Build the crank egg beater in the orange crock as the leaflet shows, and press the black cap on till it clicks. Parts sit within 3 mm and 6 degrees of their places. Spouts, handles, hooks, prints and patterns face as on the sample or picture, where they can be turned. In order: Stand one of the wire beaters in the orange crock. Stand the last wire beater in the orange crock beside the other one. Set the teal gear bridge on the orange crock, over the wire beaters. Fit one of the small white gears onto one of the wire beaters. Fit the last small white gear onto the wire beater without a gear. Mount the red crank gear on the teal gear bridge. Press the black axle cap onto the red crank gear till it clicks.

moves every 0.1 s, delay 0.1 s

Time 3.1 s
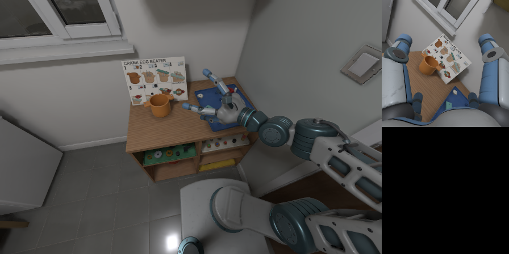C553 R515585348433517572574517565160t500407658i593500658m500593658r407500658e580547240

hold
R500498500
R500491500e500491500
R500483500e500482500
R500476500e500477499
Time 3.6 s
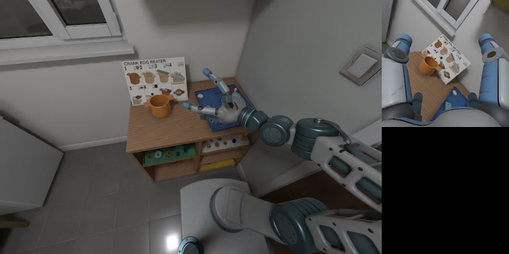C553 R515584348433517572574517565160t500407658i593500658m500593658r407500658e580548240

R500473500e500478498
R500474500e500478498
R500478500e500478500
R500479500e500478500
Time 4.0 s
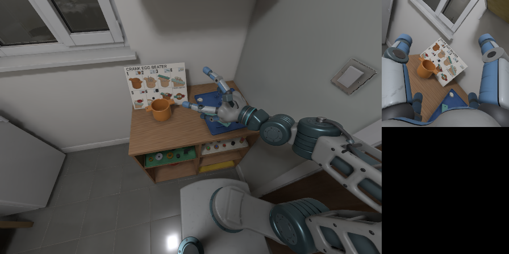C553 R515583348433518572574517565160t500407658i593500658m500593658r407500658e580548239

R500479500e500478501
R500483500e500478503
R500492500e500485503
hold
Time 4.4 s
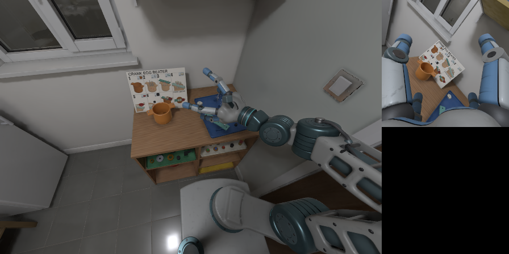C553 R515584348433517572574517565160t500407658i593500658m500593658r407500658e580548239

R500500500
hold
hold
hold
B502500501
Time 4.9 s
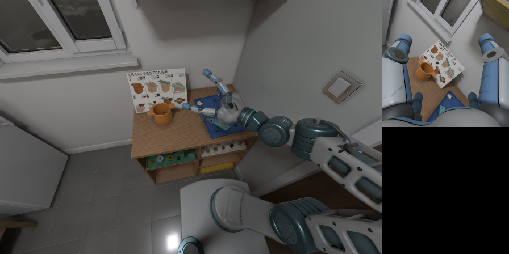C553 R515585348433517572574517565160t500407658i593500658m500593658r407500658e580547240

B512500504
B526500509
B540501515
R499501503 B549501520
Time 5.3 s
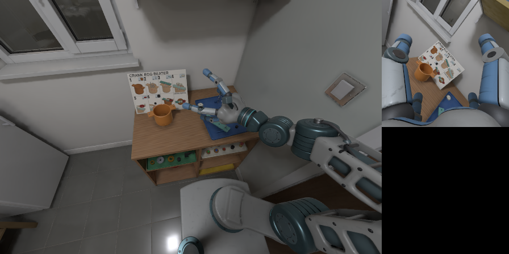C553 R515584348433517572574517565160t500407658i593500658m500593658r407500658e580547240

B555501520
B556501519
B552501519
B544501516
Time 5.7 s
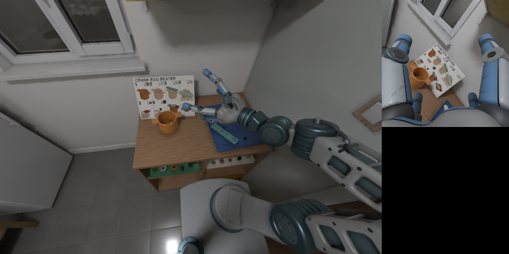C553 R515585348433518572574517565160t500407658i593500658m500593658r407500658e580547240

B532500511
B517500505
hold
hold
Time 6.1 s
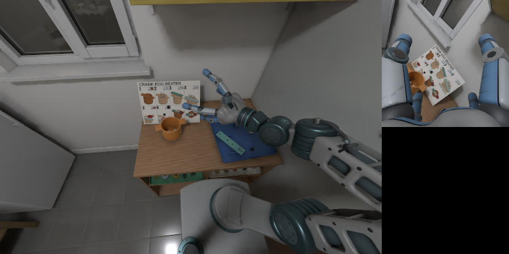C553 R515585348433518572574517565160t500407658i593500658m500593658r407500658e580547239

hold
hold
hold
hold
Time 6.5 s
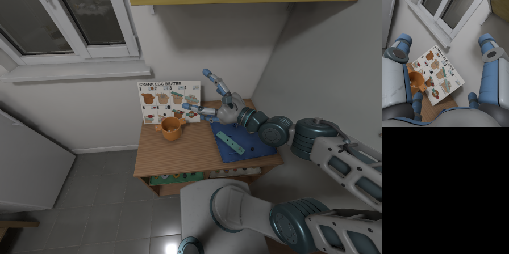C553 R515585348433518572574517565160t500407658i593500658m500593658r407500658e580547240

R504504503498500498500t500512500i488500500m500488500r512500500
R509509506497500496500
R517517512494500493500t500511500i489500500m500489500r511500500
R524524516491500490500t500510499i490500499m500490499r510500499
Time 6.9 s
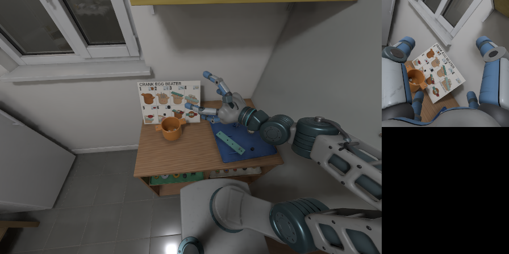C553 R517587349434521572575516565150t500416658i585500658m500585658r415500658e580547241

R529529521488500488500t500511500i490500500m500490500r510500500
R531531522487499487500t500511500i489500500m500489500r511500500
R532532523487499486500t500512500i489500500m500489500r511500500
R533533523488500486500t500511500i489500500m500489500r511500500
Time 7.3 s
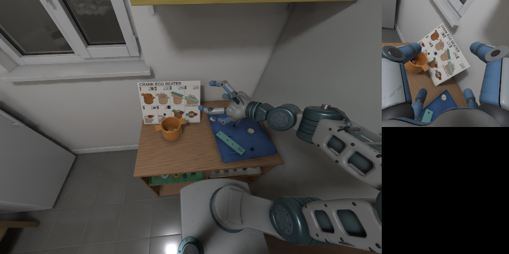C553 R528599356438542566576514563126t500428658i573500658m500573658r427500658e579546250

R532533523488500486500t500511500i489500500m500489500r511500500
R532533523487500486500t500512500i489500500m500489500r511500500
R532532523487500486500t500512500i489500500m500489500r511500500
R532532523487500487500t500512500i489500500m500489500r511500500
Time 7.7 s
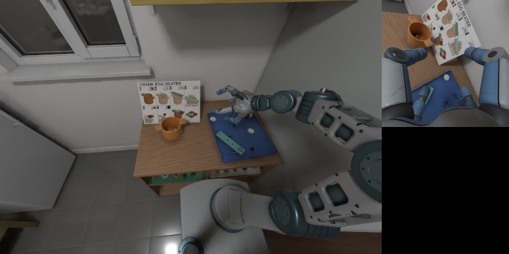C553 R542613366448565555578510562100t500442658i561500658m500561658r439500658e581546265

R531533523487499487500t500512500i488500500m500488500r512500500
R531534523487499486500t500512500i488500500m500488500r512500500
R531533523487499486500t500513500i487500500m500487500r513500500
R531532523488500486500t500512500i487500500m500487500r513500500
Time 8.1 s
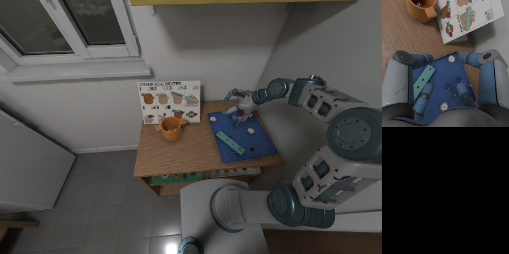C553 R556628374461583540579507561071t500457658i548500658m500548658r452500658e583549283

R532533524488500486500t500506500i487500500m500487500r513500500e501516545
R531534524487499486500t500502499i497500499m500497499r503500499e500519546
R531534523487499486500t500509497i488500496m500488496r512500496
R530533523487499486500t500502500i496500500m500496500r504500500
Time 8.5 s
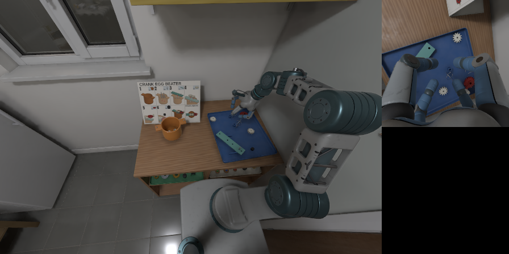C553 R571642384478595523579504561048t500468658i534500658m500534658r466500658e584555302

R529532522488499487500t500505498i489500497m500489497r511500497
R526529520490500488500t500509497i483500494m500483494r517500494
R520521515493500491500t500498501i502500501m500502501r498500501
R512513509495500494500
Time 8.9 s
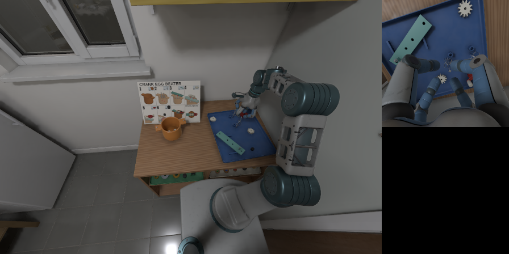C553 R583656392494600504578502562031t500474655i524500655m500524655r476500655e583565322

R506506504
R501502502
hold
hold
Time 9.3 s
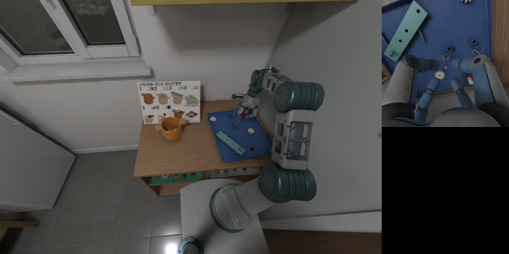C553 R587659394499600500578501562041t500470657i530500657m500530657r470500657e582568327

hold
R500506500500499499500t500505500i495500500m500495500r505500500
R500512500
R499518500500499499500t500505500m500495500r505500500
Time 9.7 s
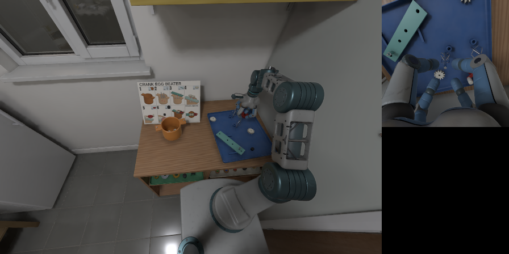C553 R587660394500600500578500562040t500471658i530500657m500530657r470500657e581568328

R500520500501499500500t500505500i495500500m500495500r505500500
R500517499t500505500i495500500m500495500r505500500
R500511500t500505500i495500500m500495500r505500500
Rt500505500i495500500m500495500r505500500
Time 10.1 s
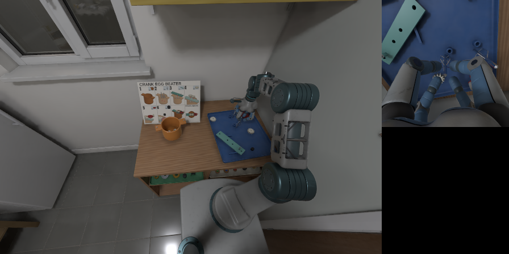C553 R587668394500600500577500563027t500478658i524500657m500523657r476500657e581570330

R500501500t500505500i495500500m500495500r505500500
Rt500505500i495500500m500495500r505500500
Rt500505500i495500500m500495500r505500500
Rt500505500i495500500m500495500r505500500
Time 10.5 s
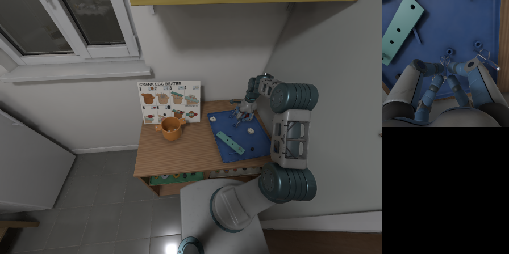C553 R587669394500600501577499563015t500484658i518500657m500518657r482500657e581571330

Rt500505500i495500500m500495500r505500500
Rt500505500i495500500m500495500r505500500
Rt500506500i495500500m500495500r505500500
Rt500500499i494500500m500500499r506500500
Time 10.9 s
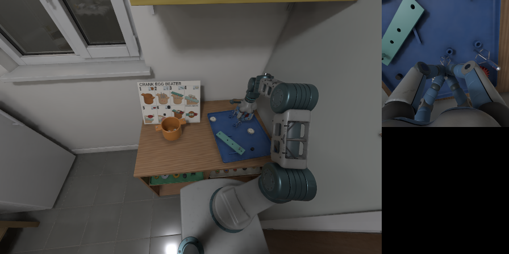C553 R587669394500600501577499563006t500489658i513500658m500513658r487500658e581571330

Rt500505497i493500496m500492496r507500496
Rt500513492i482500489m500480488r518500489
R499497500t500520488i473500480m500471481r527500480
R498490500t500520487i471500479m500470479r529500479
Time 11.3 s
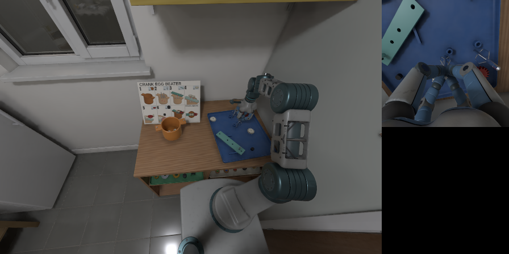C553 R587669394500600500577499563003t500490658i511500658m500512658r489500658e581571330

R493482498500498500500t500519488i472500480m500470479r528500480
R486478496500496500500e494491491
R473478492500491500500e489489488
R459482487500487500500e484488485
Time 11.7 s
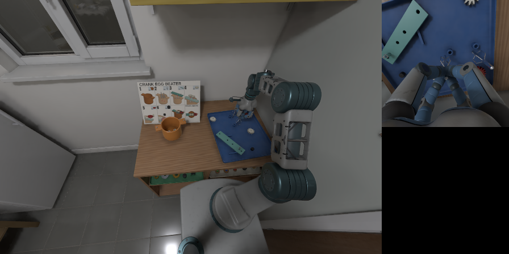C553 R584662393500600501575499566001t500491657i510500657m500512658r490500657e580568327

R449485484500484500500
R446486484500483500500
R446486486499483500500
R446486488499483500500
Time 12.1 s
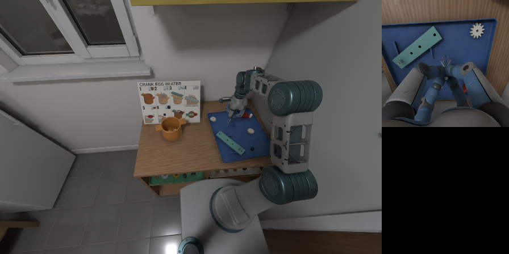C553 R564656388501600501560499580001t500491657i510500657m500512658r490500657e572562321

R445486489500483500500
R445486490500483501500
R444485492500483501500e479499500
R444486495500483500500e477502503
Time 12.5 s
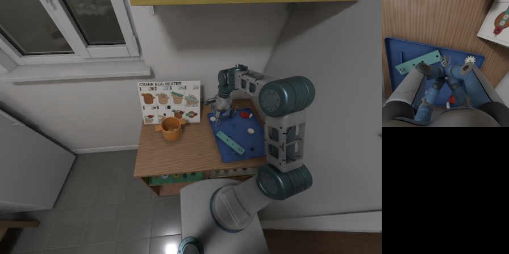C553 R541650383500600501538499593001t500491657i510500657m500512658r490500657e563559319

R444486495500483500500e476502505
R444486496500483500500e475501506
R445486498500483500500e473502509
R444486500500483500500e471506512
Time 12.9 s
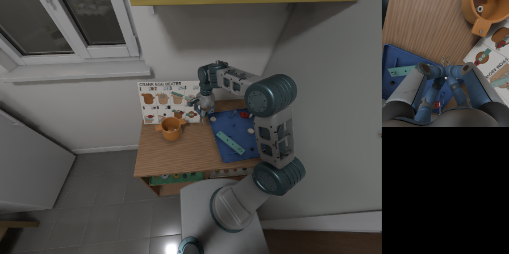C553 R518644382500600502514498599001t500491657i510500657m500512658r490500657e553559321

R444487502500483500500
R444489504500483500500
R446493506500484500500
R448497508501485500500t500517489i472501480r528501480
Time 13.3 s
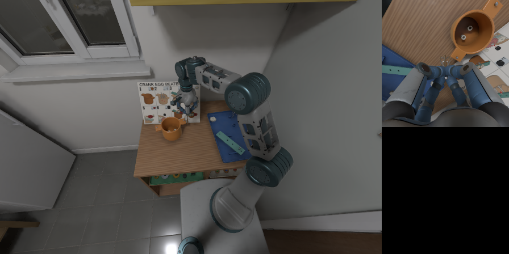C553 R494638382500600501489499599001t500491657i510500657m500512658r490500657e539562327

R457500507501487501500
R470501505500491501500i472501480r528501480
R485501503500495500500i472501480r528501480
R495500501i472501480r528501480
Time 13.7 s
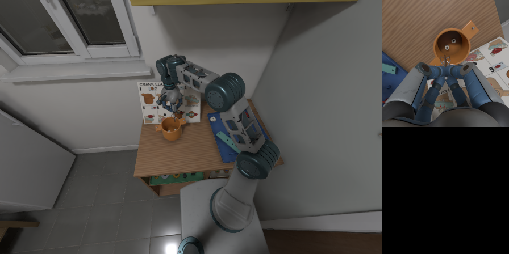C553 R476638385500600501471499596001t500491657i510500657m500512657r490500657e527567333

R499499500i472501480r528501480
R500499500501500501500i472501480r528501480
Rt500517490i472501480m500470479r528502480
Ri472502480r528502480
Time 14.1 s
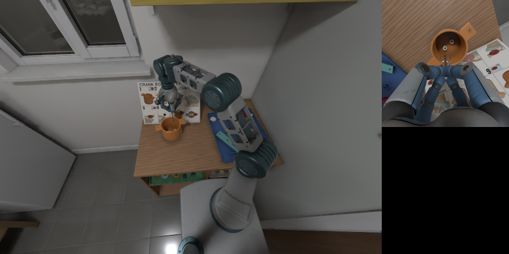C553 R474638386499600502469498595001t500491657i510500657m500512657r490500657e525567334

R500501500i472502480r528502480
R500506499i472502480r528502480
R501513499i472502480r528502480
R501523499501499500500i472502480r528502480
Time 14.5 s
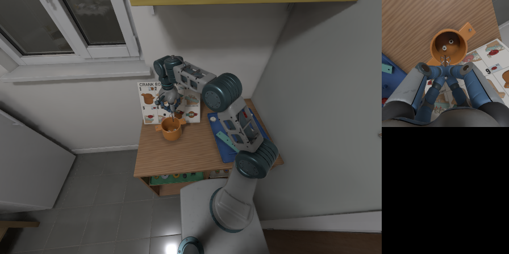C553 R474639386499600502469498595002t500491657i510500657m500512657r490500657e526567333

R500532499i472502480r528502480
R500536499i472502480r528502480e497513503
R500536500i472502480r528502480e497514504
R501529500i472502480r528502480e498511503
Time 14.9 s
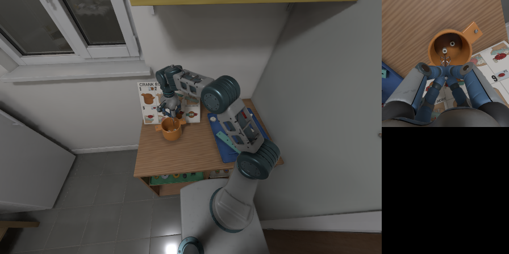C553 R474651385499600503468497595002t500491657i510500657m500512657r490500657e525570334

R500519500i472502480r528502480e499508502
R500509500i472502480r528502480e500504501
Ri472502480r528502480
Ri472502479r528502480
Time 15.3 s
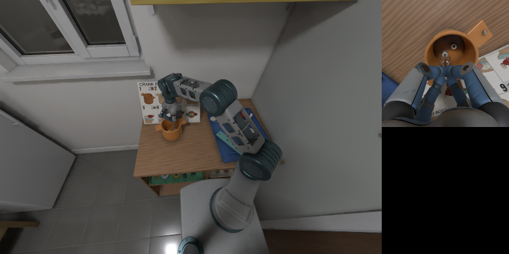C553 R474660385499600503468497595002t500491657i510500657m500512657r490500657e524574335

Ri472502479r528502480
Ri472502479r528502479
R500501500500501500500i472502480r528502480
R500504500i472502480r528502480
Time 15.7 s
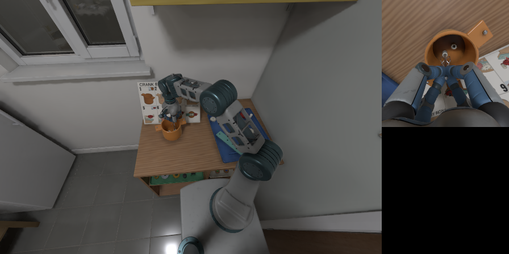C553 R475660385499600503468497595002t500491657i510500657m500512657r490500657e524574335

R500507500500501500500i472502480r528502480
R500508500i472502480r528502480
R500509500i472502480r528502480
R500510500i472502480r528502480
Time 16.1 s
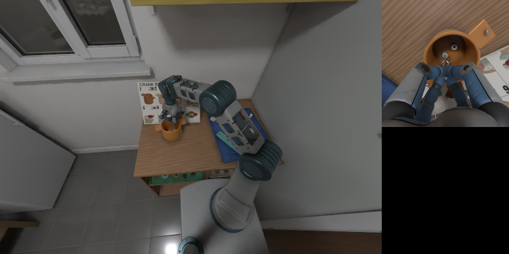C553 R474663385499600503469497595001t500491657i510500657m500512657r490500657e524575335

R500511500i472502480r528502480
R500511500i472502480r528502480
R500508500i472503480r528503480
Ri472503480r528503480
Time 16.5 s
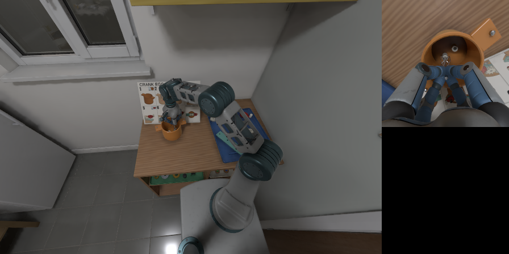C553 R474668385499600503469497595001t500491657i510500657m500512657r490500657e523577336

Ri472503480r528503480
Ri472503480r528503480
Rt500516491i472503480r528503480
Rt500512493i478502485m500476485r522502485
Rt500504498i492501496m500492496r508501496
R500500500t500499500i501500500m500501500r499500500
Rt500497500i503500500m500503500r497500500
Rt500495500i505500500m500505500r495500500
Rt500489499i510500499m500509499r491500499
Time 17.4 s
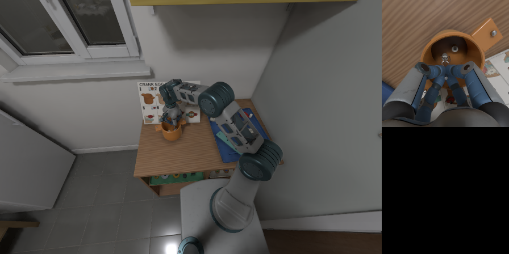C553 R474668385499600503469497595006t500489657i513500658m500514658r488500658e523577336

Rt500491500i508500500r492500500
Ri505500500m500504500
Rr498500500
R500496500m500499500
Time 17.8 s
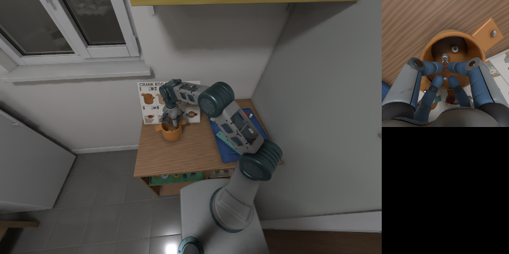C553 R474668385499600503469497595023t500479657i521500657m500522657r480500657e523577336

R500490500m500499500
R501482500
R503474501
R513474504500502500500t500490500i510500500m500510500r490500500
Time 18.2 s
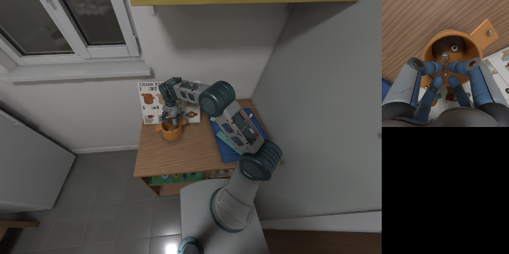C553 R475664385499600503469497595023t500479657i521500657m500521657r480500657e524575336

R528482509499505500500
R542491513499507500500
R549497516499508500500e529497501
R552500516500509500500m500501500e529500501
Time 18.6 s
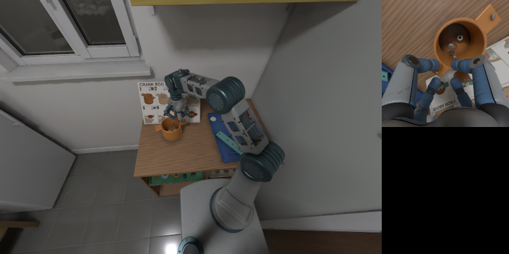C553 R485656389499600503475497597040t500470657i529500657m500529657r471500657e531571335

R552501517500509500500
R552500516500509500500
R552500517499509499500
R553501517499508499500
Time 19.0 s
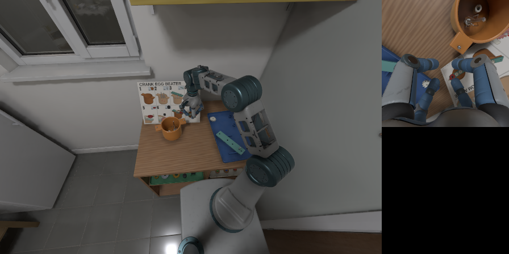C553 R507656395499600502488497599042t500469657i531500657m500531657r470500657e543569335

R552501517500508500500
R552500516500509500500
R552500516500509500500
R552501517500509499500e522507507
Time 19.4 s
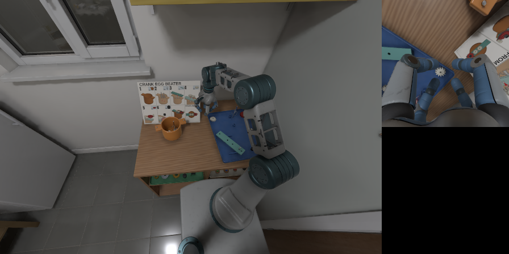C553 R529656402500600502500498600042t500469657i531500657m500531657r470500657e553569337

R552501517499509499500e522508507
R553500516499509500500e523508510
R552500517500509500500e523510509
R552501517500509500500e522510510
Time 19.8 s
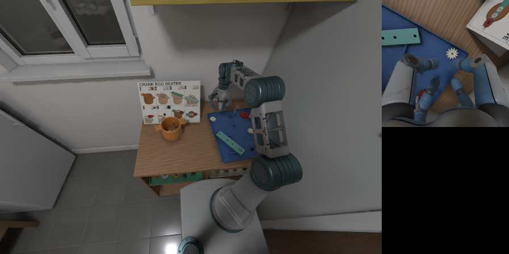C553 R551656409500600500513500599042t500469657i531500657m500531657r470500657e563572340

R552501516500509499500e520512512
R550501516500508499500
R547500515500508499500
R537502512500506500500
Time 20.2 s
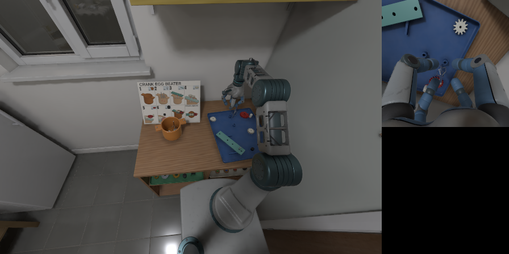C553 R573657415500600500526500597042t500469657i531500657m500531657r470500657e572577345

R522506508500504500500
R510506504
hold
R501500500
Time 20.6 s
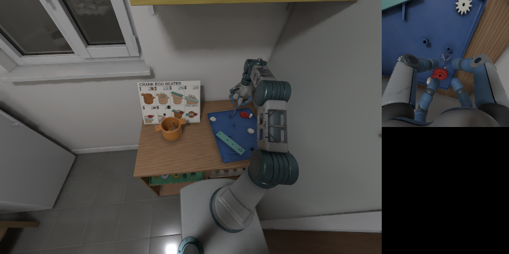C553 R584659419500600500532500595042t500469657i531500657m500531657r470500657e577581348

hold
hold
R499506500t500504500i496500500m500495500r504500500
R499513500
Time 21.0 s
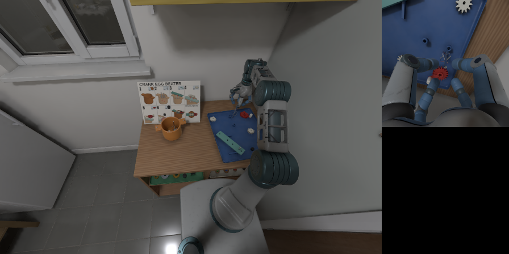C553 R584659419500600500532500595042t500469657i531500657m500530657r470500657e577581348

R499519500t500504500i496500500m500495500r504500500
R500521499t500504500i496500500m500495500r504500500
R500517499t500504500i496500500m500495500r504500500
R500512500t500504500i496500500m500495500r504500500
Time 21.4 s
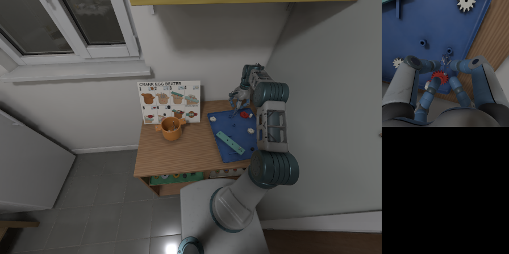C553 R584667419500600500532500595031t500475657i526500657m500524657r475500657e577583349

Rt500504500i496500500m500495500r504500500
R500502500t500504500i496500500m500495500r504500500
Rt500504500i496500500m500495500r504500500
Rt500504500i496500500m500495500r504500500
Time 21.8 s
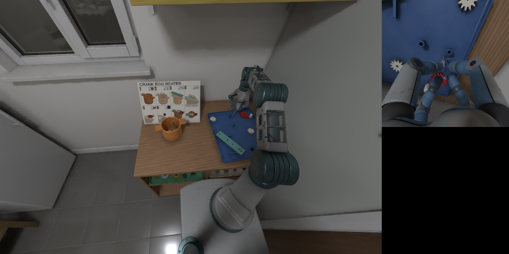C553 R584669419500600500532500595020t500479657i521500657m500519658r479500657e577584350

Rt500504500i496500500m500495500r504500500
Rt500504500i495500500m500495500r504500500
Rt500504500i495500500m500495500r504500500
Rt500504500i495500500m500495500r504500500
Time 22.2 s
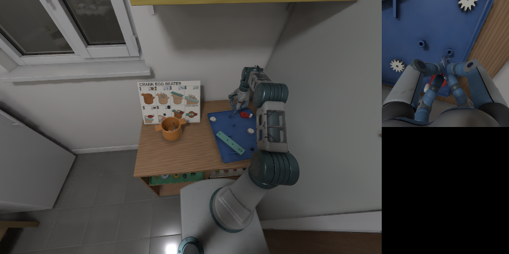C553 R584669419500600500532500595010t500484657i516500657m500513658r484500657e577584350

Rt500504500i495500500m500495500r504500500
Rt500501500i495500500m500499500r505500500
Rt500499500i495500500r499500500
Ri494500500
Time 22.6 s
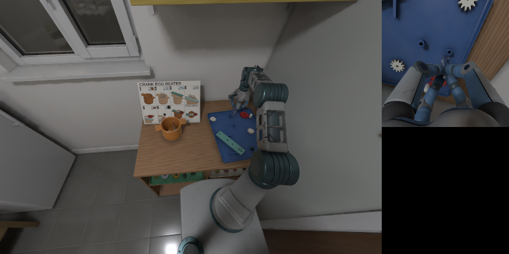C553 R584669419500600500532500595006t500486658i512500658m500511659r487500658e577584350

Rt500506497i493500496m500490495r507500496
R500496500t500512494i485500490m500482490r517500491
R500490500t500513493i483500488m500479488r521500489
R497483499t500514492i481500487m500478486r522500487
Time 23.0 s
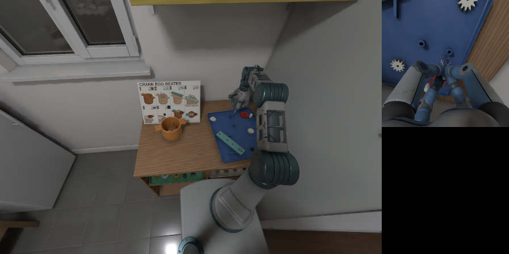C553 R584668419500600500532500595002t500488657i509500657m500509657r487500657e577584349

R492477497r523500487
R482475495500501500500t500516491i480500486m500476484r527500483
R471477491500502500500t500516491i477500484m500473481r529500481e489487488
R460480488500504500500t500517490i475500482m500471479r531500479
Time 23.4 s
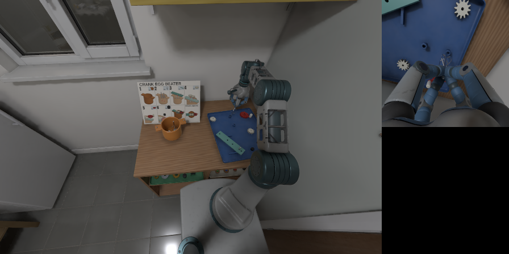C553 R579659417500600500533500594001t500489656i508500656m500509657r487500658e575579347

R454484485500505500500
R449486484500504500500
R448487484499504501500
R449486484499504501500
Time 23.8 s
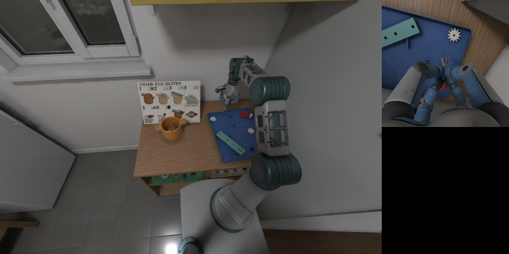C553 R559652411501600501539499592000t500490656i507500655m500509657r487500658e567572341

R449487484499504500500
R448487484499504500500
R448487484500505501500e480493492
R449486484500505501500e481496492
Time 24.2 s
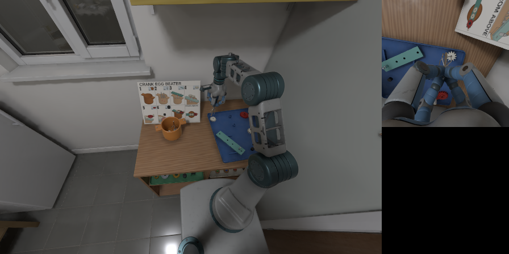C553 R538646405501600500545500590000t500490656i507500655m500509657r487500658e558567337

R450486483499504500500
R449487484499504500500
R448487484500504500500
R449487484500504501500t500515491r531501478
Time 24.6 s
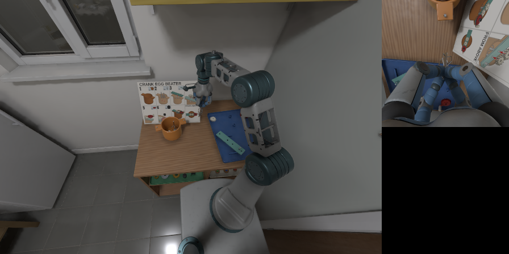C553 R516641398500600500550500586000t500490656i507500655m500509657r487500658e549565335

R449487484500504501500
R448487484499504500500r531501478
R448488484499504500500r532501478
R448489484500505500500r532501478e471504501
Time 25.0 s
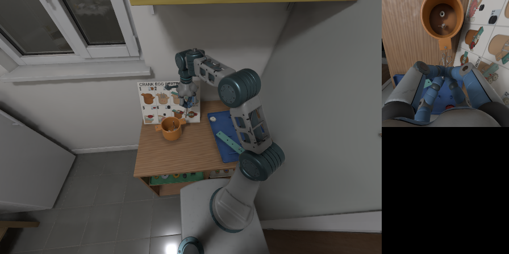C553 R494635391500600499556501583000t500490656i507500655m500509657r487500658e538563334

R449490484500505500500r532501478e471507501
R451497484500504501500t499515492m500470479r532502478
R456508486500503501500t499515492r532502478
R466513490500503500500t499515492r532502478
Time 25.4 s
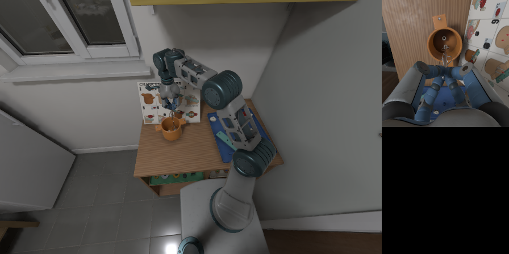C553 R473633385500600499561501579000t500490656i507500655m500509657r487500658e525566335

R479513493t499515491r532502477
R490509496r532502478
R497504498500500501500t499514491r532502477
Rt499515491r532502477
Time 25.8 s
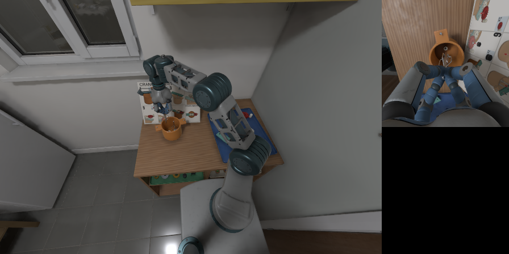C553 R465638383500600499563501578000t500490656i506500655m500509658r487500658e518568335

Rt499514492r532502477
Rt499514492r532502477
R500500501t499514492r532502477
R499503501500498497500t499514492r532503477
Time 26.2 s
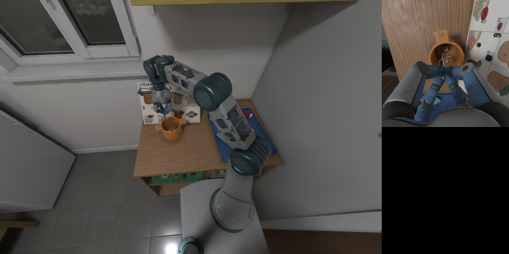C553 R465638383500600499563501578001t500490656i507500655m500510658r487500658e519568335

R498506501500495495500t499514492i477500483r533503477
R496510500500493493500t499514492r533503477
R497515500499493493500t499514492r533503476
R499524500500496495500t499514492i476500483r533503476
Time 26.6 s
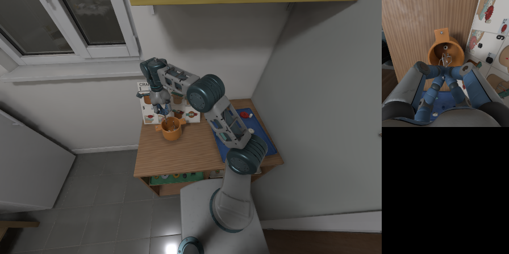C553 R464641383507600499557497582000t500490656i507500655m500509658r487500658e513570336

R500530500t499514492r533503476
R501532499t499514492r533503476
R500531499500499500500t499514492r533503476
R499524500t499514492r533503476e500513503
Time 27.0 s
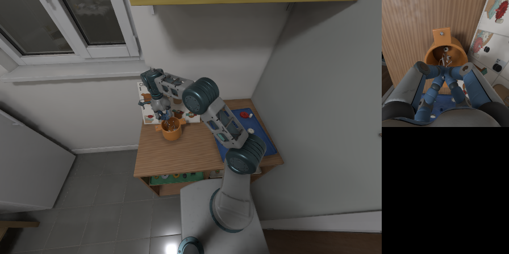C553 R464654383510599499555495584000t500490656i507500655m500509658r487500658e509573337

R500515500500500500500t499513492r533503476
R501507500t499513493r533503476
R500502500t499514493r533504476
Rt499513493r533504476
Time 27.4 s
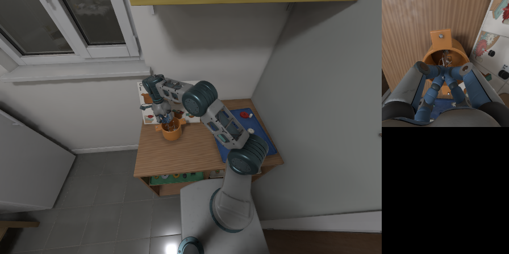C553 R464659383510599499554495584000t500490656i507500655m500509658r487500658e509577338

Rt499513492r533504476
Rt499513492r533504476
R500501500t499513493r533504476
R501504500500501501500t498513492r533504475
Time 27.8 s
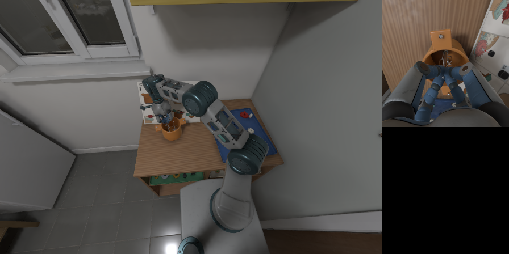C553 R464659383510599499554495584000t500490656i506500655m500509658r487500658e509577338

R501506500t498513493r533504475
R501508500t498513493r533504475
R499509499t498513493r533504475
R500511499t498513493r533504476
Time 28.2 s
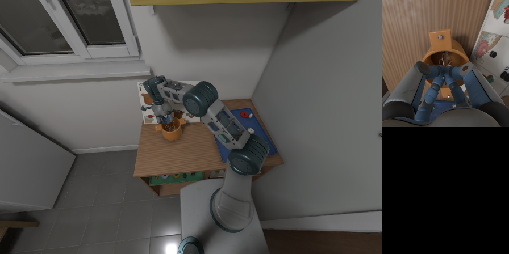C553 R464662383509600499555496583000t500490656i506500655m500509658r487500658e510578338

R500512500t498513492r534504475
R500511501t498513493r534504475
R500507500t498513493r534504475
Rt498512493r534504475
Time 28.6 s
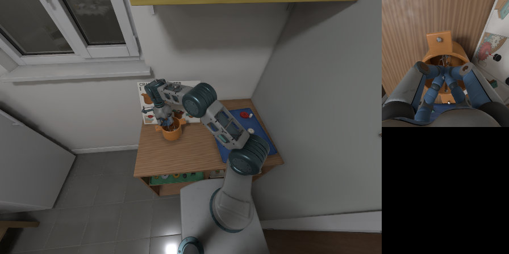C553 R464667383510600499555496583001t500490656i507500655m500510658r487500658e509580339

Rt498513493r534505475
Rt498513493i477500483r534504475
Rt498512493i476500483r534504475
R500501500t499509495i482500487m500477484r527503482
Rt500503498i493500496m500491495r509501495
R500500500t500499500i501500500m500502500r499500500
Rt500497500i503500500m500503500r497500500
Rt500495500i505500500m500505500r496500499
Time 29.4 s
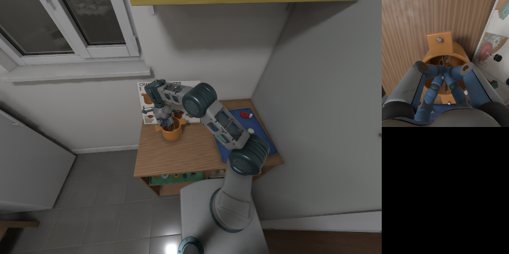C553 R464667383509600499555496583003t500488656i508500655m500511658r485500658e509580339

Rt500491500i510500501m500511499r493500499
Rt500492501i510500502m500509500
Rt500496501i508500502m500506500r497500500
Rt500499501m500502500
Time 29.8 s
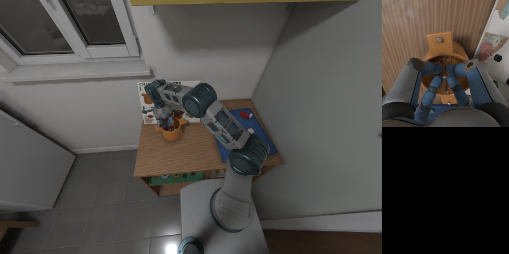C553 R464667383509600499555496583021t500480657i517500656m500520658r478500657e509580339

Rr501500500
Ri502500500r501500500
hold
Ri501500500
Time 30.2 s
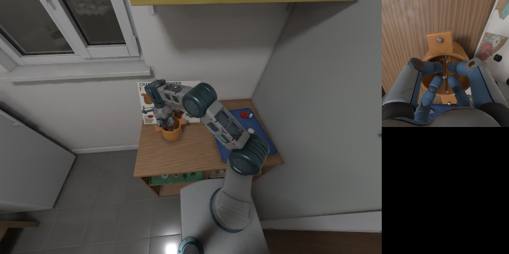C553 R464667383509600499555496583022t500480657i520500657m500520658r479500657e509580339

hold
hold
hold
R500493500
R501485500
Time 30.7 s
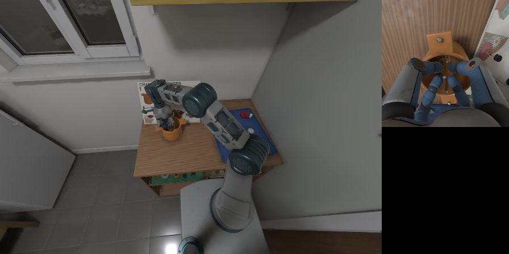C553 R464667383509600499555496583022t500480657i521500657m500520658r479500657e509580339

R504476499
R510472497500499500500t500494500i506500500m500506500r494500500
R525478494499497500500t500482500i518500500m500518500r482500500
R540487490499494500500t500475500i529500500m500529500r471500500
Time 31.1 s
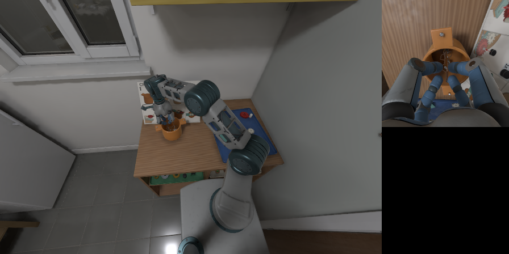C553 R466658382509600499555496584024t500479658i521500657m500521658r478500657e512575337

R551495487499493501500t500469500i532500500m500532500r469500500
R554500485499493501500
R554505485499493501500e543487481
R553510486499493501500i505500500r495500500
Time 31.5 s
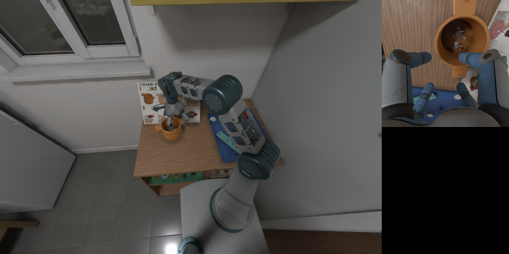C553 R485655377508600499547497588087t500447658i553500658m500552658r448500658e528566330

R554512486500493502500
R553512486500493501500
R553512486499493501500
R553512486499493501500
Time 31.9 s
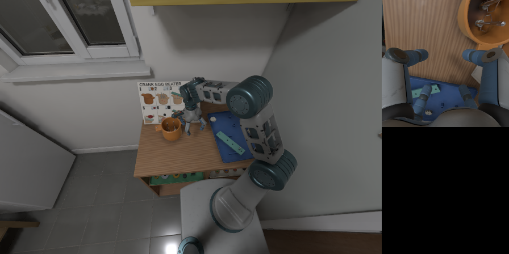C553 R507660371506600500537498593095t500443658i557500657m500557658r443500658e544562322

R554512486499493501500
R554512486500493501500
R553512486500493501500
R553512485499493501500e527498483
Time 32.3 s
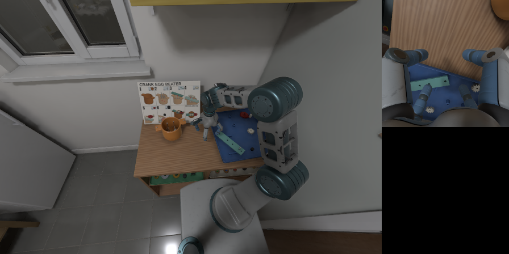C553 R530666365504600500527499596096t500443658i557500657m500557658r443500658e556558314

R553512486499493501500
R554513485500493501500
R554512486500493501500
R553512486500493501500
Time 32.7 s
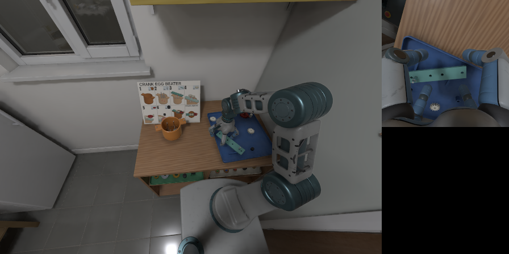C553 R552670358502600500517500599096t500443658i557500657m500557658r443500658e567557308

R550512487500493501500
R544512488500494500500
R528513492500497500500
R513513497500499500500
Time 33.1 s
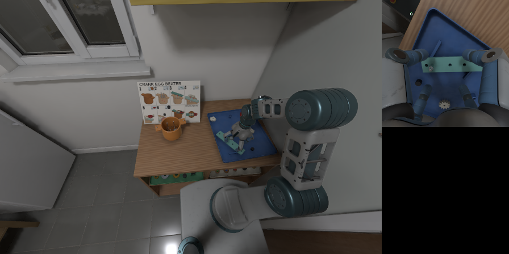C553 R573676352500600500507500600096t500443658i557500657m500557658r443500658e577557304

R504509500
R501503500
hold
hold
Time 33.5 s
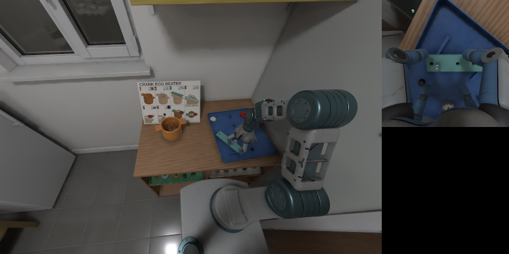C553 R576679351500600500506500600096t500443658i557500657m500557658r443500658e578558306

hold
R500505500
R500510500
R500517501
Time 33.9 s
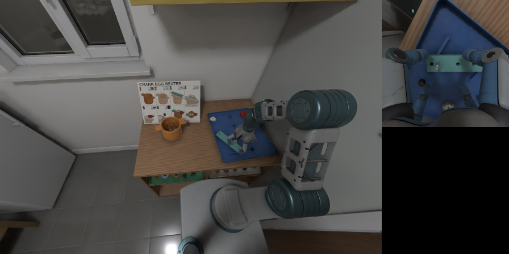C553 R576680351500600500506500600096t500443658i557500657m500557658r443500658e578558306

R500521501t500505500i495500500m500495500r505500500e500513512
R500521501e500514511
R500517500t500505500i495500500r505500500
R500513500t500505500i495500500m500495500r505500500
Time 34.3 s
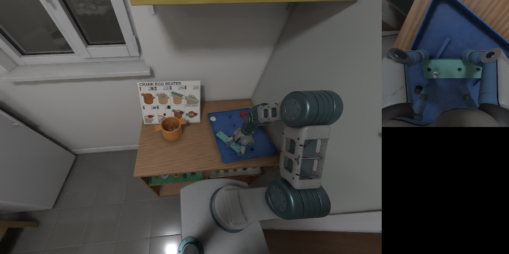C553 R576688352500600500506500600090t500446658i555500658m500555658r446500658e578563311

R500509500t500505500i495500500m500495500r505500500
Rt500505500i495500500m500495500r505500500
R500501500t500505500i495500500m500495500r505500500
Rt500505500i495500500m500494500r506500500
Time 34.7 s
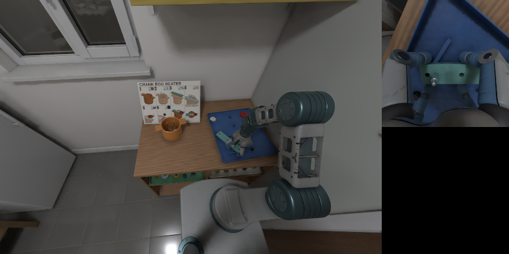C553 R576692352500600500506500600079t500452658i549500658m500549658r451500658e578566314

Rt500505500i495500500m500494500r506500500
Rt500501500i495500500m500494500r501500500
Rt500505498i493500498m500493498r507500498
Rt500513496i482500495m500481494r520500494
Rt500520493i471500490m500471489r531500489
Rt500521493i469500488m500469488r532500488
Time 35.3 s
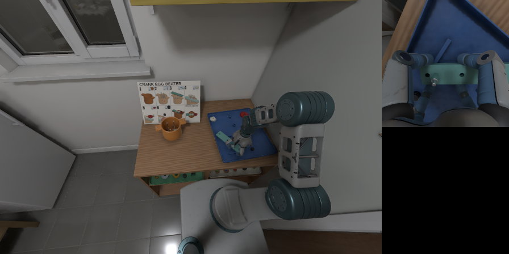C553 R576692352500600500506500600068t500457657i544500657m500544657r456500657e578566314

Rt500520494i470500489
hold
R500496500
R499490500
R495483502500498500500
R489478504500496500500
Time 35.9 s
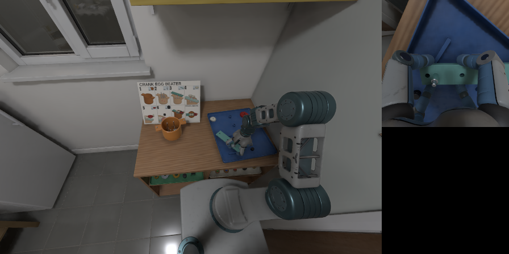C553 R576691352500600500506500600066t500458656i543500657m500543657r457500657e578565313

R478476508500493500500
R466476513500488500500
R458477517500485500500
R455477517500484500500
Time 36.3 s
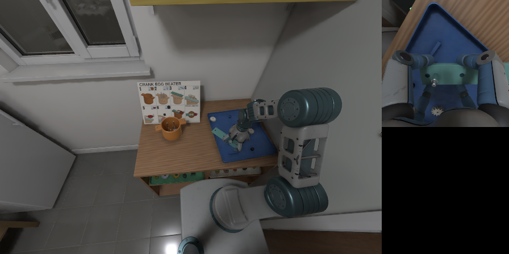C553 R567681355500600500495500600066t500458656i543500657m500543657r457500657e574560310

R454477516500484500500
R453477517500484500500
R453478518500484501500e482501507
R454478518500484501500e483503507
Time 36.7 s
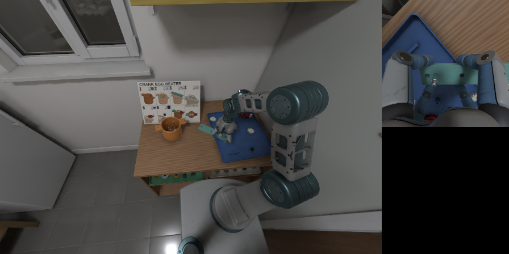C553 R548671362501600500472500596066t500458656i543500657m500543657r457500657e565558312

R455479517500484500500
R453480518500484500500
R452482518500484501500
R452484518500483501500
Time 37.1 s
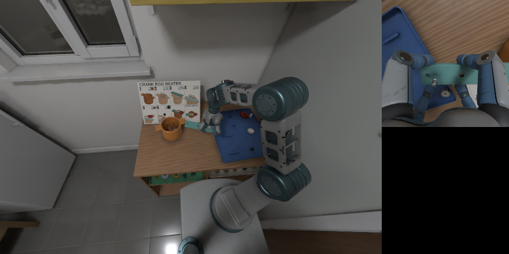C553 R529662370501600500450501587066t500458656i543500657m500543657r457500657e557559317

R451489518500483500500
R450495519500483500500
R450498519501482501500
R450500519501482501500
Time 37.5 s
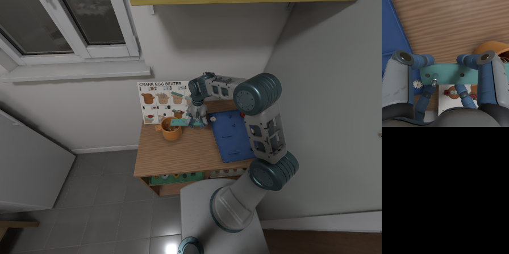C553 R508658378501600499430501572066t500458656i543500657m500543657r457500657e546562325

R451500518501483500500
R454500517500485500500e468518519
R464501513500488501500e477516514
R479504508501493501500
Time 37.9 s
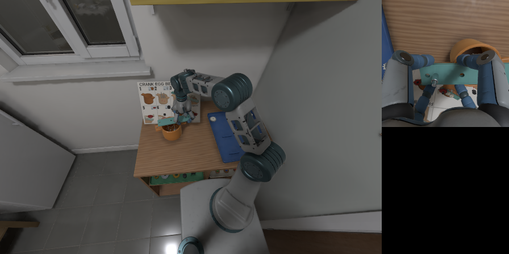C553 R488657386501600499415501552066t500458656i543500657m500543657r457500657e532568334

R491505504501496501500
hold
hold
hold
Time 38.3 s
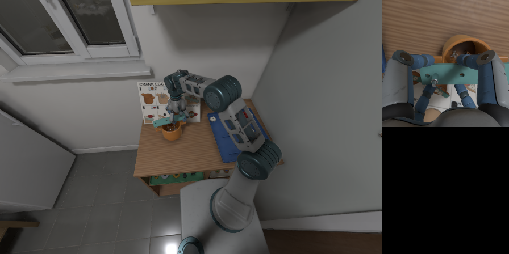C553 R482659388500600500411500545066t500458656i543500657m500543657r457500657e527572337

hold
R500504500
R500508500
R500510500
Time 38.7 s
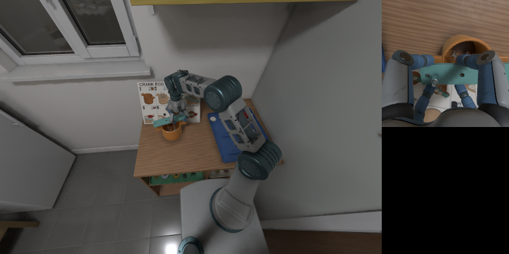C553 R482660388500600500411500545066t500458656i543500657m500543657r457500657e527572337

R500509500
R501508499
R501507499
R500505500
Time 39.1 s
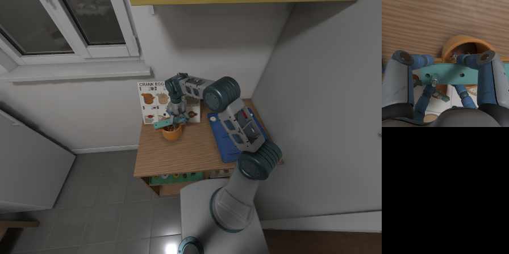C553 R482664388500600500411500545066t500458656i543500657m500543657r457500657e527573338

hold
hold
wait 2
R500500500
R500501500
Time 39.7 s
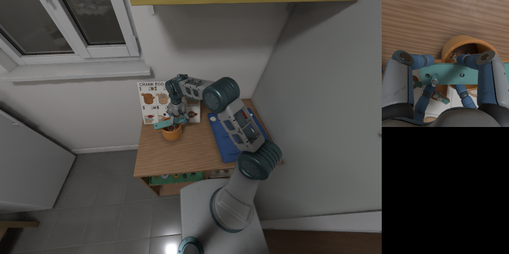C553 R482665388500600500411500545066t500458656i543500657m500543657r457500657e527573338

R500502500t500519495i470499489m499470489r531499489
R501504500i470499489m499470489r531499489
R501505500i470499489m499470489r531499489
R500505500i470499489m499470489r531499489
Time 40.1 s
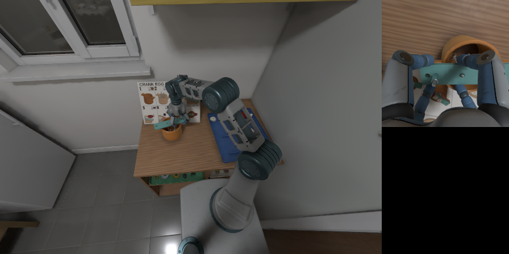C553 R482667388500600500411500545066t500457657i543500657m500543657r457500657e526574338

R500505500i470499489m499470489r531499489
R500503500i470499489m499470489r531499489
Ri470499489m499470489r531499489
Ri470499489m499470489r531499489
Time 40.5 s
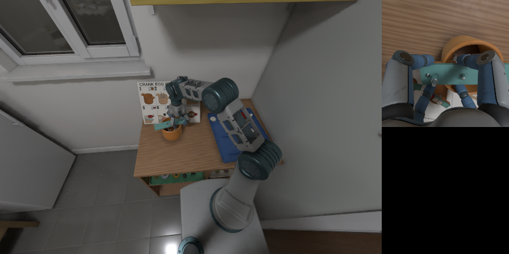C553 R482668388500600500411500545066t500457657i543500657m500543657r457500657e526575339

Ri470499489m499470489r531499489
Ri470499489m499470489r531499489
Rt500510498i484499496m499484496r516499496
Rt500501500i499500500m500499500r500500499
R500499500t500498500i502500500m500502500r498500500
Rt500496500i504500500m500504500r496500500
Rt500496500r497500500
Ri503500500m500503500
hold
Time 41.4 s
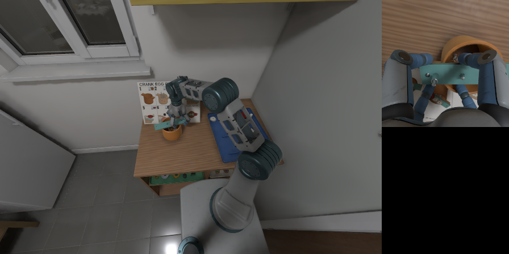C553 R482668388500600500411500545075t500453657i547500657m500547657r453500657e526575339

R500499500r499500500
R501493500t500499500m500501500r499500500
R503486501i501500500m500501500
R513480503500501500500
R525479505500502500500t500504500i496500500m500496500r504500500
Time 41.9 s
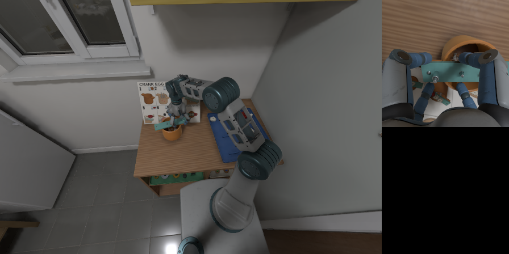C553 R483665388500600500411500545078t500452657i548500657m500548657r451500657e527573338

R541486509500503500500t500506499i490500498m500490498r510500498
R551495511500503500500t500504500i496500500m500496500r504500500
R556502511500503500500t500508499i488500498m500487498r512500498e532498498
R557507509500503500500t500499501i502500501m500502501r498500501
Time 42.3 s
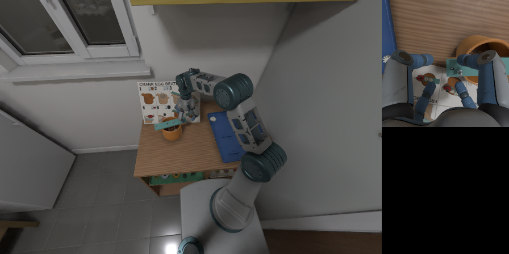C553 R498660392500600500413500549067t500456657i542500656m500542656r458500656e537569336

R557510507500503499500
R557512506500504499500
R556512504500504500500
R557512501500503500500
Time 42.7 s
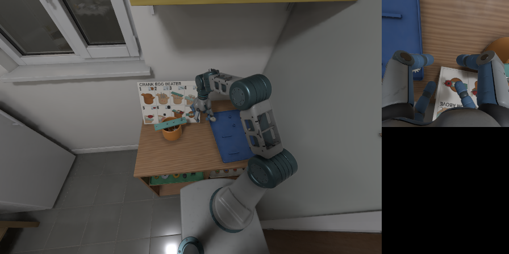C553 R522664395500600500415500553068t500456657i543500657m500543657r457500657e550568335

R557512500500503500500e529504496
R556512499500504500500
R556512499500504500500
R557512498500503499500
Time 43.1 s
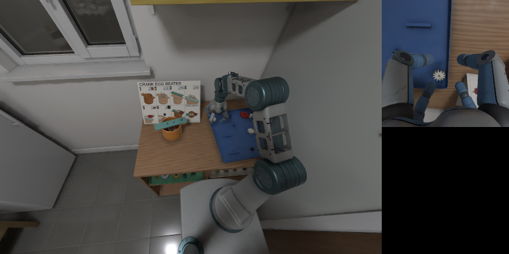C553 R546669395500600500418500557070t500455657i544500657m500544657r456500657e562569333

R556512496500503499500
R556512495500503500500
R557512493500504500500
R556512492500504499500e527507494
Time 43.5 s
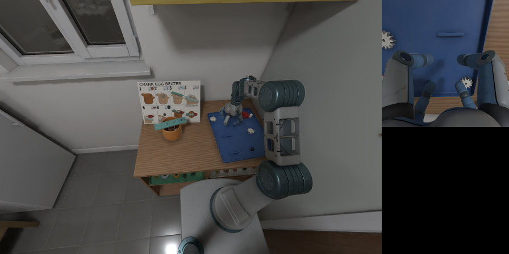C553 R570674393500600500420500560070t500455657i544500657m500544657r456500657e573570332

R556512491500503499500e528510492
R555512490500503500500e528508494
R553512490500503500500e526506495
R548510491500503499500e523508495
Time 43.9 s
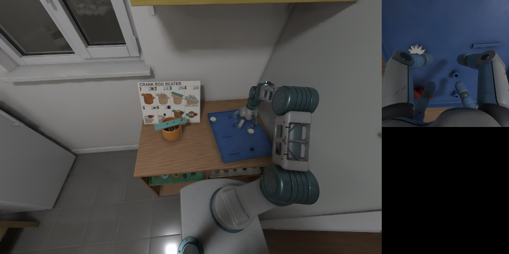C553 R593679389500600500423500564070t500455657i544500657m500544657r456500657e585574330

R536507493
R523504496501502500500
R509503499
hold
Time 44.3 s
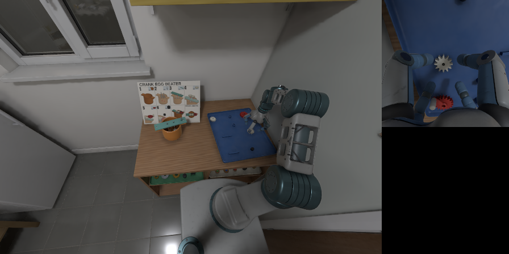C553 R609682386500600500425500567070t500455657i544500657m500544657r456500657e593577328

hold
R500499500
hold
hold
R500505500t500499500i502500500m500502500r498500500
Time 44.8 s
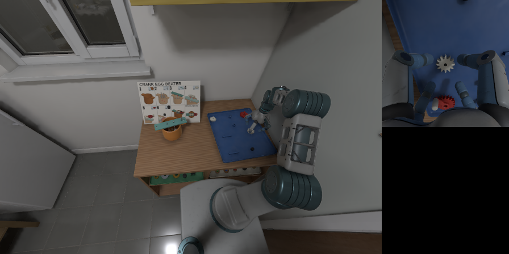C553 R610682385500600501426500567070t500455657i544500657m500544657r456500657e594576328

R500510500
R500516500499500500500
R499519500t500505500i495500500m500495500r504500500
R499518500i495500500m500495500
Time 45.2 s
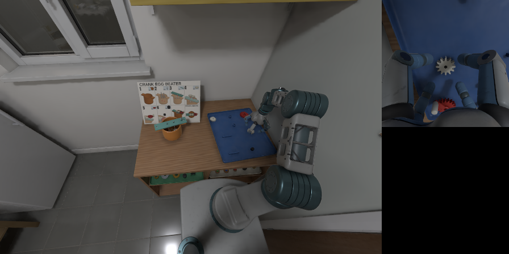C553 R610686385500600500426500567072t500455657i546500657m500546657r454500657e594579330

R500514500t500505500m500495500
R500510500t500505500i495500500m500495500r504500500
R500508500t500505500i496500500m500495500r504500500
Rt500505500i496500500m500495500r504500500
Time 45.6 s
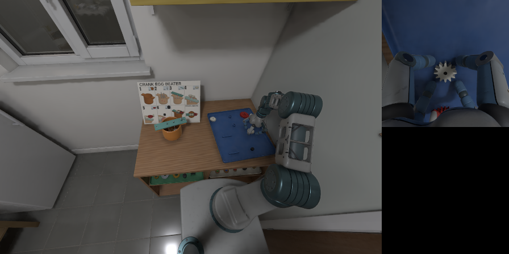C553 R610693385500600499426500567061t500460657i540500657m500540657r459500657e594582332

Rt500505500i496500500m500495500r504500500
Rt500505500i496500500r504500500
Rt500505500i496500500m500495500r504500500
Rt500505500i496500500r504500500
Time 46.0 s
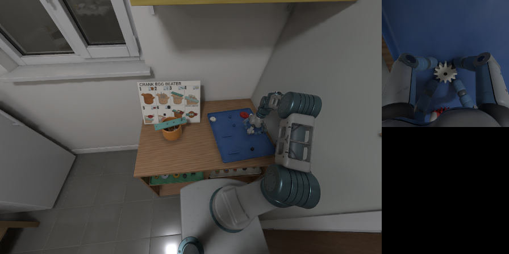C553 R610693386500600500426500567051t500466657i536500657m500536657r464500657e595582332

Rt500505500i496500500m500496500r504500500
Rt500505500i496500500m500496500r504500500
Rt500505500i496500500m500496500r504500500
Rt500500499i496500500m500495500r504500500
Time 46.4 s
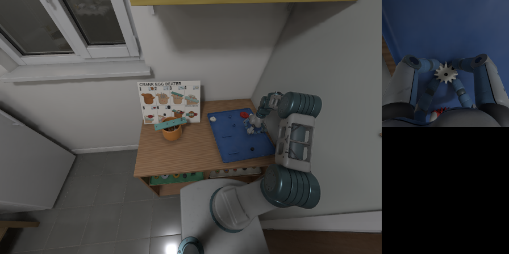C553 R610693386500600500426500567041t500472658i531500657m500532658r469500657e594582332

Rt500499500i501500500m500501500r501500500
Rt500506497i492500497m500492497r507500497
R500499499t500513495i484500493m500484493r515500493
R498492499t500517493i477500490m500477490r522500490
R491484500
R478480499500499500500
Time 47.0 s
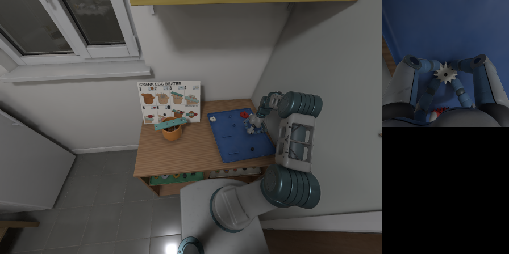C553 R609692385500600500426500567037t500473657i528500657m500529656r472500656e594581331

R464479500500497500500m500481492r519500492
R453481500500497500500
R447482500500497500500e473485495
R445483499500497500500e473488494
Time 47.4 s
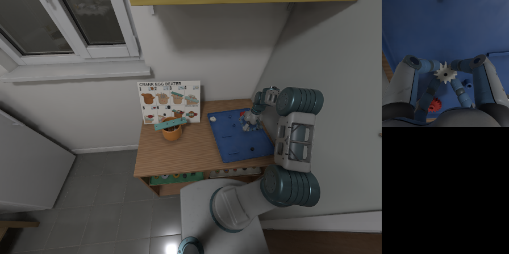C553 R596684386500600500424500565037t500473657i528500656m500528656r472500656e587574329

R446482499499497500500
R446482499499497501500
R445483500500496501500
R445483499500497500500
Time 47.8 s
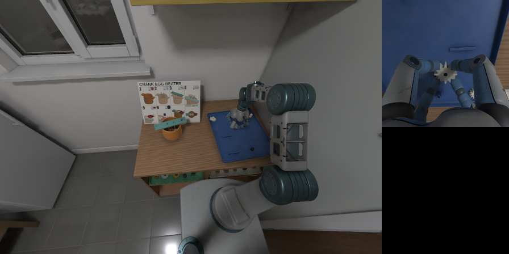C553 R573676386500600500421500562037t500473657i528500656m500528656r472500656e575568327

R445482500500497500500i480499491r519499492
R445483500499497500500i480499491r519499492
R446483499499497501500i480499491r519499492e478499499
R446483499500496501500i480498491r519498492e478500499
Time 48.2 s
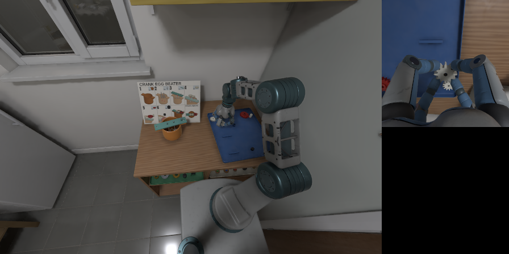C553 R550669386501600500419501558037t500473657i528500656m500528656r472500656e564564327

R446482499i480498491r519498492
R445482500500497500500i480498491r519498491
R445483500500497500500i480498491r519498491
R446483500500496500500i480498491r519498491
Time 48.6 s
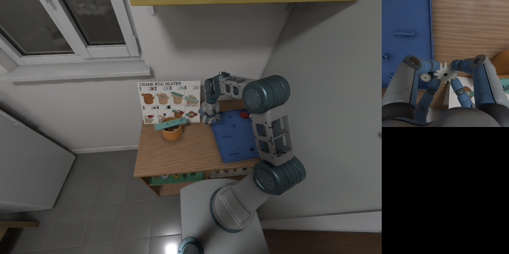C553 R527661385500600500416500554037t500473657i528500656m500528656r472500656e554564327

R446483500i480498491r519498491
R446483500500497501500i480498491r519498491
R445486499500497501500i480498491r519498491
R444492499500496500500i480498491r519498491
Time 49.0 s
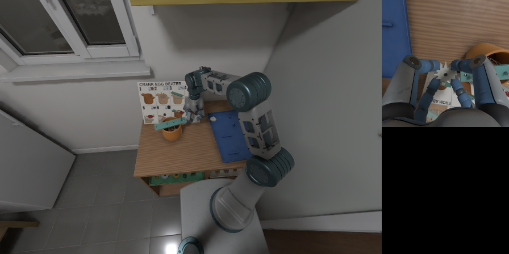C553 R504654386500600500414500551037t500473657i528500656m500528656r472500656e543564330

R445500500500497500500i480498491r519498491e466515511
R449508500500497500500i480497491r519497491
R461512499i480497491r519497491
R476513500i480497491r519497491
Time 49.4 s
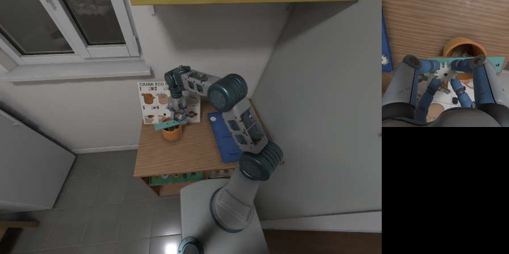C553 R481653386501600500411501546037t500473657i528500656m500528656r472500656e528569335

R490510500500499501500i480497491r519497491
R498505500i480497491r519497491
Ri480497491r519497491
Ri480497491r519497491
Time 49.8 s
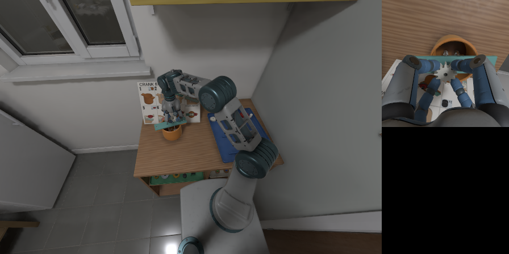C553 R475657386500600500411500545037t500473657i528500656m500528656r472500656e523572337

Ri480497491r519497491
Ri480497491r519497491
R500503500i480497491r519497491
R500507500501499500500i480496491r519496491
R500509500i480496491r519496491
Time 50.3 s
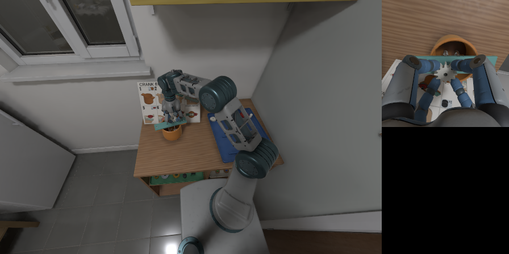C553 R475658386500600500411500545037t500473657i528500656m500528656r472500656e523572337

R500508500i479496491r519496491
R501507500i479496491r519496491
R500506500i479496491r519496491
Ri479496490r519496491
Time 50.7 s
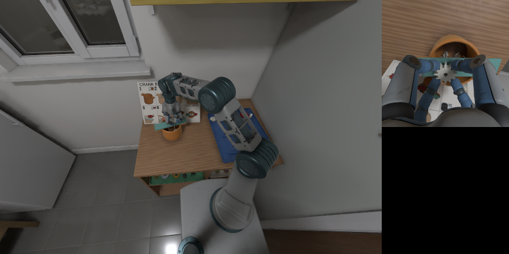C553 R475661386500600500410500544037t500473657i528500657m500528656r472500656e523573337

R500501500i479496490r519496491
Ri479496490r519496491
Ri479496490r519496491
Ri479496490r519496491
Rt500507497i489498496m500490496r510498496
R500499500t500500501i500500501m500501500r500500501
Rt500498500i502500500m500502500r498500500
Rt500497500i503500500m500503500r497500500
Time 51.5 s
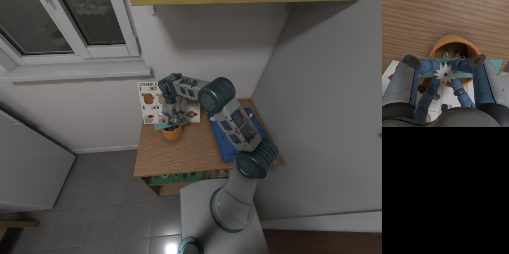C553 R475662386500600501410500544038t500472657i529500657m500529657r471500657e523573337

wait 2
Rm500500499
R500499500t500498500i501500500m500501500r499500500
R500495500t500497500i502500500r498500500
R500491500m500502501
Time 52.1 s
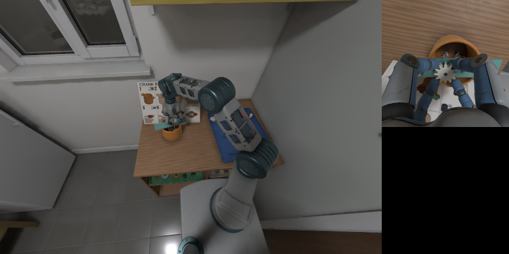C553 R475662386500600501410500544044t500469657i532500657m500532656r468500657e523573337

R500489500r498500501
R500490500
R500494501
hold
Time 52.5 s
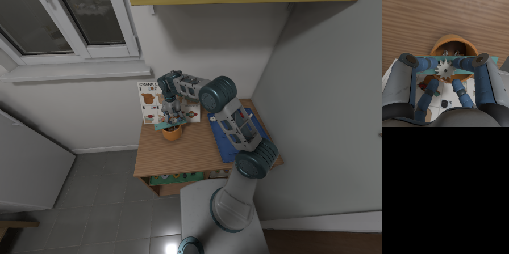C553 R475658386500600501410500544048t500466657i533500657m500533657r466500657e523571336

R500500500
Rt500505500i495500500m500495500r506500500
Rt500511500i489500500m500489500r512500500
Rt500511500i489500500m500489500r512500500
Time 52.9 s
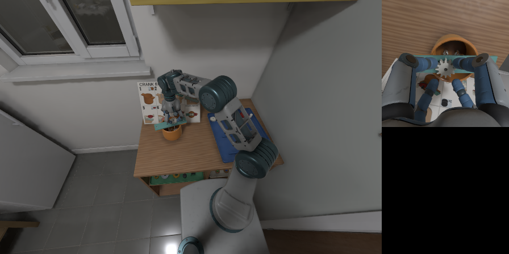C553 R475657386500600501410500544047t500467657i533500657m500533657r466500658e523571336

Rt500511500i488500500m500489500r513500500
Rt500511500i488500500m500489500r513500500
Rt500511500i489500500m500489500r511500499
Rt500506497i491500496m500490496r510500495
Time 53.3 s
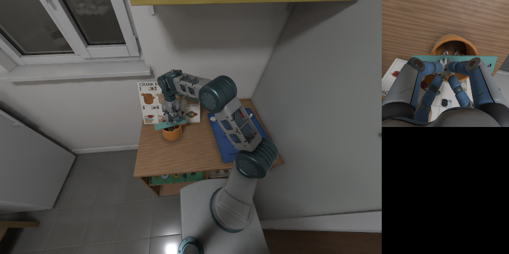C553 R475657386500600501410500544020t500481657i519500657m500520657r481500658e523571336

Rt500503500i496500500m500496500r504500500
Rt500506498i491500496m500491496r509500496
Rt500508497i488500494m500489494r513500494
Rt500499500i499500500m500500501r501500500
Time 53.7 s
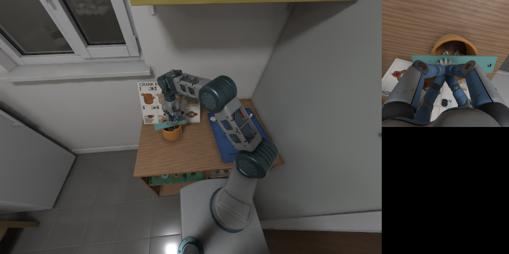C553 R475657386500600501410500544006t500488657i512500657m500512656r489500657e523571336

Rt500501500i498500499m500498499r503500499
Rt500499500i501500500m500501500r500500501
Rt500502499i497500498m500497498r503500498
Rt500504501i497500501m500497501r504500501
R500503500t500503501i497500501m500497501r505500500
R500508500t500504500i497500501m500497501
R500511499t500506499i494500500m500494500r506500499
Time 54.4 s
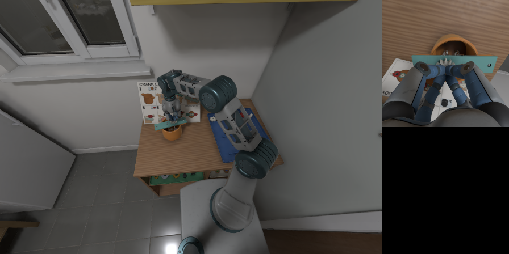C553 R475658386500600501410500544005t500488659i512500658m500512658r489500659e523571337

R501512499t500507497i492500496m500491496r510500495
R501515499t500518490i476500485m500476485r526500484
R501516500t500527482i462500471m500462471r539500470
R502516499t500530479i460500466m500459466r542500465
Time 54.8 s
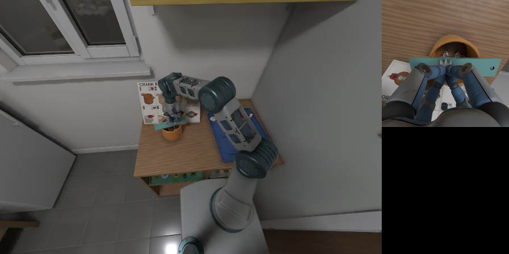C553 R475661386499600501410499544002t500490658i510500658m500511659r491500659e523572337

R502519498t500529480i460500467m500460467
Rr541500466
R502520499498500499500
hold
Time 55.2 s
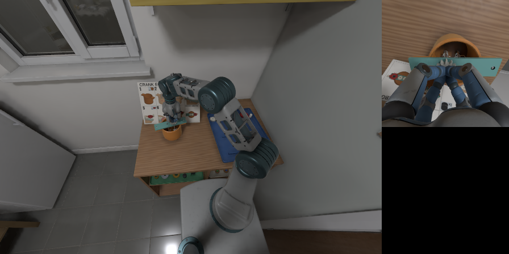C553 R474662387499600502410498544000t500491658i509500658m500509658r492500658e522573338

hold
R502512499
R502504499t500528480i462500468m500461468r540500467
R503492498t500516488i475500480m500475480r526500479
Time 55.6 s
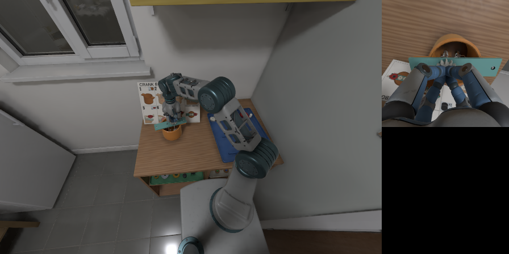C553 R474661387499600502410499544000t500491658i509500658m500509658r492500658e522573338

R507479498t500492497i504500495m500503495r497500495
R521474500t500472501i524500499m500524499r477500499e519490493
R538480502t500477501i527500501m500526501r474500500
R551490505t500481501r476500502
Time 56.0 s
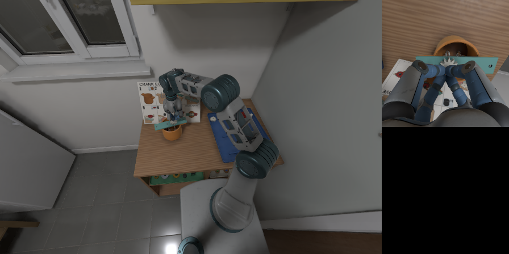C553 R479655385500600501410500544012t500483656i514500655m500514655r487500655e527569335

R554498508t500493500r487500501
R554509511
R552517515
R549524518
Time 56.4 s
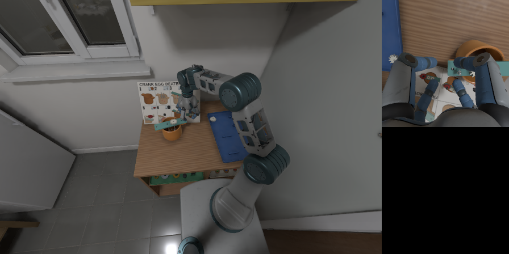C553 R500654388500600500410499544053t500464658i536500657m500536658r464500657e540566332

R547527520
R546529521
R545529523e518517515
R543528526e517521518
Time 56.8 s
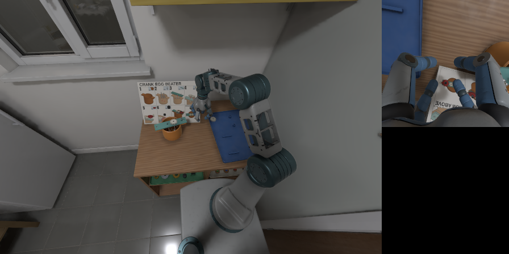C553 R521665396500600500410500544054t500464658i536500657m500536658r464500657e549569337

R541528529e515523522
R537527530e513524523
R532526528
R523519521501501499500
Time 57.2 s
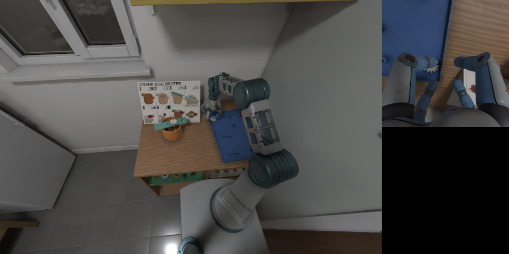C553 R538676407500600499410500544054t500464658i536500657m500536658r464500657e555579346

R514512514
R505506506
R502502502
hold
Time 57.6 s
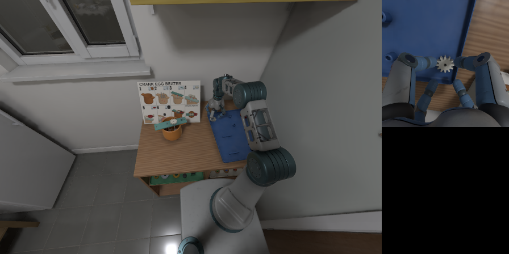C553 R545682414500600500411500545054t500464658i536500657m500536658r464500657e557584351

R500499500500500500500
hold
hold
R504502498
R509505495
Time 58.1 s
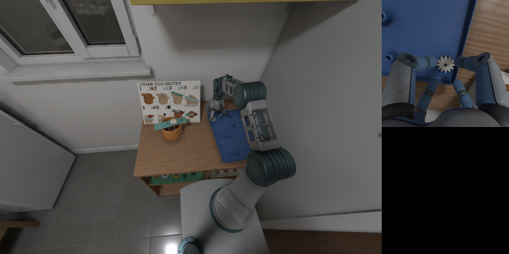C553 R545682414500600500411500545054t500464658i536500657m500536658r464500657e557584351

R517508491
R520510490
R515513492
R507515496
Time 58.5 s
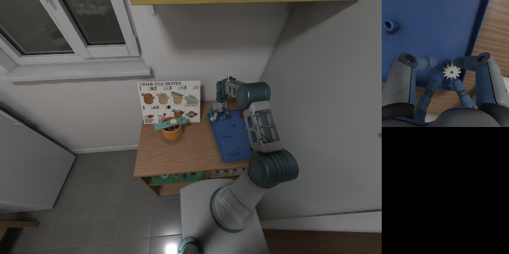C553 R551685411500600500411500545054t500464658i536500657m500536658r464500657e561584349

R502513499
R502509500
R505504501
R509503501
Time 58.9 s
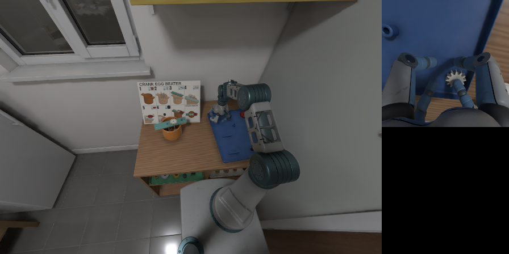C553 R553690410500600500411500545053t500464658i536500657m500536657r464500657e562586350

R512503501
R513503501
R513503501
R512502501
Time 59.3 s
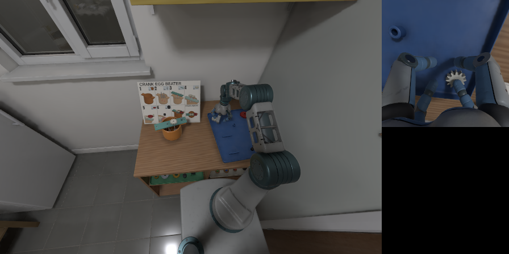C553 R557690411500600501411499545054t500464658i536500657m500536657r464500657e564586350

R507497500m500501501
R501491500
R488489505
R479491509500500500500m500499500e489504504
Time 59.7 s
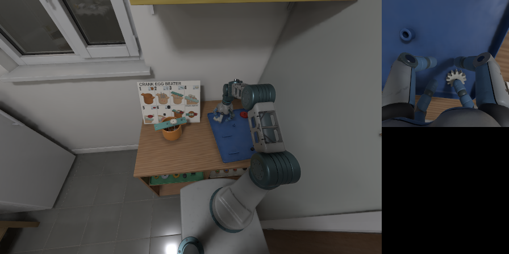C553 R560688411500600500411500545054t500464658i536500657m500537658r464500657e566585350

R478496510
R484499507
hold
R497500501
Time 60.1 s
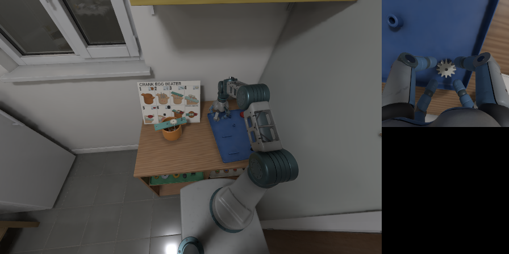C553 R552686414500600500411500545054t500464658i536500657m500537658r464500657e561587352

hold
hold
hold
R501505501
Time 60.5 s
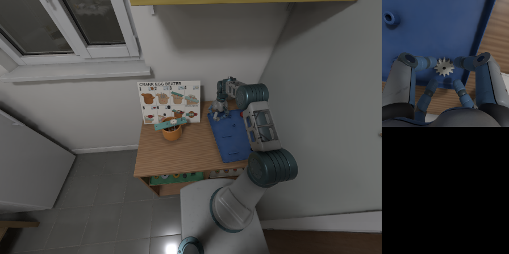C553 R551686415500600500411500545054t500464658i536500657m500536658r464500657e561587352

R502510501
R501514501
R500514501
R500512500
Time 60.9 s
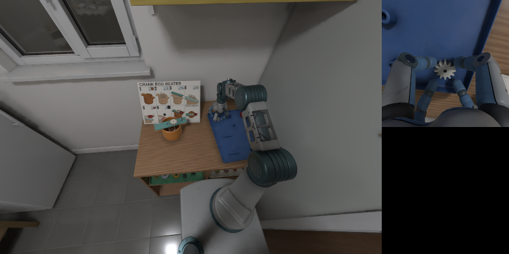C553 R552691415500600500411500545054t500464658i536500657m500536658r464500657e561589353

R500508500
R500504500
hold
hold
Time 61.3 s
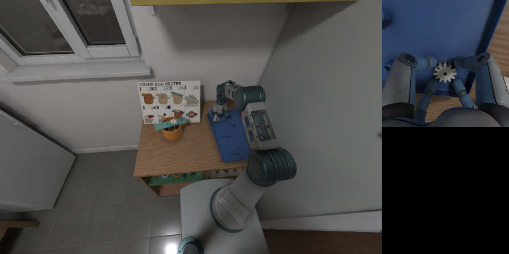C553 R552693415500600500411500545054t500463658i536500657m500536658r464500657e561591354

Rt500505500i495500500m500494500r505500500
hold
Rt500505500i495500500r505500500
Rt500505500i495500500m500494500r505500500
Rt500505500i495500500m500494500r505500500
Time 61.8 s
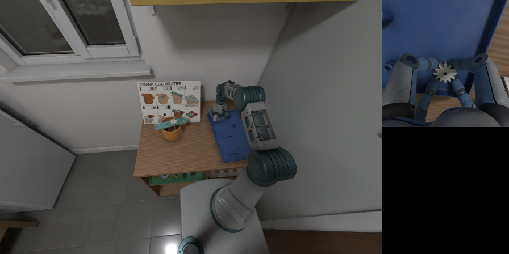C553 R552693415500600500411500545045t500467658i532500657m500532658r468500657e561591354

Rt500505500i495500500m500494500r505500500
R500503499t500503499i496500499m500495498r504500499
Rt500508496i487500494m500486494r513500494
Rt500514493i479500490m500478489r521500490
Rt500515493i477500489m500476488r523500489
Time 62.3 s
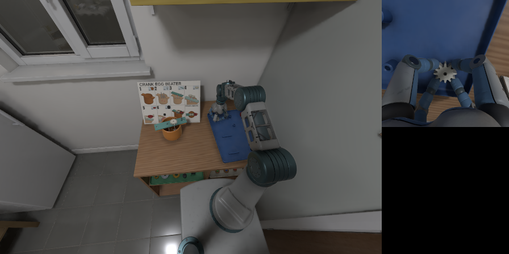C553 R552693415500600500411500545039t500470658i529500658m500529658r471500658e561591354

Rm500477489
Rt500513495
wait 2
R500495499
R499487498
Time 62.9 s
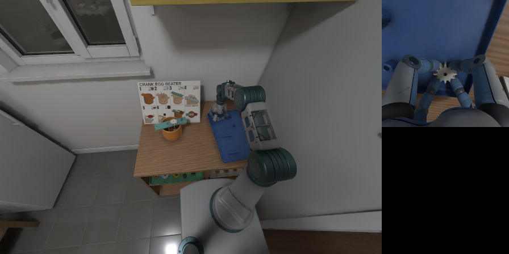C553 R552693415500600500411499545036t500472656i528500657m500528657r472500657e561591354

R493475497
R486467494500501500500
R476461491500502500500
R468459488499503500500
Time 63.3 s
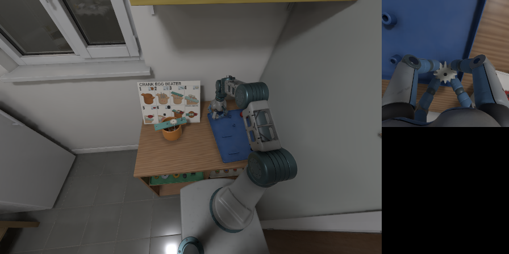C553 R548682413500600501411499546036t500472656i528500657m500528657r472500657e560585351

R461461485499504500500
R457466484499504500500e483482484
R454472482500504500500e481486485
R452476481500505500500e479487487
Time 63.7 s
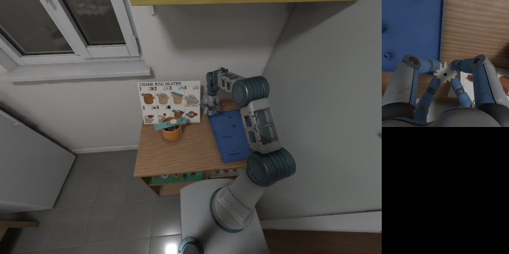C553 R531667407500600500414500551036t500472656i528500657m500528657r472500657e553575344

R449479480499505500500e477490490
R448479480499504500500
R450480481500504500500
R449481481500505500500
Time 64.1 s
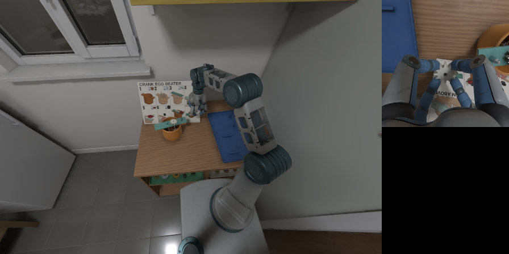C553 R510657399500600500417500556036t500472656i528500657m500528657r472500657e544570339

R448486480499505500500
R446492479499505500500
R447498479500505500500
R447502479500504501500e471507498
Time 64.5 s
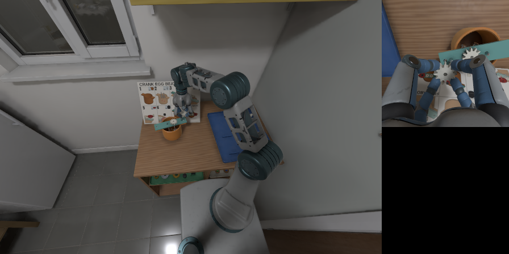C553 R488652391501600500422500563036t500472656i528500657m500528657r472500657e532568337

R450507480500504501500e471510499
R455510483500504501500e472509500
R468512488500503500500e480508499
R483511493
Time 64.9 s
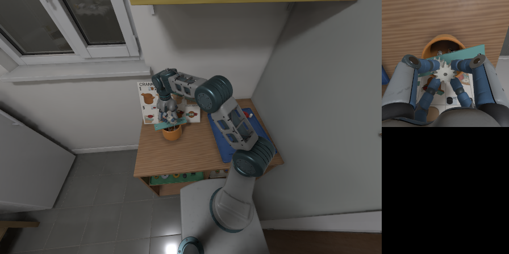C553 R467655383500600500426500567036t500472656i528500657m500528657r472500657e520571336

R494506497
R499502500500500501500
hold
hold
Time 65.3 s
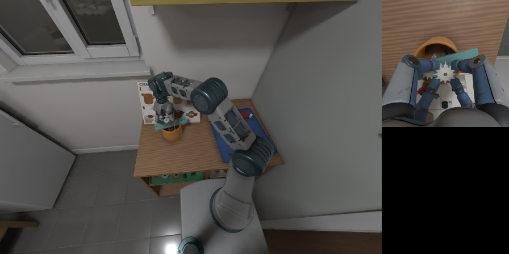C553 R465658382500600500426500568036t500472656i528500657m500528657r472500657e517573336

hold
R500503500
R500506500
R500508500
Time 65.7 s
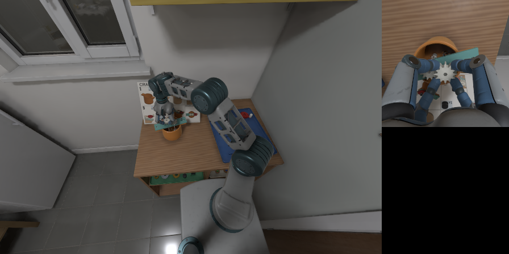C553 R465659382500600500426500568036t500472656i528500657m500528657r472500657e517573337

R500507500
R500506500
R500505500
hold
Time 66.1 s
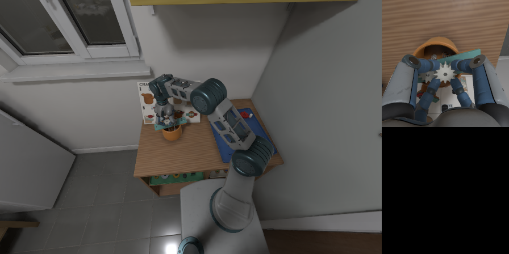C553 R465661382500600500426500568036t500472656i528500657m500528657r472500657e516574337

hold
hold
Rt500506498i489501496m500488495r511501495
Rt500501500i501500500m500501500r501500500
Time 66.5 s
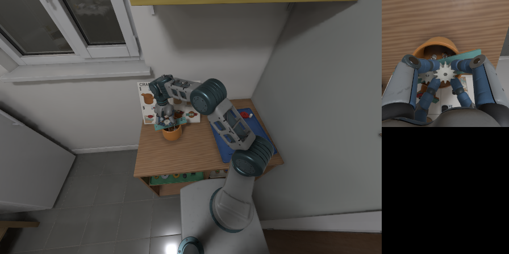C553 R465662382500600500426500568036t500472656i528500657m500528657r472500657e516574337

Rt500498500i502500500m500502500r498500500
Rt500497500i503500500m500503500r497500500
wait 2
Rr499500500
R500497500
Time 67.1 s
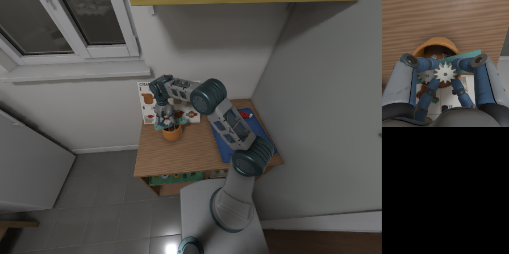C553 R465662382500600500426500568044t500468657i532500657m500531657r469500657e516574337

R500493500
R500490500i501500500m500502500r499500500
R500489500t500499500r498500500
R500491500t500498500i502500500m500502500
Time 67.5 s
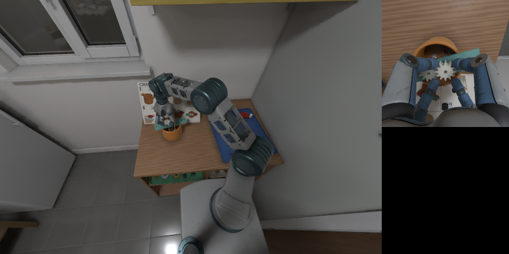C553 R465659382500600500426500568045t500468657i532500657m500532657r468500657e516573337

hold
Rm500501500
Rt500505500i495500500m500494500r505500500
Rt500511500i489500500m500488500r511500500
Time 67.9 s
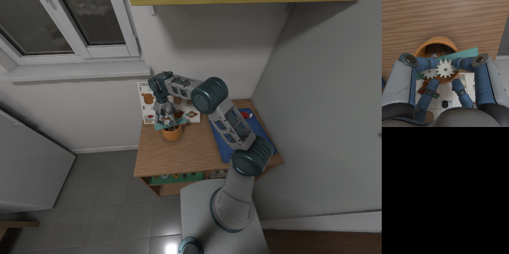C553 R465657382500600500426500568048t500467657i533500657m500534657r467500657e517573336

Ri489500500m500488500r511500500
Rt500511500i489500500m500488500r511500500
Rt500511500i489500500m500488500r512500500
Rt500511500i489500500m500490500r511500500
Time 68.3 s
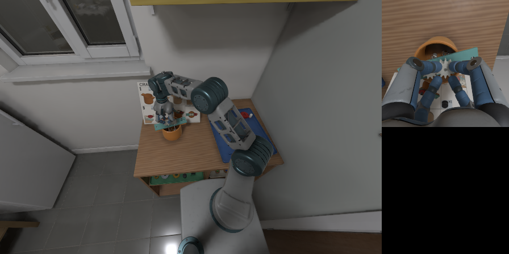C553 R465657382500600500426500568022t500479657i521500657m500520658r479500657e517573336

Rt500505498i490500496m500490496r510500496
Rt500503500i496500500m500496500r504500500
Rt500505497i491500495m500490495r509500495
Rt500514493i480500488m500479487r520500488
Rt500501500i497500499m500496498r503500499
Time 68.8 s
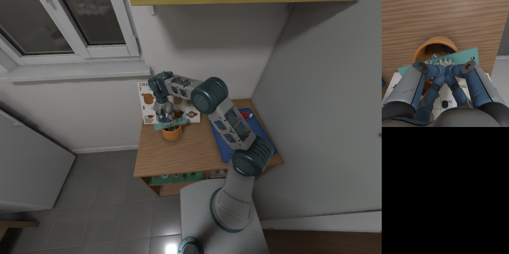C553 R465657382500600500426500568002t500489655i511500655m500510656r489500656e517573336

Ri499500500m500498499
Rt500497501i502500501m500501500r498500501
Rt500501500i498500499m500497499r503500499
Rt500501500i499500500m500499500r501500500
Rt500505498i493500497m500493497r507500497
Ri492500496m500491496r509500496
Rt500502499i497500498m500496498r504500498
Rt500503501i498500501m500497501r503500501
R500503500m500496501
R500508499t500504500i497500501r504500500
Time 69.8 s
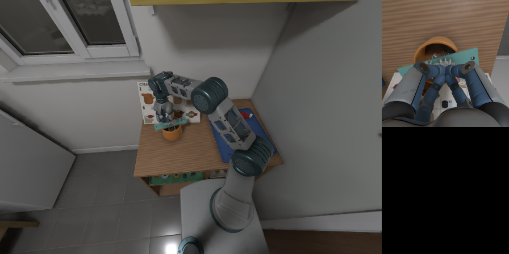C553 R465657382500600500426500568004t500489658i512500657m500511658r488500658e517573336

R501511499t500506499i494500500m500494499r506500499
R501512499t500503499i497500499m500495498r504500498
R501515500t500513493i481500489m500479488r520500489
R501515500t500524485i467500476m500465475r534500476
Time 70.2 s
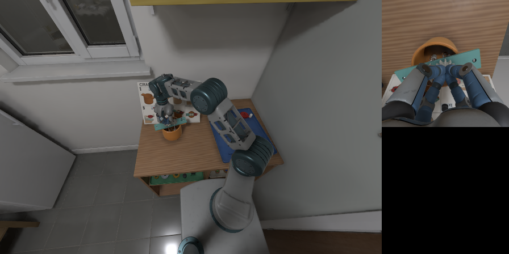C553 R464661382499600500426499568002t500489659i512500659m500510659r489500659e516574337

R502517499t500530479i459500466m500457465r542500466
R502520499t500528480
Ri461500468m500459466
R503520498
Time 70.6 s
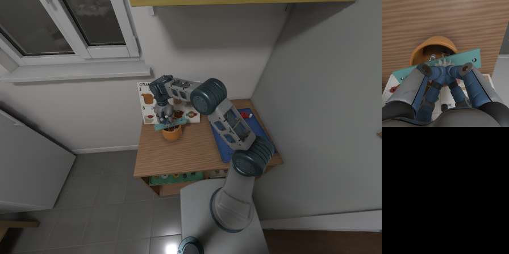C553 R464662383498600502426498568000t500492657i510500658m500508658r491500658e516574338

hold
hold
R502513499
R503506499
R504494499
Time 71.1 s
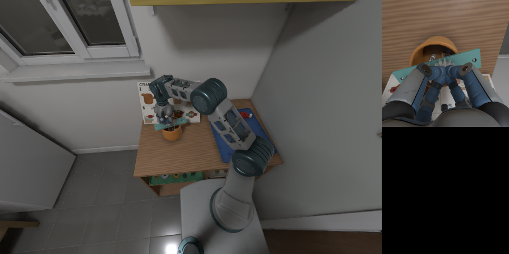C553 R464661383499600501426498568000t500492657i510500658m500508658r491500658e516574337

R507482500499501499500i462500469m500460467r540500468
R520475506500504500500t500512490i477500482m500476481r524500481
R536479511500508500500t500481501i510500497m500511497r490500497e526491498
R548488515499510500500t500465501i528500499m500536500r472500499
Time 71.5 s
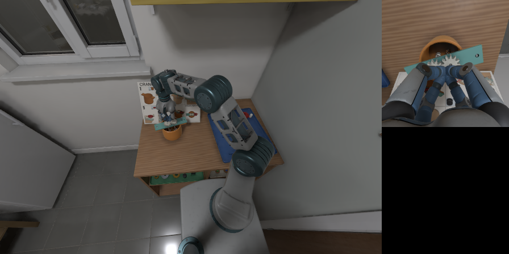C553 R471654384500600501429499571000t500491657i510500657m500509658r490500657e520570336

R552495516500511500500t500463502i535500501m500533501r465500501
R553499516500511500500t500475500i531500502m500531501r469500502
R554500517500511500500
R555501517500511499500
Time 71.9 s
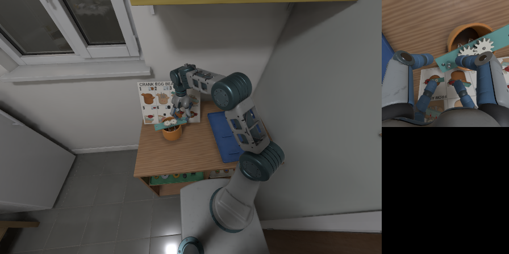C553 R492652390499600500441499581070t500454658i543500657m500543658r457500658e533567335

R554504517500511499500m500503500
R553506516500511500500
R553506517500510500500e526504504
R554507517500510500500
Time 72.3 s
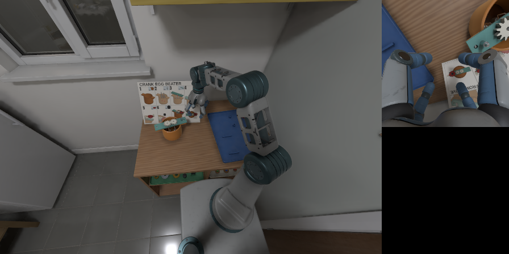C553 R515654397500600500455500589076t500452658i548500657m500548658r453500658e545566335

R553508516500511500500
R553510516500511500500
R552511516500511500500
R552512517500511499500
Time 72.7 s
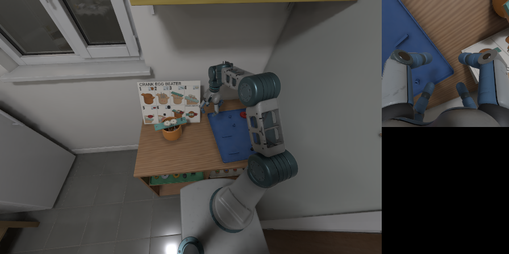C553 R537658403499600500469500595076t500452658i548500657m500548658r453500658e555568338

R552513516500511499500
R552513516500510500500e524515510
R552513516501510500500
R553514516501511500500
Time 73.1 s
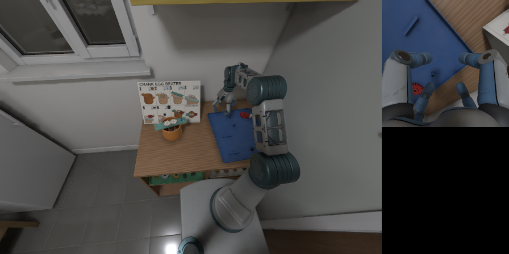C553 R560663410500600500484500599076t500452658i548500657m500548658r453500658e565572342

R551514516500511500500
R551514516500510499500
R552513516501510499500
R552513516501511499500
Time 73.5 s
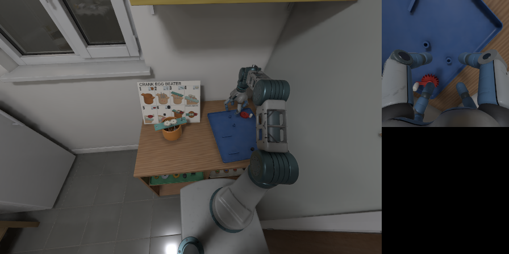C553 R582669416500600500500500600076t500452658i548500657m500548658r453500658e574580348

R551514516500511500500
R547514515500510500500e519533516
R541514513501509499500e516534512
R526514508501505499500e509525508
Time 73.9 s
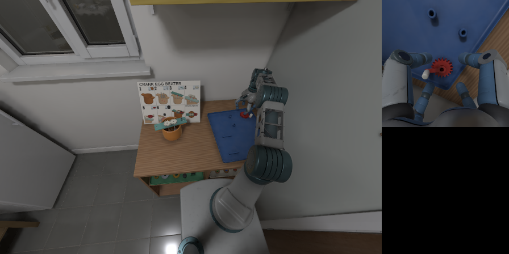C553 R602674422499600499515501599076t500452658i548500657m500548658r453500658e583591354

R512514504
R503509502
hold
hold
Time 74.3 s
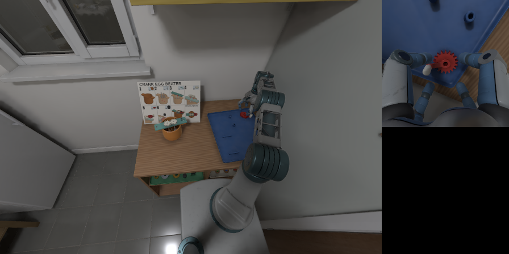C553 R608679424500600500518500598076t500452658i548500657m500548658r452500658e586599357

hold
hold
hold
R498500494
R497500487500501500500
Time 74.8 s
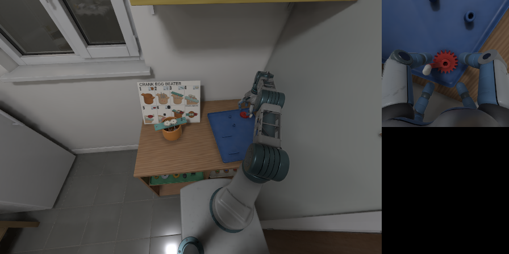C553 R608679424500600500518500598076t500452658i548500657m500548658r452500658e586599357

R497499477
R496501472
R496509478
R498517488
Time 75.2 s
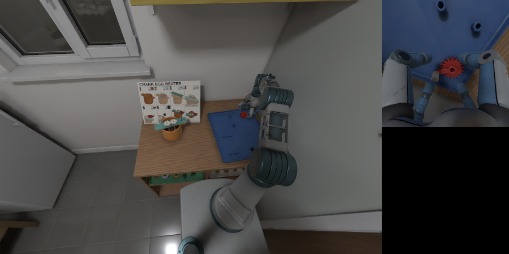C553 R606679416500600500519500598076t500452658i548500657m500548658r452500658e587590350

R499521496
R500520498
R500514500
R500510500
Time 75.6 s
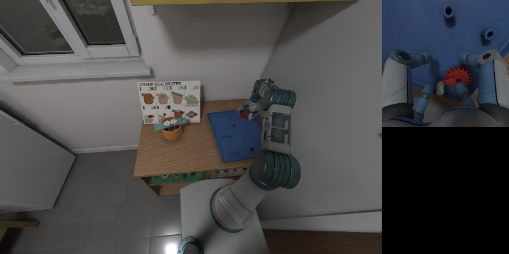C553 R606687413500600500518500598076t500452658i548500657m500548658r452500658e588591350

R499505496
R498502492
R498501490
R498500490
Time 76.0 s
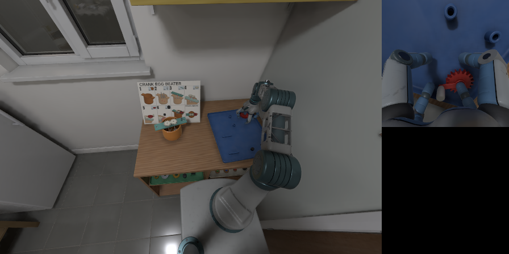C553 R605689411500600500518500598076t500452658i548500657m500548657r452500658e588591349

R499496494
R500490497
R500483500
R500478501
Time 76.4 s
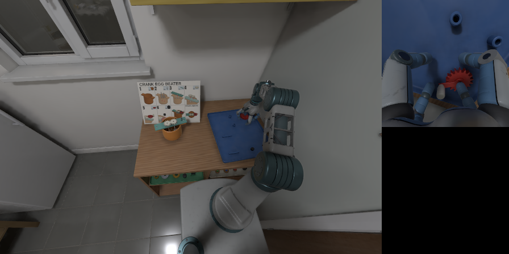C553 R605688408500600500519500598076t500452658i548500657m500548658r452500658e588588347

R501479508
R502485515
R504493522
R504498525
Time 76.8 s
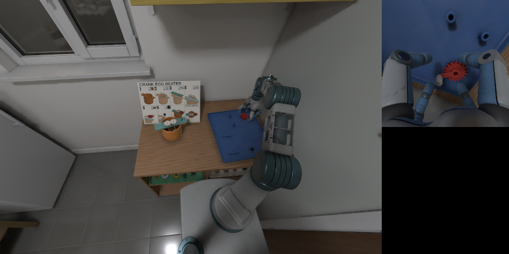C553 R605680412500600500518500598076t500452658i548500657m500548658r452500658e588586348

R503500522
R502500515
R502500507
R501500502
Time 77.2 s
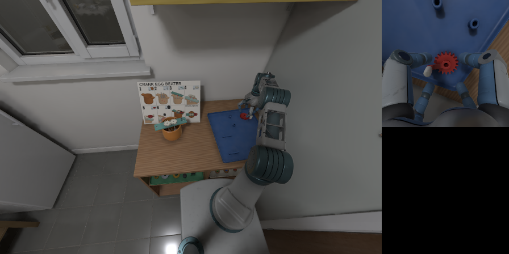C553 R607679420500600500518500598076t500452658i548500657m500548658r452500658e586594354

hold
hold
hold
R500506500e502507499
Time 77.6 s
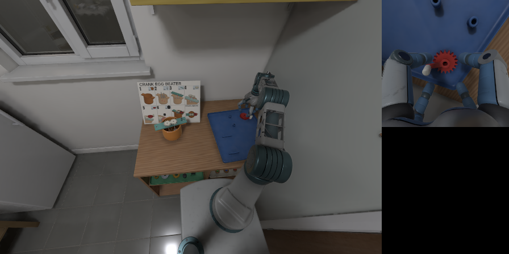C553 R607679421500600500518500598076t500452658i548500657m500548658r452500658e586594355

R500512500500499500500
R500520500
R500525500
R499525499500499500500
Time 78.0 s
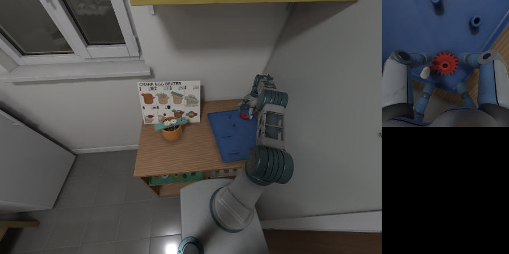C553 R607684421500600500518500598076t500452658i548500657m500548658r452500658e587598355

R500519500
R500513500
R500510500
R500505500
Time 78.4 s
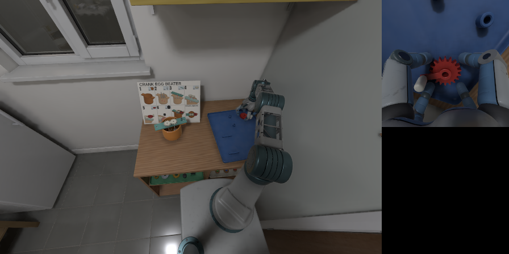C553 R607692421500600500517500599076t500452658i548500657m500548658r452500658e587602356

hold
hold
Rt500505500i495500500m500495500r505500500
hold
Rt500505500m500495500r505500500
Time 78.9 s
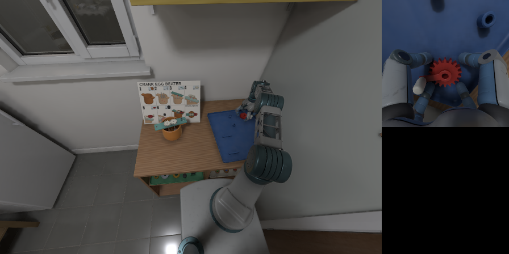C553 R607693421500600500517500599076t500452658i547500657m500547658r453500658e587603357

Rt500505500i495500500m500495500r505500500
Rt500505500i495500500m500495500r505500500
Rt500505500i495500500m500495500r505500500
Rt500503499i495500499m500495499r506500499
Rt500509497i486500496m500486496r515500496
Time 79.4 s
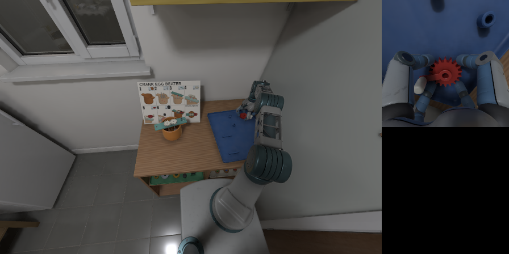C553 R607693421500600500517500599064t500458657i542500658m500542658r459500658e587603357

Rt500515495i477500492m500477492r523500492
Rt500515495i476500491m500476491r524500491
Ri477500492
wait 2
R499495499
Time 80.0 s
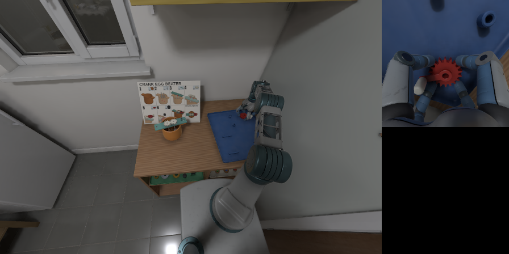C553 R607693421500600500517500599062t500459657i540500657m500541657r460500657e587603356

R496488498
R486480496500496500500
R474476493500492500500
R462476490500488500500
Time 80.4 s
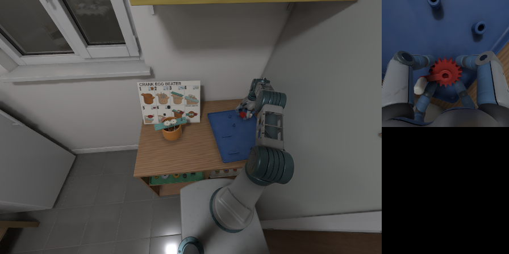C553 R603687420500600500513500599062t500459657i540500657m500541657r460500657e586598355

R453479487500486500500e481471486
R448481485499485500500e478474485
R447482485499484500500e477477485
R447483486499484501500
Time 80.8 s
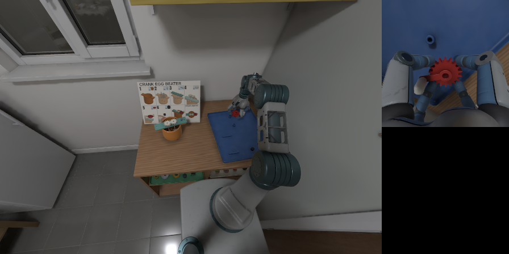C553 R583679415501600500493500600062t500459657i540500657m500541657r460500657e578586349

R447484486499484501500
R447483486500484501500
R446483486500484500500
R447483485499484500500
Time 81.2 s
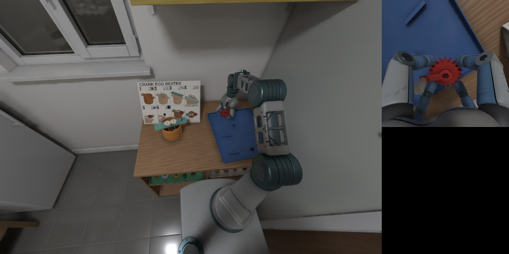C553 R561672409500600501470499595062t500459657i540500657m500541657r460500657e568577344

R447483485499484500500
R448483486499484500500e478491489
R447483486500484500500e477494491
R447484486500485500500
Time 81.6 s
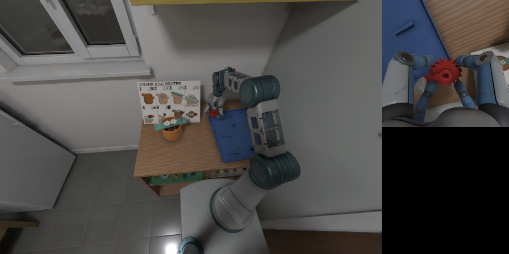C553 R538664403500600500448500585062t500459657i540500657m500541657r460500657e558571340

R447484485499484501500
R447483485499484501500
R448483486500484500500
R447484486500484500500
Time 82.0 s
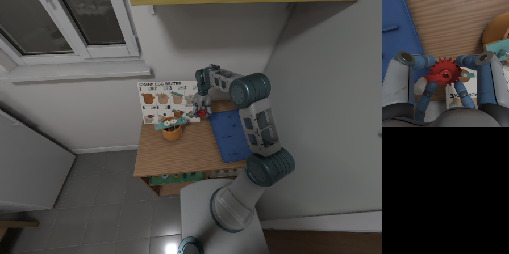C553 R516657397500600500430500571062t500459657i540500657m500541657r460500657e548568337

R447486486500485500500
R449490486500485500500e474502498
R453495487500486500500e476507499
R467501491500490500500e482505500
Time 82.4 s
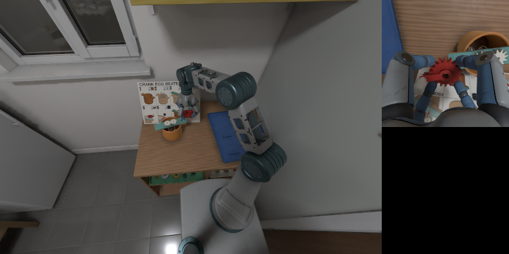C553 R494652391500600500416500554062t500459657i540500657m500541657r460500657e537567336

R482505495500494500500e489504501
R493504498e496501500
hold
R500500500500500501500
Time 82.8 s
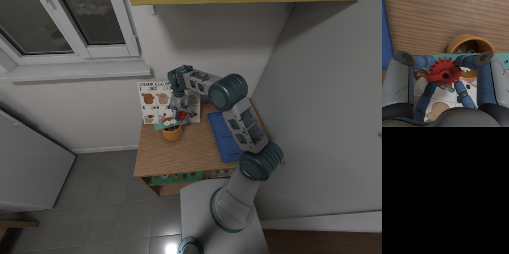C553 R487654389500600500412500547062t500459657i540500657m500541657r460500657e531569336

hold
hold
hold
R501504501
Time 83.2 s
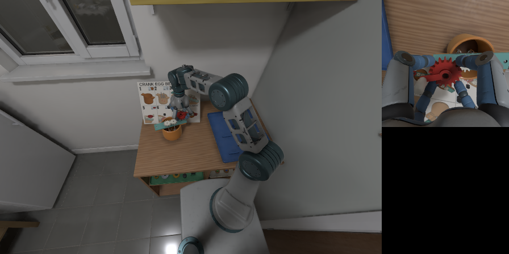C553 R487654389500600500412500547062t500459657i540500657m500541657r460500657e531569336

R501508501
R501510501
R500509500
R500509500
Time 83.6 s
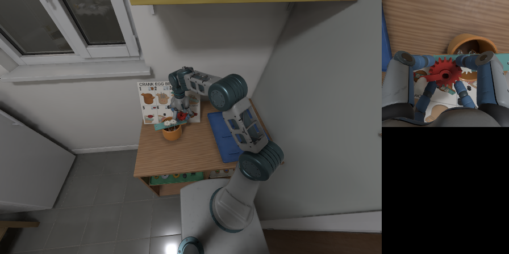C553 R487657390500600500412500547062t500459657i540500657m500541657r460500657e531570336

R500508500
R500507500
R500506500
hold
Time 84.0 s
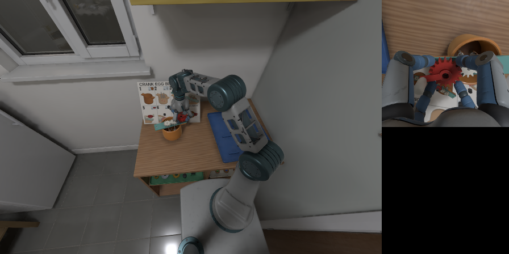C553 R487660390500600500412500547062t500459657i540500657m500541657r460500657e530571337

R500501500
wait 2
R500502500
R500505500
R500506500
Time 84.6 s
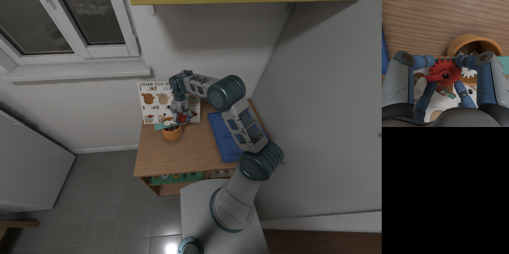C553 R487661390500600500412500547062t500459657i540500657m500541657r460500657e530571337

R500506501
R500506501500499500500
R500506500
Rt500514496i477501492m501476491r522501492
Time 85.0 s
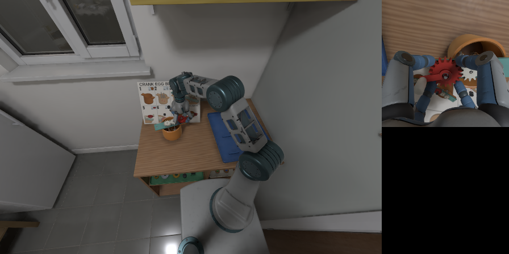C553 R487664390500600500412500547062t500459657i540500657m500541657r460500657e530572338

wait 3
R500500500t500507499i488501497m501488497r511501497
Rt500501500i499500500m500501500r501500500
Rt500498500i502500500m500502500r498500500
Rt500496500i504500500m500504500r496500500
R500500500t500496500i504500500m500504500r496500500
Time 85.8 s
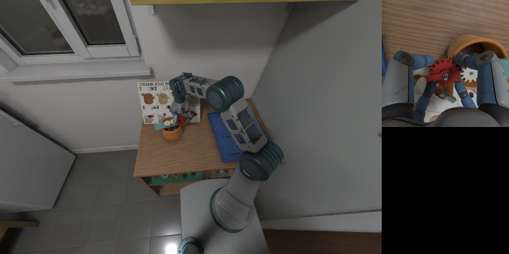C553 R487664390500600500411500546067t500457657i543500657m500543657r458500657e530572338

Rm500503500
Rm500502500r497500500
R500496500t500499500i502500500m500502500
R500489500t500499500
R500480500r499500500
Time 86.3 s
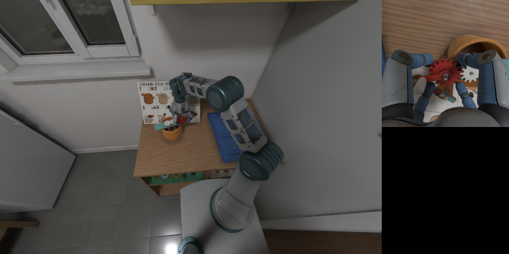C553 R487664390500600500411500546073t500454657i546500657m500546657r454500657e530572338

R500472500t500499500
R500467500
R500465501
R507469498t500511500i488500500m500488500r512500500
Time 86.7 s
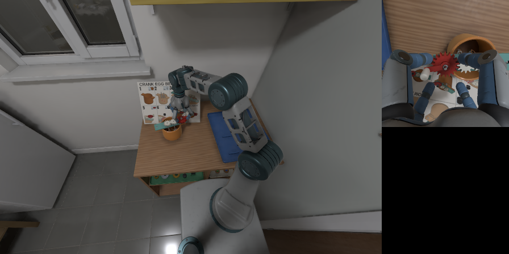C553 R487653390500600500411499546075t500453657i547500657m500547657r453500657e531568336

R518476494
R533485489499501499500t500512500i488500500m500488500r512500500e525489484
R545493485t500503500i495500499m500495499r505500499e533488479
R552500483500501500500t500512496i482500494m500482494r518500494e536487477
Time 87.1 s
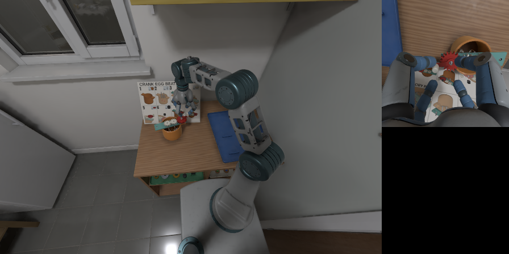C553 R494643388500600500412500547054t500464657i536500657m500537657r464500657e537563332

R553504482500501500500t500503499i495500499m500495499r505500499e536486474
R553509482500501500500t500510497i485500495m500484495r515500495e533489476
R551514482499501500500t500498501i501500501m500501501r499500501e530494479
R551517483499502500500t500497502i507500503m500506503r493500503
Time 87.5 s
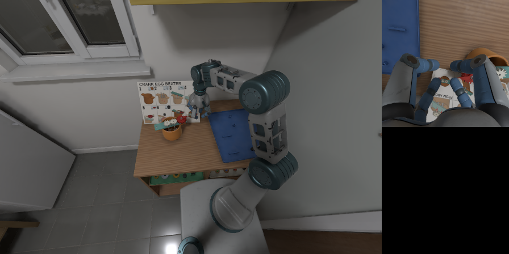C553 R516644380500600501412500548036t500471655i526500655m500526655r474500655e552558321

R551518483m500510504
R550519483t500497502
R550519483500501499500i503500501
R551519483
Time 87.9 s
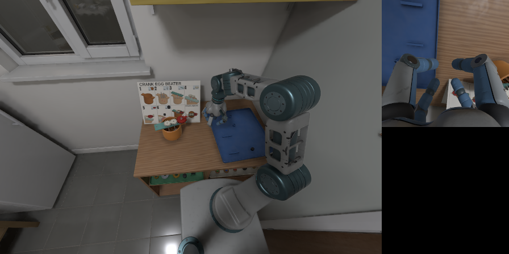C553 R537652372500600500413500549044t500468657i532500657m500531657r468500657e563556313

R551519483500501500500
R551520483500502500500
R550520483
R550519483
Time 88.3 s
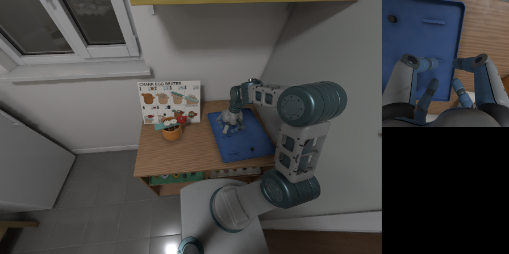C553 R558660365500600500414500551046t500468658i532500657m500532658r468500658e572555307

R550519483500501500500
R551519483e521508493
R550519483500501499500
R548518483500502499500
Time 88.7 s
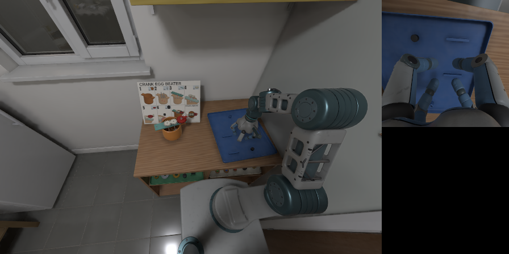C553 R580669357499600500415499552046t500468658i532500657m500532658r468500658e580556303

R546518485
R538515488
R526510491
R514505495
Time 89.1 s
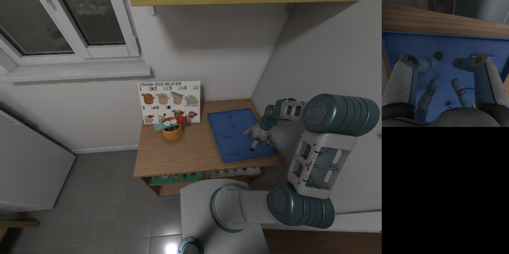C553 R598677351500600500415500553046t500468658i532500657m500532658r468500658e588559302

hold
hold
R500500500
hold
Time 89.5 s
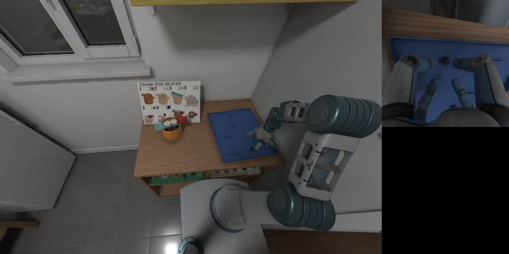C553 R602678350500600500416500553046t500468658i532500657m500532658r468500658e590560302

R500501500t500498500i502500500m500502500r498500500
R500506500
R500513500
R500521499
R500526499500501500500t500506500i495500500m500495500r505500500
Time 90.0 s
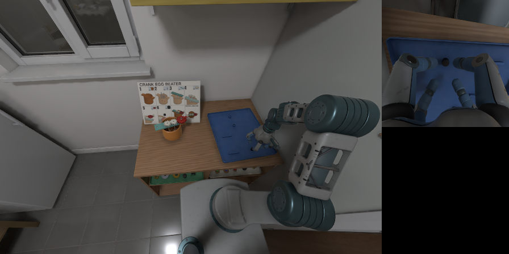C553 R602681350500600500416500553049t500466658i534500657m500534658r466500658e590561303

R500526499
R500522500t500506500i495500500m500495500r505500500
R499516500t500506500i495500500m500495500r505500500
R499510500t500506500i495500500m500495500r505500500
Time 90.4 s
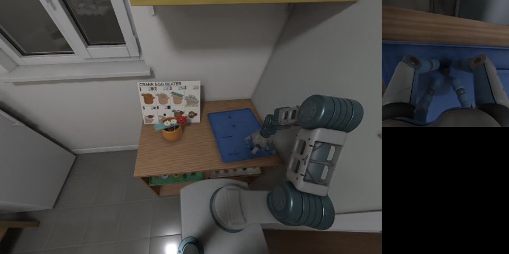C553 R602691349500600500416500554039t500471658i530500657m500530658r470500658e592567309

R500505500t500506500i495500500m500495500r505500500
R500502500t500506500i495500500m500495500r505500500
Rt500506500i495500500m500495500r505500500
Rt500506500i495500500m500495500r505500500
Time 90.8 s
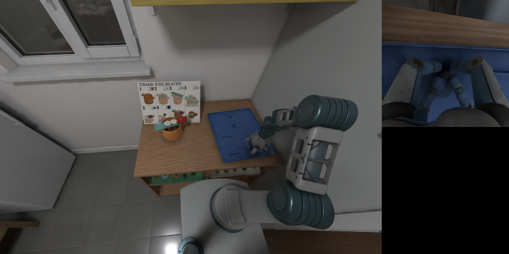C553 R602693349500600500416500554027t500478658i524500657m500524658r476500658e592568311

Rt500506500i495500500m500495500r505500500
Rt500506500i495500500m500495500r505500500
Rt500500499i495500500m500499500r505500500
Ri495500500m500500499r501500500
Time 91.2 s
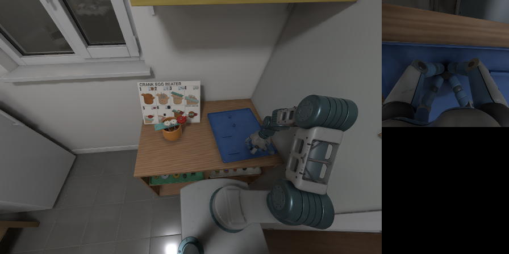C553 R602693350500600500416500554018t500484658i519500658m500521658r481500658e592568311

Rt500509495i490500494m500488494r511500494
Rt500517492i480500488m500477488r521500488
Rt500522489i471500481m500469482r530500481
R500498500t500520489m500469482
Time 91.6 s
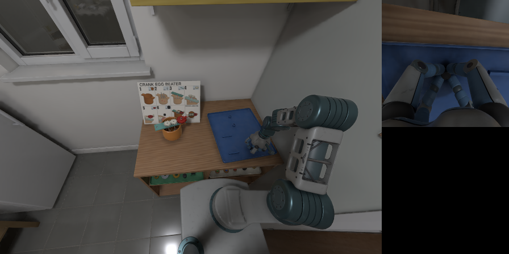C553 R602693349500600500416500554015t500486657i517500657m500520657r482500657e592568311

R499492500
R492484503500499500500m500469481e493491489
R480478506500498500500
R468476510500498500500
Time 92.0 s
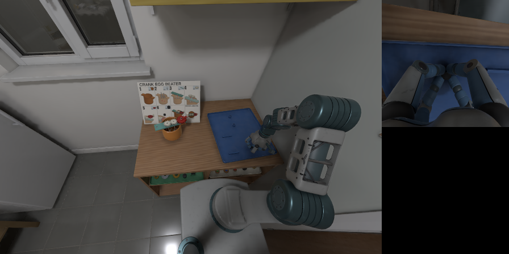C553 R601690350500600500416500554014t500487657i516500657m500520658r483500657e591566309

R458477515500497500500
R452478517499497500500
R450477516499497500500
R450477516500496500500
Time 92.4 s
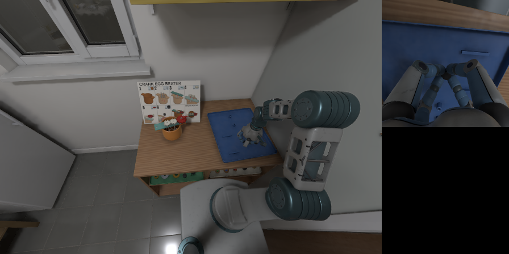C553 R585679356500600500414500551014t500487657i516500657m500520658r483500657e582560308

R451477516500496501500i473501483r528501482
R451478517500497501500
R451478517500497500500
R451478516500496500500e481500507
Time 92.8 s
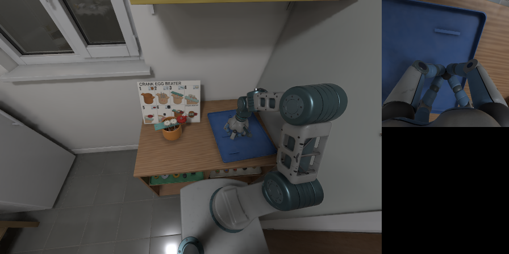C553 R564670363500600500411500546014t500487657i516500657m500520658r483500657e573557309

R450477517500496500500i473501483r528501482e481501508
R451477516500497501500i473501483r528501482e481501511
R450478517500497501500i473502483r528502482e480502513
R451478517500496500500i473502483r528502482
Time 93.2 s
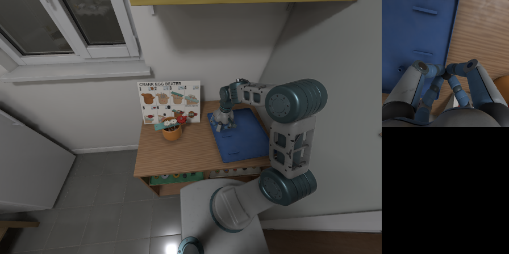C553 R543660370500600500409500542014t500487657i516500657m500520658r483500657e564557313

R451478516500496500500i473502483r528502483
R451477517500497500500i473502483r528502483
R451477517500497500500i473502483r528502482
R451478517500497500500i473502483r528502482
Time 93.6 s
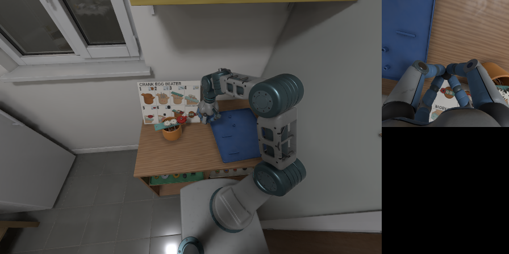C553 R523651377500600500407500537014t500487657i516500657m500520658r483500657e555558319

R450481516500496501500i473502483r528502482
R449486517500496501500i473502483r528502482
R448493518500497500500i474502484r528502483
R455507515500497500500i474502484r528502483e467518522
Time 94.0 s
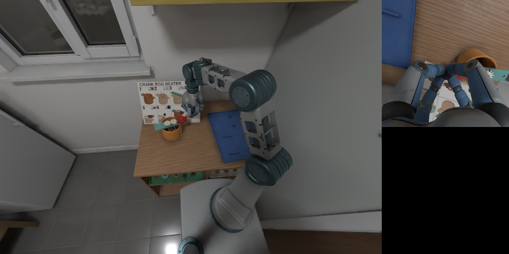C553 R502643384500600500405500532014t500487657i516500657m500520658r483500657e543561328

R469524510i474503484r528503483e476520517
R485530505i474503484r528503483
R495525502i474503484r527503483
R499515501i474503484m500468480r527503483
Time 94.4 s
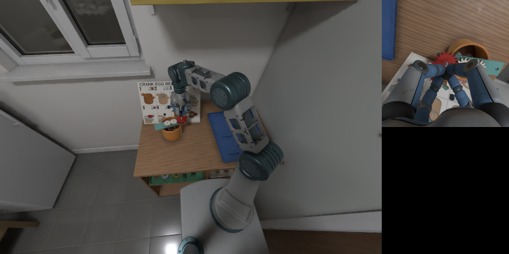C553 R488650389500600499404501530014t500487657i516500657m500520658r483500657e532568336

R501506500i474503484r527503483
R501502500501499500500i474503484r527503483
Ri474503484r527503483
Ri474503484r527503483
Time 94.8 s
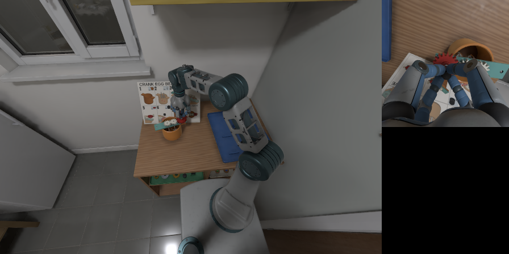C553 R487654390500600500404500529014t500487657i516500657m500520658r483500657e531569336

R500500500i474503484r527503483
R500503500i474503484r527503483
R500507500i474504484r527503483
R500509500i474504484r527504483
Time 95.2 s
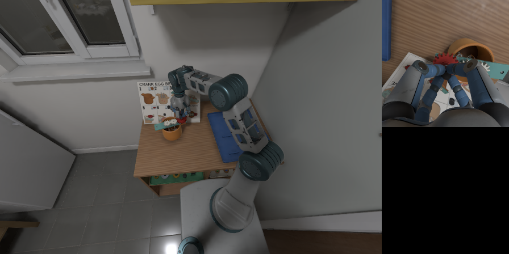C553 R487655390500600500404500529014t500487657i516500657m500520658r483500657e531569336

R500508500i474504484r527504483
R500507500i474504484r527504483
R500506500i474504484r527504483
Ri474504484r527504483
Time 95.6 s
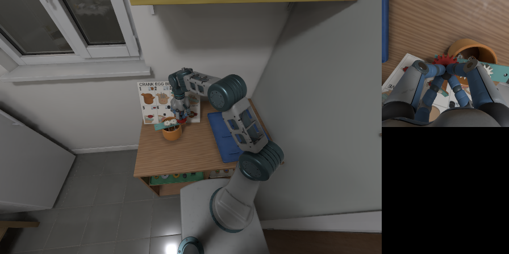C553 R487658390500600500404500529014t500487657i516500657m500520657r483500657e531570337

Ri474504484r527504483
Ri474504484r527504483
Ri474504484r527504483
Ri474504484m501468479r527504483
R500502500i474504484m501468479r527504483
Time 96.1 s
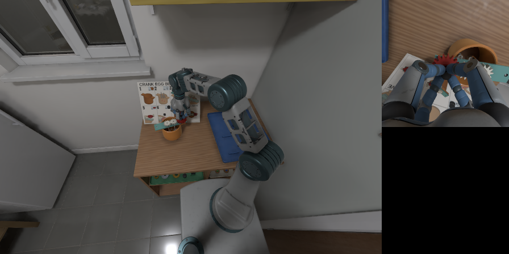C553 R487658390500600500404500529014t500487657i516500657m500520657r483500657e530570337

R500499500i474504484m501468479r527504483
R500497500i474504484m501468479r527504483
R500495500i474504484m501468479r527504483
R500495500i474504484m501468479r527504483
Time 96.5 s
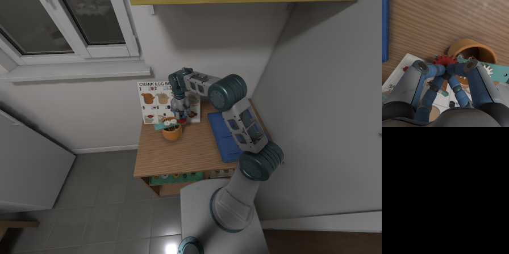C553 R487657390500600500404500529014t500487657i516500657m500520657r483500657e531570336

Ri474504484m501468479r527504483
Ri474504484m501468479r527504483
Ri474504484m501468479r527504483
Ri474504484m501468479r527504483
Ri474504484m501467479r527504483
R500502500i474505484m501467479r527505483
R500504500i474505484m501467479r527505483
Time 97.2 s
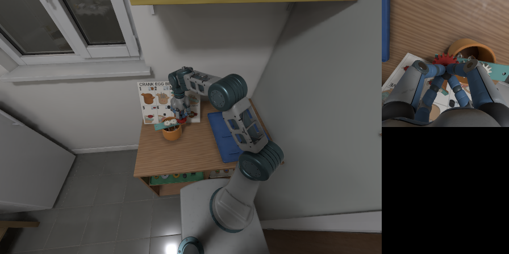C553 R487656390500600500404500529014t500487657i516500657m500520657r483500657e531570336

R500506500i475505484m501467479r527505483
R500506500i475505484m501467479r527505483
Ri475505484m501467479r527505483
Ri475505485m501467479r527505484
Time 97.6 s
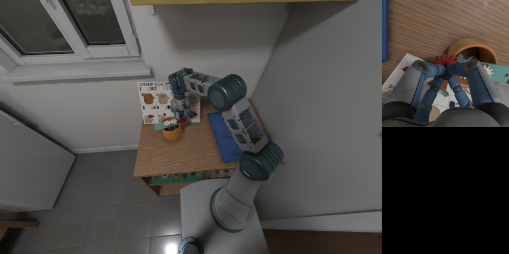C553 R487658390500600500404500529014t500487657i516500657m500520657r483500657e530570337

Ri475505485m501467479r527505484
Ri475505485m501467479r527505484
Ri475505485m501467479r527505484
Ri475505485m501467479r527505483
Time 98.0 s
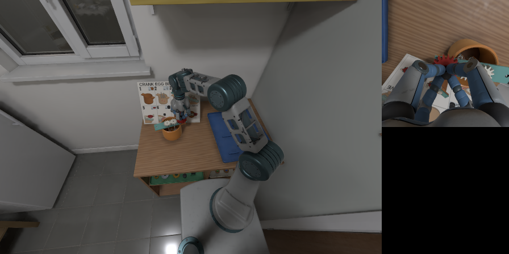C553 R487659390500600500404500529014t500487657i516500657m500520657r483500657e530570337

R500500500t500522487i470505481m501461472r531505480
R500503500t500524484i466505476m501457467r535505475
R499506500t500525483i465505475m501457466r536505474
R499508499i465505475m501458467r536505474
R499511499i465505475m501459468r536505474
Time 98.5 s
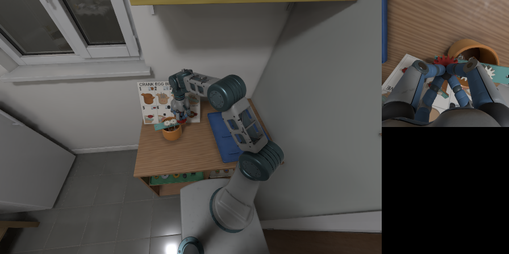C553 R487659390500600500404500529014t500487656i516500657m500519657r483500657e530571337

R499514499i466505476m501459469r536505474
R499517499499500500500i464500473m500461472r537500472
R499517498
hold
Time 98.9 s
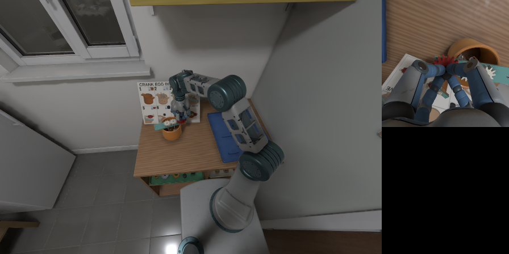C553 R487660390499600501404499529013t500487656i516500657m500519657r484500656e530571338

hold
R499512499
R499507500
R499503500
R499499500
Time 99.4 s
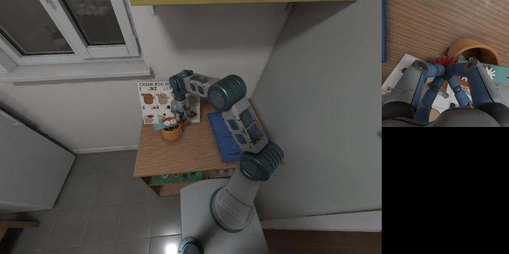C553 R487660390499600501404499529013t500487656i516500656m500519657r484500656e530571337

R499496500
R499495500
R499495500
hold
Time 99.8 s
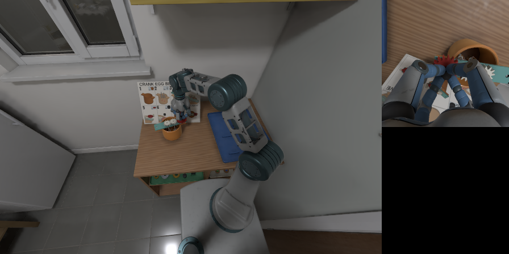C553 R487659390500600500404500529014t500487656i516500656m500520657r484500656e531570337

hold
hold
R500502500
R500504500t500519488i471500481m500468480r529500481
Rt500507497i490500495m500489495r511500495
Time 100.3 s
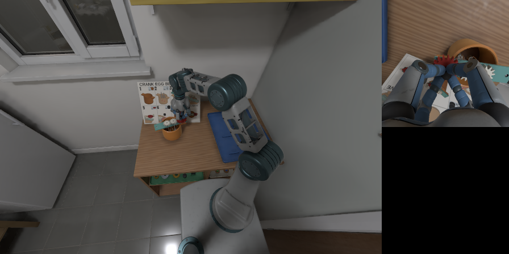C553 R487659390500600500404500529014t500487656i516500656m500520657r483500656e531570337

Rt500499500i501500500m500501500r499500500
Rt500497500i503500500m500503500r497500500
Rt500496499i505500499m500505499r495500499
Rt500489500i509500500m500508500r491500500
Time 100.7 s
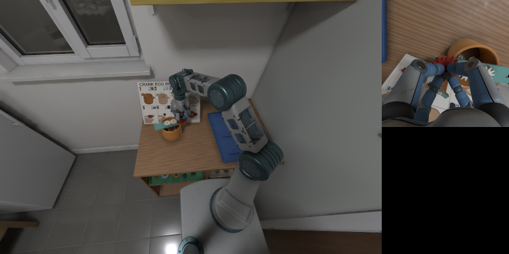C553 R487659390500600500404500529019t500484657i519500657m500522658r480500657e530570337

Rt500488500m500506500
Rt500492501i505500501m500502500r496500501
R500499500t500498501m500499500
R500494500
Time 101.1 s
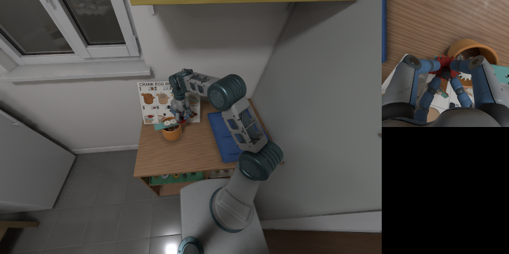C553 R487659390500600500404500529036t500473657i526500657m500528657r473500657e530570337

R500488500
R501480499
R502473497t500494500i506500500m500506500r494500500
R503466493t500482500i518500500m500518500r482500500e508490490
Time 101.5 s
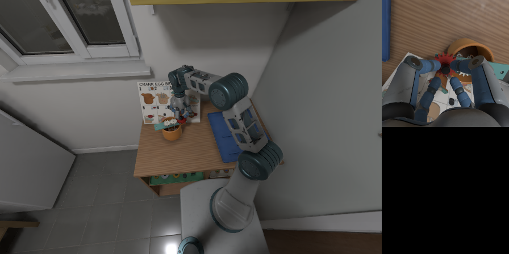C553 R487653389500600500404500529034t500474657i527500657m500527657r474500658e531568336

R505464488t500471500i529500500m500529500r471500500
R508464483t500465500i537500500m500536500r463500500
R508466482t500470500i531500500m500531500r469500500
R506474485
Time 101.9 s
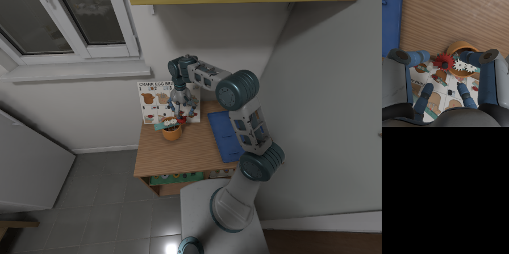C553 R490638384500600500404499529098t500441658i557500658m500557658r443500658e535563330

R504484491i510500499m500510499r490500499
R502493496
hold
hold
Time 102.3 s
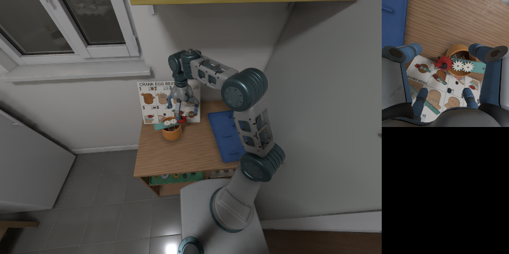C553 R491632380500600500404500529125t500428658i572500658m500572657r428500658e538559326

hold
hold
hold
hold
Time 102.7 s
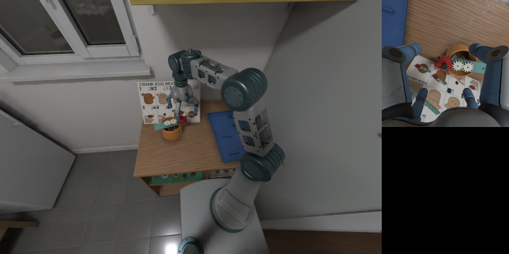C553 R491632380500600500404500529125t500428658i572500657m500572657r428500658e538559326

hold
hold
hold
hold
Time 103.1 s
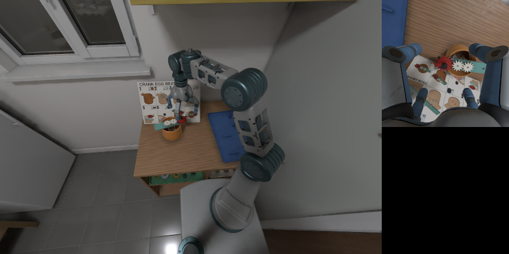C553 R491632380500600500404500529125t500428658i572500657m500572657r428500658e538559326

done
